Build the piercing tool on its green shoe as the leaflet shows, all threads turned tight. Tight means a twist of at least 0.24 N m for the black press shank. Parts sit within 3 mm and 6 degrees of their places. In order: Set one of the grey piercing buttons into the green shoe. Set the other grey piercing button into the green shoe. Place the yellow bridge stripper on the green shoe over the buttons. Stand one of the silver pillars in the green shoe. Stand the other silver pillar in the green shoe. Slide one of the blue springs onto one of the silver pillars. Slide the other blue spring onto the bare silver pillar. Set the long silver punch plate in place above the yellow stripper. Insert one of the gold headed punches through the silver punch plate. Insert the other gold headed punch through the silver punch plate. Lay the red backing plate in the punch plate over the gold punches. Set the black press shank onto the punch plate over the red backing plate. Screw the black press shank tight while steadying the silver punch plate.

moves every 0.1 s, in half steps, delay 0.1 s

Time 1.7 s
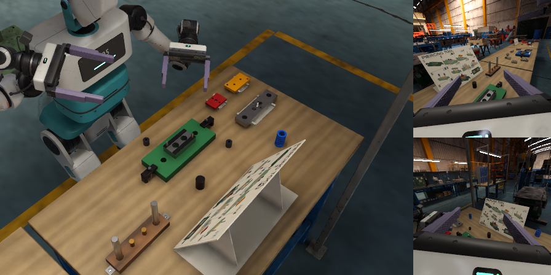C549 R444681452598520497493518402128e324708421 L494726495497521402400493501128e485776599

hold
R500494500 L500494500
R500482500e500480500 L500482500e500482500
R500466500e502466499 L500466500e498464501
R500454500e498454501 L500452500e502454499
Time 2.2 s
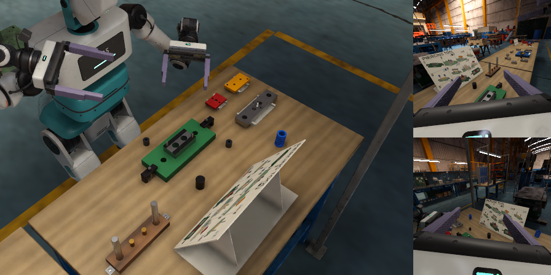C549 R444678452598521497493518402128e324706421 L494723495497521402400493501128e486775598

R500448500e496446505 L500448500e510452496
R500452500e498450504 L500454500e506456498
R500460500e498458501 L500460500e500460500
R500468500e504472495 L500468500e490466504
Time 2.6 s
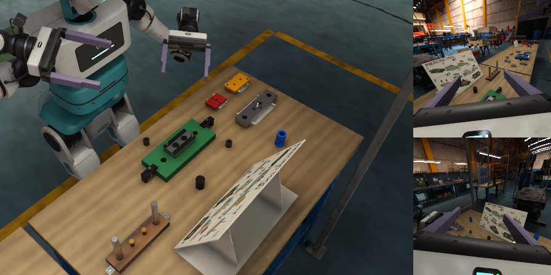C549 R444667452598521497493519402128e323695422 L494712495497521402400492501128e487764598

R500484500e509488492 L500484500e485478507
Re506500494 Le490494504
R500500500
hold
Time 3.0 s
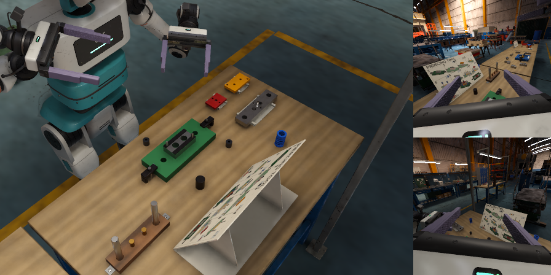C549 R444664452598521497493518402128e325691421 L494709495497521402400492501128e485759599

hold
hold
B507500508
B521500523
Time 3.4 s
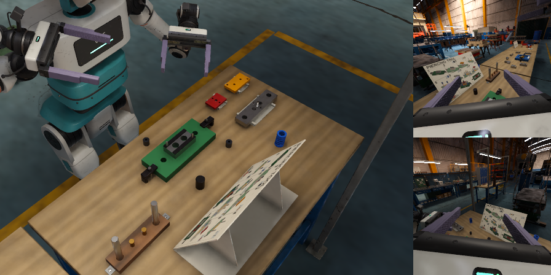C549 R444664452598520497493518402128e324691421 L494709495497521402400493501128e485760599

R506502499 B537501540
L508504498 B547502550
B548503552
B542502546
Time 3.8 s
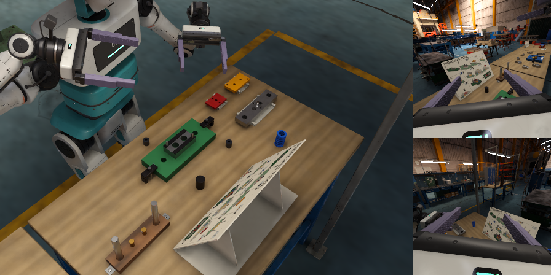C549 R469664450597521509505519402128e349691407 L513709499510521403401492489128e490759600

B529501532
B512500513
B500500491
R490496502 L494496500 B497500471
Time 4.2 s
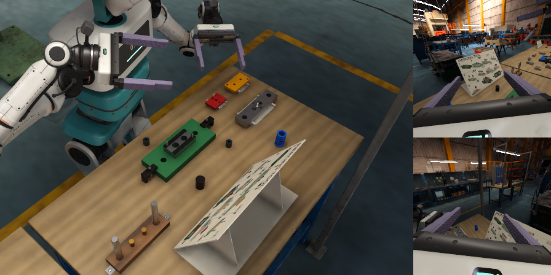C549 R485665450596521517513519403128e373691396 L525709503517521404402492481128e495759602

B499500455
B500500444
R501500497 L501500497 B500500440
B500500443
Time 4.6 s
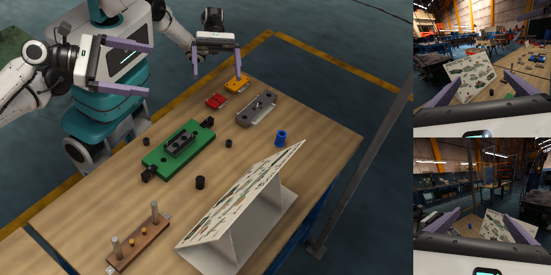C549 R470664440598521501497518402128e352691405 L518709485501521402400492498128e506759588

B501500454
B501500470
B500500488
R502500503 L501500504
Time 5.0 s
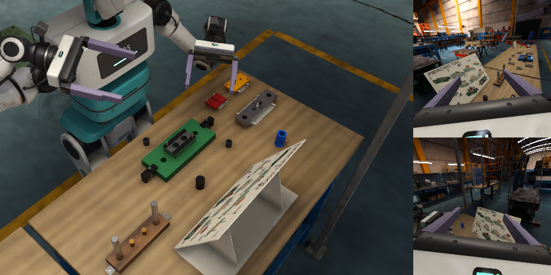C549 R461664435597520491487519403128e341691412 L514709475491521403401492508128e512759580

hold
hold
hold
hold
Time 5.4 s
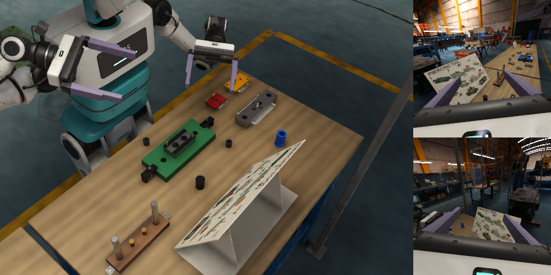C549 R462664436597521491487518403128e340691412 L514709476491521403401493507128e511759580

hold
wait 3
R508510497499494498500 L504500502506500501500
R520522493497486500460 L509500506513498501500
R534540485494478499460 L514502509522496499500
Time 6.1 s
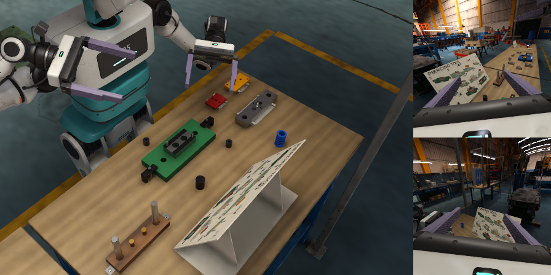C549 R463666435598520494491518402128e342695410 L514709477491524403401492507128e515757580

R544554483492470499460 L518502514530496498500
R548562480493464497460 L522502516536496499500
R549562479493464497460 L525500517537496500500
R546560479490464497460 L523500518536496501500
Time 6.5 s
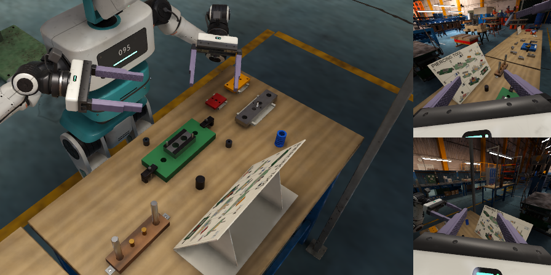C549 R471676432597519513510514402088e348708407 L518709479494542409400492503128e526745579

R546560479490466497500 L522500521534496500500
R548564478490466497500 L522500521536498499500e541420485
R549566479490464500500 L524500520536498499500e536414491
R549572482489466505500 L522498521536496499500e530416493
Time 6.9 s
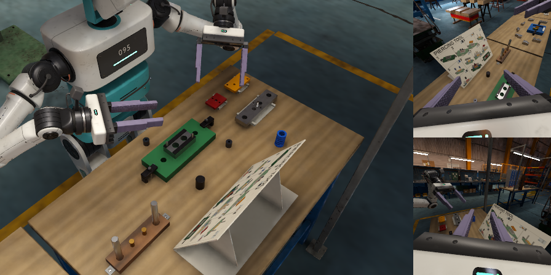C549 R482689427591518537537507407048e360721404 L523709483497565424400492498128e537728575

R548574485486472515500 L522498524536496499500e522420486
R541566488483484525500 L522496524536498499500e517426483
R530552493482496530500 L524498522536498499500e513432483
R518538497484508532500 L524500527536496499500e508438484
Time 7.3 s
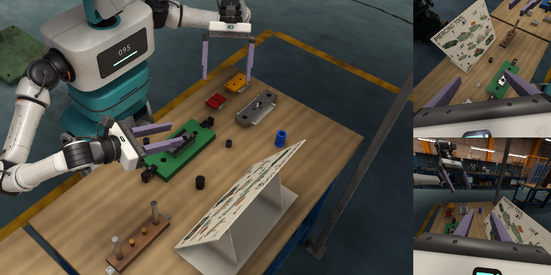C549 R492704424578531554555504417048e379727400 L528709488499583445400494493128e542710572

R509528499485514533500 L525504531533494498500e505446489
R503522500486516532500e517478490 L528514539532490499500e501454504
R504516502485516531500e531460488 L534526547530484498500e500458524
R502514503485518531500 L536544556522476496500e492468557
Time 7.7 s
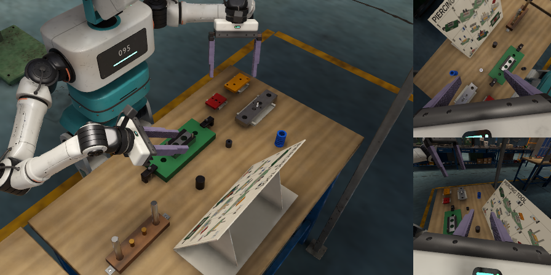C549 R494711424572555543547507412048e386720397 L534711495501595468401497487128e543698570

R501514504485518531500 L537558562513470498500e486478582
R499514506487518529500 L533568563503466498500e478498600
R499516506488518531500 L528572559495466496500
R494520512486514532500 L524572554489466495500
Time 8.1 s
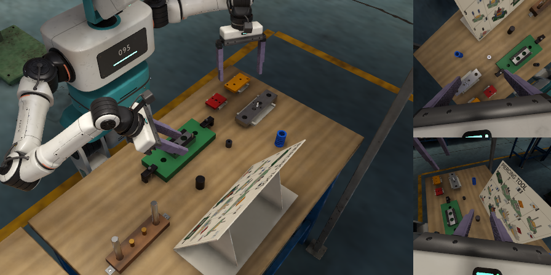C549 R495715425560576525532507405048e398709396 L542724510509598480407501463128e538695592

R489526523485510531500 L525570551488468494500
R478538541484504529500 L522566548488470494500
R467550556486496528500 L519556543489474495500
R459556569488482521500 L515540531493482497500
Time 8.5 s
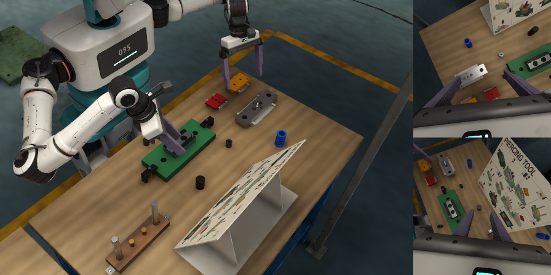C549 R491722432542590513525502403048e408704397 L547739521519595475418501442128e529699610

R455558577492472513500e507508503 L509524519496488498500
R453558578497466507500e488510497 L503510508
R453556578500464503500e485518496
R453556578501462502500 L500500500
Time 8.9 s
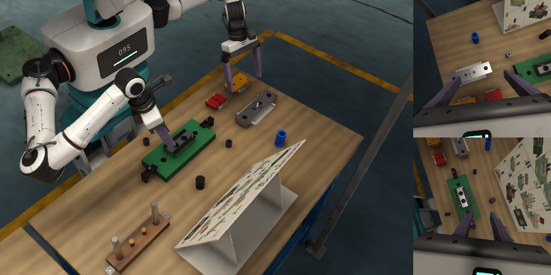C549 R483733446532594514542499409048e408705397 L549744524522594474423500436128e526699614

R455554577501462502500
R455554577501462502500
R455554577502462499500
R452554577502462499500
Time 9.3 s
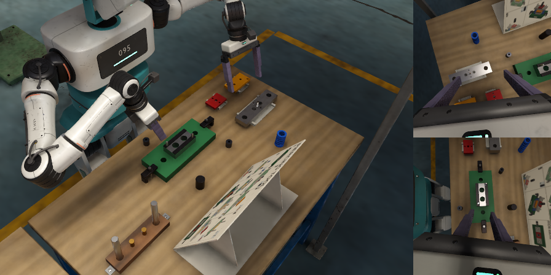C549 R473745463526594522565499424048e408712398 L549744524522594474423500436128e526699614

R452554574501464502500
R458550568501468502500
R465546557500472500500
R477552539500480500500
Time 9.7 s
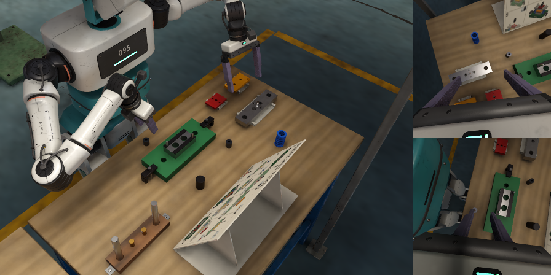C549 R462758480519594529585500447048e412721401 L549744524522594474423500436128e526699614

R487560519501490502500
R495552506
R500534500
R500516500
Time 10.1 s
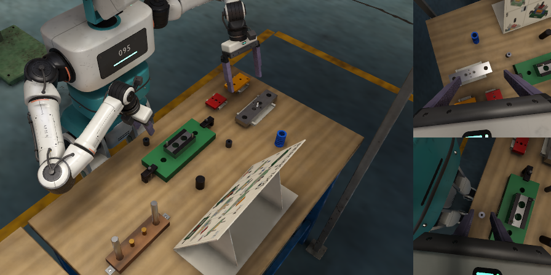C549 R459769484516594530588500453048e410727403 L549744524522594474423500436128e526699614

hold
R500500500
hold
hold
R502512499
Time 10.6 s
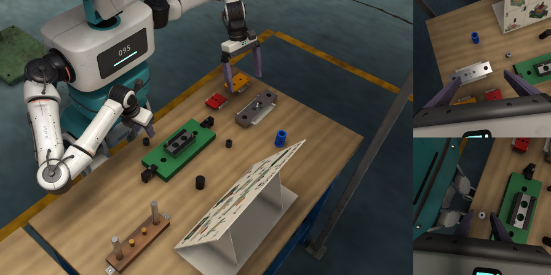C549 R459771485516594530588500453048e409728403 L549744524522594474423500436128e526699614

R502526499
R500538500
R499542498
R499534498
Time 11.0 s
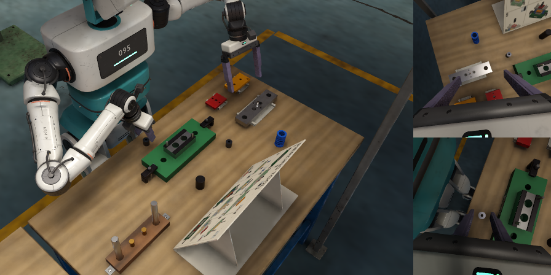C549 R459777484516594530588500453048e408731404 L549744524522594474423500436128e526699614

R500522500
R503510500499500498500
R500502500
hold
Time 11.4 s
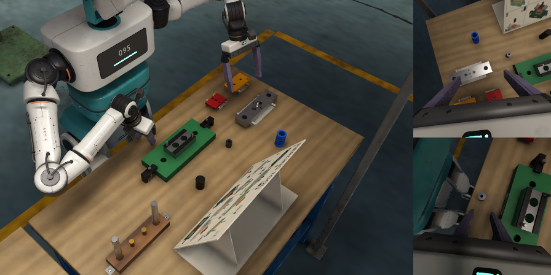C549 R459781484516594530588500453048e405733404 L549744524522594474423500436128e526699614

hold
hold
R501484502
R504466502500498500500
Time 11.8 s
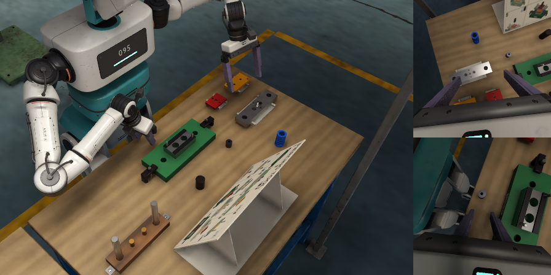C549 R459781484516594530588500453048e405733404 L549744524522594474423500436128e526699614

R514452509500494500500
R529446519500488500500
R546458533500480500500
R555474542500472500500
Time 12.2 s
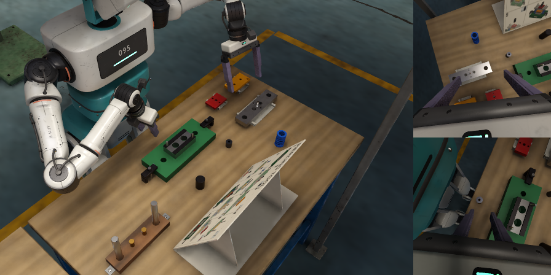C549 R464770487515594531591499459048e413729405 L549744524522594474423500436128e526699614

R535482541500468500500
R504482536500466500500
R478484528500470500500
R467490519500474500500
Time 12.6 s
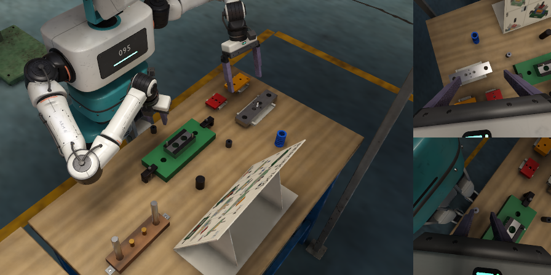C549 R469766496506594533598500482048e428726411 L549744524522594474423500436128e526699614

R474504512500482500500
R485520506500490500500
R492526503
R497526500
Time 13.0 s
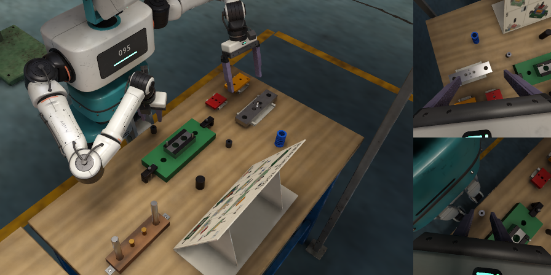C549 R464768498502594534600500493048e429727412 L549744524522594474423500436128e526699614

hold
R500504500
hold
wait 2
R504512505
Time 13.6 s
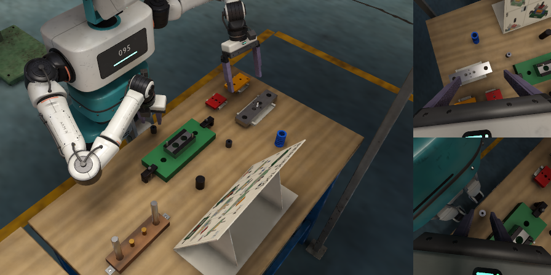C549 R463771498502594534600500493048e428728412 L549744524522594474423500436128e526699614

R506526508
R503538508
R502542506
R501534502
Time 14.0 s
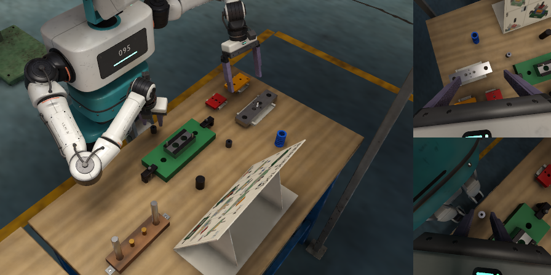C549 R464776499502594534600500493048e428731413 L549744524522594474423500436128e526699614

R500522500
R500512500
hold
hold
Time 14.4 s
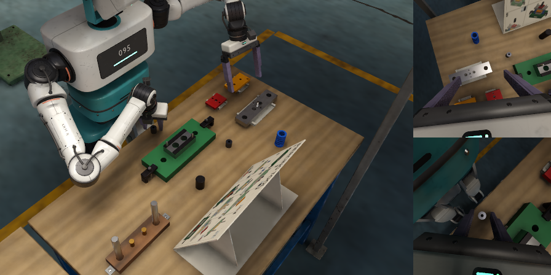C549 R464781500502594534600500493048e426734413 L549744524522594474423500436128e526699614

hold
R500498500502500499460
R500498500500500500460
R500500500500500500460
hold
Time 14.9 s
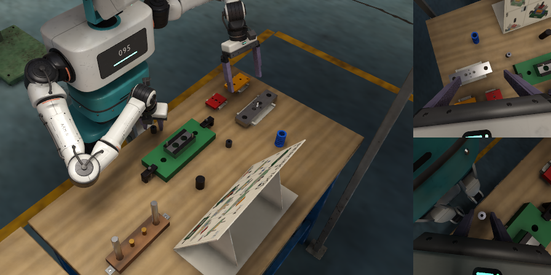C549 R464781500503594534600500493047e426734413 L549744524522594474423500436128e526699614

R500500500500500500475
hold
R500490500
R500474500
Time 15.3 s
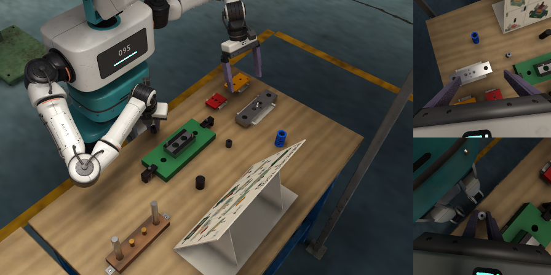C549 R464781500503594534600500493023e426734413 L549744524522594474423500436128e526699614

R504452499500504500500
R509432496501512502500
R517436493501520502500
R525460490500528500500
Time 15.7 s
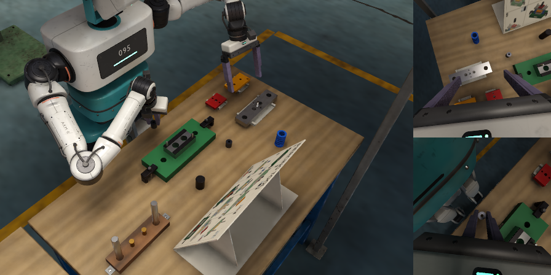C549 R465771499504594534599500489023e429729413 L549744524522594474423500436128e526699614

R531480488500536500500
R534490485500538500500
R533494484500538500500
R533496484499538498500
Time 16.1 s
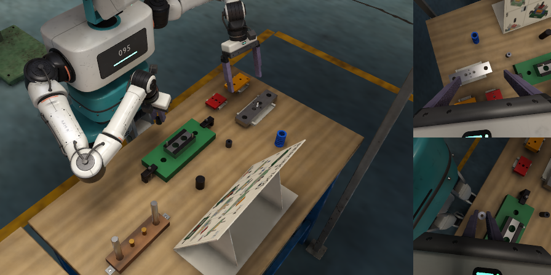C549 R472765497512594532594500465023e430726412 L549744524522594474423500436128e526699614

R534496485499538498500
R532496487500538500500
R531496485500538500500
R528496484500536500500
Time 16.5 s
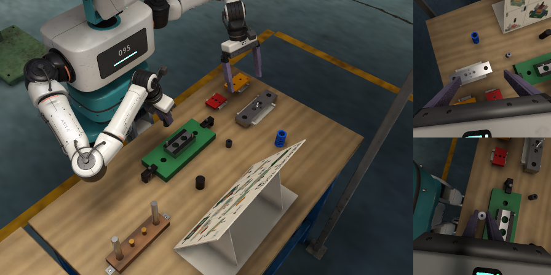C549 R479764493521594527579500439023e431725413 L549744524522594474423500436128e526699614

R525494484500536500500
R524494482500538500500
R521496482499538498500
R517496483499538498500
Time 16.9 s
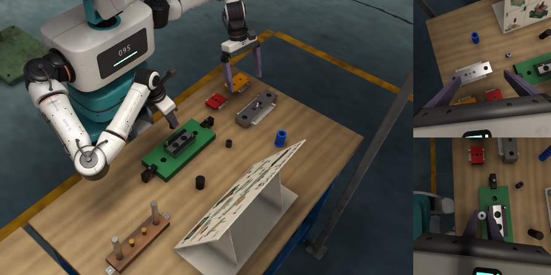C549 R485763490527594520559500419023e433725414 L549744524522594474423500436128e526699614

R514496482500538500500
R513494481500538500500
R509494479500538500500
R506496481500536500500
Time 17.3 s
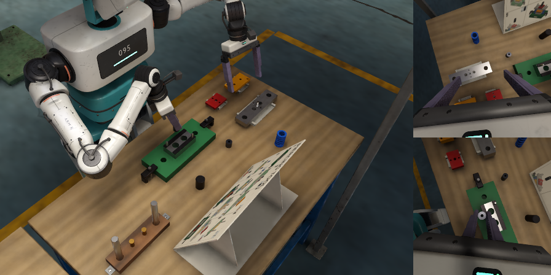C549 R488762486532594511534500406023e435724415 L549744524522594474423500436128e526699614

R503496480500536500500e508474497
R502496479500538500500e507460490
R499494478500538500500e509458491
R498496480500538500500e509466496
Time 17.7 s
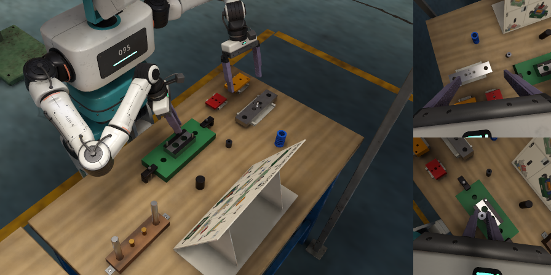C549 R489761481534594502506500400023e436720414 L549744524522594474423500436128e526699614

R498496480500538500500e509460496
R495496479500538500500e509462499
R496494478501536502500e508460501
R496494478501536502500e507460500
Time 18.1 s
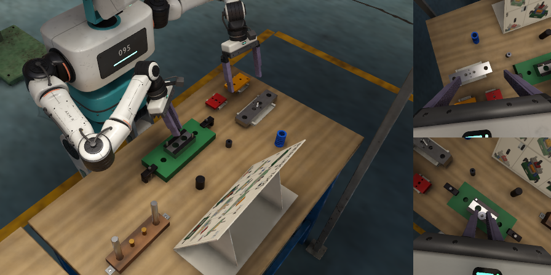C549 R488761477534594492477500403023e438712414 L549744524522594474423500436128e526699614

R496496481500536500500e510460503
R497496482498532501500e508468501
R498504487498522501500
R498518494500512500500
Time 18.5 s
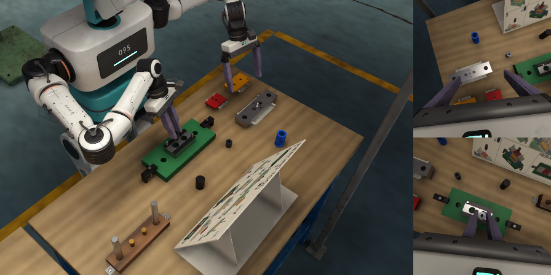C549 R488760472530594484452500412023e440704414 L549744524522594474423500436128e526699614

R499528498500506500500
R499528498
R500520500
hold
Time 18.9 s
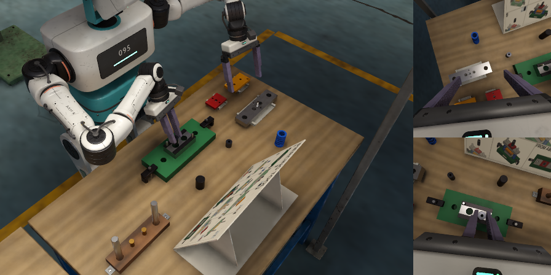C549 R487765471528594482447499415023e440707414 L549744524522594474423500436128e526699614

hold
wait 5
R500502500
R502504499
R500506497502500499500
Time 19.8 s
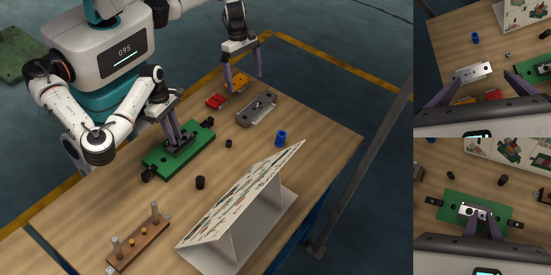C549 R487766471528594482447500415023e440707414 L549744524522594474423500436128e526699614

R500508497
R500508500
R498510501
R498510501
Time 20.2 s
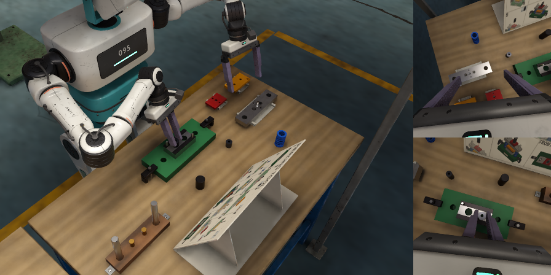C549 R488767471529594482447500415023e439708414 L549744524522594474423500436128e526699614

R500510500
R502508499
R500508500
R500508500
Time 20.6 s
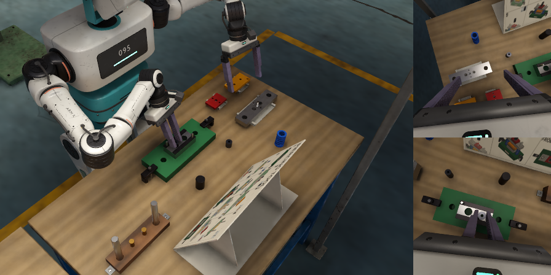C549 R488770471529594482447500415023e439709414 L549744524522594474423500436128e526699614

R500506500
R500504500500500500510
R500502500500500500509
hold
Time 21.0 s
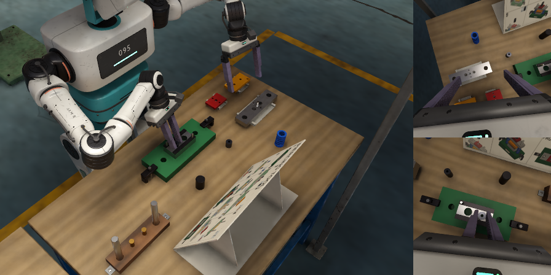C549 R488771471529594482447500415023e439710414 L549744524522594474423500436128e526699614

hold
hold
hold
hold
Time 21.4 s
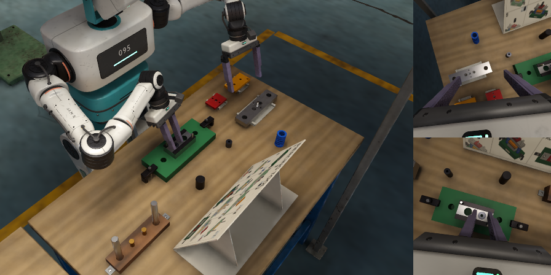C549 R488771471529594482447500415032e439710414 L549744524522594474423500436128e526699614

hold
R500482500 L498506487
R499462496 L492514471500498500460
R497446475500502500500 L484526447500498500460
R491438450500504500518 L478536429501500502460
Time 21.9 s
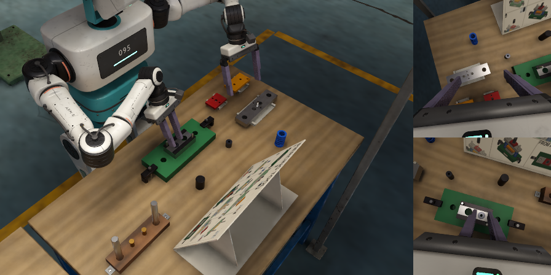C549 R488766470529594482447500415032e439708413 L548746520522594474424500435128e528700611

R488446425500504500500 L474540420
R486460406498504501500 L472540417500500500460
R484466400500506503500 L473540416500498500460
R484466400501506502500 L473542416500498500465
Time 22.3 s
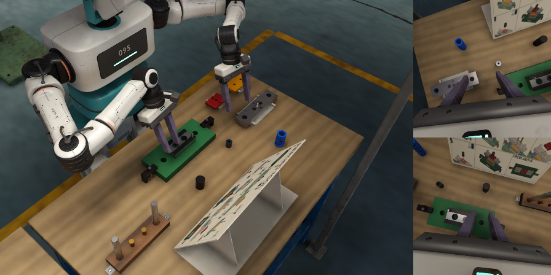C549 R485755453528594481444500417048e427702405 L542755502521594475424500435073e537706595

R484466400500506500500 L474540420
R483466399500506500500 L477538428498500501500
R484466400498506501500e426482480 L482538449
R486466399498506501500e433480487 L490540470500500500500
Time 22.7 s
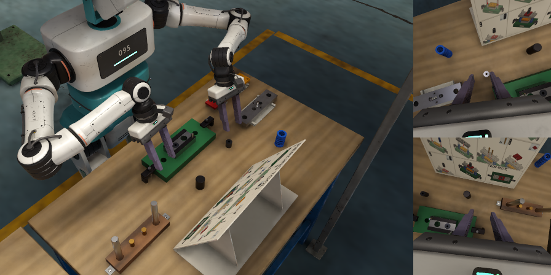C549 R481747431527594481441501420050e409699397 L537764486521595476424500435048e541712575

R486466399498506501500 L496536488
R484466400500506500500 L498526497
R486468409500506500500 L500514500
R487474421
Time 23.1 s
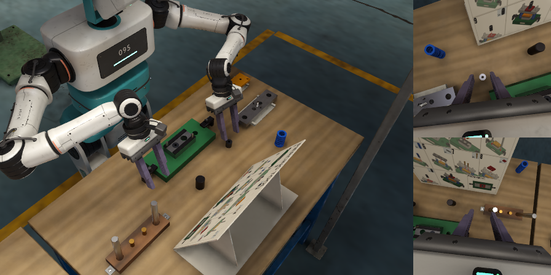C549 R478740409526595480437501422050e395696395 L536771483521595476424500435048e541715571

R492492444498504501500
R495510466
R498524484
R499528496
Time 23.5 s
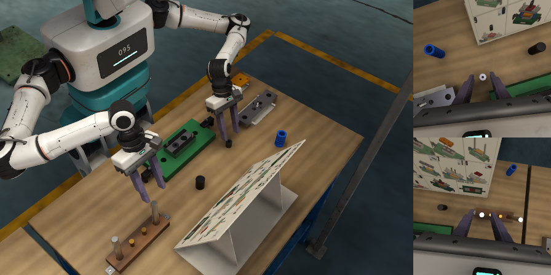C549 R476739398525595479436500424050e390696394 L536771483521595476424500435048e541716572

R500518500
hold
hold
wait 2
L500512500
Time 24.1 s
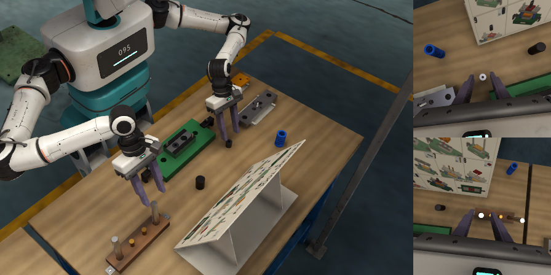C549 R476742398525595479435500424050e389697394 L536771483521595476424500435048e541716572

L500526500
L500538500
L500542500
L499534498
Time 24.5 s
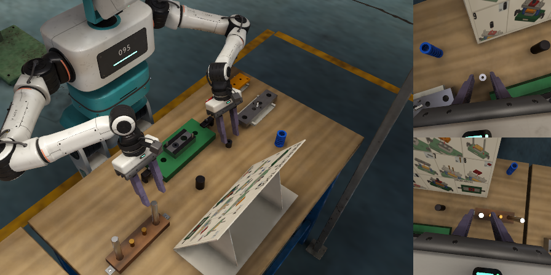C549 R476742398525595479435500424050e389697394 L536776483521595476424500435048e540718572

L499520498
L500510500
hold
hold
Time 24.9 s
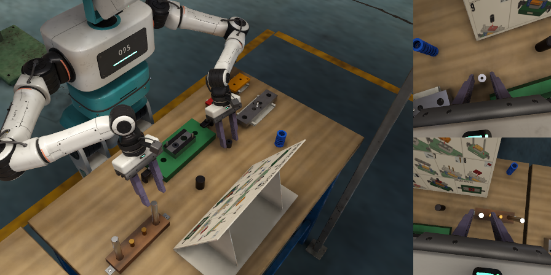C549 R476742398525595479435500424050e389697394 L536781483521595476424500435048e540720572

hold
L500500500500500500460
L500500500500500500460
L500500500500500500460
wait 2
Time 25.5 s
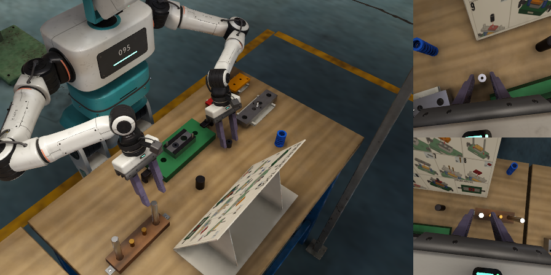C549 R476742398525595479435500424050e389697394 L536781483521595476424500435036e540720572

L500500500500500500475
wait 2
L500490500
L498472501e505482496
L489446498500498500500e509472491
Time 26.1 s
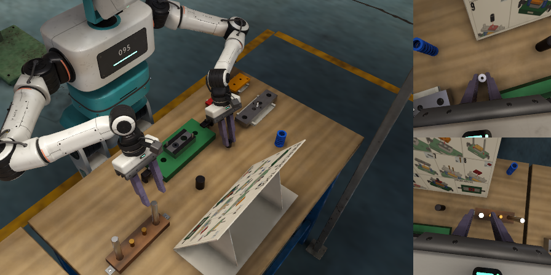C549 R477742398525595479435500424050e389697394 L536781483521595476424500435023e540720572

L470422497500494500500
L446420494500488500500
L422438495501484502500
L407454491501480502500
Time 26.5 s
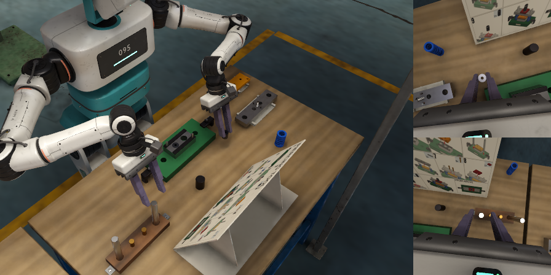C549 R477742398525595479435500424050e389697394 L529766483522595476427500431023e542714568

L399464490500480500500e497462408
L399468490500480500500e496434409
L405470492501480502500e486418409
Re500502500 L419482494501482502500e480426421
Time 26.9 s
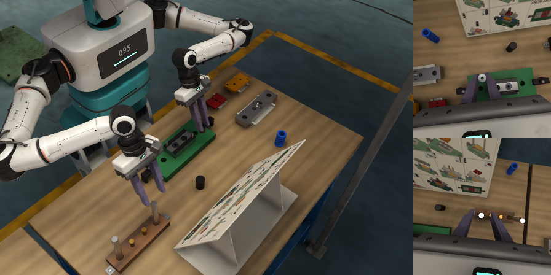C549 R477742398525595479435500424050e389697394 L506756480526595480440500420023e540701544

L440506496501486502500e479456441
L464528499500492503500
L486542498
L497544500
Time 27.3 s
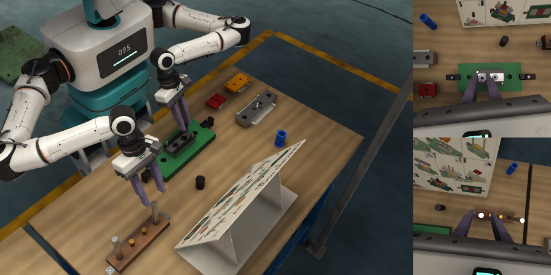C549 R476742398525595479435500424050e389698394 L495758480527595483447500415023e537696535

L500534500
L500520500
L500508500
hold
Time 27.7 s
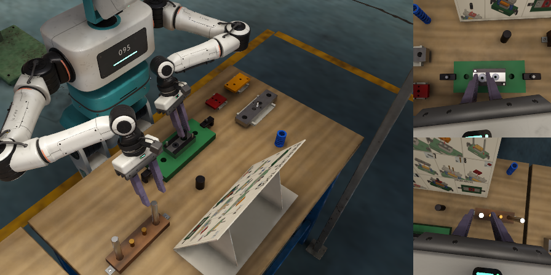C549 R476742398525595479435500424050e389698394 L494765480527595483447500415023e537701535

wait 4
L500500500
hold
hold
L500502500
L500504500
L500506500
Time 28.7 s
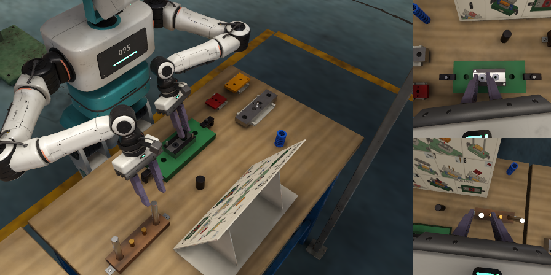C549 R476742398525595479435500424050e389698394 L494766480527595483447500415023e537701535

L500508500
L500510500
L500510500
L500508500
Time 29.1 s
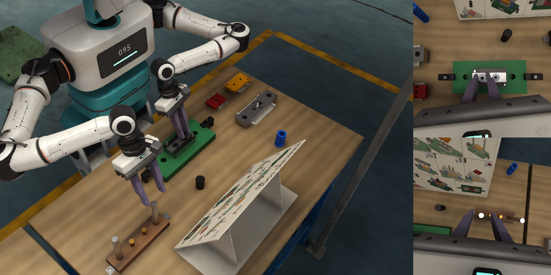C549 R476742398525595479435500424050e389698394 L494767480527595483447500415023e537702536

L500508500
L500510500
L500510500
L500508500
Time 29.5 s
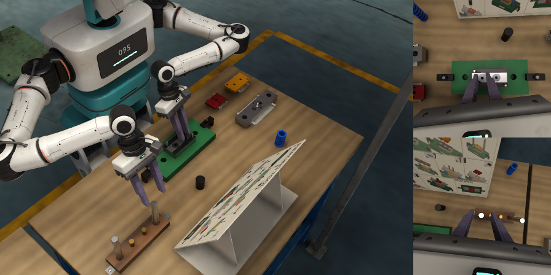C549 R476742398525595479435500424050e389698394 L494770480527595483447500415023e537703536

L500506500
L500504500500500500510
L500502500500500500509
hold
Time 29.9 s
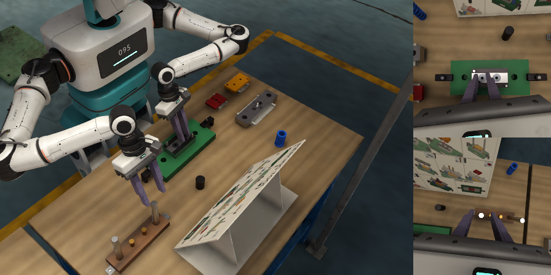C549 R476742398525595479435500424050e389698394 L495771479527595483447500415023e537704536

hold
hold
hold
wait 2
L500482500
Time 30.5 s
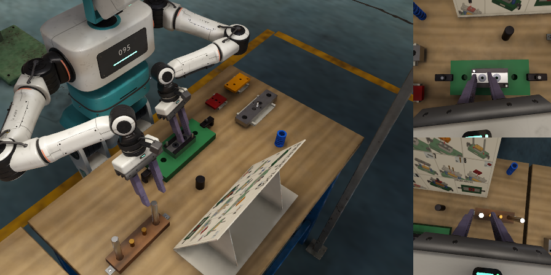C549 R476742398525595479435500424050e389698394 L495771479527595483447500415032e537704536

L504466502
L518456511
L536456526502502499540
L558470542502502499540
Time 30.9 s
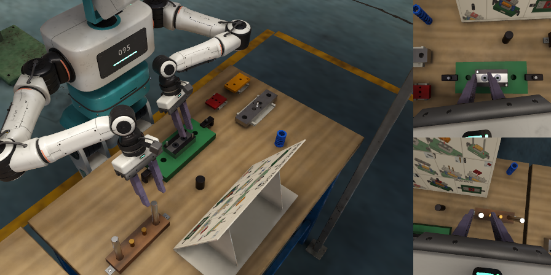C549 R476742398525595479435500424050e389698394 L497764481527595483447500415032e538701538

L574492555500502500540
L585502559500504500540
L586504561501504502540e508496630
L583504563501504502540e496496627
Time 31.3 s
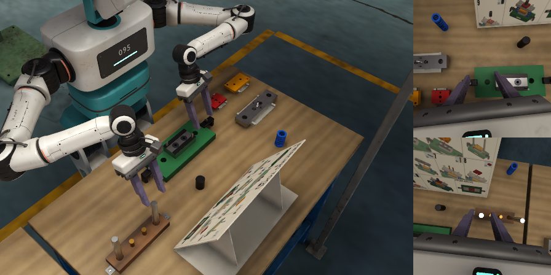C549 R477742398525595479436500424050e389698394 L516762495526595482444500417093e543699567

L578504567500504500535e484498625
L574504572
L569504578502502499500
L559504585503504500500
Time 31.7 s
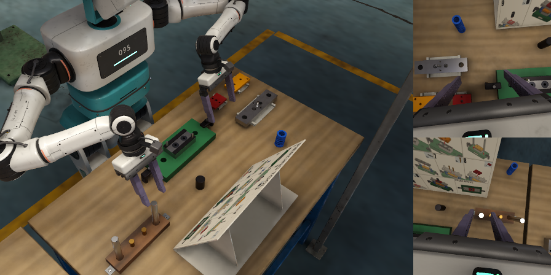C549 R477742398525595479435500424050e389698394 L530762508525595482442499418128e540699588

L552504588
L544504594502504499500
L534504599
L526504600500504500500
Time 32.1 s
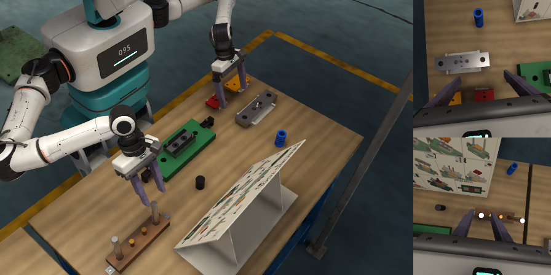C549 R477742398525595479435500424050e389698394 L541763528524595482440500420128e527699613

L521504601
L515504603503502500500
L515504603503504500500e402500559
Re497494500 L513504597e403504550
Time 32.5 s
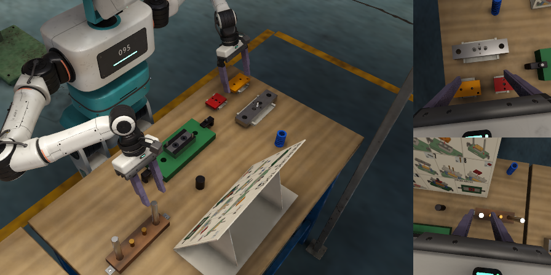C549 R476742398525595479435500424050e389698394 L546764553523595481437500422128e500698635

L512504588500502500500e416502534
L509514563
L505526538503502500500
L502530516
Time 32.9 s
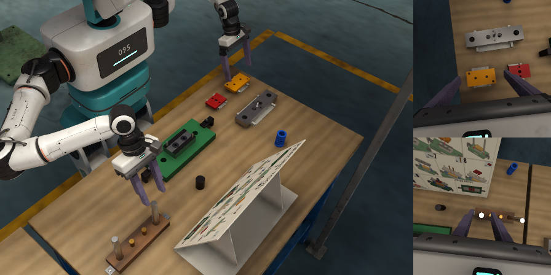C549 R476742398525595479435500424050e389697394 L547767567523595481436500423128e487697640

L501526504
L500516500
hold
L500500500
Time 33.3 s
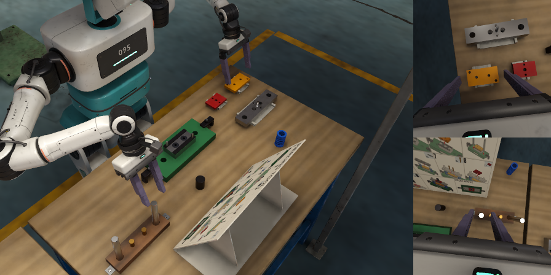C549 R476742398525595479435500424050e389697394 L548771568523596481436500423128e487697640

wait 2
L500512500
L502528499
L502540499
L500544500
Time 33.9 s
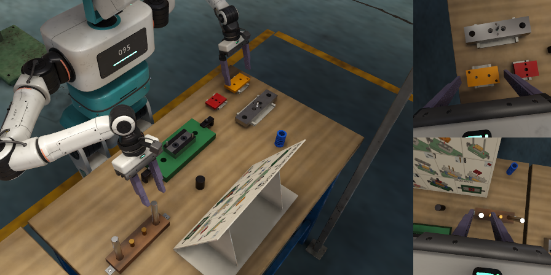C549 R476742398525595479435500424050e389697394 L548774568523596482436500423128e488697639

L498536501e508508497
L500522500e504506499
hold
L500502500
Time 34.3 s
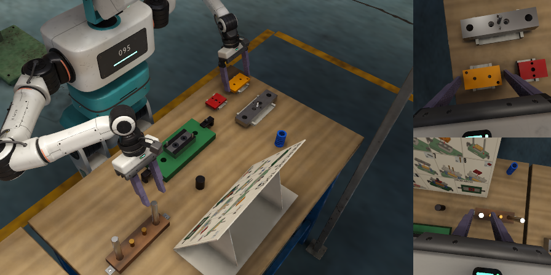C549 R477742398525595479435500424050e389697394 L548782568523596481436500423128e490697639

hold
hold
L500500500500500500460
L500500500500500500460
L500500500500500500460
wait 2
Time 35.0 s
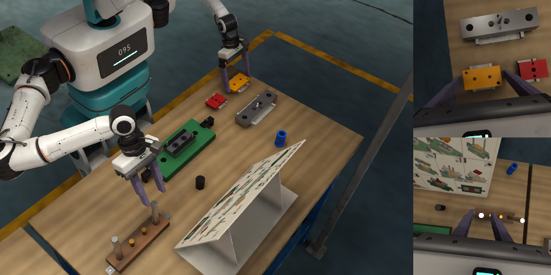C549 R476742398525595479435500424050e389697394 L548782568523596482436500423123e490697639

L500500500500500500460
R500502500 L500496500500500500490
R500512500 L499482498500500500490
R498526501 L499464491500500500490
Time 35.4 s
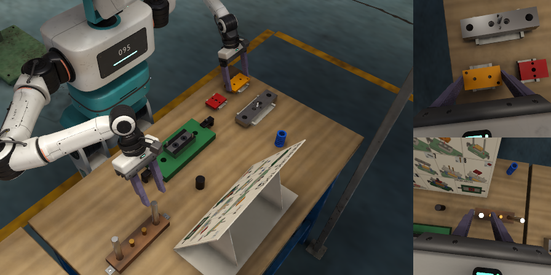C549 R477742398525595479435500424050e389697394 L548782568523596482436500423110e490697639

R497542500 L494452465
R499554498 L490448435
R500556500 L487460411
R500546500 L485476397
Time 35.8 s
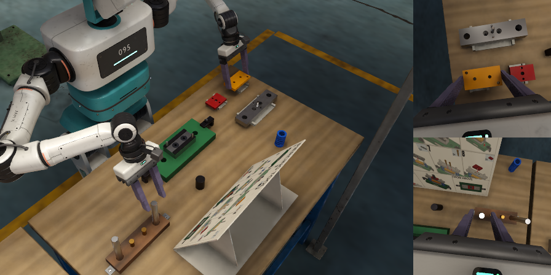C549 R476751398525595479435500424050e388700394 L546773561523596482436500423110e494697637

R500532500 L482482394
R500520500 L480482394
R500510500 L475482394
L472482397
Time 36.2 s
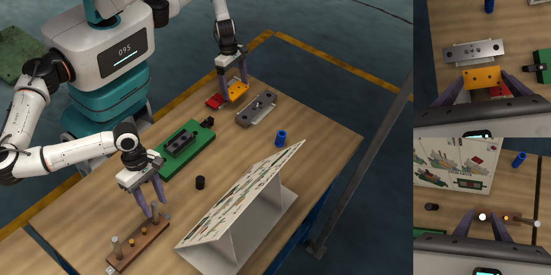C549 R477759398525595479435500424050e387704395 L542769535523596482436501423110e521699619

L464482400e579498401
L456480401e571492394
L446480406e558492389
L438482411498500501500e547494384
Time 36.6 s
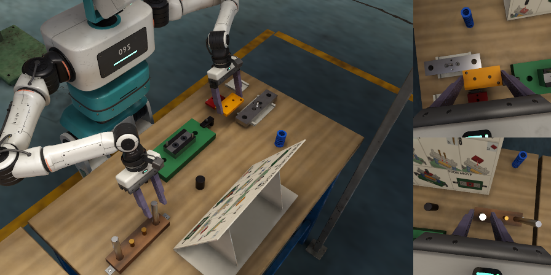C549 R477759398525595479435500424050e387703395 L535766516523596482436501423110e534699602

L430482417e536492383
L423482425e526492382
L418482431e513486379
L415482433
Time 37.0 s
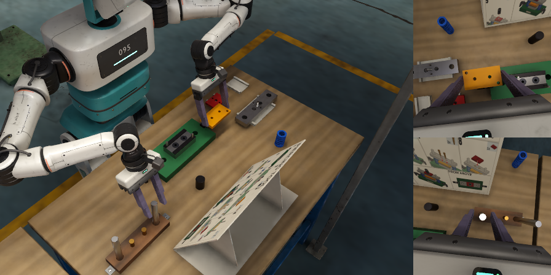C549 R477759398525595479435500424050e387703395 L520763498523596482437500423110e542697575

L413482435
L413480437
L420484444
L430488452
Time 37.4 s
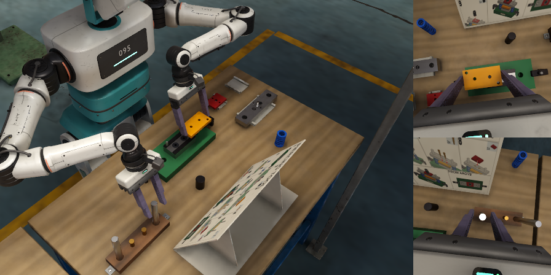C549 R477759398525595479435500424050e387704395 L502759483523596482437500423110e541695547

L452502468
L474518482
L491526494
L497522500
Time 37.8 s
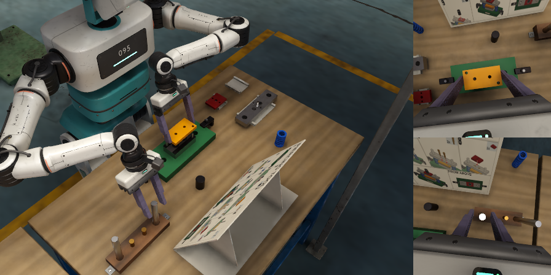C549 R477759398525595479435500424050e387704395 L491761475522596482436500423110e536696533

L498510501
L500500500
hold
hold
hold
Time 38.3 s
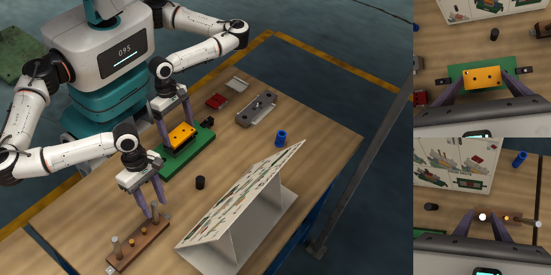C549 R477759398525595479435500424050e387704395 L491764475522596481436500423110e536697533

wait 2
R500500500499500498460 L500498500
R500500500499500498460 L500502500499500498500
R498500501500500500460 L500506500
R498500501500500500462 L498506501
R500498500 L498506501
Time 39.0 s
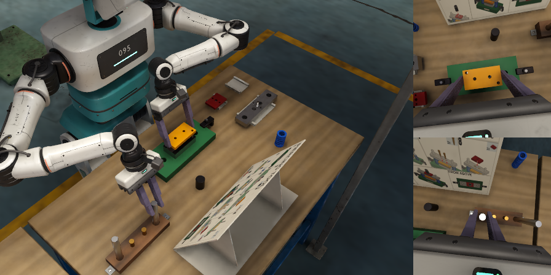C549 R476759398525594478435500424020e387704395 L491765475523596481436500423110e536698533

L498508501
L500508500
R500498500500500500500 L500506500
L500506500
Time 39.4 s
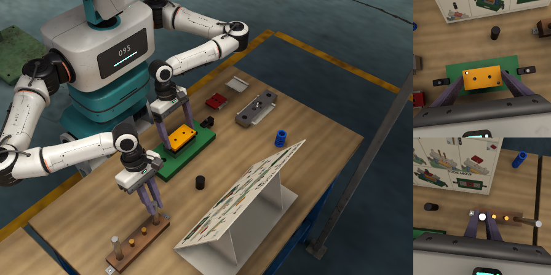C549 R476759398525594479435500424020e387704395 L491767475523596481436500423110e536699533

L498508501
L498506501
L498504501
L500504500500500500510
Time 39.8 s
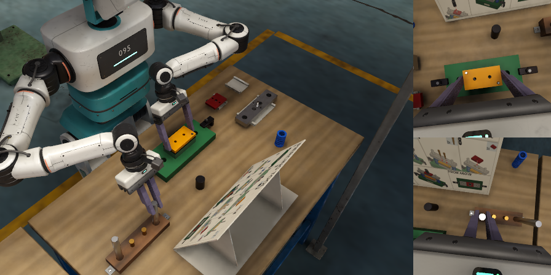C549 R476759398525594479435500424020e387704395 L491769475523596481436500423110e536700533

L500502500500500500508
hold
hold
hold
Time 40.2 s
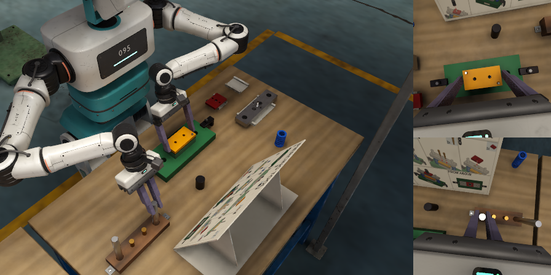C549 R476759398525594479435500424020e387704395 L491770475523596481436500423118e536701532

hold
hold
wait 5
R500478500 L500484500
R501456502e502494499 L503466500e502474503
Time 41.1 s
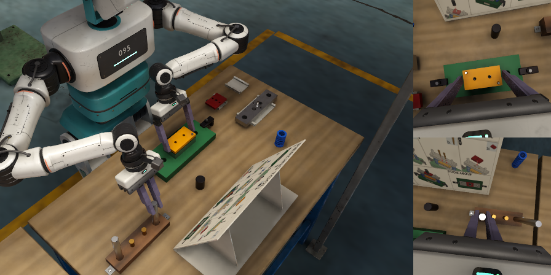C549 R476759398525594479435500424020e387704395 L491770475523596481436500423118e536701533

R503432510500498500500e512470499 L517452503e502480503
R506422525500494500500 L538448505499502498500e514468537
R519436553500488500500 L567464511
R527464582500480500500 L588482513499504498460
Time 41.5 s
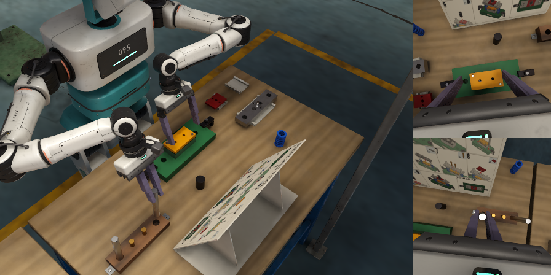C549 R477745402526594480438500422020e389699394 L497760476523595480436500423118e537695536

R532478598500476500500e552484504 L600494512499506498460
R532484605500474500500e560480508 L601496513499506498460
R532484605500474500500 L601496513499504498500
R532484605500474500500 L601496513498504497500
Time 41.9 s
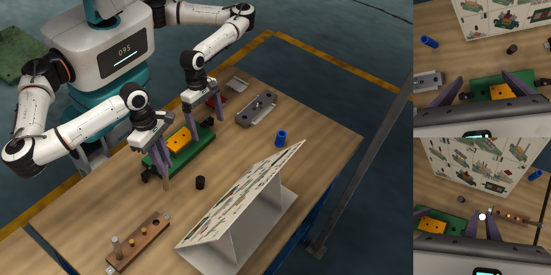C549 R484740423529594484453500412020e401695395 L518758479523595479433500426118e542694555

R533482607502474499500 L601496513498504497500
R533484607502474499500 L601496513498504497500
R533484607502474499500 L601496513499504498463
R533484607500474500500 L600496512499504498500e497498537
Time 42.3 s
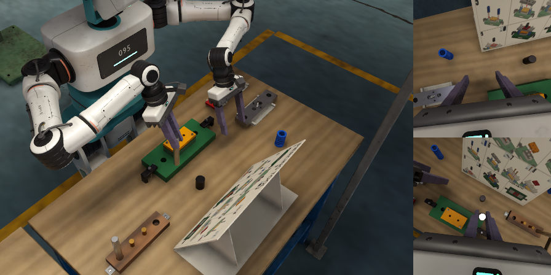C549 R491737447531594491471500404020e417693400 L540757482524594477430500428078e543696569

R532482605500474500500 L600496512498504497500e497496530
R532482605502474499500 L601494513498504497500
R532484605502474499500 L599496514498504497500
R531486604499474498500 L598496513498506497500
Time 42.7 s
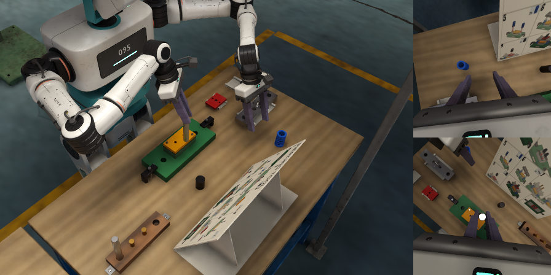C549 R499733470532595497491500400020e434689410 L562756484524594475428500430065e542696576

R529490598499476498500 L593496512
R525502586502480499500 L581498510498504497500
R517536557502486499500 L556510506
R510566530502492499500 L532522504
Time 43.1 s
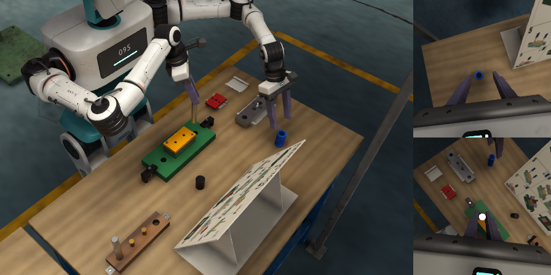C549 R505735491533594502508499400020e449688424 L582757487524593473426500433065e542697577

R503570510 L513528501
R498558501 L503526500
R497540500 L500514500
R498526501
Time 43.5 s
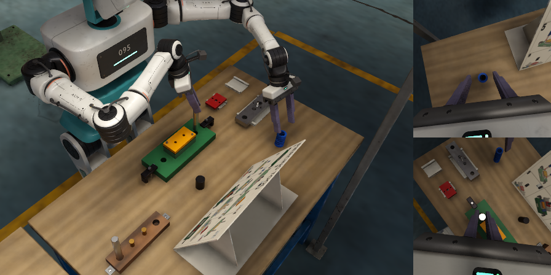C549 R505748492533594503510500400020e449694424 L584762487524593473426500433065e542699576

R499512498
hold
hold
hold
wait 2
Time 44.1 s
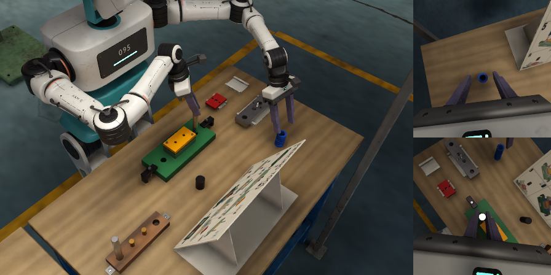C549 R505750492533594503509500400020e449696423 L584762487524593473426500433065e542699576

hold
hold
hold
hold
hold
hold
R500500500
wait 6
R500500500
R498502501
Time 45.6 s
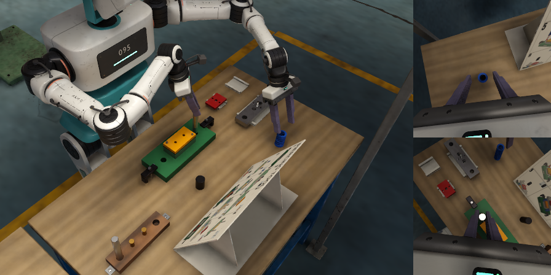C549 R505751492533594503509500400020e449696423 L584762487524593473426500433065e542699576

R498506501
R498506501
R500508500
R500508500
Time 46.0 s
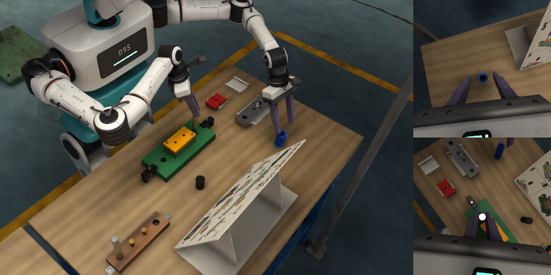C549 R505752492533594503509500400020e449697423 L584762487524593473426500433065e542699576

R500508500
R497508500
R497508500
R500508500
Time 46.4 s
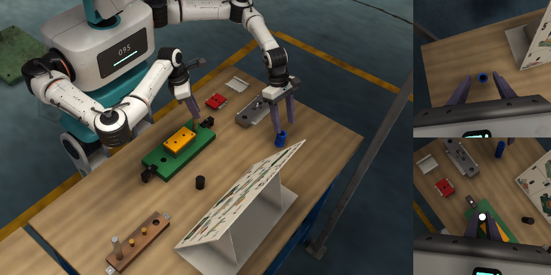C549 R505755492533594503509500400020e449698423 L584762487524593473426500433065e542699576

R500508500
R500508500
R500508500
R498508501
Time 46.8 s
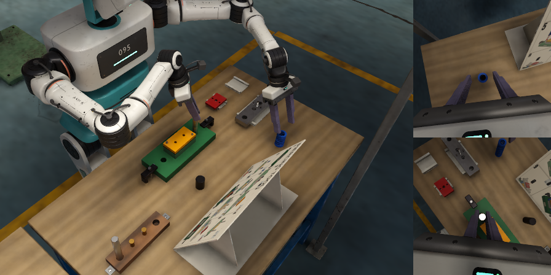C549 R505757492533594503509500400020e449699423 L584762487524593473426500433065e542699576

R498506501
R500504500
R500504500500500500510
R500502500500500500509
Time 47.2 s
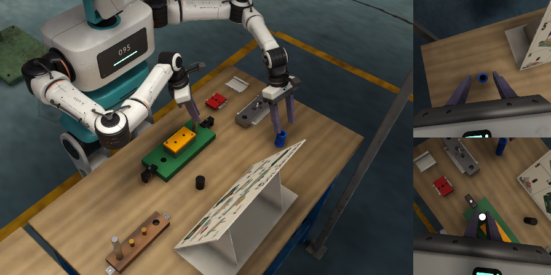C549 R505758492533594503509500400020e449700423 L584762487524593473426500433065e542699576

hold
hold
hold
hold
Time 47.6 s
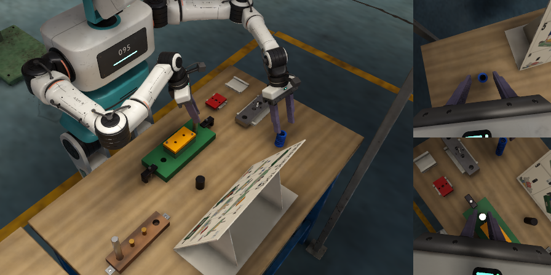C549 R505758492533594503509500400029e449700423 L584762487524593473426500433065e542699576

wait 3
R500482500
R500462500
R498436494500502500500
R494424485500504500500
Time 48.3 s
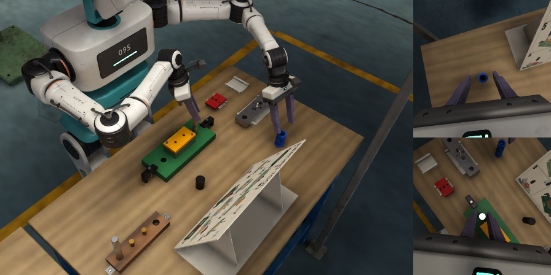C549 R505754492533594503509500400029e449698423 L584762487524593473426500433065e542699576

R483442460500510500500
R472472434500516500500
R463490411500522500500
R458498402501526502522
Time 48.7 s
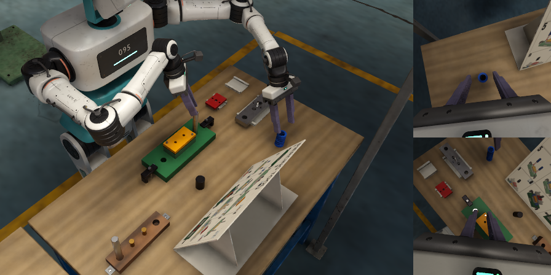C549 R502743484534594501502500400029e444692418 L584762487524593473426500433065e542699576

R457502400500528503500
R458504397498526501500
R458502397498526501500
R458502397498526501500
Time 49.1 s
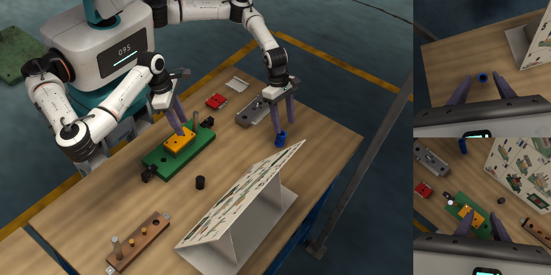C549 R492743462533594495482501402051e428694405 L584762487524593473426500433065e542699576

R457502400500526500500
R457502400500526500500
R456502398498528501500
R456502398498528501500
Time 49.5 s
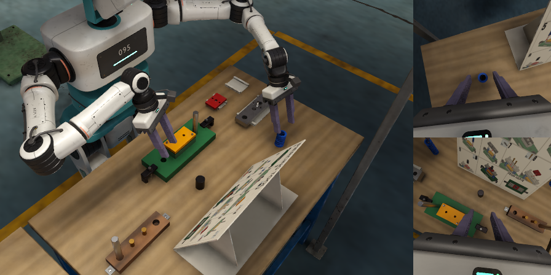C549 R483743440531594489463501407051e409696397 L584762487524593473426500433065e542699576

R456502398498526501500
R458502397498526501500e419496494
R456502398500526500500e426500500
R457500400500526500500e431502503
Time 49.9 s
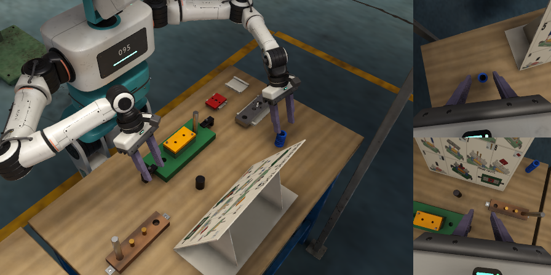C549 R473743417528594482445500416051e390697394 L584762487524593473426500433065e542699576

R456502399498528501500
R456500398498528501500
R456500399498526501500
R456502401498526501500
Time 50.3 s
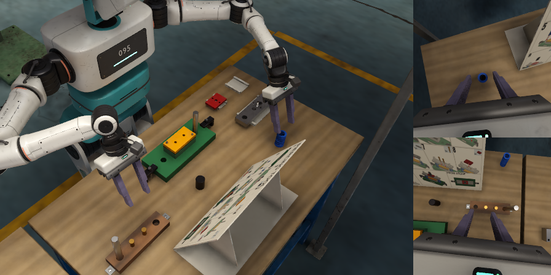C549 R464744395524594477429500429051e376697395 L584762487524593473426500433065e542700576

R457502403499526498500
R460506411499524498500
R472526434498518501500
R482546459498510501500
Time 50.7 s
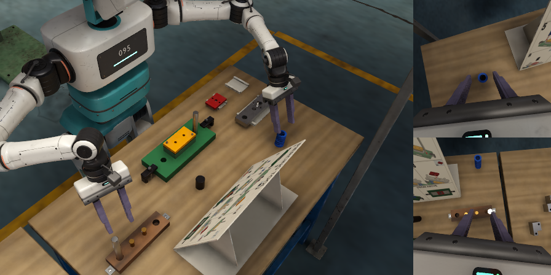C549 R454744374519594473417501444051e368698397 L584762487524593473426500433065e542700576

R491554481
R496552495
R501540502
R501528502
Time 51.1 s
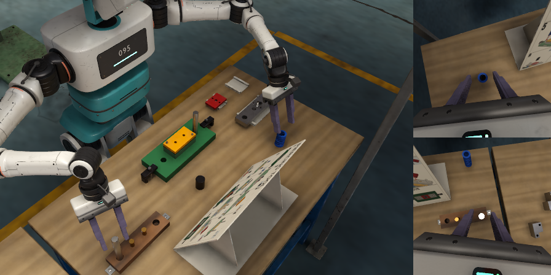C549 R452755369518594472415500447051e366701398 L584762487524593473426500433065e542700576

hold
R500504500
hold
R500500500500502500460
R500500500500502500460
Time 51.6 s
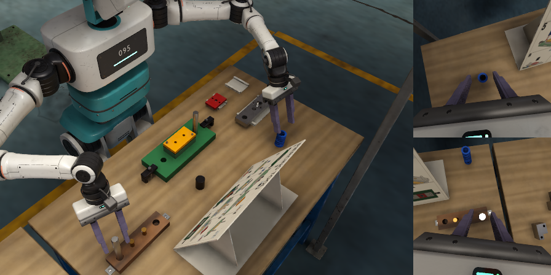C549 R452759369518594472415500447051e366702398 L584762487524593473426500433065e542700576

R500500500500500500460
hold
hold
R500500500500500500472
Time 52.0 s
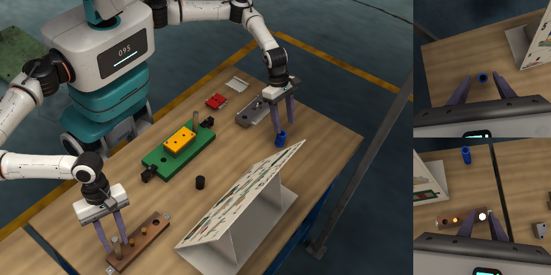C549 R452759369518594472415500448028e366702398 L584762487524593473426500433065e542700576

hold
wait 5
R500482500
R500460500e503482498
R504426505500498500500
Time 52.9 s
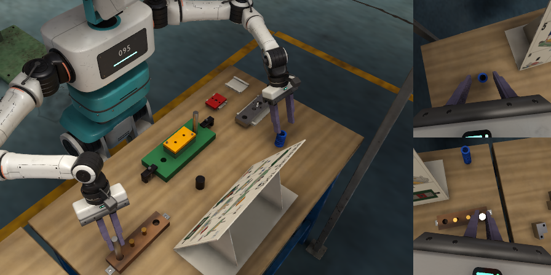C549 R452758369517594472415500448020e366702398 L584762487524593473426500433065e542700576

R505408516500496500500
R513420542499488498500
R521446569499482498500
R526476587500476500500
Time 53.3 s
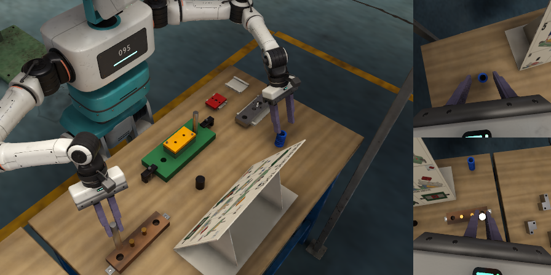C549 R454740375519594473418500443020e369697397 L584762487525593473426500433065e542699576

R530496599500472500500
R530506606500472500500
R530506606500472500500
R532508605501470502500
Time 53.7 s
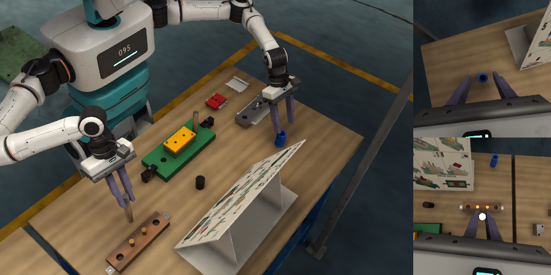C549 R460739397524594476431500427020e375697396 L584762487524593473426500433065e542699576

R532508605503470500500e544494493
R530506606502472499500e554490496
R530506606500472500500
R530506606500470500500
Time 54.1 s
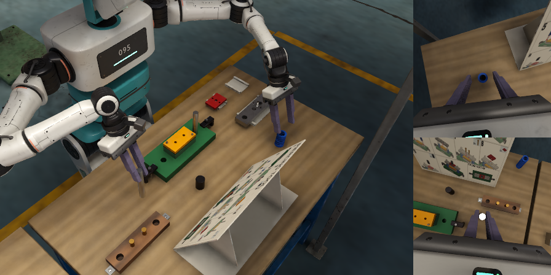C549 R466741417528594482446500416020e383696395 L584762487525593473426500433065e542699576

R530506606502470499500
R529506605502472499500
R528506603500472500500
R528506596500474500500
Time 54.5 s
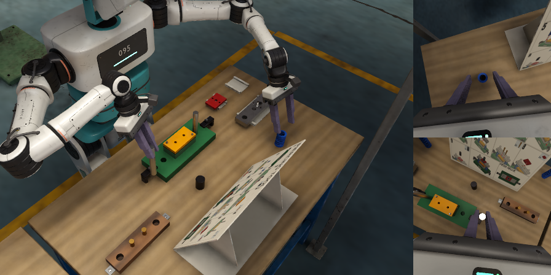C549 R473743440532594488466500406020e401695395 L584762487525593473426500433065e542700576

R523506582503478500500
R516516555503484500500e541498512
R507526530e523508508
R503528510499498498500e508518501
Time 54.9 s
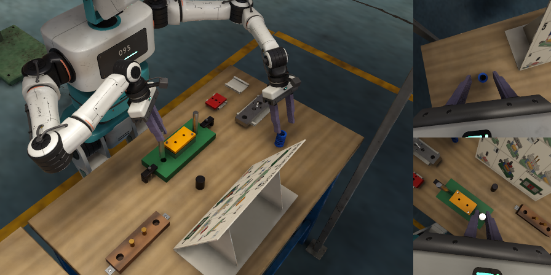C549 R478745458532594494482500402020e416695399 L584762487524593473426500433065e542699576

R500524503e498512497 L500502500
R500512500e498508497
R499500498500500500500e497500500
hold
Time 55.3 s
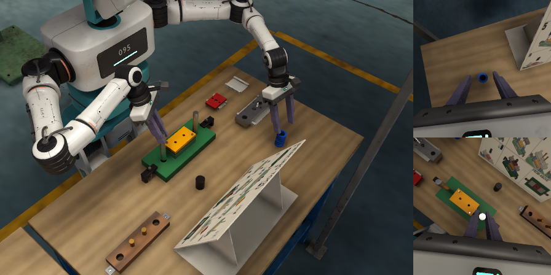C549 R478750459533594494483500401020e417698400 L584762487524593473426500433065e542699576

hold
hold
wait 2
R500500500
R500504500501500502500
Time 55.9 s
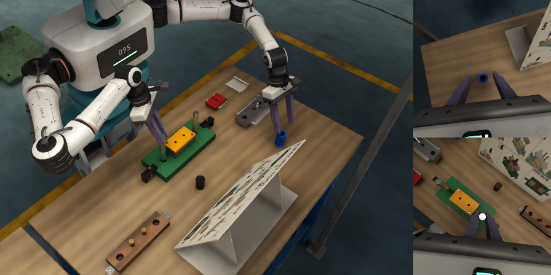C549 R478751459533594494483500401020e417698400 L584762487524593473426500433065e542699576

R500506500
R500506500
R500508500
R500508500
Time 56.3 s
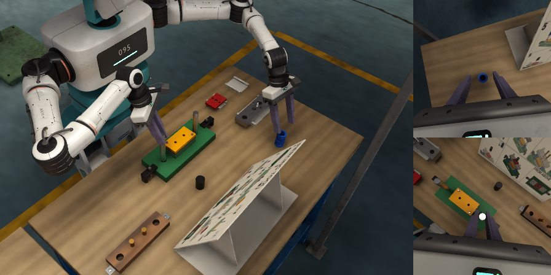C549 R478752459532594495483500401020e417698400 L584762487524593473426500433065e542699576

R500508500
R498508501
R498508501
R500508500
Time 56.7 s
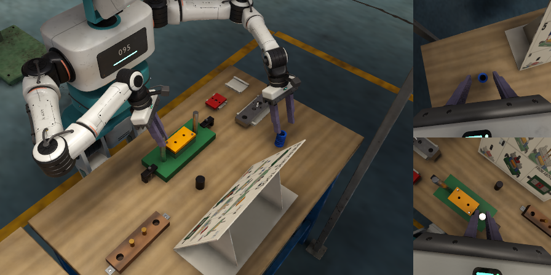C549 R478754459532594495483500401020e417700399 L584762487524593473426500433065e542699576

R500508500
R500508500
R500508500
R500506500
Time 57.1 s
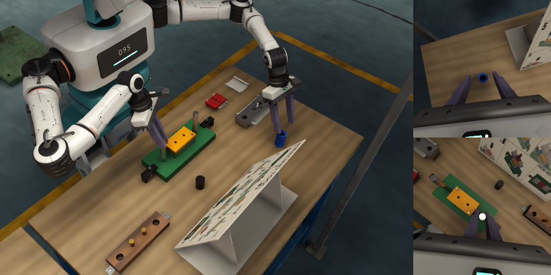C549 R478756459532594495483500401020e416701399 L584762487524593473426500433065e542699576

R498506501
R498506501
R500504500500500500510
R500502500500500500509
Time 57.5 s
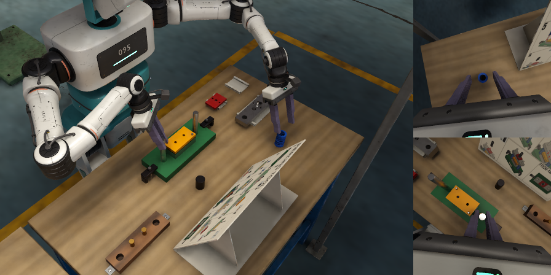C549 R478758459532594495483500401020e416702400 L584762487524593473426500433065e542699576

hold
hold
hold
hold
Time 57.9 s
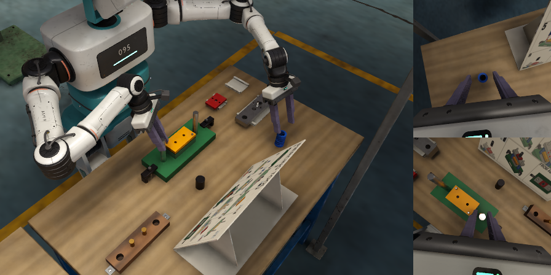C549 R478759459533594495483500401029e416702400 L584762487524593473426500433065e542699576

hold
hold
hold
hold
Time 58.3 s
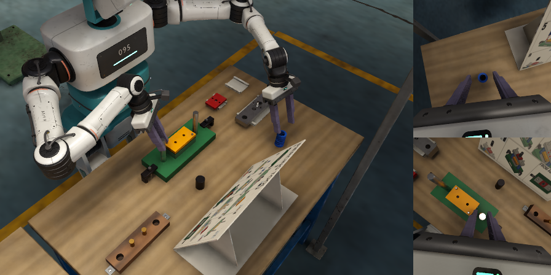C549 R478759459533594495483500401029e416702400 L584762487524593473426500433065e542699576

hold
hold
hold
hold
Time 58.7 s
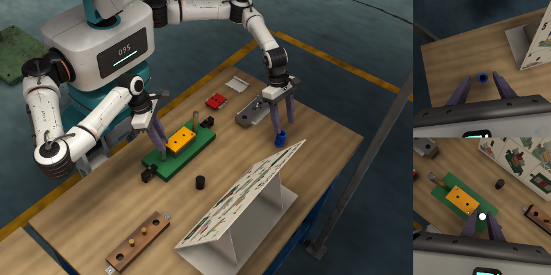C549 R478759459533594495483500401029e416702400 L584762487524593473426500433065e542699576

hold
R500480500
R499458498
R500436493
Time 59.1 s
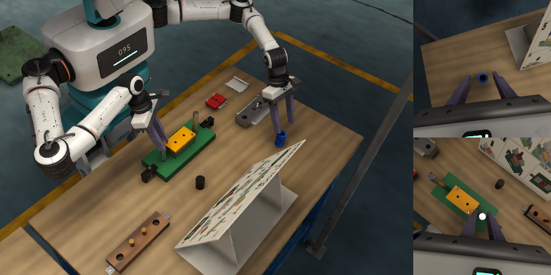C549 R478757459533594495483500401029e416702399 L584762487524593473426500433065e542699576

R499428481
R495448452500504497500
R491478423499508496536
R487498401498510494500
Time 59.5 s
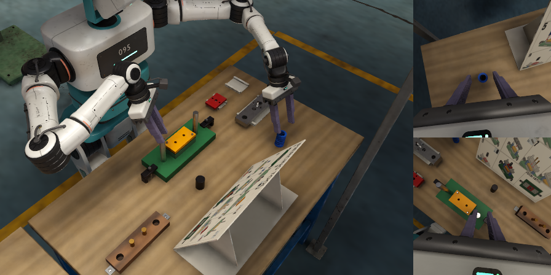C549 R477744454533594494482500402029e412695398 L584762487524593473426500433065e542699576

R487508393498510494500
R487512391496510495500
R489510389496512495500
R491510388496512495500e420504502
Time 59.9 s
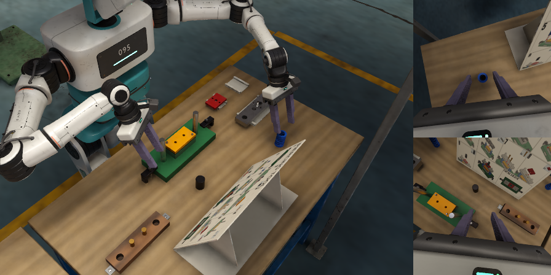C549 R475745431537593491475500403064e391699394 L584762487524593473426500433065e542699576

R493510389496510495500
R499510390496510495500
R506512389498512494500
R513512389498512494500
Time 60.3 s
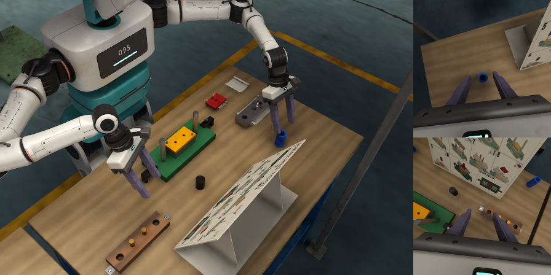C549 R473747407539591486467500406065e377700395 L584762487524593473426500433065e542699576

R519510390495512494500
R527510391495512494500
R534510394496512495500
R541512396496512495500
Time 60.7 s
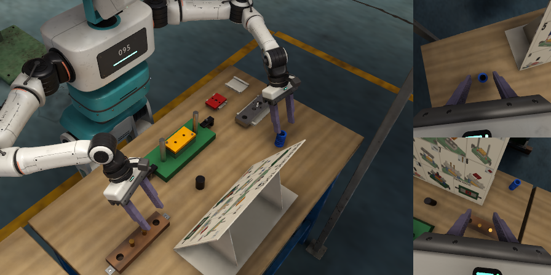C549 R477749383542589481459500409065e375702396 L584762487525593473426500433065e542699576

R548510399495512494500e544504495
R553510402495510494500e556504496
R558508406495510494500e568504498
R561508407495512494500e576506502
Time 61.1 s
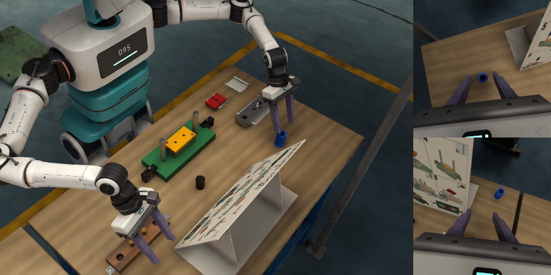C549 R487752360543587476452500412065e386703395 L584762487525593473426500433065e542699576

R561508407495512494500e582502507
R559508411495510494500
R554508418496510495500
R543514439496508495500
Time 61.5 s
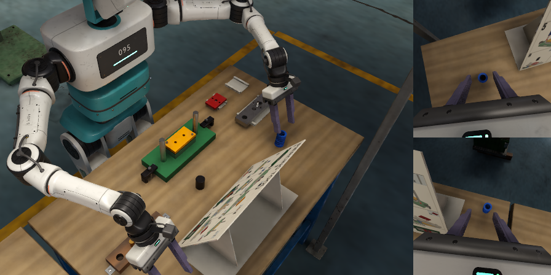C549 R499754340544585471445500417065e404704396 L584762487525593473426500433065e542699576

R531522460
R516528481
R508528494499502498500
R503518500
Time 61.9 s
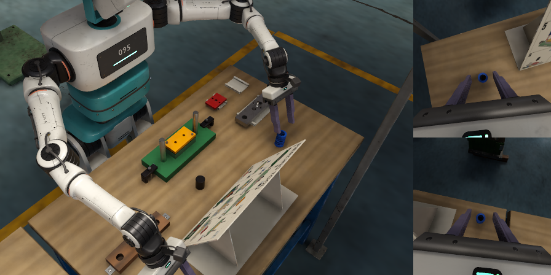C549 R505759330545584469442500418065e418705400 L584762487525593473426500433065e542699576

hold
hold
hold
hold
hold
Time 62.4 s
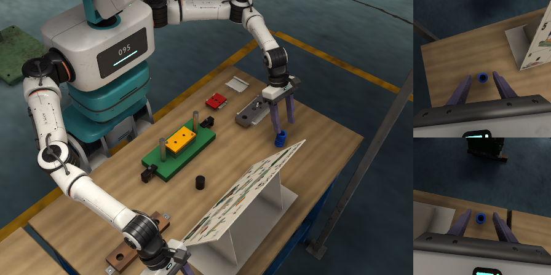C549 R505761330545583468441500419065e418706400 L584762487524593473426500433065e542699576

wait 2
R502516499
R502534499
R500550500
R500554500
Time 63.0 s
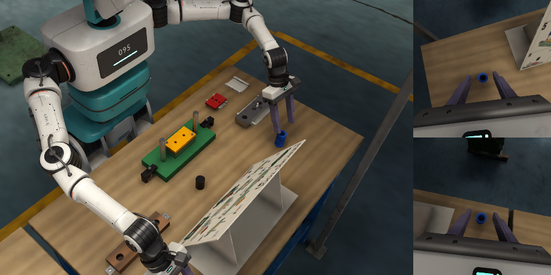C549 R506766330545583468442500419065e419708401 L584762487524593473426500433065e542699576

R500544500
R500526500
R500510500
hold
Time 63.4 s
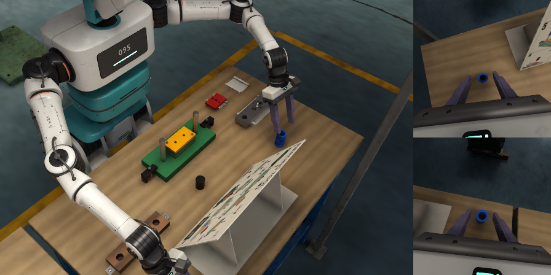C549 R505774330545583468442500419065e420712402 L584762487524593473426500433065e542699576

hold
R499502498498500501460
R499500498498500501460
R500500500500500500460
R500500500500500500460
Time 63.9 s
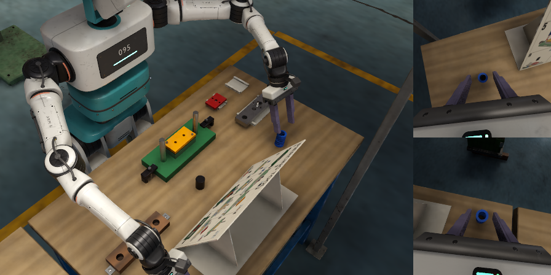C549 R505774330545583467442500419055e420712402 L584762487524593473426500433065e542699576

R500500500500500500465
hold
R500498500 L500502500
R498482501 L500516500
R497464507500498500500 L500534500
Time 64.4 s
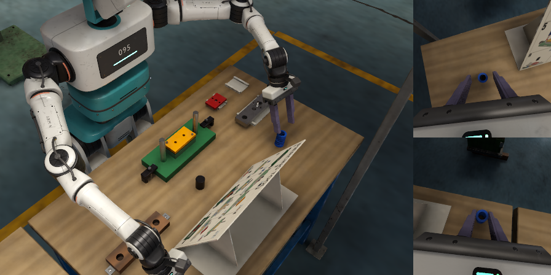C549 R505774330545583467442500419035e420712402 L584762487524593473426500433065e542699576

R486450528500494500500 L500546500
R472448550502488499500 L500550500
R457456571502482499500 L498542501
R450468588502478499500 L500528500
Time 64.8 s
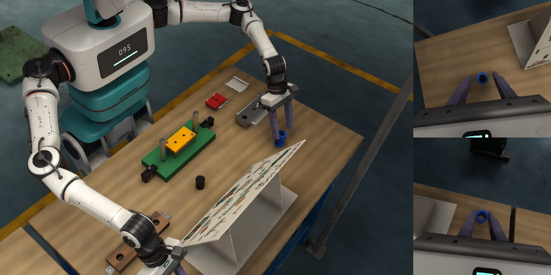C549 R502765335546583469445499416035e408709398 L584771487524593473426500433065e542703576

R446474596500478500500 L500514500
R444472597503478500500 L500504500500502500500
R446472596503476500500
R447474598503476500500
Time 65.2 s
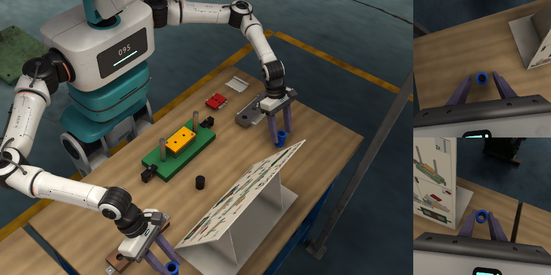C549 R491758355551583476459499409035e386707395 L584775487524593473425500433065e542704576

R451474600501476502500
R457470601501476502500
R462470601501476502500
R468472605503476500500
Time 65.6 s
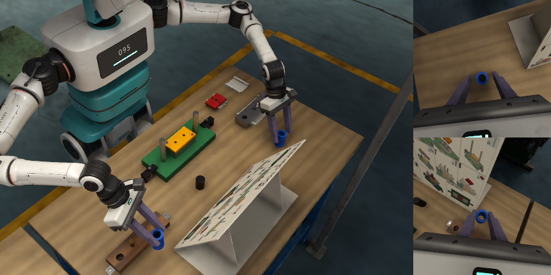C549 R480753376553583485475499403035e370705397 L584775487524593473425500434065e542704576

R474472608502476499500
R483470609502476499500
R491470610501476502500
R497470611501476502500e511486495
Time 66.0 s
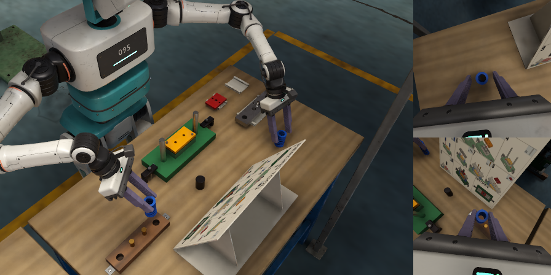C549 R474747399555583495492499400035e363703399 L584775487524593473425500434065e542704576

R504472611502476499500 Le500496500
R507472609502476499500
R510472609500476500500
R513472609500478500500
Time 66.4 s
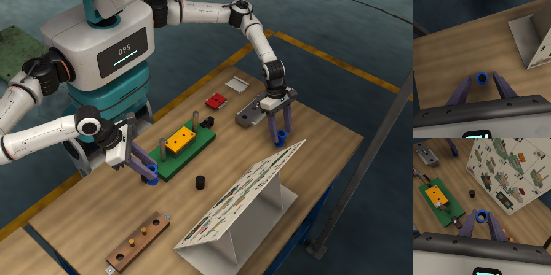C549 R474740423555583505510500400035e367700398 L584775487524593473425500434065e542704576

R513472609503478500500 L500500500
R512472608503478500500
R512476598500480500500
R509480585500482500500
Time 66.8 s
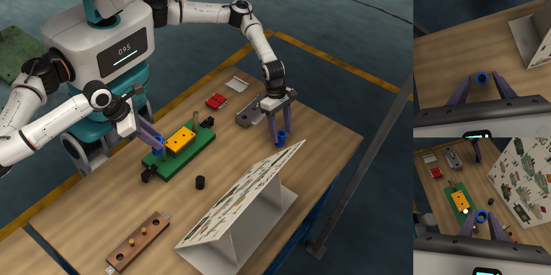C549 R477735446553583514526500403035e382698395 L584775487524593473425500434065e542704576

R507498557502488499500
R504516529502494499500
R501526512
R500524503
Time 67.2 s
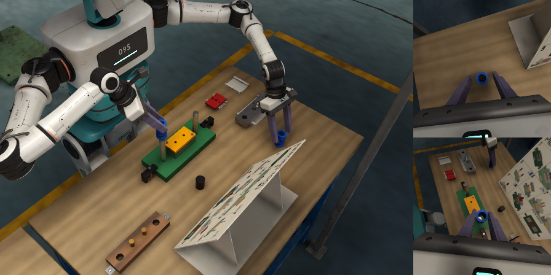C549 R478735460552583519535500406035e393698394 L584775487524593473425500434065e542704576

R498514501
R500504500
hold
hold
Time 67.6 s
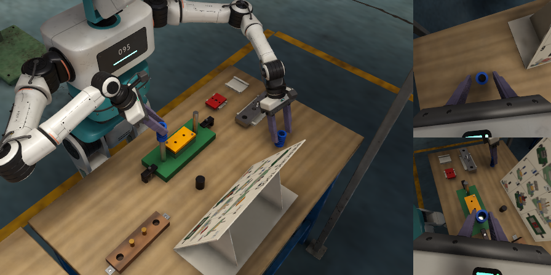C549 R478737460552583519535500406035e393699394 L584775487524593473425500434065e542704576

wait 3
R500500500 L500500500500500500460
R499504498 L500500500500500500460
R497508500 L500500500500500500460
R498510501 L500500500500500500460
R500510500 L500500500500500500461
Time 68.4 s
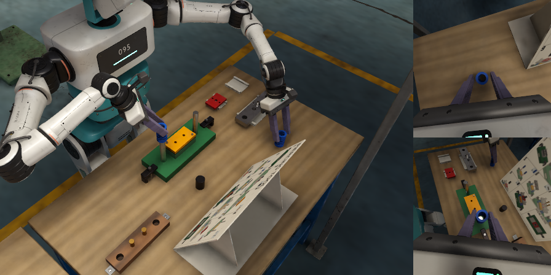C549 R478739460552583519535500406035e392700394 L584775487524593473425500434035e542704576

R500510500
R500510500
R500508500
R500504500
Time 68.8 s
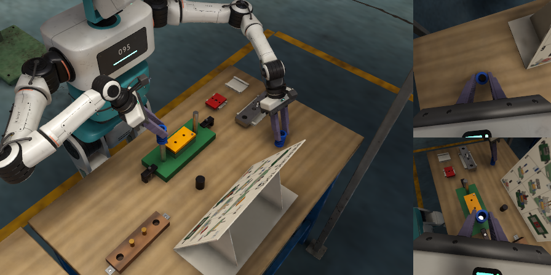C549 R478741460552583519535500406035e392701394 L584775487524593473425500434035e542704576

hold
hold
R500512500
R500528500
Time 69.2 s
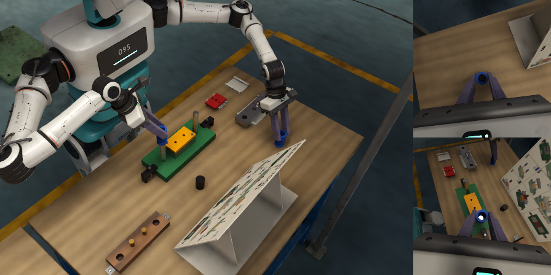C549 R478742460552583519535500406035e392701394 L584775487524593473425500434035e542704576

R500542500
R498552501
R500556500
R499556498
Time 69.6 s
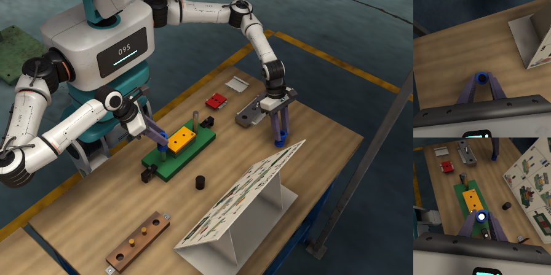C549 R478752460552583519535500406035e390706395 L584775487524593473425500434035e542704576

R499554498
R500552500e495520504
R500540500
R500524500
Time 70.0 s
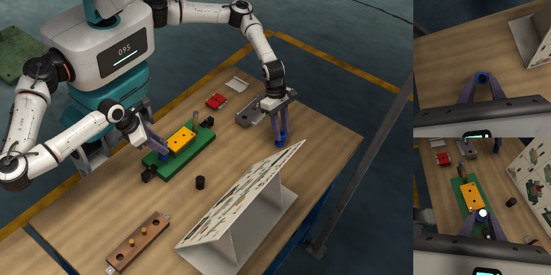C549 R478764460552583519535500406035e388713396 L584775487524593473425500434035e542704576

R499514498
R500510500
hold
hold
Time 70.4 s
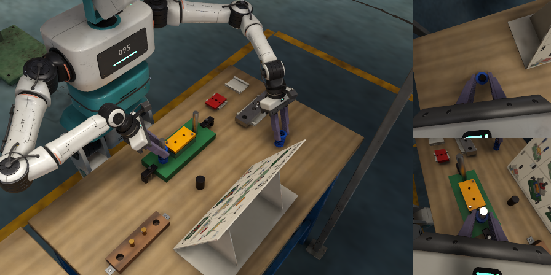C549 R478767460552583519535500406035e388714396 L584775487524593473425500434035e542704576

hold
R498500501500500500510
R500500500500500500509
R500500500
hold
R500490500 L500490500
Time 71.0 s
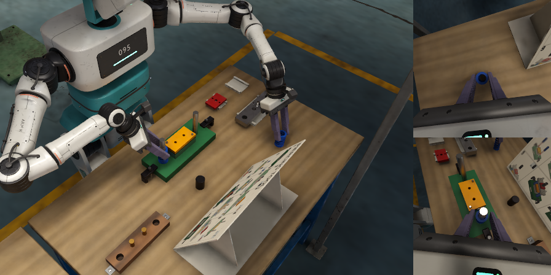C549 R478767460552583519535500406045e388714396 L584775487524593473425500434035e542704576

R500476500 L497474500
R500450500 L483456500500504500500
R497424500 L460442502500512500500
R497408490498500501500 L436440504500520500500
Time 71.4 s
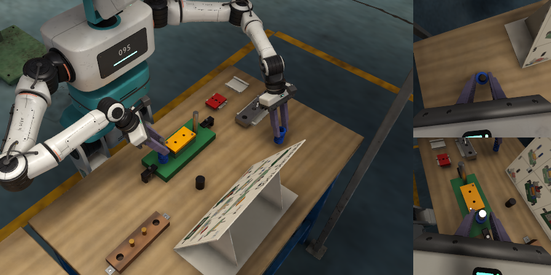C549 R478759460552583519535500406044e389711395 L581768487524593472424500435035e542702577

R497406475500504503500 L416448504500528500500e496476532
R495424452499508506500 L404456503501532502500
R490454428497510507500 L399458504501532502500
R489486409497514510494 L399458504501532502500
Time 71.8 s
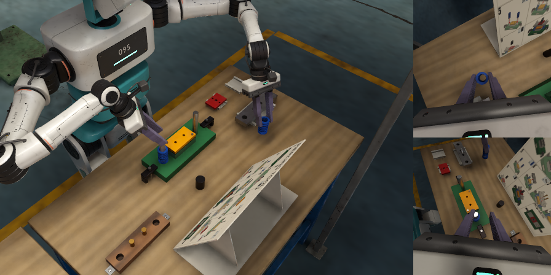C549 R477741452550585516531500405044e388701394 L563757488518593468412500453035e541698583

R488512402497516510500 L399458504501532502500
R487528401497516510500 L399456504500532503500
R484536400497516510500 L400458506500532503500
R484536400497516510500e466500505 L400456506501534502500e500480500
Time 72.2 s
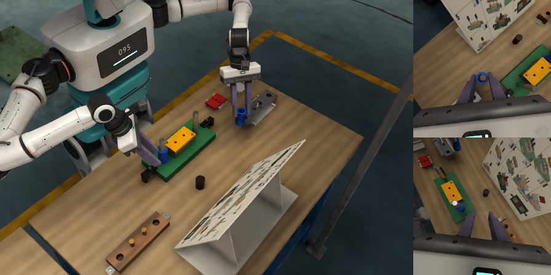C549 R474744431545589510520500402038e378701395 L541748489509593465403500475035e540695587

R487536401497516510500 L398458505501534502500e500474493
R487534401497516510500 L398458505501532502500
R486534402498516511500 L399456504500532500500
R487532403498516511500 L409460504501530502500
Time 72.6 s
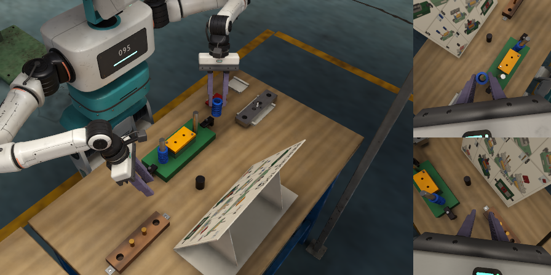C549 R471751409539592504508501400038e372702396 L519739491501593464400501499035e540690586

R487532408499514508500 L424468504500526503500
R489534427499512508500 L444484501500518503500
R492536451499508506500 L467508502500510500500
R497536475 L486522501
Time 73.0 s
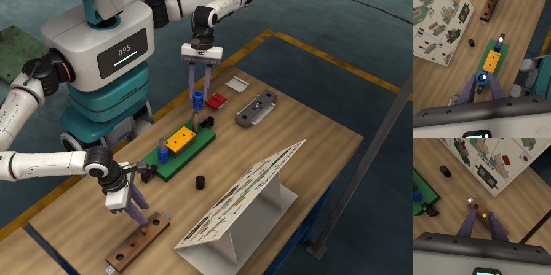C549 R469759391533594500499501400038e372703396 L504733491495593464401500515035e540687581

R499532491498502501500 L494526499500502503500
R500520497 L500518500
L501508502500500500500
L500500500
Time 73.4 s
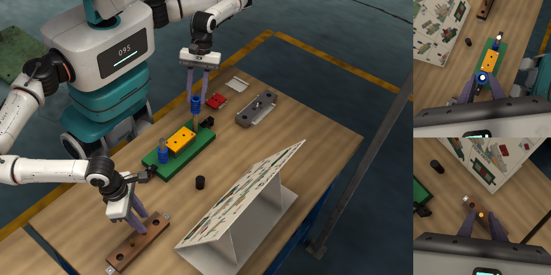C549 R468765389532595500498500400038e372705397 L503738491493593464401499517035e541689581

hold
R500500500
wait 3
L500502500
L500504500
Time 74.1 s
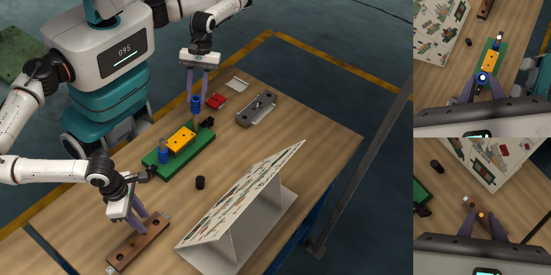C549 R468765389532595499498500400038e372705397 L503738491494593464401500517035e541689581

L501508502
L501510502
L500510500
L500510500
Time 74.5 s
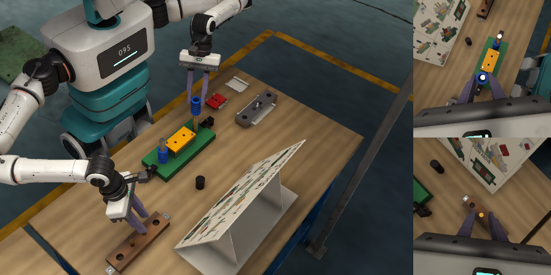C549 R468765389532595499498500400038e372705397 L504740491494593464401500517035e541690582

L500508500
L500506500
L500504500
L500502500
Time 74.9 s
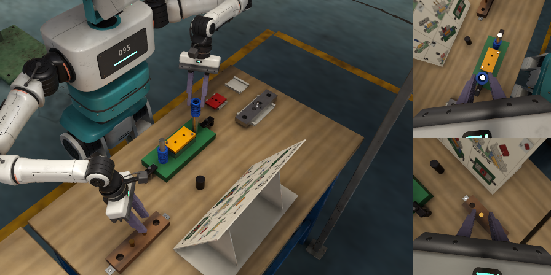C549 R468765389532595499498500400038e372705397 L503742491494593465401500517035e541691582

hold
hold
L500512500
L500526500
L500542500
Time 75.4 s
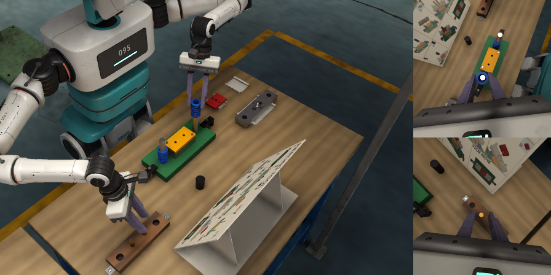C549 R468765389532595499498500400038e372705397 L504743491494593465401500517035e541691582

L500552500
L500556500e500518503
L500558500
L500554500
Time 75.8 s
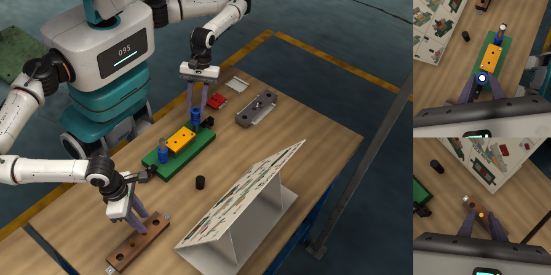C549 R468765389532595499498500400038e372705397 L504754491494593465401500517035e541696582

L498550501
L500538503
L500526500
L500516500
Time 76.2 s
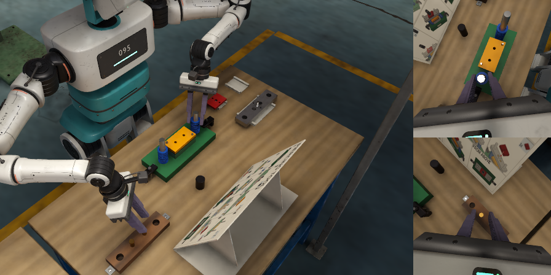C549 R468765389532595499498500400038e372705397 L504765491494593464401500517035e541701583

L500510500
hold
hold
hold
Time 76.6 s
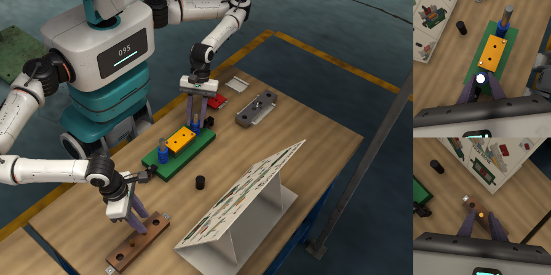C549 R468765389532595499498500400038e372705397 L504767491494593464401500517035e541702583

L500500500500500500510
L500500500500500500509
hold
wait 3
L500490500
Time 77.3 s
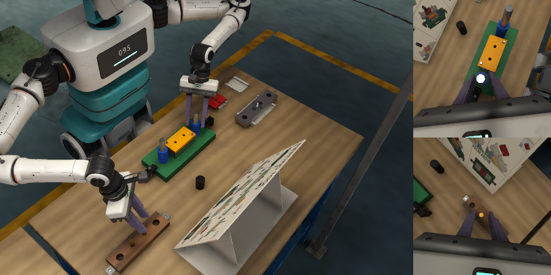C549 R468765389532595499498500400038e372705397 L504767491494593464401500517044e541702583

L500474500
L500448500
L501420502
L509404506500502500500e497456510
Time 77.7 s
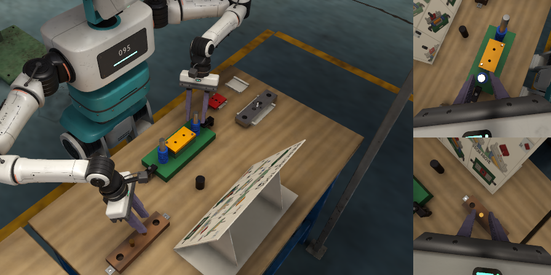C549 R468765389532595499498500400038e372705397 L504759491494593464401500517044e541700583

L523404515500506500500e491458521
L544428527502512499500e487474539
L564464540503516500500
L578498550503518500540
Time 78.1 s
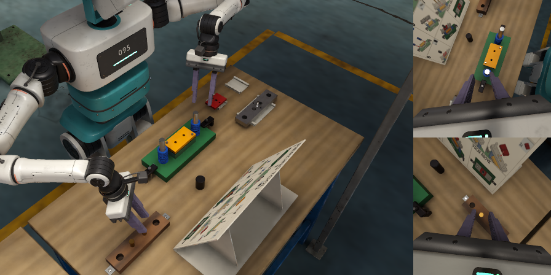C549 R468765389532595499498500400038e372705397 L511741496492593465403501523044e539692588

L583524553502520499500
L583536553502522499500
L583540553502522499500
L583540553503520498500
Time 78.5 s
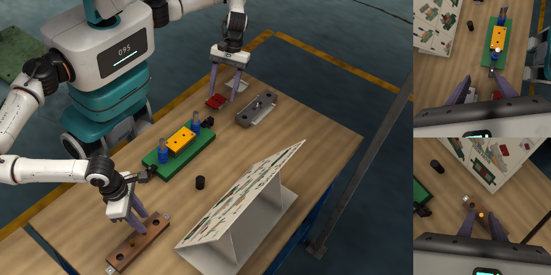C549 R468765389532595499498500400038e372705397 L529746507487594468407500537080e534696602

L584540555503520498500
L583540553503522498500
L583540553503522498500
L582540552500520497500
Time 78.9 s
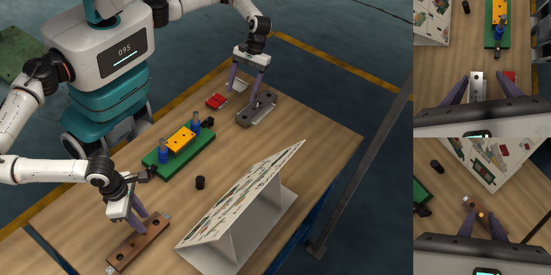C549 R468764389532595499498500400038e372705397 L547755519482594472414499552084e531699607

L581538550500518497500
L566538543503516498500e507500493
L544538527503512498500
L525536514500506497500
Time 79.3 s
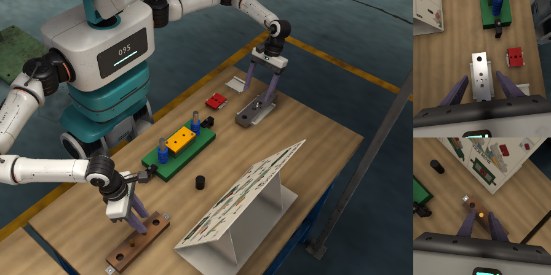C549 R468765389532595499498500400038e372705397 L562763529479595475422499562084e531700607

L509534506
L503524500
hold
L500502500
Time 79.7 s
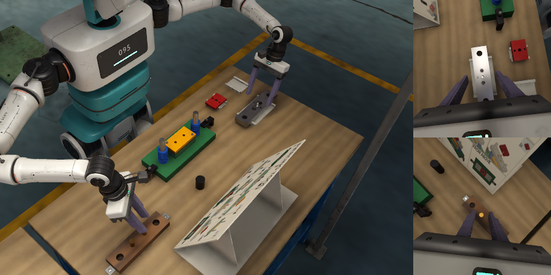C549 R468764389532595499498500400038e372705397 L565769530480595475423500563084e532701606

hold
hold
hold
L500516500
L500536500
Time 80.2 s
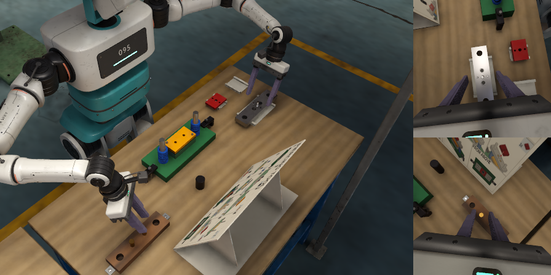C549 R468765389532595499498500400038e372705397 L565770530480595475423500563084e532701606

L500550500500502500500
L500554500
L500544500
L500528500
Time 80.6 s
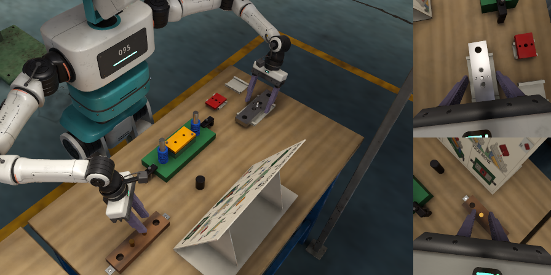C549 R468765389532595499498500400038e372705397 L564780530479595476423500564084e532704605

L500514500
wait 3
L500498500500500500460
L500498500500500500460
L500500500500500500460
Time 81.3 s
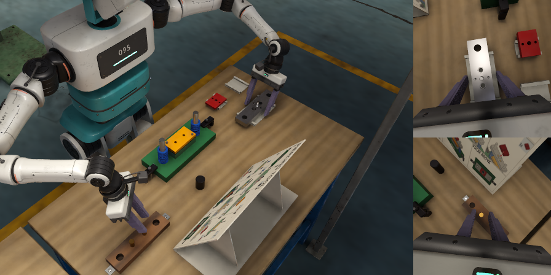C549 R468765389532595499498500400038e372705397 L564783530480595476423500564084e532705605

hold
L500500500500500500460
L500500500500500500490
R500506500 L499490498500500500490
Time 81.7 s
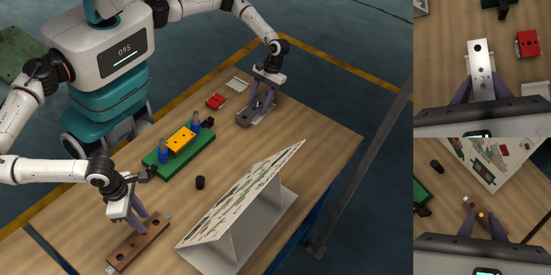C549 R468765389532595499498500400038e372705397 L564783530480595475423500564056e532705605

R500518500 L499474498500500500490
R498530501 L489452485
R497538500 L475426462
R497538500 L458414442
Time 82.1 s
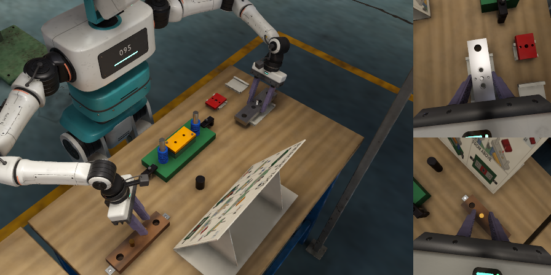C549 R469769389532595499498500400038e372706397 L563778529480595476423499564056e532704605

R497526500 L447426430
R498514501 L440444425e518488467
L438452424e521486460
L439448426e519486459
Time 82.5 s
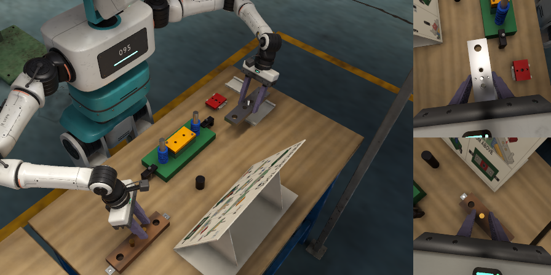C549 R469774389532595499498500400038e372708397 L551766514480595476423500564056e535702600

L434448429e518488457
L429450433e517488455
L425450438e514484455
L422450443
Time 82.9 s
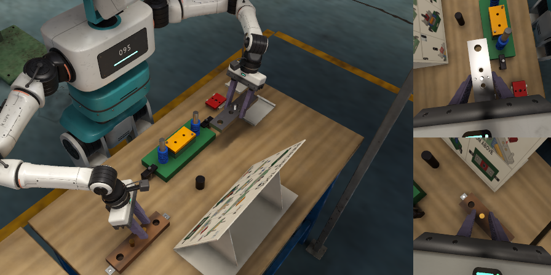C549 R469774389532595499498500400038e372708397 L536757498480595476423500564056e539699590

L418452448
L414452453
L413452459498500501500
L410452461
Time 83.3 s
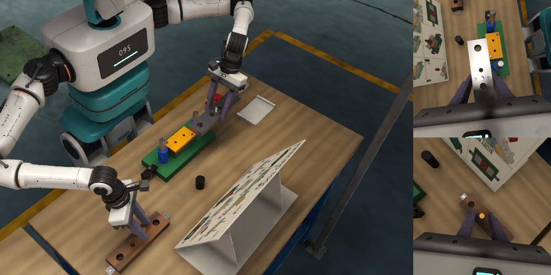C549 R469774389532595499498500400038e372708397 L516747486480595476423500563056e542694575

L410454464
L411454466e500470438
L417456467e497466441
L431472473e494476447
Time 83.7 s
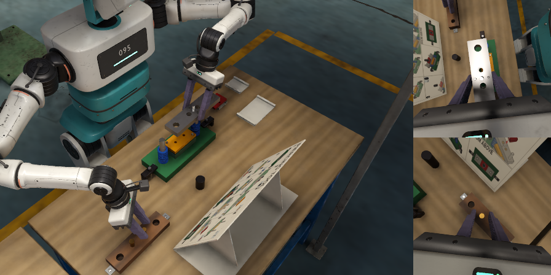C549 R469774389532595499498500400038e372708397 L499740479480595476423500563056e543690565

L453500482e496494464
R500500500 L476522490e500508483
L490534497e502518496
L500532500e502518503
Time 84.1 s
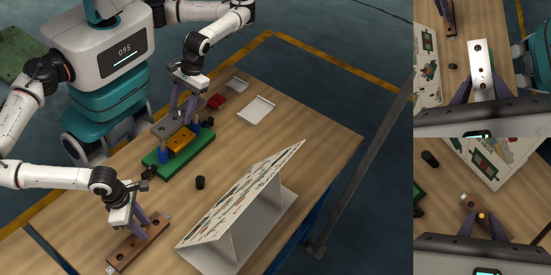C549 R469774389532595499498500400038e372708397 L490745475480595476423500564056e542689555

L501524502e503514508
L501508502e502506506
L500498503e501498504
Le501496504
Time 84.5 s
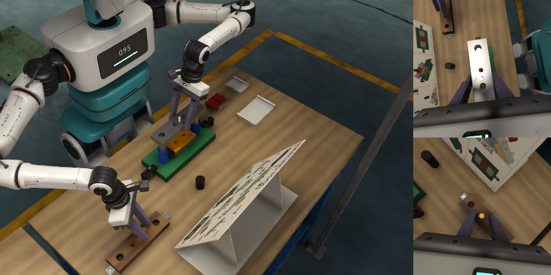C549 R469774389532595499498500400038e372708397 L490749475480595476423500564056e542692556

hold
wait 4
R498498501499500498462 L500492503498500501500
L500494503497500502500
R500500500500500500500 L498496501497500502500
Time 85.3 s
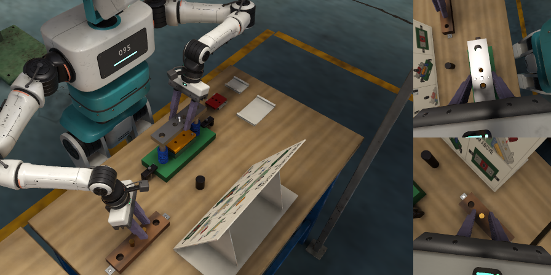C549 R469774389533595499498500400038e371708397 L490749475480595476423500564056e542692556

R500500500 L500496500
L501498502498500501500
L501500502
L500500503
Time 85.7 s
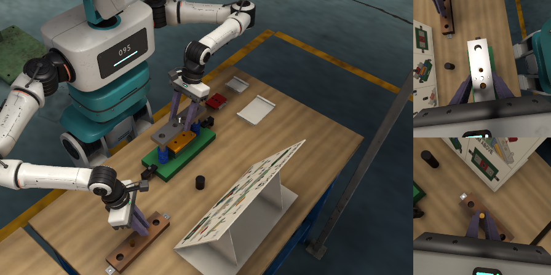C549 R469774389533595499498500400015e372708397 L490751475479594474423500564056e543694557

L500498500
L500498500
L500496500
L500494503
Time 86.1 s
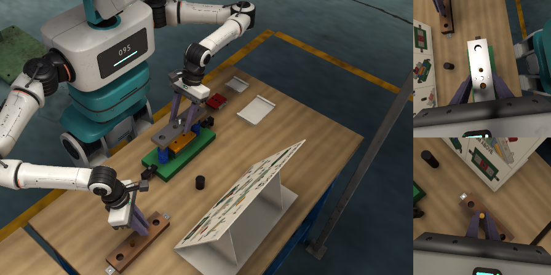C549 R469774389533595499498500400015e372708397 L490753475479594474423500564056e543694557

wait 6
L498490501
hold
hold
hold
L501500502
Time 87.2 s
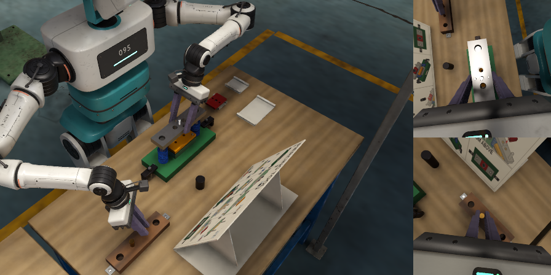C549 R469774389533595499498500400015e372708397 L490753475479594474423500564056e543695557

L500512503
L500526503
L498530501
L500522500
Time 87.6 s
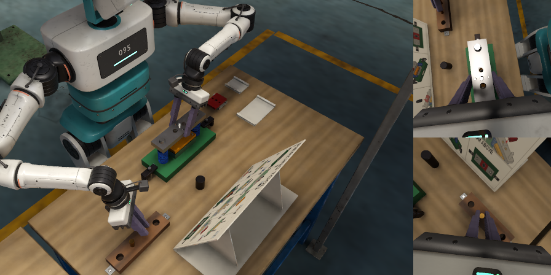C549 R468774389533595499498500400015e372708397 L490759475479594474423500564056e543697557

L500510503
L500500503
L500498500
L500496500
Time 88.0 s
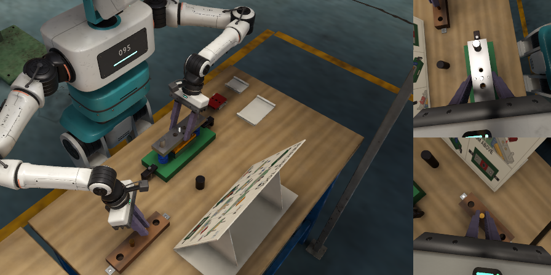C549 R468774389533595499498500400015e372708397 L490763476479594474423500564056e543700557

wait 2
L500492503
hold
L498500501502500499510
L498500501502500499508
hold
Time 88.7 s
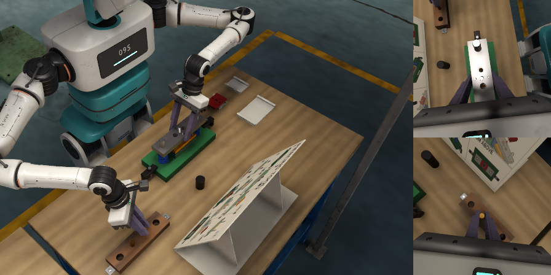C549 R468774389533595499498500400015e372708397 L490763475479594474423500564056e543700557

hold
R500498500
R500484500 L501488502500500500500
R500466500e500498500 L501466502e500476503
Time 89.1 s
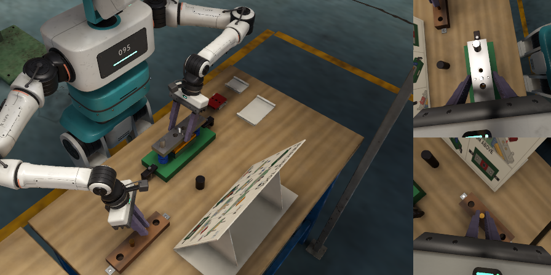C549 R468773389533594499498500400015e371708397 L490762475479594474423500564064e543699557

R503440508500498500500e500478497 L505436506
R504420519500496500500 L508414514
R511426546500488500500 L519422536
R518448576500480500500 L532446561502500499514
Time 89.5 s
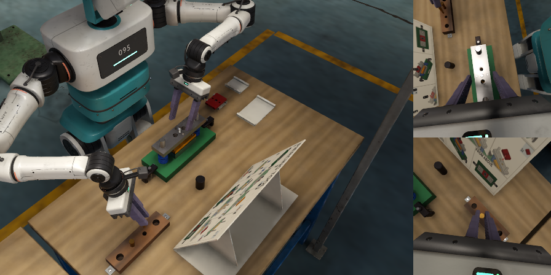C549 R469760392533594500500500400015e372704396 L491748478479594474423500564064e543693559

R524464594500474500500 L542482581
R525466603501472502500 L547514589
R524468604501472502500 L550534592503500500500
R524470604500472500500 L550540592504500499500
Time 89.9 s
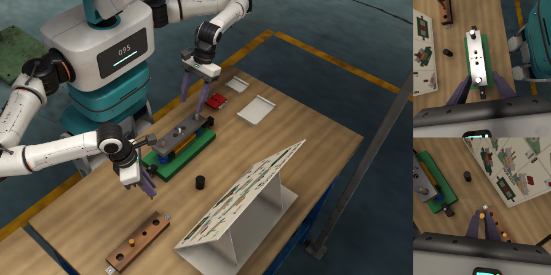C549 R475751416532595507522500402015e381702395 L502747498479594474423500563078e540694585

R524470604502472499500e556484496 L547540592503500498500
R525468603502472499500 L547540592503502498500e450512605
R524468604501472502500 L549540591e443506598
R522468602501472502500 L550538590503500498500
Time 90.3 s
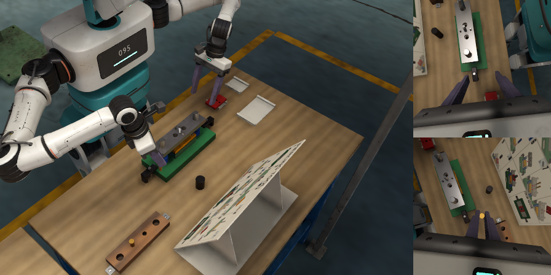C549 R479745436530595512540499408015e391699394 L511755515480595476423500564078e533698604

R524470601500472500500 L547540589
R524468601502472499500 L548538586
R523470600502474499500 L538538569503500498500
R521472594502476499500 L524540547
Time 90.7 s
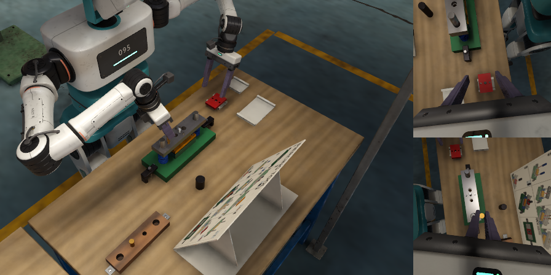C549 R484738458526595518558500418015e409695397 L521763534481595476423500564078e518699622

R516490573500480500500 L515538524
R512512548500486500500 L506532508
R506534525 L500520500
R501546509502498499500
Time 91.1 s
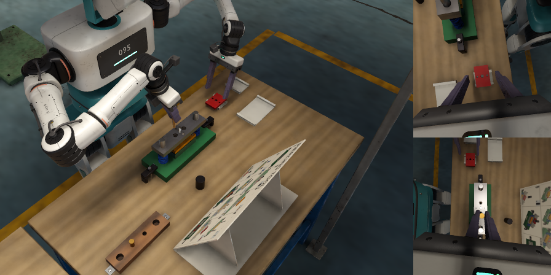C549 R487738472524595521568500427015e423693403 L523771539481596478423500564078e514698626

R500542500
R499530498
R499516498
R500506500
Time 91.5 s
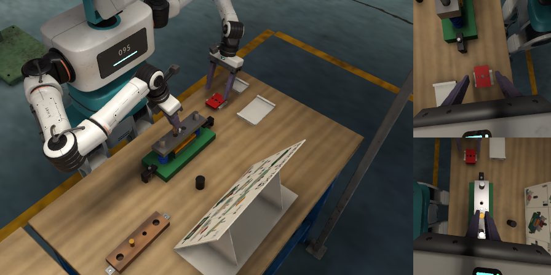C549 R487746473524595522568500427015e423698402 L524771539482596478423500564078e514698625

hold
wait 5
R500504500
R500508500
R500510500
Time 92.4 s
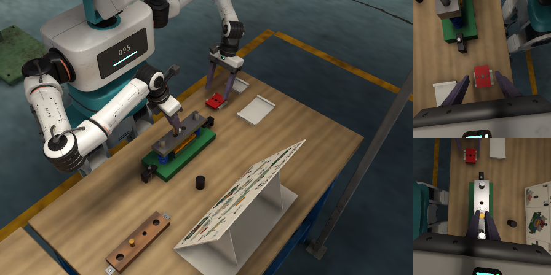C549 R487747473524595522568500427015e423699402 L523771539482596478423500564078e514698625

R500510500
R500510500
R500510500
R500512500
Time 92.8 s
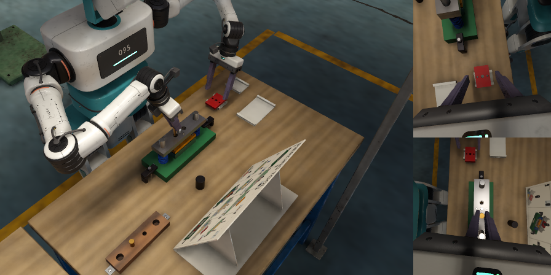C549 R487749473524595522568500427015e423700402 L523771539482596478423500564078e514698625

R500512500
R500510500
R500510500
R500510500
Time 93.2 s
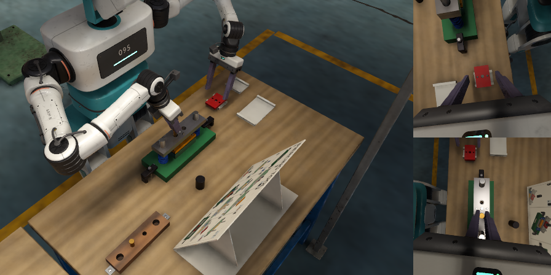C549 R487752473524595522568500427015e423701402 L523771539482596478423500564078e514698625

R500510500
R500510500
R500512500
R499512498
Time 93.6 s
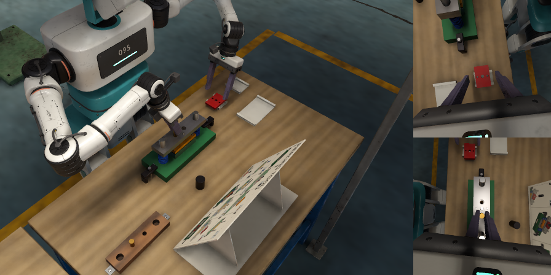C549 R488754473524595522568500427015e422703402 L523771539482596478423500564078e514698625

R499510498
R500510500
R500510500
R500508500
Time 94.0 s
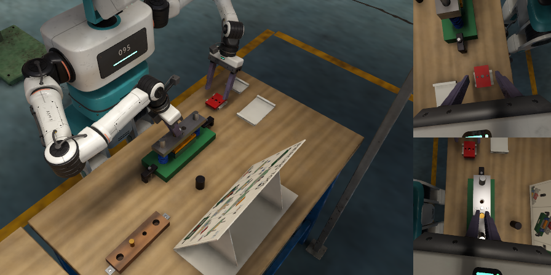C549 R487756472524595522568500427015e422704402 L523771539482596478423500564078e514698625

R498506501500500500510
hold
hold
R500500500
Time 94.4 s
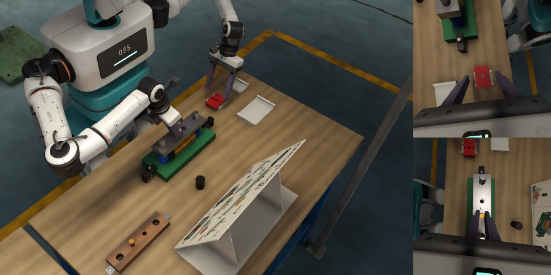C549 R487758472524595522568500427020e422705402 L524771539482596478423500564078e514698625

hold
hold
R500482500
R500462497500502500500
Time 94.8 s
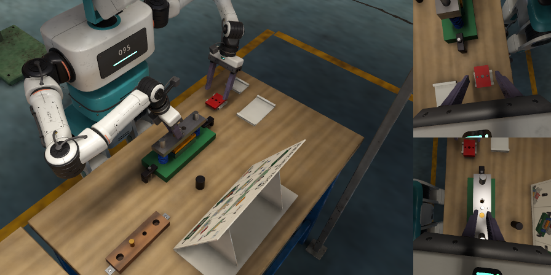C549 R487758472524595522568500427025e422705402 L523771539482596478423500564078e514698625

R498442487500506500500
R490434470500510500500
R483454443500520500500
R477484420501528502513
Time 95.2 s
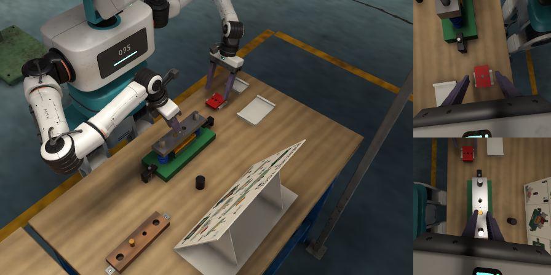C549 R487747469525594521565500424025e420699401 L524771539482596478423500564078e514698625

R475506407501532502500
R473518401500534500500
R472522400500536500500e409504484
R470520398498536501500
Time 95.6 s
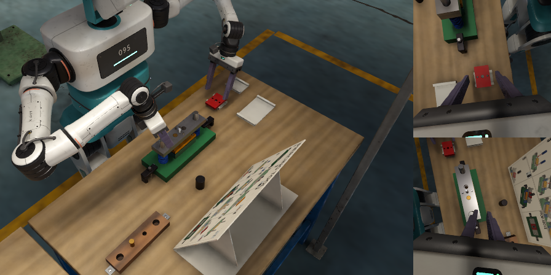C549 R481746450529594515546500411037e403700396 L524771539482596478423500564078e514698625

R470520398498536501500
R470522398500536500500
R470520398500536500500
R470518398497536500500
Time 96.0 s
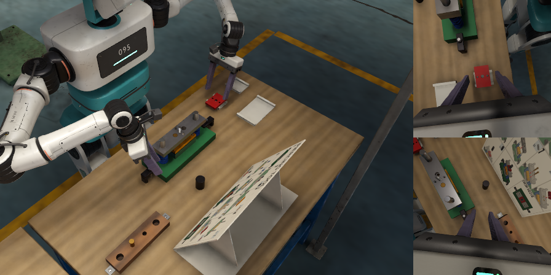C549 R475751428532594507520501402038e385701395 L524771539482596478423500564078e514698625

R472520400498536501500
R470520398500536500500
R470520398500536500500
R470518398497536500500
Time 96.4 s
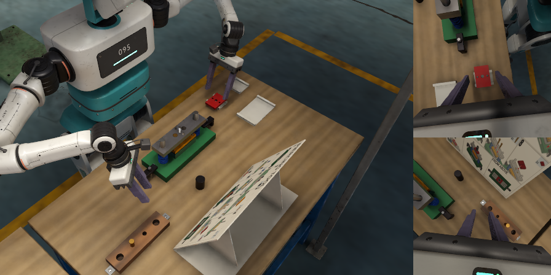C549 R468755405533594498493501400038e372702396 L524771539482596478423500564078e514698625

R469518404498534501500
R474520413500532500500
R481536437499524498500
R487554462497514500500
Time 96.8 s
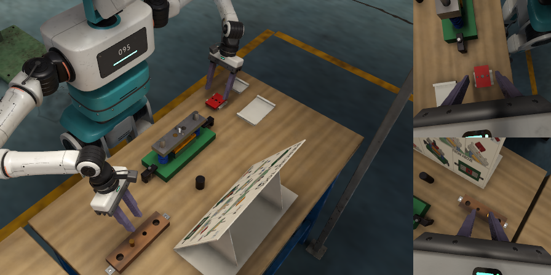C549 R462760383531594489465501406038e366703398 L523771539482596478423500564078e514698625

R494556482
R499550496
R501538502500500500500
R500526500
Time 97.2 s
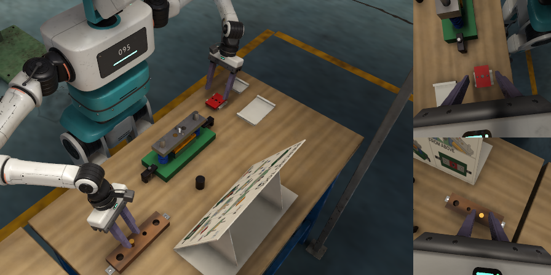C549 R460771379531594487462500408038e365705398 L523771539482596478423500564078e514698625

R500514500
hold
hold
R500498500500500500462
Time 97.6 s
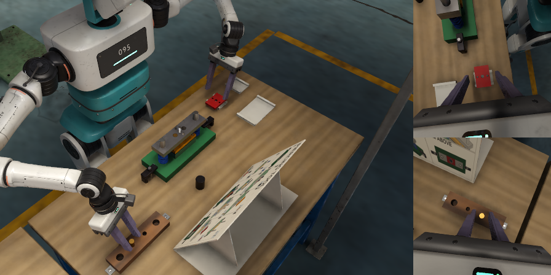C549 R460774379531594487461500408038e366706398 L523771539482596478423500564078e514698625

hold
R500500500
hold
hold
hold
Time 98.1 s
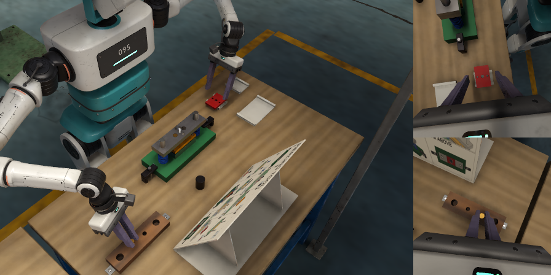C549 R460774379531594487461500408015e366706398 L523771539482596478423500564078e514698625

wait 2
R500482500e499486498 L500514500
R501462502e499484498 L500528500
R503436508500498500500e503482498 L500538500
R507422520500494500500e508480497 L500540500
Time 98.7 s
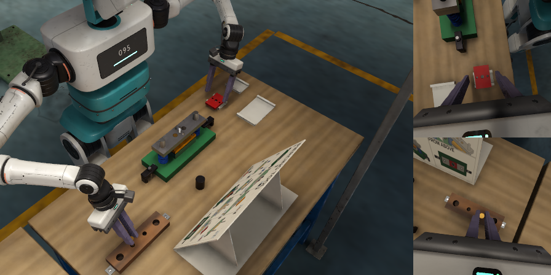C549 R461767380531594487462500408015e365703398 L523777539481596478423500564078e515699625

R517434547500486500500e512488496 L500534500
R528458576500478500500e523496494 L500522500
R531472591500474500500e531498492
R534474599500472500500e540496491 L500502500
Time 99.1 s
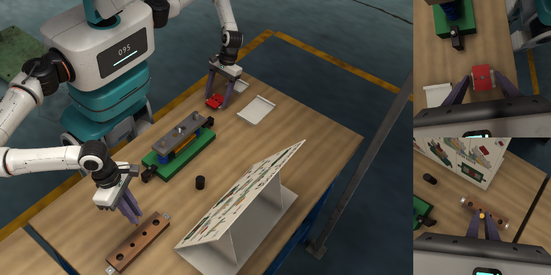C549 R465756392532594491473500404015e368702397 L523782539482596478423500564078e516699624

R534474601501472502500e546492489
R536476600503472500500
R536476600502470499500
R534474601502470499500
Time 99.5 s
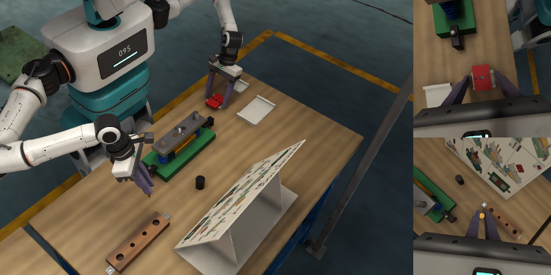C549 R472751414533594498494500400015e377700395 L523782539482596478423500564078e516700624

R534474601500472500500
R536476600500472500500
R534476601501470502500
R533474600502470499500
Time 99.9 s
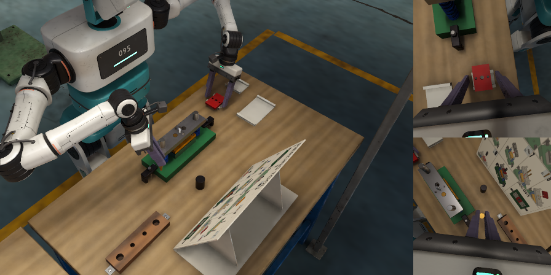C549 R481745439532595506519500402015e398698395 L523782539482596478423500564078e516700624

R533474600502472499500
R533476600502472499500
R534476599500470500500e588476530
R534476599500470500500
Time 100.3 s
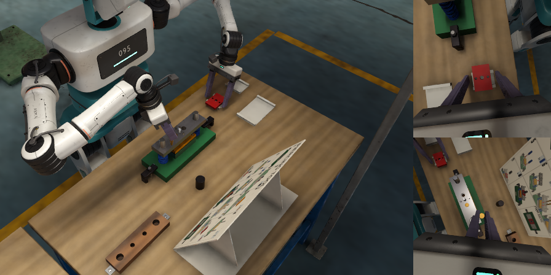C549 R487740458530594512537500407015e412696398 L523782539482596478423500564078e516700624

R532476595502474499500
R528482586502476499500
R520500565502482499500
R513522542502488499500
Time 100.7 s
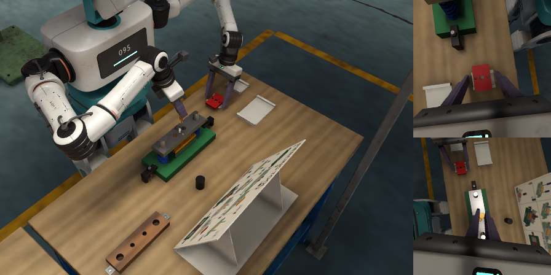C549 R493736477527595518555500416015e430691406 L523782539482596478423500564078e516699624

R506540518502494499500
R501546504 L500500500
R500538500
R500526500
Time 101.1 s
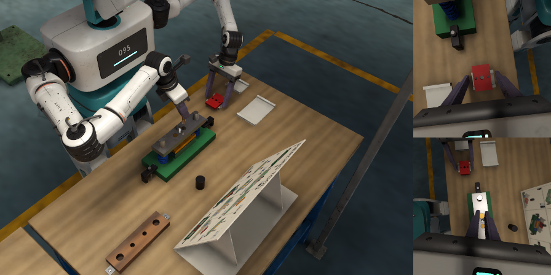C549 R495744481527594519558500419015e433695409 L523782539482596478423500564078e516699624

R500512500
R499504498
hold
hold
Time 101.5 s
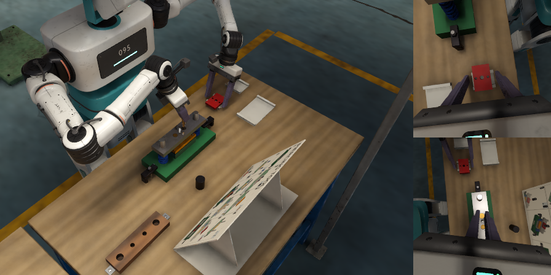C549 R495746481527594519558500418015e433697408 L523782539482596478423500564078e516699624

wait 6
L502502499
hold
L500500500
hold
hold
hold
hold
hold
R502502499
R502506499
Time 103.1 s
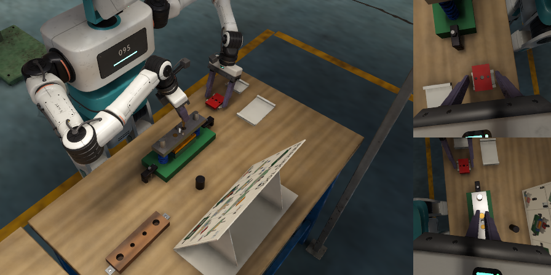C549 R495746481527594519558500418015e433697408 L524782539482596478423500564078e516699624

R502508499
R499508498
R499510498
R500512500
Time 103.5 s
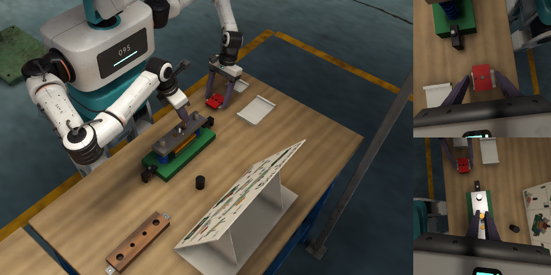C549 R495748481527594519558500418015e433698408 L524782539482596478423500564078e516699624

R501510502
R500510500
R500510500
R500512500
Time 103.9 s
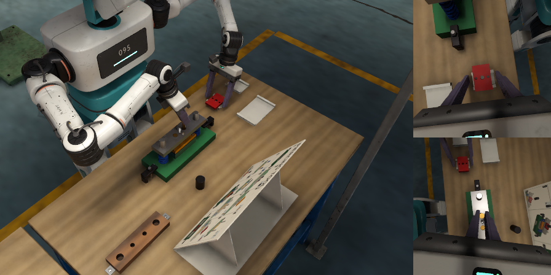C549 R495750481527594519558500418015e433699408 L524782539482596478423500564078e516699624

R500512500
R500510500
R500510500
R500510500
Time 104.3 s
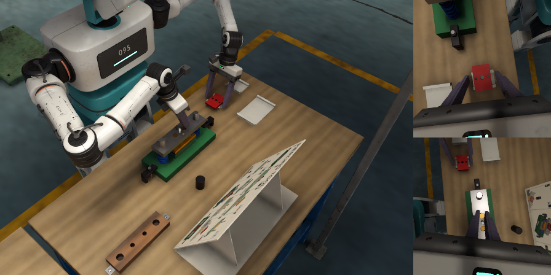C549 R495753481527594519558500418015e433701408 L524782539482596478423500564078e516699624

R500510500
R500510500
R500512500
R500512500
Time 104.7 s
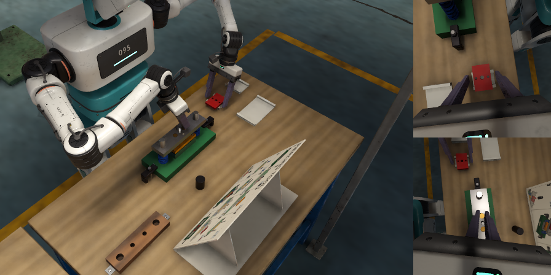C549 R495755481527594519558500418015e432702408 L524782539482596478423500564078e516699624

R500510500
R500506500
R500504500500500500510
hold
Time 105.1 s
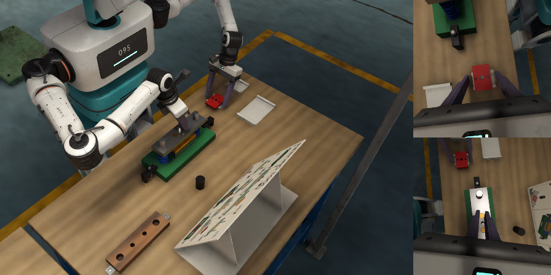C549 R495757481527594519558500418015e432703408 L524782539482596478423500564078e516699624

hold
hold
hold
hold
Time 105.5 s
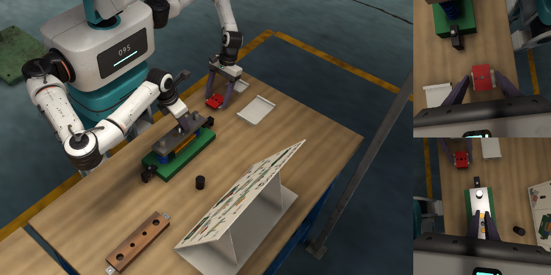C549 R495758481527594519558500418022e432703408 L524782539482596478423500564078e516699624

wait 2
L500500500500500500460
L500500500500500500460
L500500500500500500460
hold
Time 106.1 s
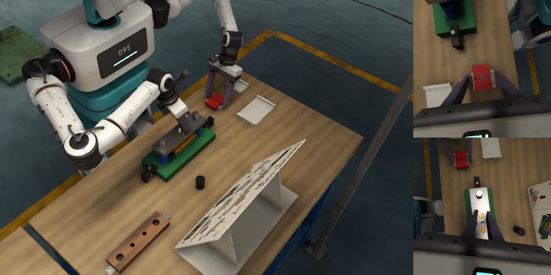C549 R495758481527594519558500418025e432703408 L524782539482596478423500564078e516699624

L500500500500500500460
L500500500500500500460
L500500500500500500490
L500500500500500500490
R500490500 L500490500500500500490
R500474500 L500474500
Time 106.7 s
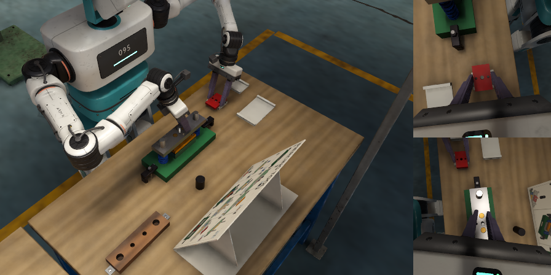C549 R495757481527594519558500418025e432703408 L524782539482596478423500564052e516699624

R494450492500502500500 L500444500
R486430478500508500500 L500412500
R475434456500516500500 L497396492
R462460431500526500500 L490394483
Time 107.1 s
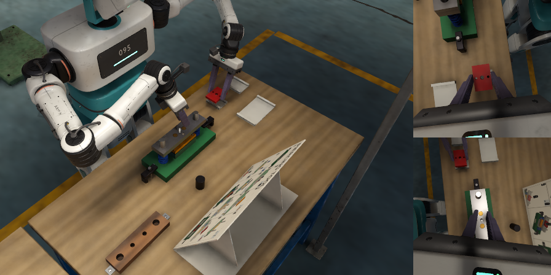C549 R494747479528594519556500417025e431698407 L524770539482596478423500564052e514698626

R454486412500534500500 L480404462
R449498406500536500500e405496461 L469420441
R448502404500536500500e399500467 L460442425
R447504403501538502500e398502475 L454464412e566486417
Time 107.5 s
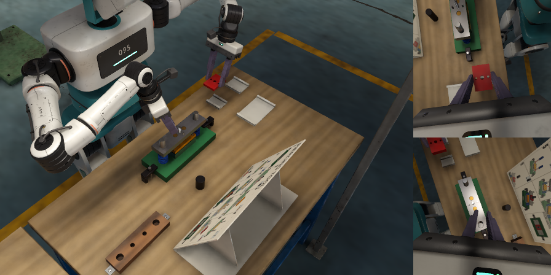C549 R484742461532594512535500406025e414695399 L520750531482596478423500564052e521697619

R447506403501538502500 L449482406e565480409
R447504403498536501500 L450490403
R447504403498536501500 L448496404
R447502403498538501500 L450496403
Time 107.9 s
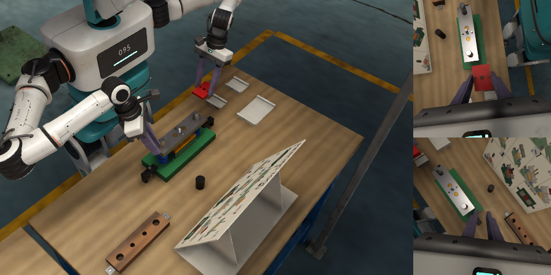C549 R473743440534594503508500400025e391696394 L509745511482596479423500564052e535694599

R447502403500538500500 L449496406
R445504404500536500500 L448494404e519484383
R447504407498536501500 L450494408e508482388
R451502412498534501500 L456496416e499484400
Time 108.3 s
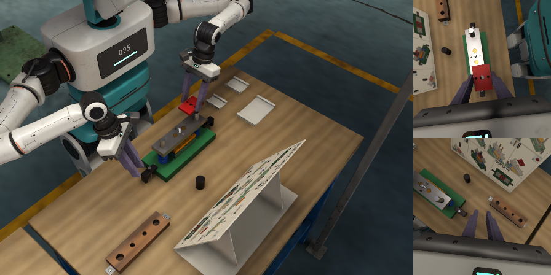C549 R461744419534594494480501402025e370698397 L498744491482596478423500564052e542691572

R461502429498526501500 L467504435
R474502454500518500500 L481518460
R488500477500510500500 L490526483
R496498491 L499526496
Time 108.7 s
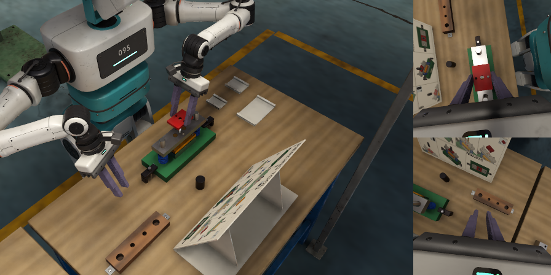C549 R452744403531594487459501409025e359698401 L490747476482596478423500564052e542691554

R499500498 L500518500
hold
hold
hold
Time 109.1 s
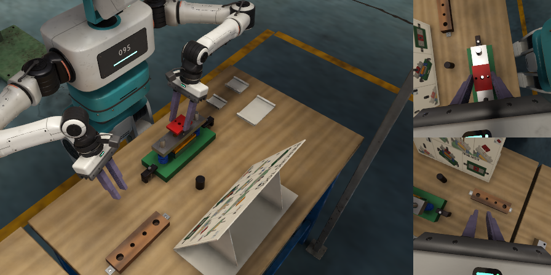C549 R452744402531594486459500409025e358698401 L490750475482596478423500564052e542692554

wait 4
L500500500
L500504500
L500508500
L500508500
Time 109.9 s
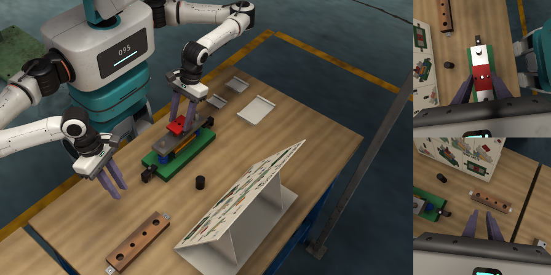C549 R452744402531594486459500409025e358698401 L490751475482596478423500564052e542692554

L501508502
L501510502
L500510500
L500510500
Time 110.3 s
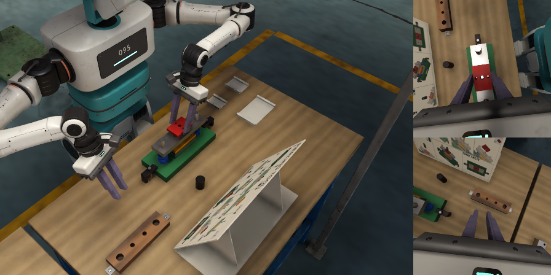C549 R452744402531594486459500409025e358698401 L490753476482596478423500564052e542693554

L500510500
L500508500
L500508500
L500508500
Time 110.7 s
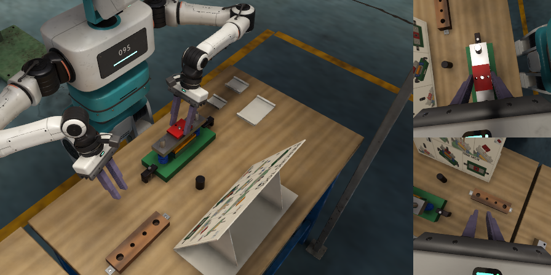C549 R452744402531594486459500409025e358698401 L490756475482596478423500564052e542695554

L500508500
L500506500
L500506500502500499510
L498502501502500499508
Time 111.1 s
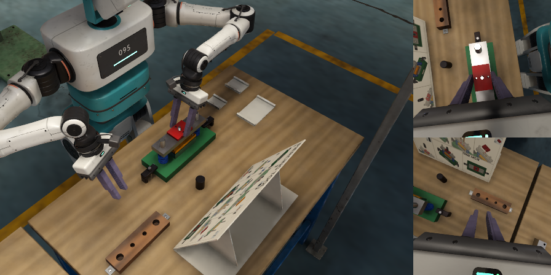C549 R452744402531594486459500409025e358698401 L490758475482596478423500564052e542696554

hold
L500500500
hold
hold
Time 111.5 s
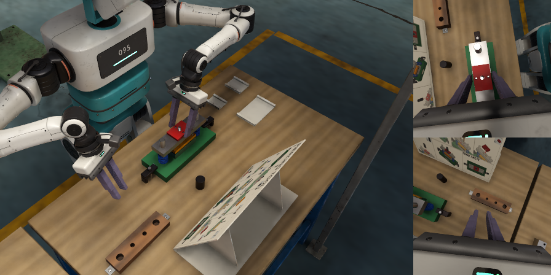C549 R452744402531594486459500409025e358698401 L490758475482596478423500564060e542696553

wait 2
R511504509500498503500 L500482500
R529508519501494504534 L502462503500498500500
R552514531503490508500 L511452509498492501500
R571520543505486511500e600500472 L523454518498484501500
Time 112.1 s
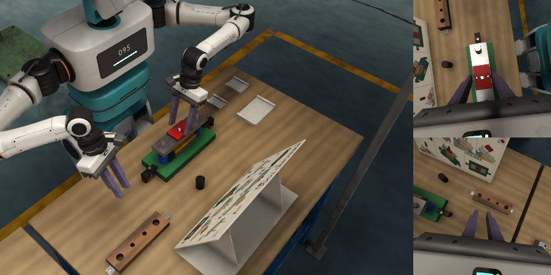C549 R456745405529595488462500408025e367699397 L490752476482596478422500563060e542693555

R581524550505484514500e617500477 L540468531498474501500
R582522552504484512500e619500487 L551486540498466501500
R582522552504484512500 L555496544500464500500
R582522552502482513500 L555498544500462500500
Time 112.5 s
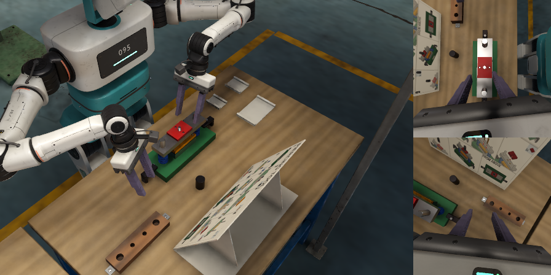C549 R473750416521598494473500404059e393699394 L499747483487595473411500545060e543691569

R581524550502482513500 L556498543498462501500
R582524552502484513500 L557496545498462501500e487496574
R581524550502484513500 L556496546500462500500
R580522548501484512500 L556498546500462500500
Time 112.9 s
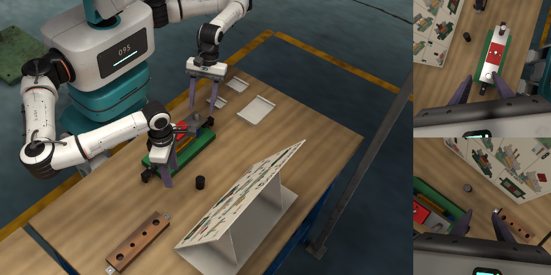C549 R489755426511599498484500401059e413700398 L510746492493595470402500521060e541691582

R577520545501484512500 L556498546500462500500
R569520541501486509500 L557496548499462498500
R548526529501490504500 L557496545499464498500
R528532514500494503500 L556496546497464500500
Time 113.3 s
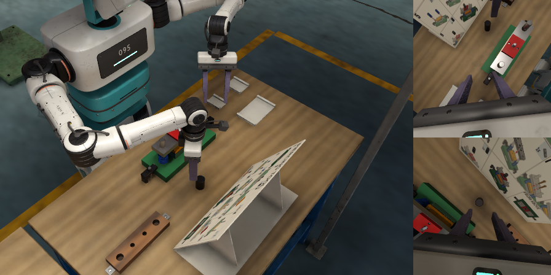C549 R506760436501600500496500400059e435700409 L522746502503595468400500492060e537692596

R512532503 L556498546500462500500
R504526502 L557498548500462500500
R500514500 L556496546499462498500
L556496546499462498500
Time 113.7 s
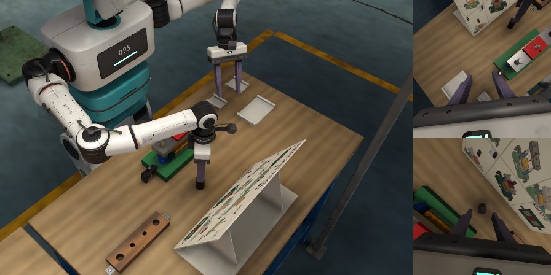C549 R509766438499600500498500400059e439703413 L535745512511594469406500465060e531694607

R500500500 L553496546499464498500
L548498539499468498500
L534498530500478500500
L520498518502486499500
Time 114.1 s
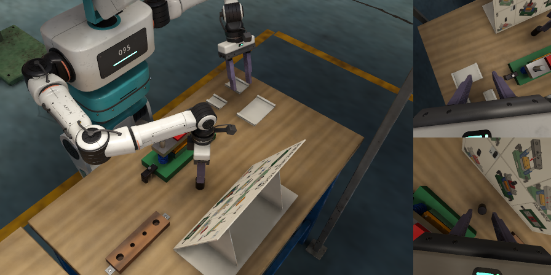C549 R509767438500600500498500400059e439703413 L546744522520594472419500441060e526696614

L510500507
hold
hold
hold
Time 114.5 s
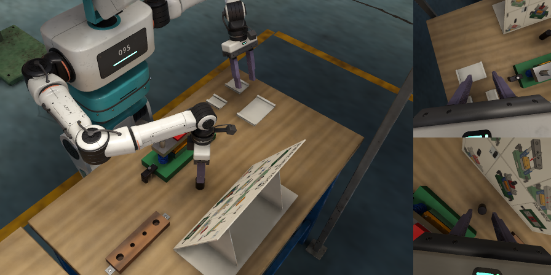C549 R509767438500600500498500400059e439703413 L549744524522594474423500436060e525696615

R500516500
R500536500
R500552500 L500500500
R500554500
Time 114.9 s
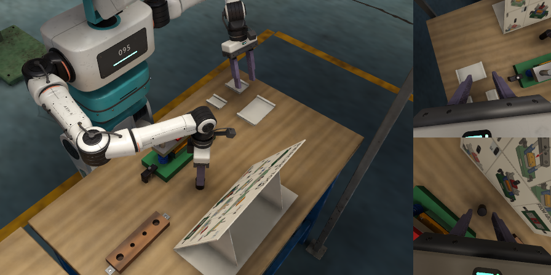C549 R509772438500600500498500400059e439705413 L549744524522594474423500436060e525696615

R500544500
R500528500
R500512500
hold
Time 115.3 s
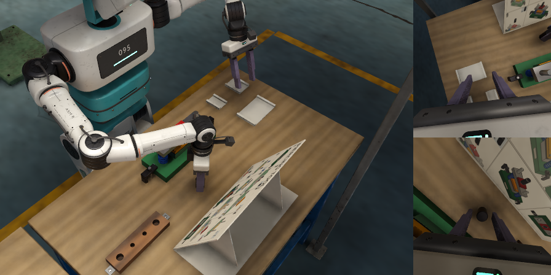C549 R509780438500600500498500400059e438710413 L549744524522594474423500436060e525696615

hold
hold
R500500500500500500460
R500500500500500500460
R500500500500500500460
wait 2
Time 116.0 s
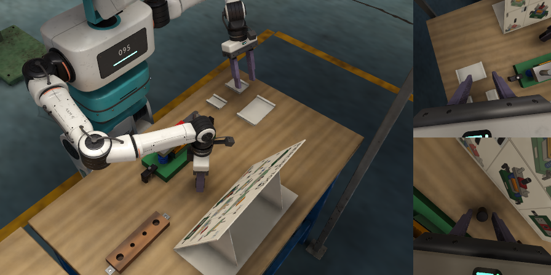C549 R509780438500600500498500400058e438710413 L549744524522594474423500436060e525696615

R500500500500500500464
hold
hold
R500490500
R500474500
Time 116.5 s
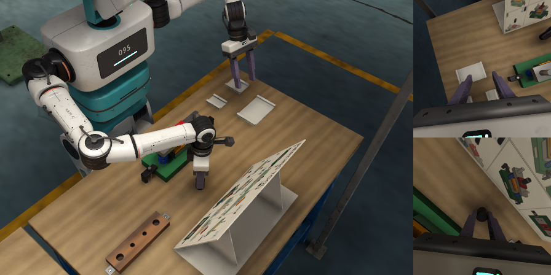C549 R509780438500600500498500400031e438710413 L549744524522594474423500436060e525696615

R500448503500496500500
R495424511500488500500
R491422519500480500500
R487440527500472500500
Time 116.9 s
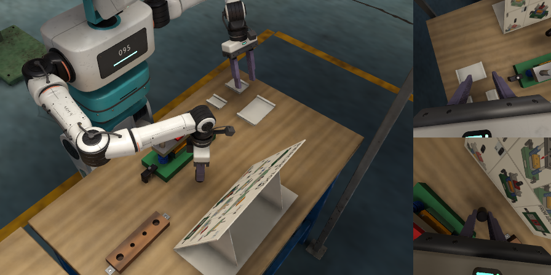C549 R508766440500600500507500400031e438703412 L549744524522594474423500436060e525696615

R484460532500466500500
R483470535500464500500
R482474533500464500500
R483476535501464502500
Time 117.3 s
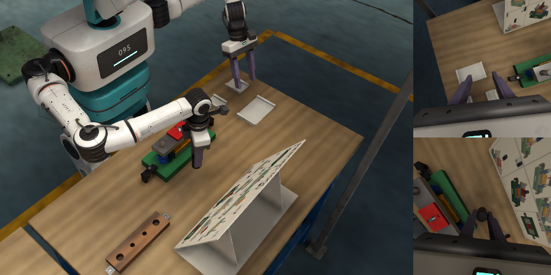C549 R505759446500600500529500404031e438700412 L549744524522594474423500436060e525696615

R483476535501464502500
R483476535500464500500
R483474535500464500500
R483474535500464500500
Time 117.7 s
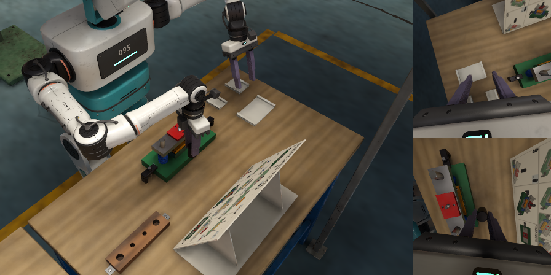C549 R501755454500600500554500416031e439698413 L549744524522594474423500436060e525696615

R483476535500464500500
R483476535500464500500
R485474533501462502500
R485474533501462502500e510478510
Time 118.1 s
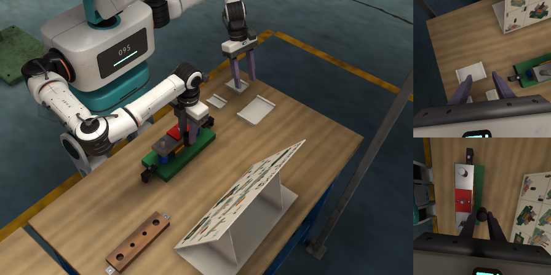C549 R497749461500600500576500434031e440695414 L549744524522594474423500436060e525696615

R483476535500464500500e507466510
R482476533500464500500e504462509
R482476533500464500500
R483476535500464500500
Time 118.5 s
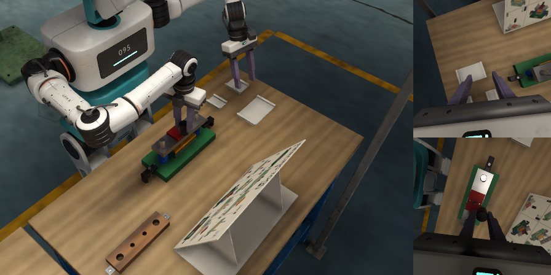C549 R494744468500600500591500458031e441689416 L549744524522594474423500436060e525696615

R484478532500468500500
R487480527500472500500
R491492519500480500500
R495512511501490502500
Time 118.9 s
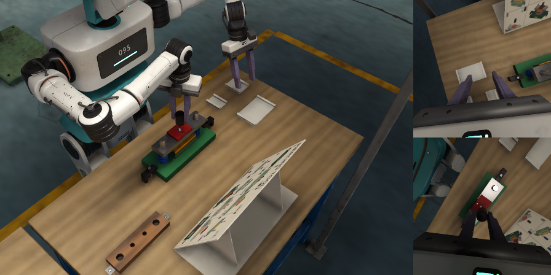C549 R491740475501600500598499480031e443687418 L549744524522594474423500436060e525696615

R498526504501496502500
R498526501500498500500
R498518501
R500506500
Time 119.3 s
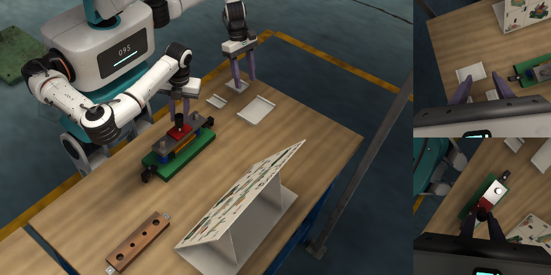C549 R490745476500600500599500484031e444689418 L549744524522594474423500436060e525696615

hold
hold
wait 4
R500500500
R500502500
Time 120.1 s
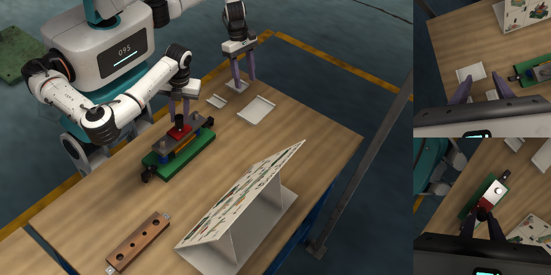C549 R490746476500600500599500484031e444690418 L549744524522594474423500436060e525696615

R500506500
R500508500
R500508500
R498508501
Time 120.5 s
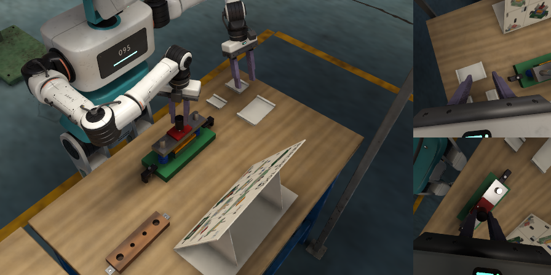C549 R490747476500600500599500484031e444691418 L549744524522594474423500436060e525696615

R498508501
R500508500
R500506500
R500506500
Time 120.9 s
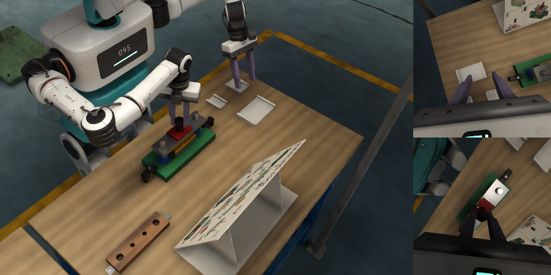C549 R490749476500600500599500484031e444691418 L549744524522594474423500436060e525696615

hold
R500498500
hold
hold
hold
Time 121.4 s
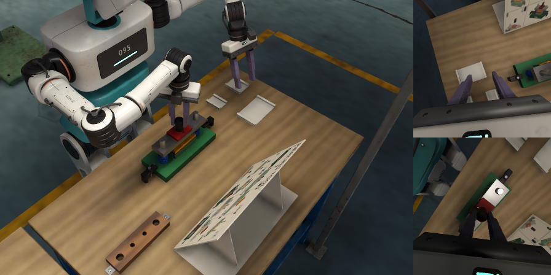C549 R490749476500600500599500484031e444692418 L549744524522594474423500436060e525696615

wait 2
R500498500500542500500 L495502496499506498500
R500498500500584500500 L489504491496512498500
R500498500500598500500 L479506485494522495500
R500498500500598500500 L472508478491530494520
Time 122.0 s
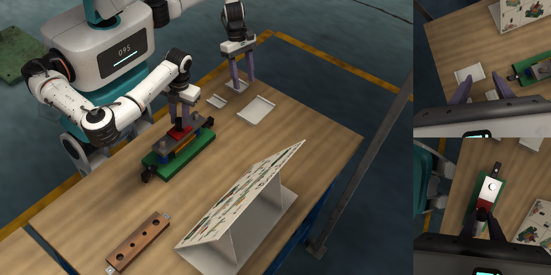C549 R490749476500600500579500439031e444690418 L546745522521593470417501444060e524696616

R500498500500600500500 L470510475489534495500
R500498500500600500500 L467510475489536495500
R500498500500598500500 L467510475489534495500
R500498500500598500500 L467510475488534497500
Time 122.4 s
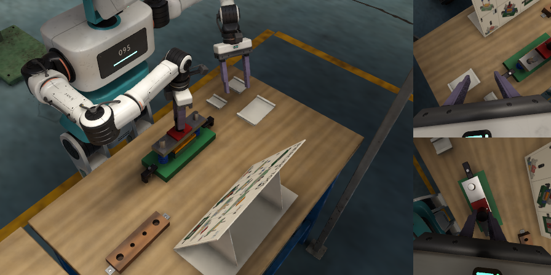C549 R490749476500600500526500403031e443689418 L540747517516590459407501464080e522697619

R500498500500600500500 L468512476486534498500
R502498499500600500500 L465510476486536498500
R502498499500600500500 L465510476489536498500
R502498499500600500500 L465510476487534499500
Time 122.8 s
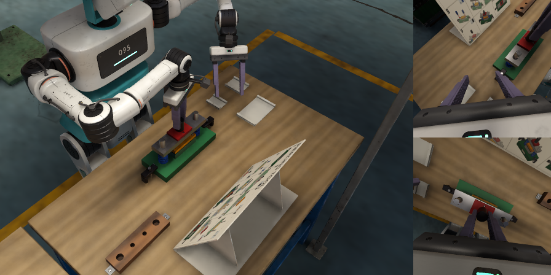C549 R490749476500600500445500416031e443686418 L532749511504585447400501493080e519698621

R502498499500598500500 L464510477486534501500
R500498500500598500500 L465510479488534501500
R500500500500600500500 L465510479490534503500
R502498499500600500500 L464510477488536504500
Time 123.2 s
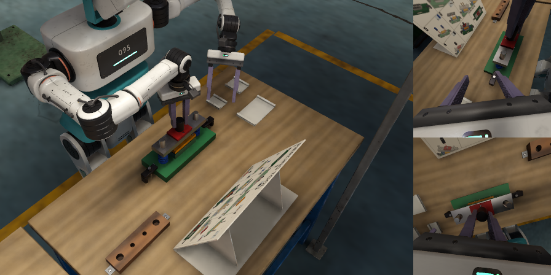C549 R490749476500600500406500467031e443684418 L525751507491580441401500515080e519699622

R502498499500600500500 L462510478487536502500
R502498499500592500500 L463510480488534504500
R500498500500558500500 L463510480489534505500
L463508480489534505500
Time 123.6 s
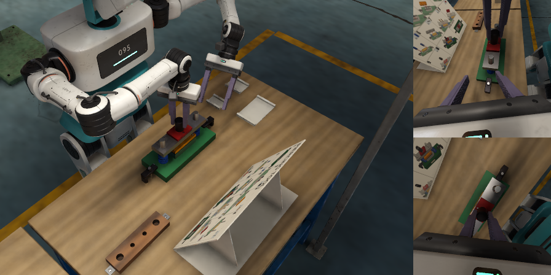C549 R490749476500600500406500534031e442682418 L517754502473574438409500541080e522699618

L465508483489532505500
R500498500500500500500 L468508486491530504500
L476506490494522505500
L488502494497512502500
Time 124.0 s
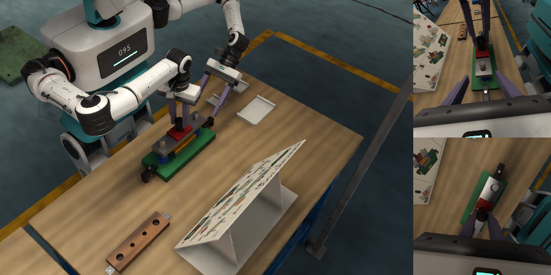C549 R490749476500600500407500538031e442681418 L510755499456568442421501561080e527701613

L496500498
L497500500500502500500
hold
R500500500500500500510
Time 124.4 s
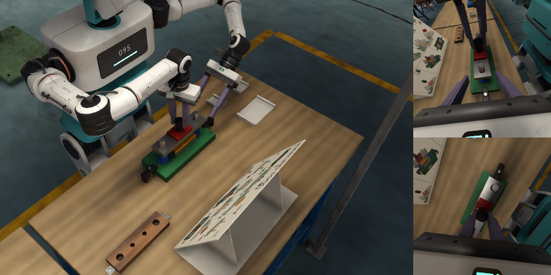C549 R490749476500600500407500538031e442681418 L509755498453567443423500564080e528702611

R500500500500500500509
hold
hold
hold
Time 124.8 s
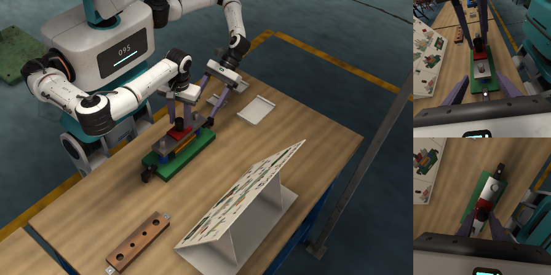C549 R490749476500600500407500538040e442681418 L509755498453567443423500564080e528702611

hold
R500500500500454500500 L496506495e505494496
R500500500500408500500 L493512490
R500502500500392500500 L489514485
R500500500500392500500 L487518485
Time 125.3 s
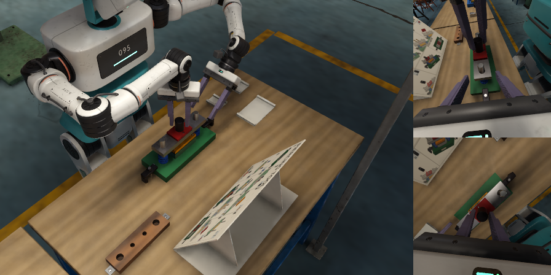C549 R490749476500600500400500495040e442683418 L508757497453567443423500564080e529702610

R500500500500390500500 L487518485
R500500500500390500500 L488518487
R500500500500390500500 L489516488
R500500500500390500500 L490512490
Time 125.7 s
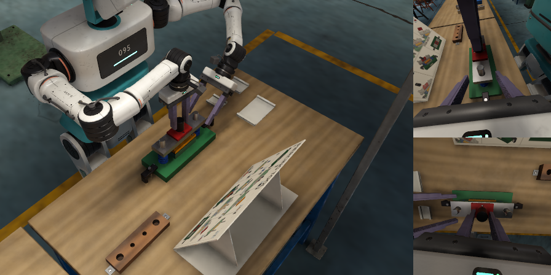C549 R490749476500600500436500423040e443686418 L505761494453567443423500564080e531703606

R500500500500392500500 L495506494
R500500500500392500500
R500500500500390500500
R500500500500390500500
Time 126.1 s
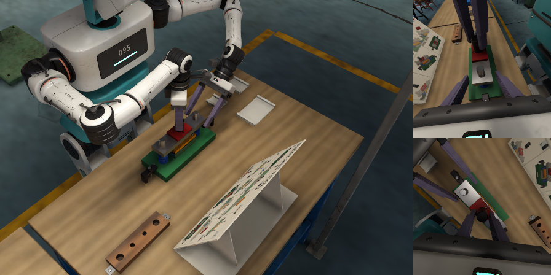C549 R490749476499600500523500403040e444689418 L504762492453567443423500564080e532703605

R500500500500390500500
R500500500502390499500
R500500500500392500500
R499500498500392500500
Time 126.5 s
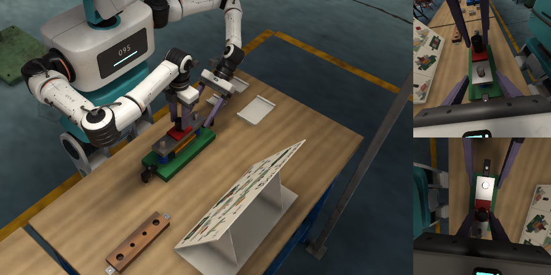C549 R490749476500600500581500442040e444691418 L504762492453567443423500564080e532703605

R500500500500390500500
R500500500500390500500
R500500500500390500500
R500500500500390500500
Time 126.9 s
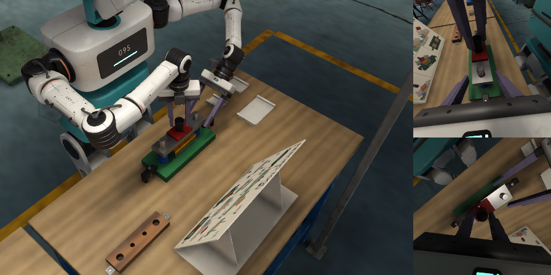C549 R490749476500600500598500520040e444693418 L504762492453567443423500564080e532703605

R500500500500392500500
R500500500500392500500
R500500500500390500500
R500500500500390500500
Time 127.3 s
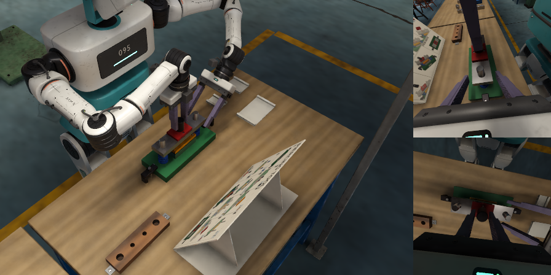C549 R490749476500600500552500586040e444695417 L504762492453567443423500564080e532703605

R500500500500392500500
R500500500499392498500
R500500500499390498500
R500500500498398501500
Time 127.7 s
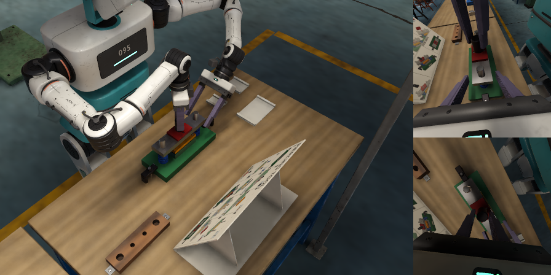C549 R490749476501600500473500596040e444696418 L504762492453567443423500564080e532703605

R500500500498436501500
hold
R500500500
R502500499500500500460 L500500500500500500460
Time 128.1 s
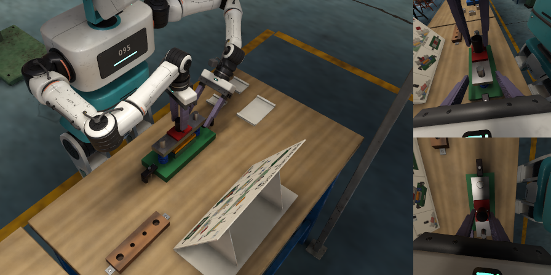C549 R490749476500600500438500579040e445697418 L504762492453567443423500564080e532703605

L500500500500500500460
R500500500 L500500500500500500460
hold
L500500500500500500460
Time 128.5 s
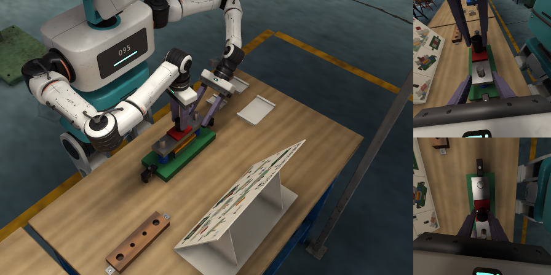C549 R490749476500600500438500578031e445697418 L504762492453567443423500564056e532703605

L500500500500500500490
L500500500500500500490
L500500500500500500490
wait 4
R500500500500544500500
R500500500500586500500
R500500500500600500500
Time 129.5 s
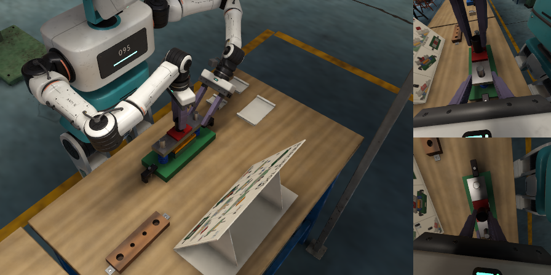C549 R490749476500600500465500594031e445696418 L504762492453567443423500564056e532703605

R500500500500602500500
R500500500500604500500
R500500500500602500500
R500500500500602500500
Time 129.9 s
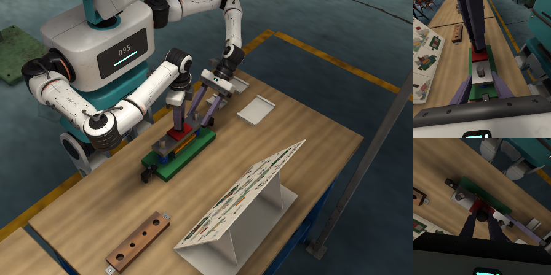C549 R490750476500600500532500595031e444695418 L504762492453567443423500564056e532703605

R500500500500604500500
R500500500500604500500
R500500500500602500500
R500500500500602500500
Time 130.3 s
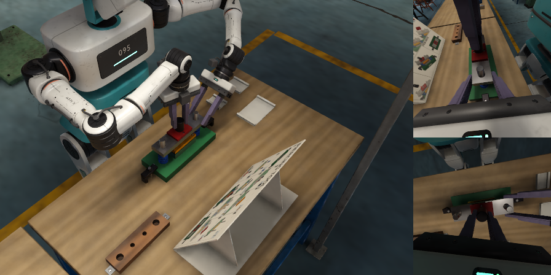C549 R490750476500600500589500546031e444694418 L504762492453567443423500564056e532703605

R500500500500602500500
R500500500500602500500
R500500500500602500500e496482498
R500500500500604500500
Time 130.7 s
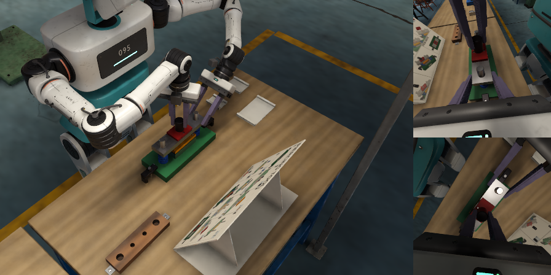C549 R490750476500600500596500471031e444693418 L504762492453567443423500564056e532703605

R500500500500604500500
R500500500500602500500
R500500500500602500500
R500500500500602500500
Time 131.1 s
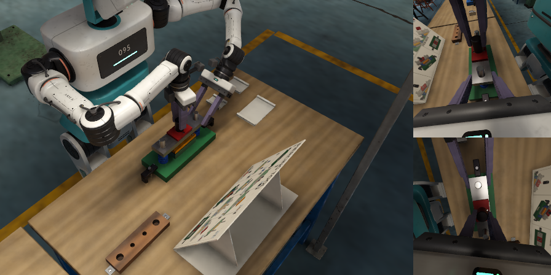C549 R490750476500600500539500408031e443689417 L504762492453567443423500564056e532703605

R500500500500602500500
R500500500500602500500
R500500500500604500500
R500500500500604500500
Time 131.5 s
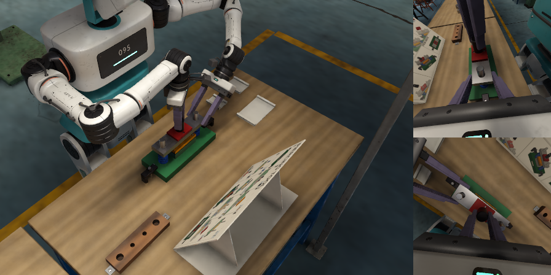C549 R490750476500600500474500404031e443688417 L504762492453567443423500564056e532703605

R500500500500602500500
R500500500500602500500
R500500500500602500500
R500500500500602500500
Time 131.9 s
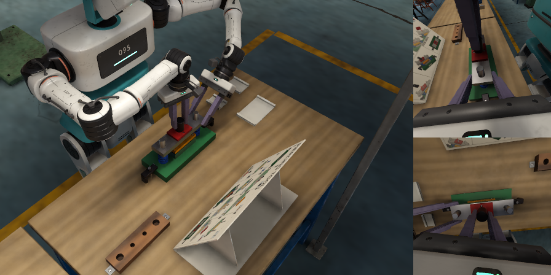C549 R490750476500600500414500449031e443685418 L504762492453567443423500564056e532703605

R500500500500604500500
R500500500500604500500
R500500500500596500510
R500500500500560500509
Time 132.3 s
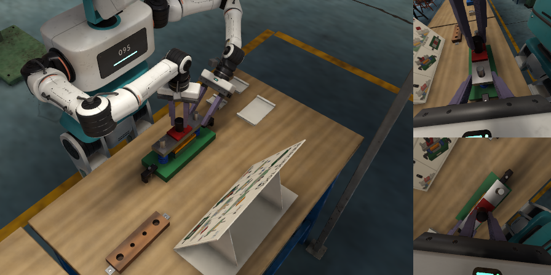C549 R490750476500600500403500524031e442682418 L504762492453567443423500564056e532703605

hold
hold
hold
hold
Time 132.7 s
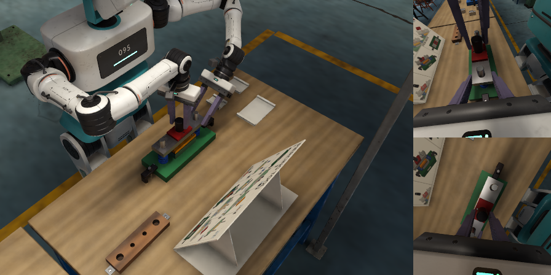C549 R490750476500600500408500540040e442681418 L504762492453567443423500564056e532703605

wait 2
R500500500500458500500
R500500500500414500500
R500500500500398500500
R500500500500398500500
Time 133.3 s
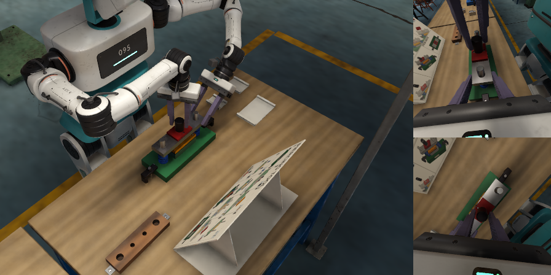C549 R490750476500600500400500510040e442683418 L504762492453567443423500564056e532703605

R500500500500398500500
R500500500500398500500
R500500500500398500500
R500500500500398500500
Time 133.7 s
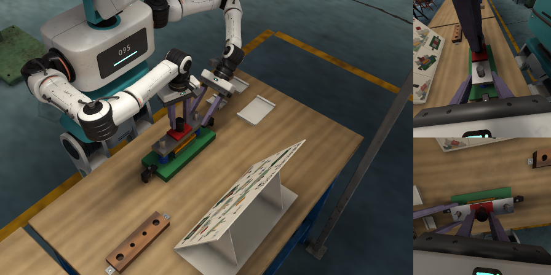C549 R490750476500600500422500438040e443686418 L504762492453567443423500564056e532703605

R500502500500398500500
R500500500500398500500
R500500500500396500500
R500500500500396500500
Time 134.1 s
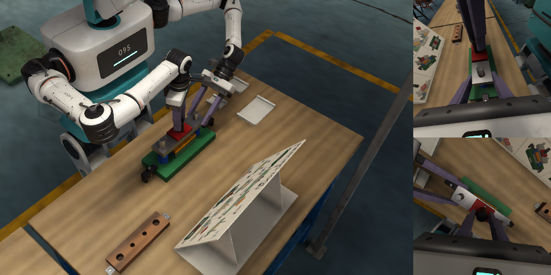C549 R490750476500600500487500401040e443688418 L504762492453567443423500564056e532703605

R500500500500398500500
R500500500500398500500
R500500500500398500500
R500500500500398500500
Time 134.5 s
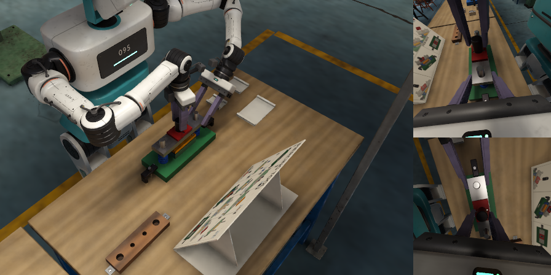C549 R490750476500600500560500420040e444691418 L504762492453567443423500564056e532703605

R500500500500398500500
R500500500500398500500
R500500500500396500500
R500500500500396500500
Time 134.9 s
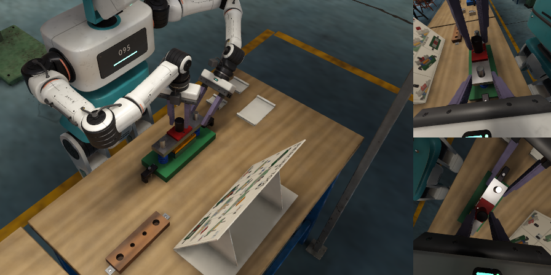C549 R490750476500600500599500484040e444692418 L504762492453567443423500564056e532703605

R500500500500398500500
R500500500500398500500
R500500500500398500500
R500500500500398500500
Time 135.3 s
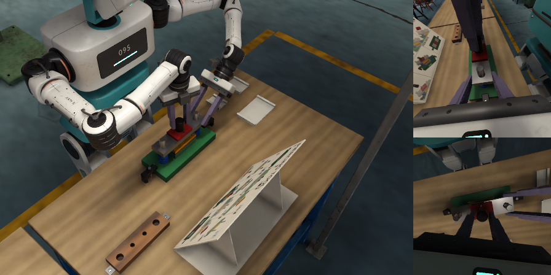C549 R490750476500600500581500558040e444694417 L504762492453567443423500564056e532703605

R500500500498398501500
R500500500500398500500
R501500502500398500500
R500500500499398498500
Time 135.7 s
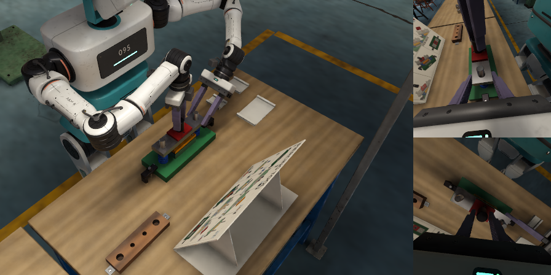C549 R490750476500600500518500598040e444695418 L504762492453567443423500564056e532703605

R500500500500396500500
R499500498500404500500
R500500500500440500500
hold
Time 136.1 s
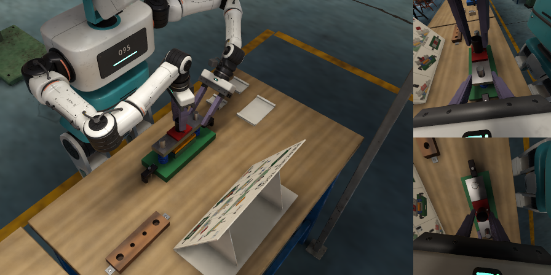C549 R490750476500600500446500584040e444696418 L504762492453567443423500564056e532703605

hold
R500500500500500500460
hold
hold
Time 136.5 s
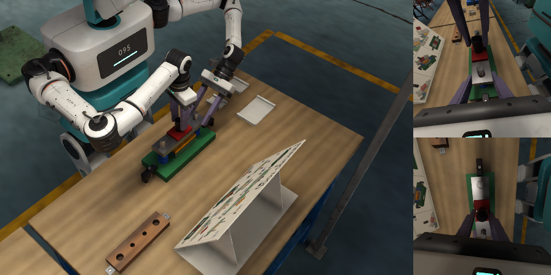C549 R490750476500600500438500578040e444697418 L504762492453567443423500564056e532703605

hold
hold
hold
R500500500500544500500
R500500500500586500500
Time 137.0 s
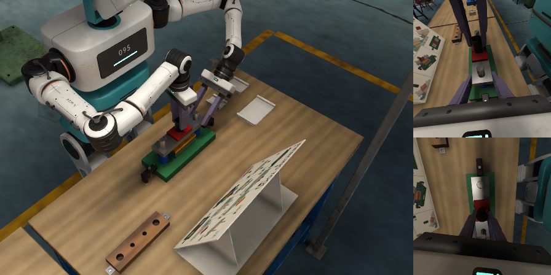C549 R490750476500600500441500581032e444697418 L504762492453567443423500564056e532703605

R500500500500602500500
R500500500500602500500
R500500500500602500500
R500500500500602500500
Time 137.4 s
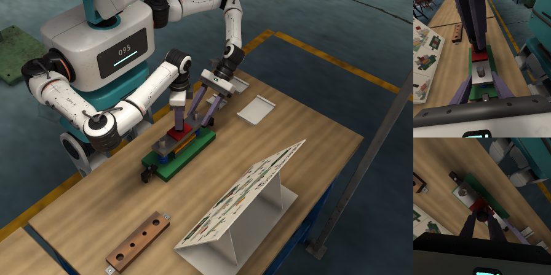C549 R490750476500600500513500599032e444696418 L504762492453567443423500564056e532703605

R500500500500604500500
R500500500500604500500
R500500500500602500500
R500500500500602500500
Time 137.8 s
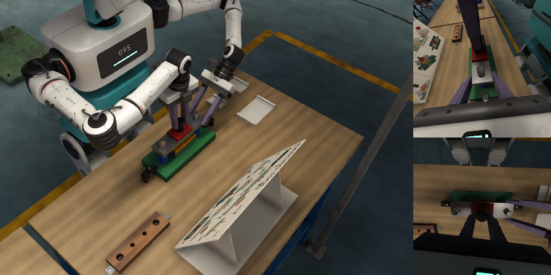C549 R490750476500600500578500562032e444694418 L504762492453567443423500564056e532703605

R500500500500602500500
R500500500500604500500
R500500500500604500500
R500500500500602500500
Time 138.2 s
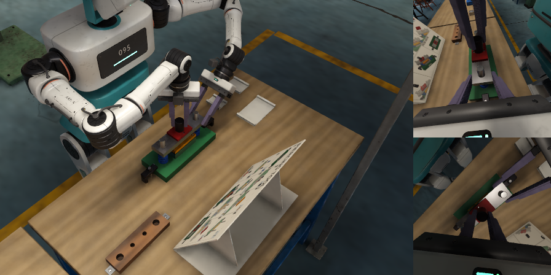C549 R490750476500600500599500489032e444693418 L504762492453567443423500564056e532703605

R500500500500602500500
R500500500500602500500
R500500500500602500500
R500500500500604500500e496486498
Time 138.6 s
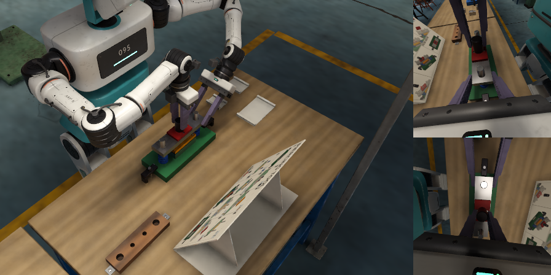C549 R490750476500600500564500423032e444692418 L504762492453567443423500564056e532703605

R500500500500604500500
R500500500500602500500
R500500500500602500500
R500500500500602500500
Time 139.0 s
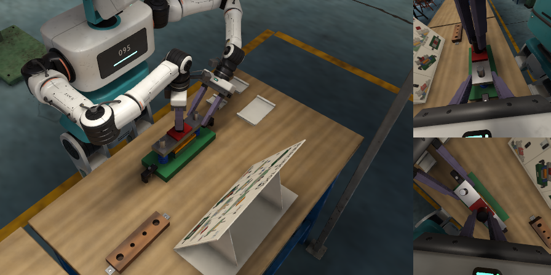C549 R490750476500600500492500400032e443689418 L504762492453567443423500564056e532703605

R500500500500604500500
R500500500500604500500
R500500500500602500500
R500500500500602500500
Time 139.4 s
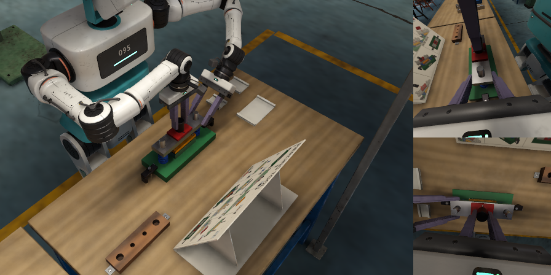C549 R490750476500600500419500442032e443686418 L504762492453567443423500564056e532703605

R500500500500602500500
R500500500500602500500
R500500500500604500500
R500500500500596500510
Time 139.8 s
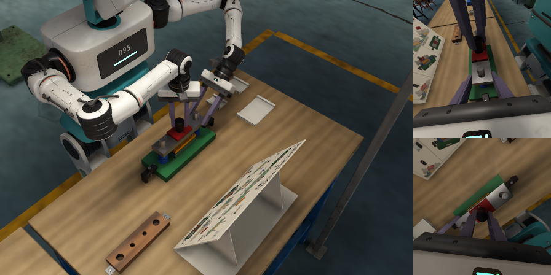C549 R490750476500600500401500515032e442683418 L504762492453567443423500564056e532703605

R500500500500560500509
hold
hold
R500500500500500500500
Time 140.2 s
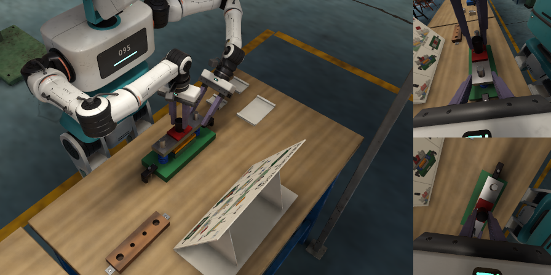C549 R490750476500600500409500541041e442682418 L504762492453567443423500564056e532703605

hold
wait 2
R500500500500456500500
R500500500500414500500
R500500500500398500500
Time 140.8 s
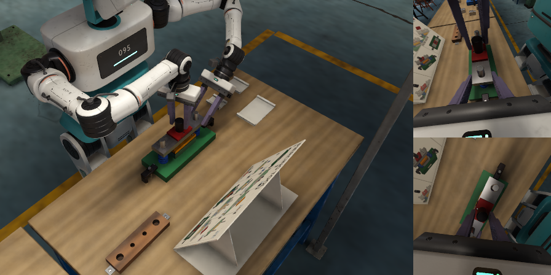C549 R490750476500600500404500529041e442683418 L504762492453567443423500564056e532703605

R500500500500398500500
R500502500500398500500
R500500500500398500500
R500500500500398500500
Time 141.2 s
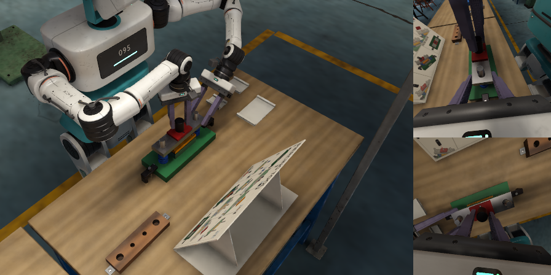C549 R490750476499600500411500454041e443686418 L504762492453567443423500564056e532703605

R500500500502398499500
R500500500502396499500
R500500500499396498500
R500500500499398498500
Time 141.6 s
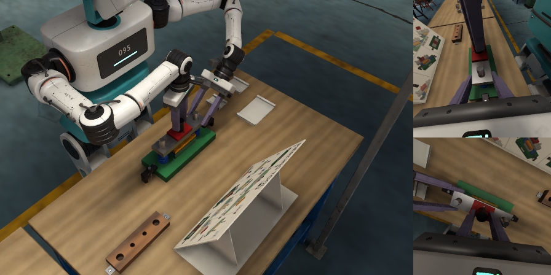C549 R490750476500600501468500405041e443689417 L504762492453567443423500564056e532703605

R500500500500398500500
R500500500500398500500
R498500501500398500500
R498500501500396500500
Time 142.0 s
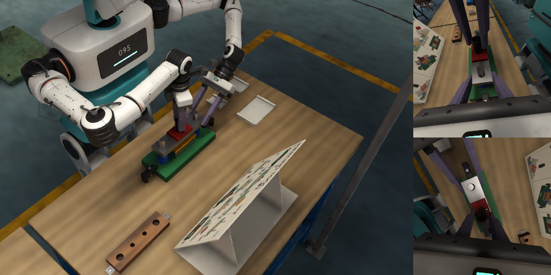C549 R490750476500600500543500410041e444691418 L504762492453567443423500564056e532703605

R500500500500396500500
R500500500500398500500
R500500500500398500500
R500500500500398500500
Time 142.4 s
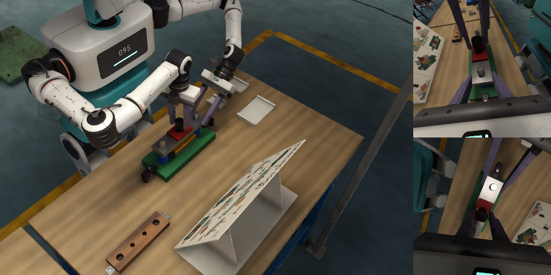C549 R490750476500600500594500466041e444693418 L504762493453567443423500564056e532703605

R500500500500398500500
R500500500500398500500
R500500500500396500500
R500500500500396500500
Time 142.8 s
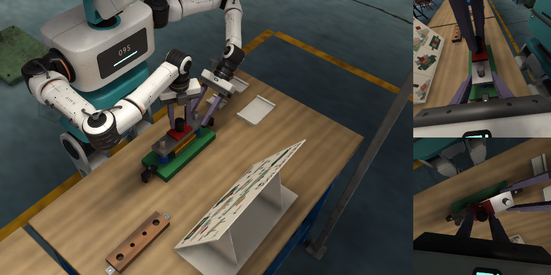C549 R490750476500600500591500541041e444694418 L504762492453567443423500564056e532703605

R500500500500398500500
R500500500499398498500
R500500500499398498500
R500500500500398500500
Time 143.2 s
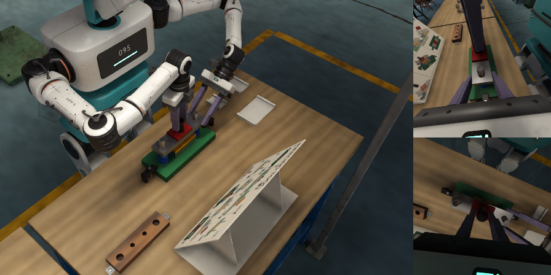C549 R490750476500600500536500593041e444696418 L504762492453567443423500564056e532703605

R500500500498398501500
R500500500498398501500
R500500500500404500500
R500500500500440500500
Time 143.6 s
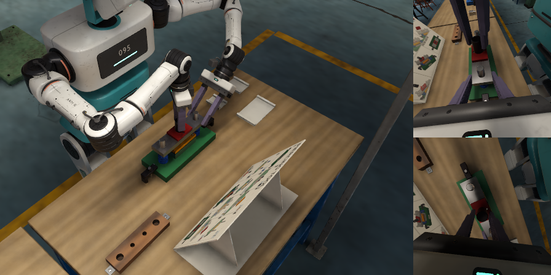C549 R490750476500600500461500592041e445696418 L504762493453567443423500564056e532703605

R499500498500478500500
R500500500
R500500500500500500460
hold
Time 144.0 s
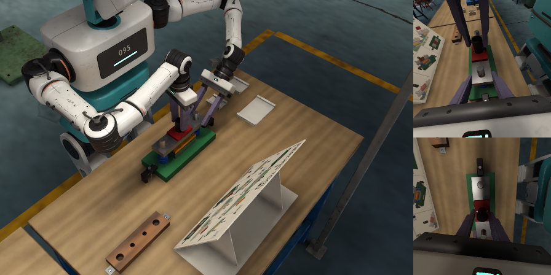C549 R490750476500600500437500578041e444697418 L504762493453567443423500564056e532703605

hold
hold
hold
hold
hold
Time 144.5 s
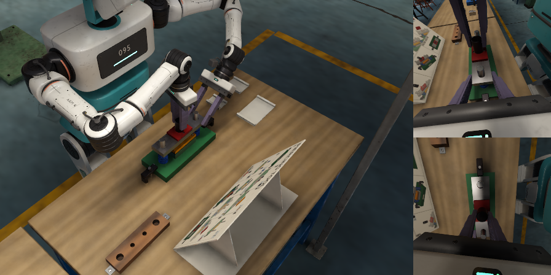C549 R490750476500600500437500578032e444697418 L504762492453567443423500564056e532703605

hold
R500500500500544500500
R500500500500588500500
R500500500500602500500
R500500500500602500500
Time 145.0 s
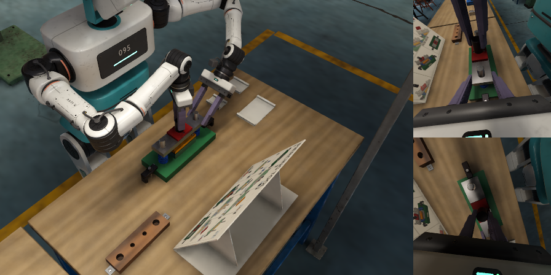C549 R490750476500600500475500597032e444697418 L504762492453567443423500564056e532703605

R500500500500602500500
R500500500500602500500
R500500500500602500500
R500500500500604500500
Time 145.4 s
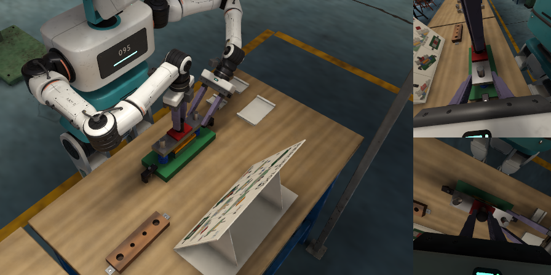C549 R490750476500600500557500582032e444695418 L504762492453567443423500564056e532703605

R500500500500604500500
R500500500500602500500
R500500500500602500500
R500500500500604500500
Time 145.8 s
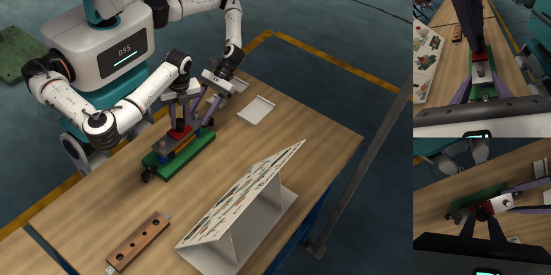C549 R490750476500600500596500528032e444694418 L504762492453567443423500564056e532703605

R500500500500604500500
R500500500500602500500
R500500500500602500500
R500500500500602500500
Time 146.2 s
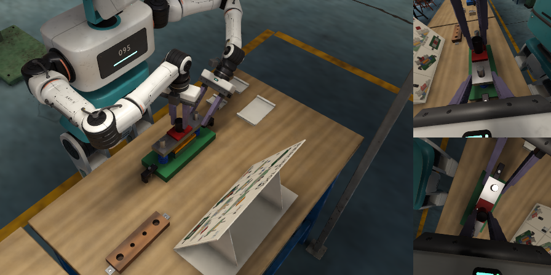C549 R490750476500600500588500453032e444693418 L504762492453567443423500564056e532703605

R500500500500602500500e496484498
R500500500500604500500
R500500500500604500500
R500500500500602500500
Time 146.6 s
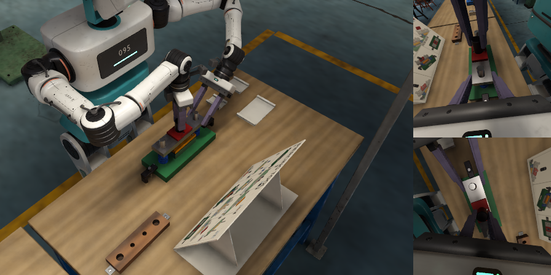C549 R490750476500600500530500405032e444690418 L504762492453567443423500564056e532704605

R500500500500602500500
R500500500500604500500
R500500500500604500500
R500500500500602500500
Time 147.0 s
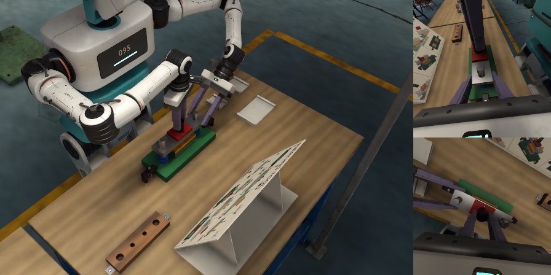C549 R490750476500600500455500411032e443688418 L504762492453567443423500564056e532704605

R500500500500602500500
R500500500500602500500
R500500500500602500500
R500500500500604500500
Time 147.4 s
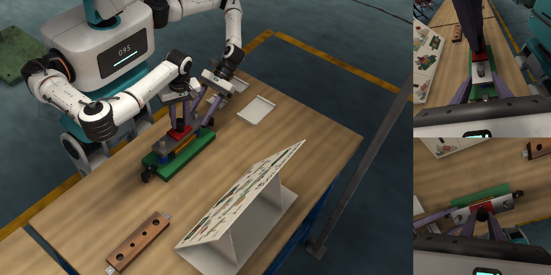C549 R490751476500600500406500467032e443686418 L504762492453567443423500564056e532704605

R500500500500604500500
R500500500500596500510
R500500500500560500509
hold
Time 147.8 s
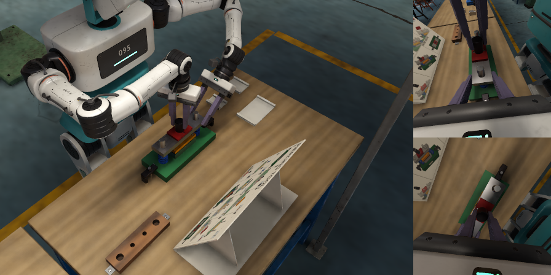C549 R490751476500600500408500540032e442683418 L504762492453567443423500564056e532704605

hold
hold
hold
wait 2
R500500500500456500500
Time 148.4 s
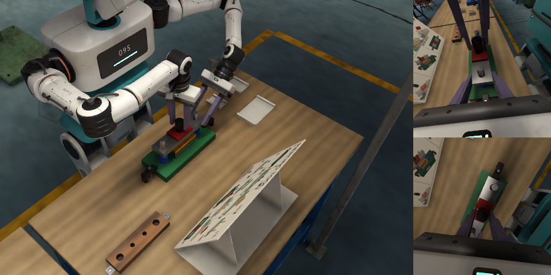C549 R490751476500600500409500541041e442683418 L504762492453567443423500564056e532704605

R500500500500410500500
R500500500500392500500
R500500500500392500500
R500500500500392500500
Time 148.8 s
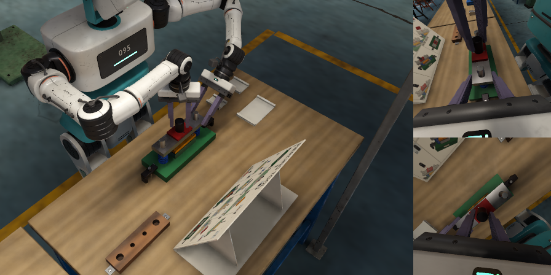C549 R490751476500600500401500489041e443685418 L504762492453567443423500564056e532704605

R500500500500392500500
R500500500502392499500
R500500500500392500500
R499500498500392500500
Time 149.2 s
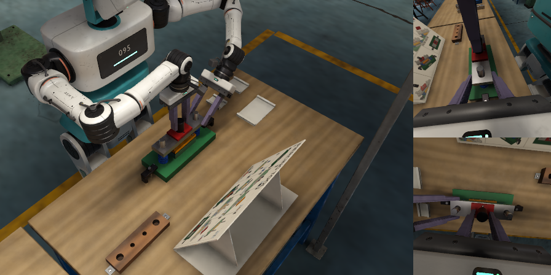C549 R490751476500600500440500420041e443688418 L504762492453567443423500564056e532704605

R498500501500392500500
R500500500500392500500
R500500500500392500500
R500500500500392500500
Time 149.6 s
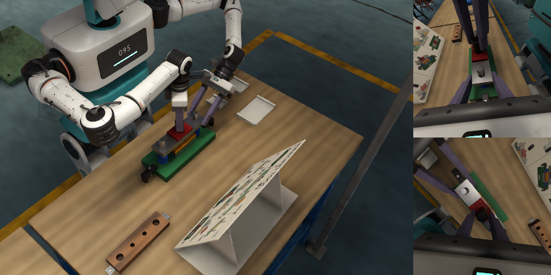C549 R490751476500600500517500401041e444690418 L504762493453567443423500564056e532704605

R500500500500390500500
R500500500500390500500
R500500500500392500500
R500500500500392500500
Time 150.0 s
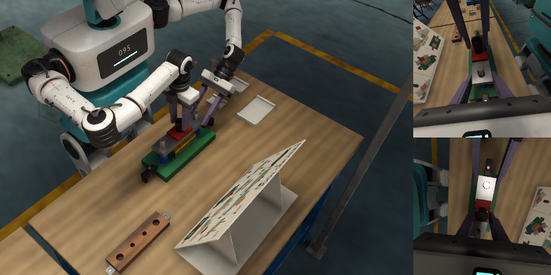C549 R490751476500600500584500445041e444692418 L504762493453567443423500564056e532704605

R500500500500392500500
R498500501500392500500
R500500500500392500500
R500500500500392500500
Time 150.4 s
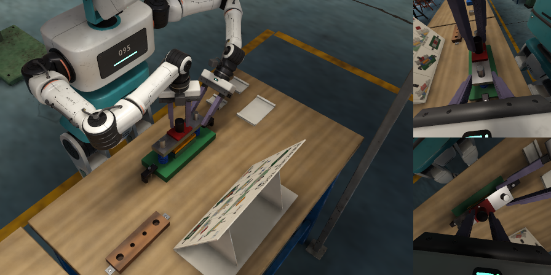C549 R490751476500600500597500523041e444694418 L504762493453567443423500564056e532704605

R500500500500392500500
R500500500500392500500
R500500500500392500500
R500500500500392500500
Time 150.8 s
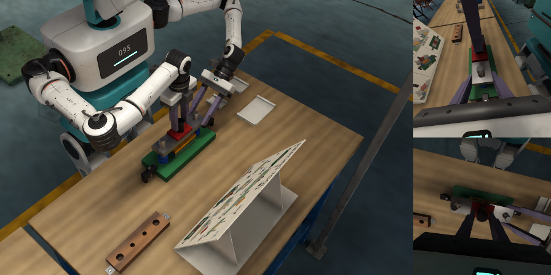C549 R490751476500600500550500587041e444695418 L504762493453567443423500564056e532704605

R500500500498400501500
R500500500498438501500
R500500500500476500500
hold
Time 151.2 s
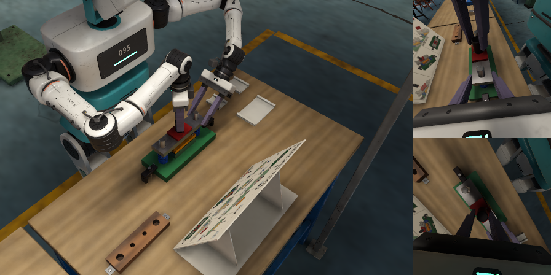C549 R490751476500600500485500599041e445696418 L504762493453567443423500564056e532704605

R500500500500500500460
hold
hold
hold
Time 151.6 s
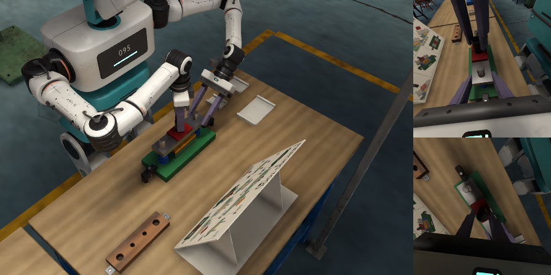C549 R490751476500600500483500598041e444696418 L504762493453567443423500564056e532704605

hold
R499500498
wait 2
R499500498500544500500
R499500498500586500500
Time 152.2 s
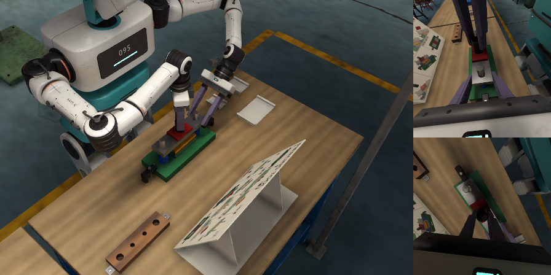C549 R490751476500600500483500598031e444696418 L504762493453567443423500564056e532704605

R499500498500602500500
R499500498500604500500
R499500498500604500500
R499500498500604500500
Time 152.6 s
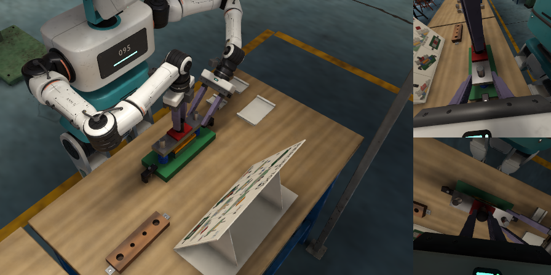C549 R490751476500600500558500581031e444695418 L504762493453567443423500564056e532704605

R500500500500602500500
R500500500500602500500
R500500500500602500500
R500500500500602500500
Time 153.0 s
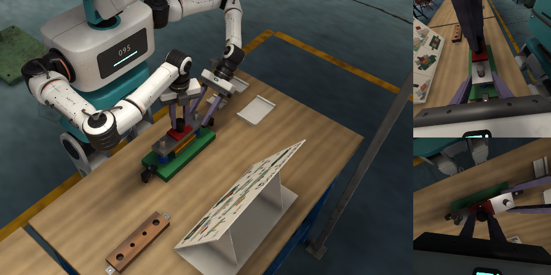C549 R490751476500600500596500527031e444694418 L504762493453567443423500564056e532704605

R500500500500602500500
R500500500500604500500
R500500500500604500500
R500500500500602500500
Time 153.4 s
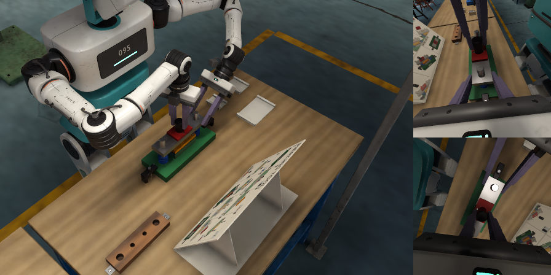C549 R490751476500600500588500452031e444693417 L504762493453567443423500564056e532704605

R500500500500602500500
R500500500500602500500
R500500500500602500500
R502500499500602500500
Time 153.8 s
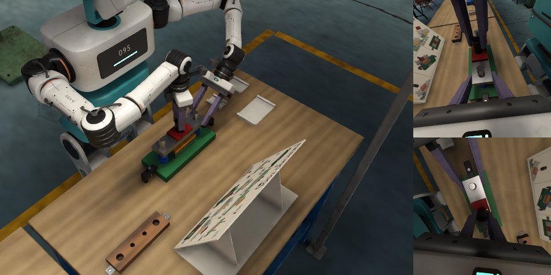C549 R490751476500600500530500405031e444691417 L504762493453567443423500564056e532704605

R502500499500602500500e497484500
R502500499500604500500
R502500499500604500500
R502500499500600500500
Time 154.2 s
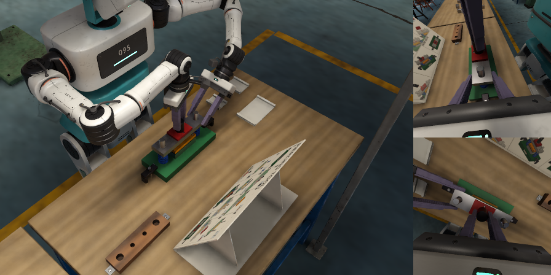C549 R490751476500600500455500411031e443689418 L504762493453567443423500564056e532703605

R502500499500592500500
R502500499500586500500
R500500497500582500500
R500500497500580500500
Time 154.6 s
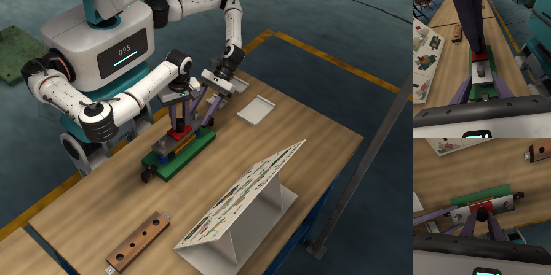C549 R490751476500600500408500461031e443687418 L504762493453567443423500564056e532703605

R500500500500582500500
R500500500500576500500
R501500502500546500500
R500500500500518500500
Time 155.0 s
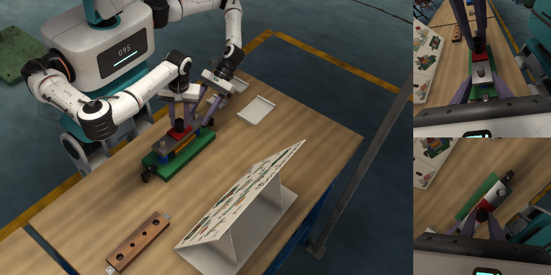C549 R490751476500600500402500518032e442685418 L504762492453567443423500564056e532703605

hold
hold
R501500502500502500510 L500500500500500500510
R501500502500502500508
hold
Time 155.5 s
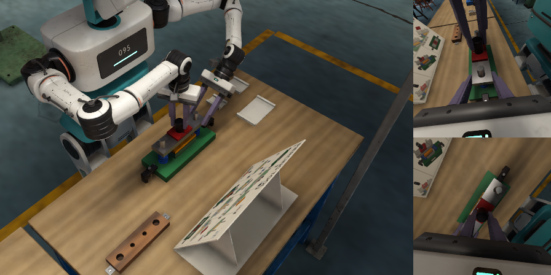C549 R490751476500600500403500526032e442684418 L504762493453567443423500564056e532703605

hold
R500500500
hold
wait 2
R500500500500460500500
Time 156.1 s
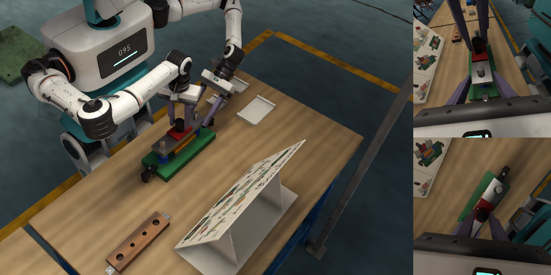C549 R490751476500600500403500526040e443684418 L504762493453567443423500564066e532703605

R500500500500420500500
R500500500500406500500
R500500500500414500500
R500500500500446500500
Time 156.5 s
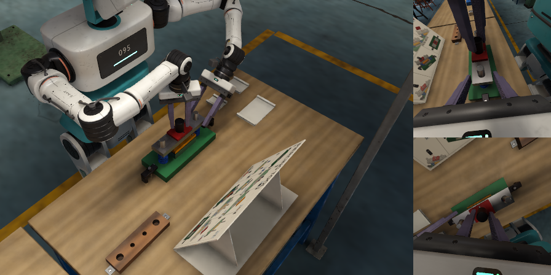C549 R490751476500600500406500465040e443687418 L504762492453567443423500564066e532703605

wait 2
R500500500500500500461 L500500500500500500460
L500500500500500500460
L500500500500500500460
hold
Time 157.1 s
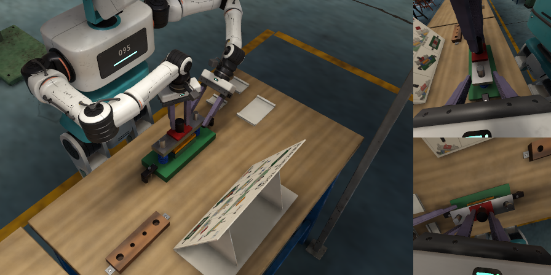C549 R490751476500600500410500456040e443687418 L504762492453567443423500564066e532703605

L500500500500500500460
L500500500500500500490
L500500500500500500490
L500500500500500500490
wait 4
R500500500500526500500
R500500500500552500500
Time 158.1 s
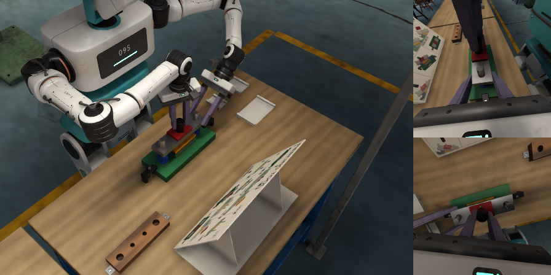C549 R490751476500600500409500459031e443687418 L504762492453567443423500564056e532703605

R500500500500562500500
R500500500500564500500
R500500500500564500500
R500500500500560500500
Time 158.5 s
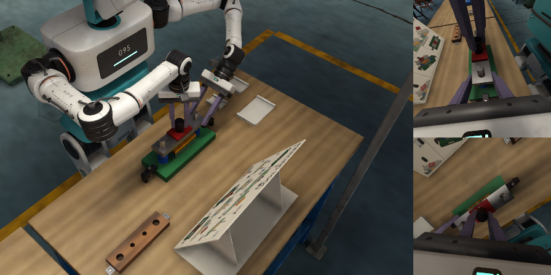C549 R490751476500600500400500503032e443685418 L504762492453567443423500564056e532703605

R500500500500538500500
hold
hold
R500500500500502500510 L500500500500498500510
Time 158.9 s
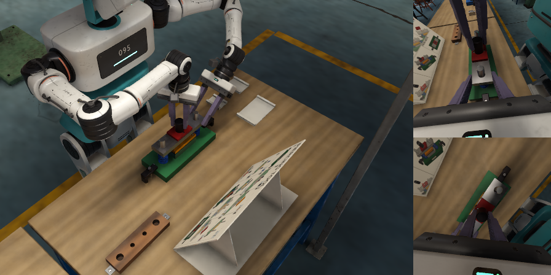C549 R490751476500600500403500524032e442684418 L504762492453567443423500564056e532703605

R500500500500502500508
hold
hold
hold
hold
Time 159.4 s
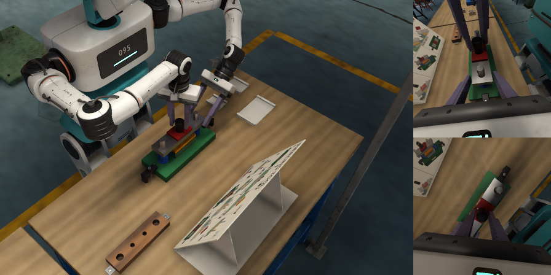C549 R490751476500600500403500525040e442684418 L504762492453567443423500564066e532703605

hold
hold
R500500500500460500500
R500500500500422500500
R500500500500408500500
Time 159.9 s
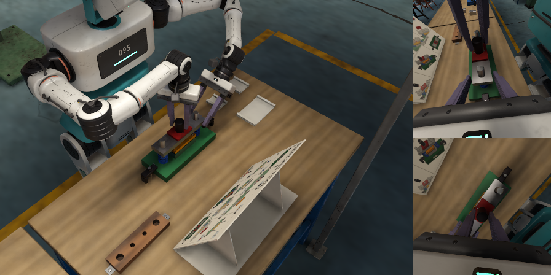C549 R490751476500600500401500514040e442685418 L504762492453567443423500563066e532703605

R500500500500414500500
R500500500500446500500
R500500500500480500500
hold
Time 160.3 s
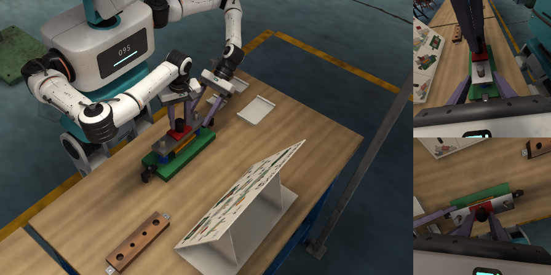C549 R490751476500600500409500458040e443687417 L504762492453567443423500563066e532703605

R500500500500500500461 L500500500500500500460
L500500500500500500460
L500500500500500500460
L500500500500500500460
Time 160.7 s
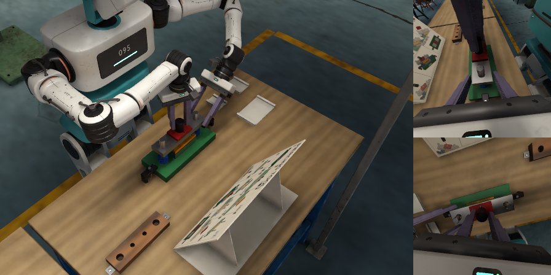C549 R490751476500600500410500456039e443687417 L504762492453567443423500563061e532703605

L500500500500500500490
R500500500 L500500500500500500490
L500500500500500500490
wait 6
R500500500500528500500
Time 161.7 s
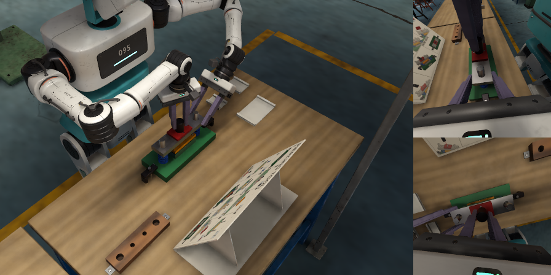C549 R490751476500600500410500456031e443687417 L504762492453567443423500564056e532703605

R500500500500554500500
R500500500500562500500
R500500500500564500500
R500500500500564500500
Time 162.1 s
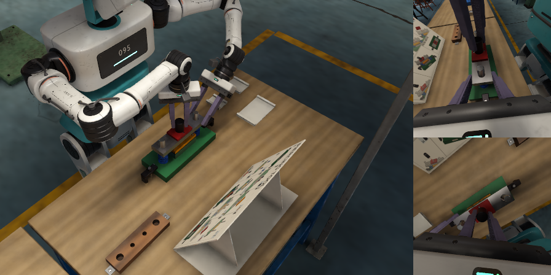C549 R490751476500600500400500497032e443686417 L504762492453567443423500564056e532703605

R500500500500558500500
R500500500500536500500
R500500500500516500500
hold
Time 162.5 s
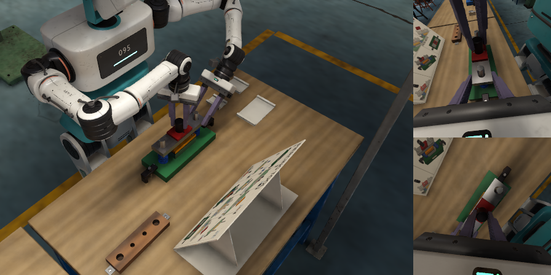C549 R490751476500600500403500524032e442685418 L504762492453567443423500564056e532704605

hold
R500500500500500500510 L500500500500498500510
R500500500500500500508
hold
hold
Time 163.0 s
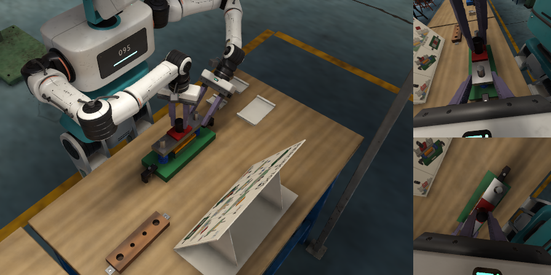C549 R490751476500600500403500524042e442685418 L504762492453567443423500564066e532703605

hold
hold
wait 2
R500500500500462500500
R500500500500424500500
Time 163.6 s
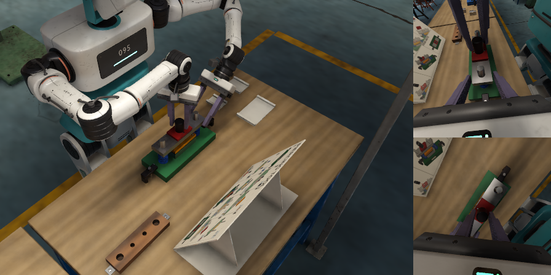C549 R490751476500600500403500524040e442685418 L504762493453567443423500563066e532703605

R500500500500408500500
R500500500500414500500
R500500500500446500500
hold
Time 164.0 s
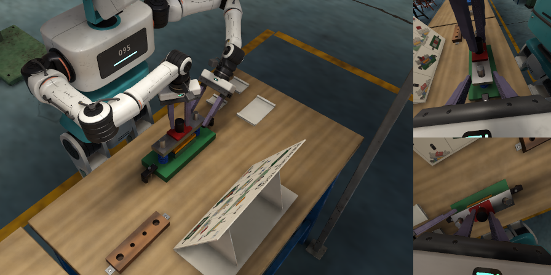C549 R490751476500600500407500464040e443687417 L504762492453567443423500563066e532703605

hold
R500500500500500500461 L500500500500500500460
L500500500500500500460
L500500500500502500460
hold
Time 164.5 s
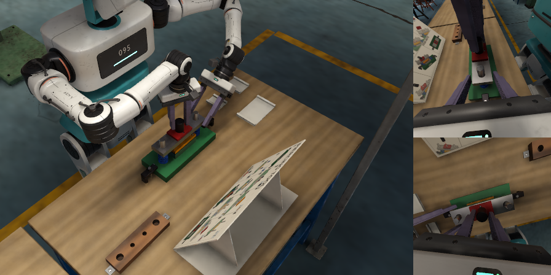C549 R490751476500600500410500457040e443687417 L504762493453567443423500563066e532703605

L500500500500500500460
L500500500500500500490
L500500500500500500490
L500500500500500500490
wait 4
R500500500500526500500
R500500500500552500500
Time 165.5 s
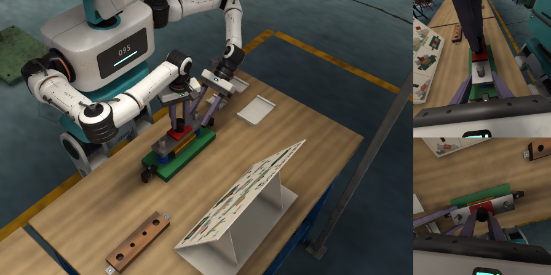C549 R490751476500600500410500457031e443687417 L504762493453567443423500564056e532704605

R500500500500562500500
R500500500500564500500
R502500499500564500500
R502500499500560500500
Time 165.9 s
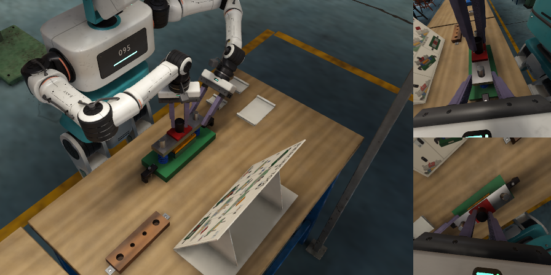C549 R490751476500600500400500503032e442685417 L504762492452567443423500564056e532704605

R500500500500538500500
hold
R500500500500504500500
hold
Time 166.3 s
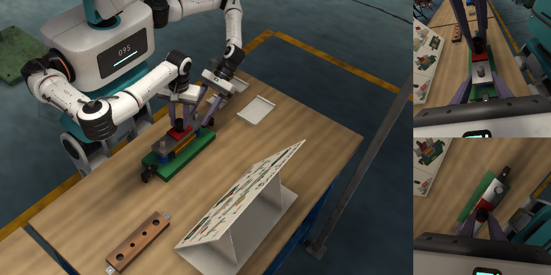C549 R490751476500600500403500524032e442685418 L504762492452567443423500564056e532704605

hold
R500500500500502500510 L500500500500498500510
R500500500500500500509
hold
hold
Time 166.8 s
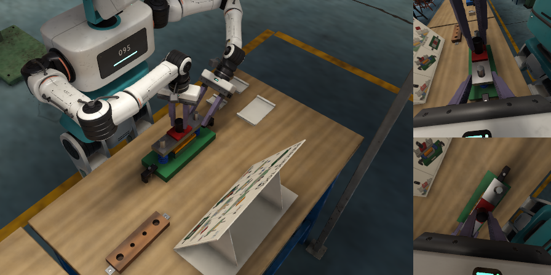C549 R490751476500600500403500525032e442685418 L504762492452567443423500564066e532704605

hold
hold
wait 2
R500500500500462500500
R500500500500424500500
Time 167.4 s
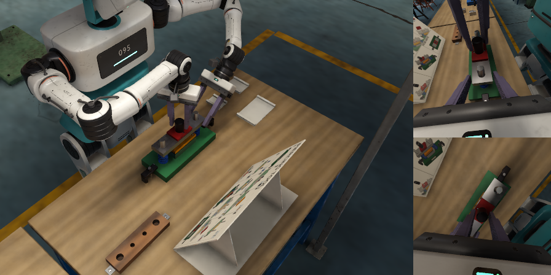C549 R490751476500600500403500525041e442685418 L504762492453567443423500563066e532703605

R500500500500408500500
R500500500500414500500
R500500500500446500500
hold
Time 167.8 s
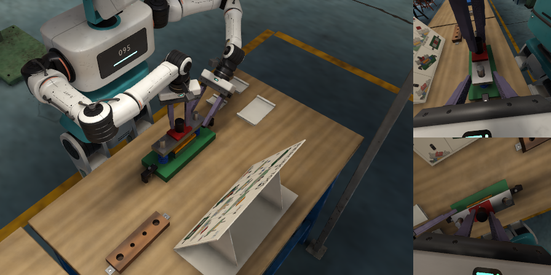C549 R490751476500600500406500465041e443687417 L504762492453567443423500563066e532703605

hold
R500500500500500500460 L500500500500500500460
L500500500500500500460
L500500500500500500460
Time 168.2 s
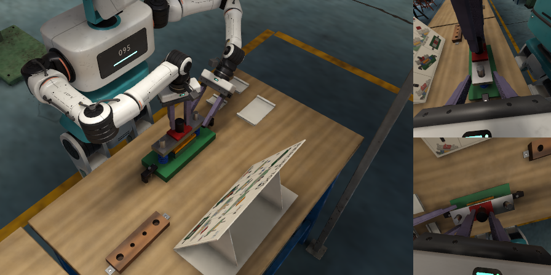C549 R490751476500600500410500457041e443687417 L504762492453567443423500563066e532703605

L500500500500500500460
L499500498500500500490
R500500500 L500500500500500500490
L500500500500500500490
hold
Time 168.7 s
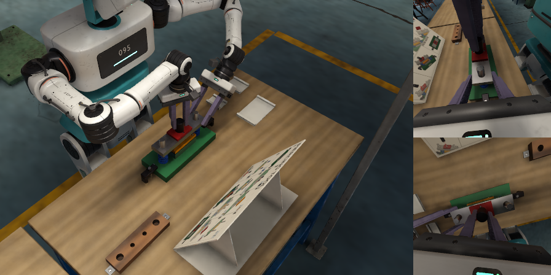C549 R490751476500600500410500457031e443687417 L504762493453567443423500564056e532704605

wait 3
R500500500500526500500
R500500500500552500500
R500500500500562500500
R500500500500564500500
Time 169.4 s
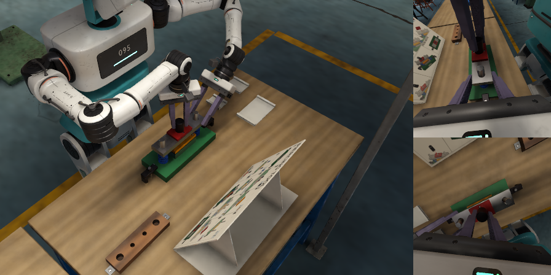C549 R490751476500600501401500485032e443686417 L504762492452567443423500564056e532704605

R500500500500564500500
R500500500500560500500
R502500499500538500500
hold
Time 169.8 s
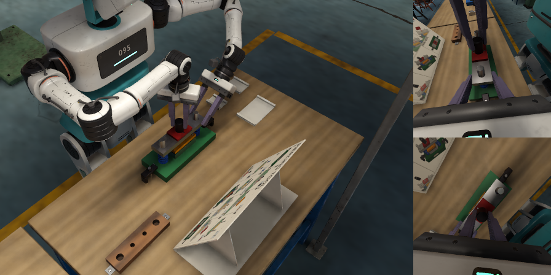C549 R490751476500600500403500522032e442685417 L504762492452567443423500564056e532704605

hold
R500500500500502500510 L500500500500498500510
R500500500500502500508
hold
hold
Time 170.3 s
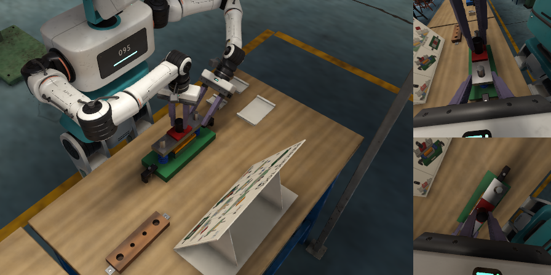C549 R490751476500600501403500525041e442685417 L504762492452567443423500564061e532704605

hold
hold
hold
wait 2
R500484500 L500486500
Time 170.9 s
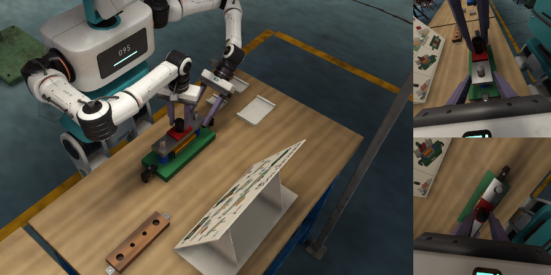C549 R490751476500600501403500525040e442685417 L504762493453567443423500563066e532704605

R500464500 L500470500
R495444494499498498500 L504444505
R488436484498494497500 L510426510500500500504
R472450461496488495500 L523422525
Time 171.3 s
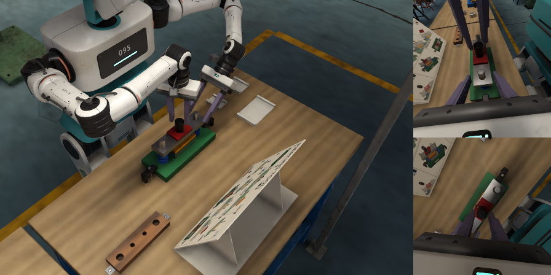C549 R490742475501600500403501524040e440679417 L505753493453567442423500563066e531701607

R457472440495482494531 L537430540
R447486427493478490500 L548436549
R444490422492476489500 L549442551
R442492421493474490500 L544448547
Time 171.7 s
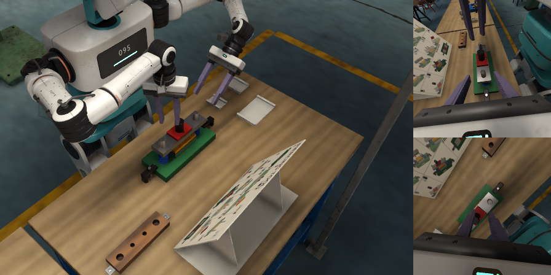C549 R482736464507600497401507512040e429678409 L512740501453567442422500563070e527699613

R441492419493474490500 L538458542
R441494419495474489500 L528470529
R442492421495474489500 L517482517
R442492421495474489500 L507492507
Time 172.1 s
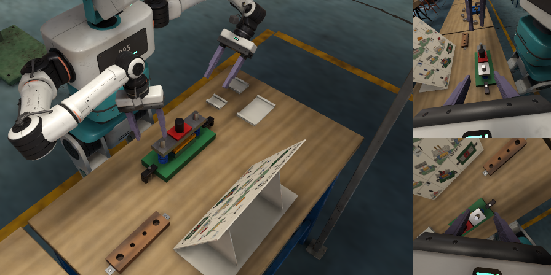C549 R467734444518598495402518490071e398684396 L521730510453567442423500563070e523698617

R444492422496474488500
R447492430497476490500e371524507
R453492438497480490500
R467496455497486492500
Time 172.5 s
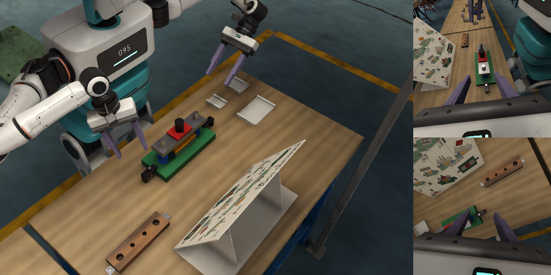C549 R457733430527596497407525473071e376689396 L521729511453567442423500563070e523698617

R481498474498492497500
R492498489
hold
hold
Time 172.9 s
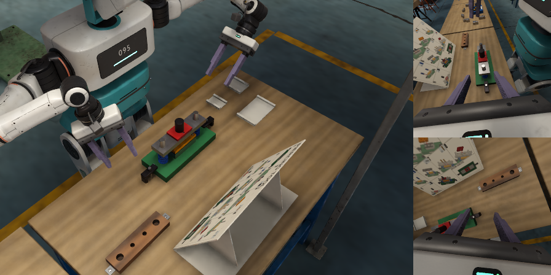C549 R452732423531595497410528466071e364692399 L521729511453567443423500563070e523698617

R500500500500498500500
hold
R500500500500500500500
hold
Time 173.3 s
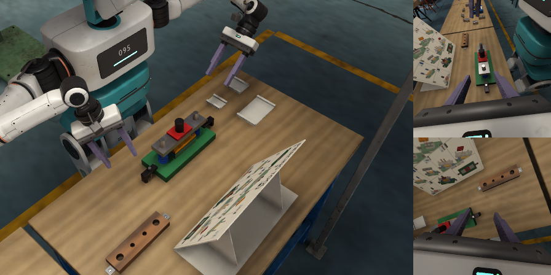C549 R451732423531595498411528465071e364692399 L521729511453567443423500563070e523698617

hold
hold
hold
hold
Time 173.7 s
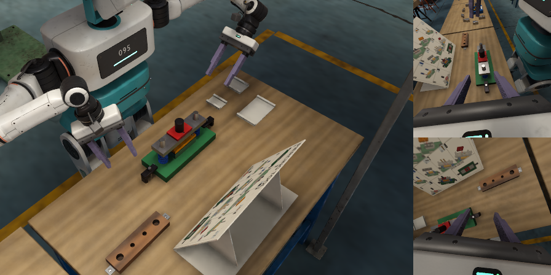C549 R451732423531595497410528466071e364692399 L521729511453567443423500563070e523698617

hold
hold
hold
hold
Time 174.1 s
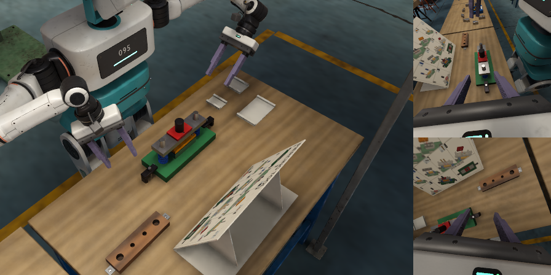C549 R451732423531595497410528466071e364692399 L521729511453567443423500563070e523698617

done
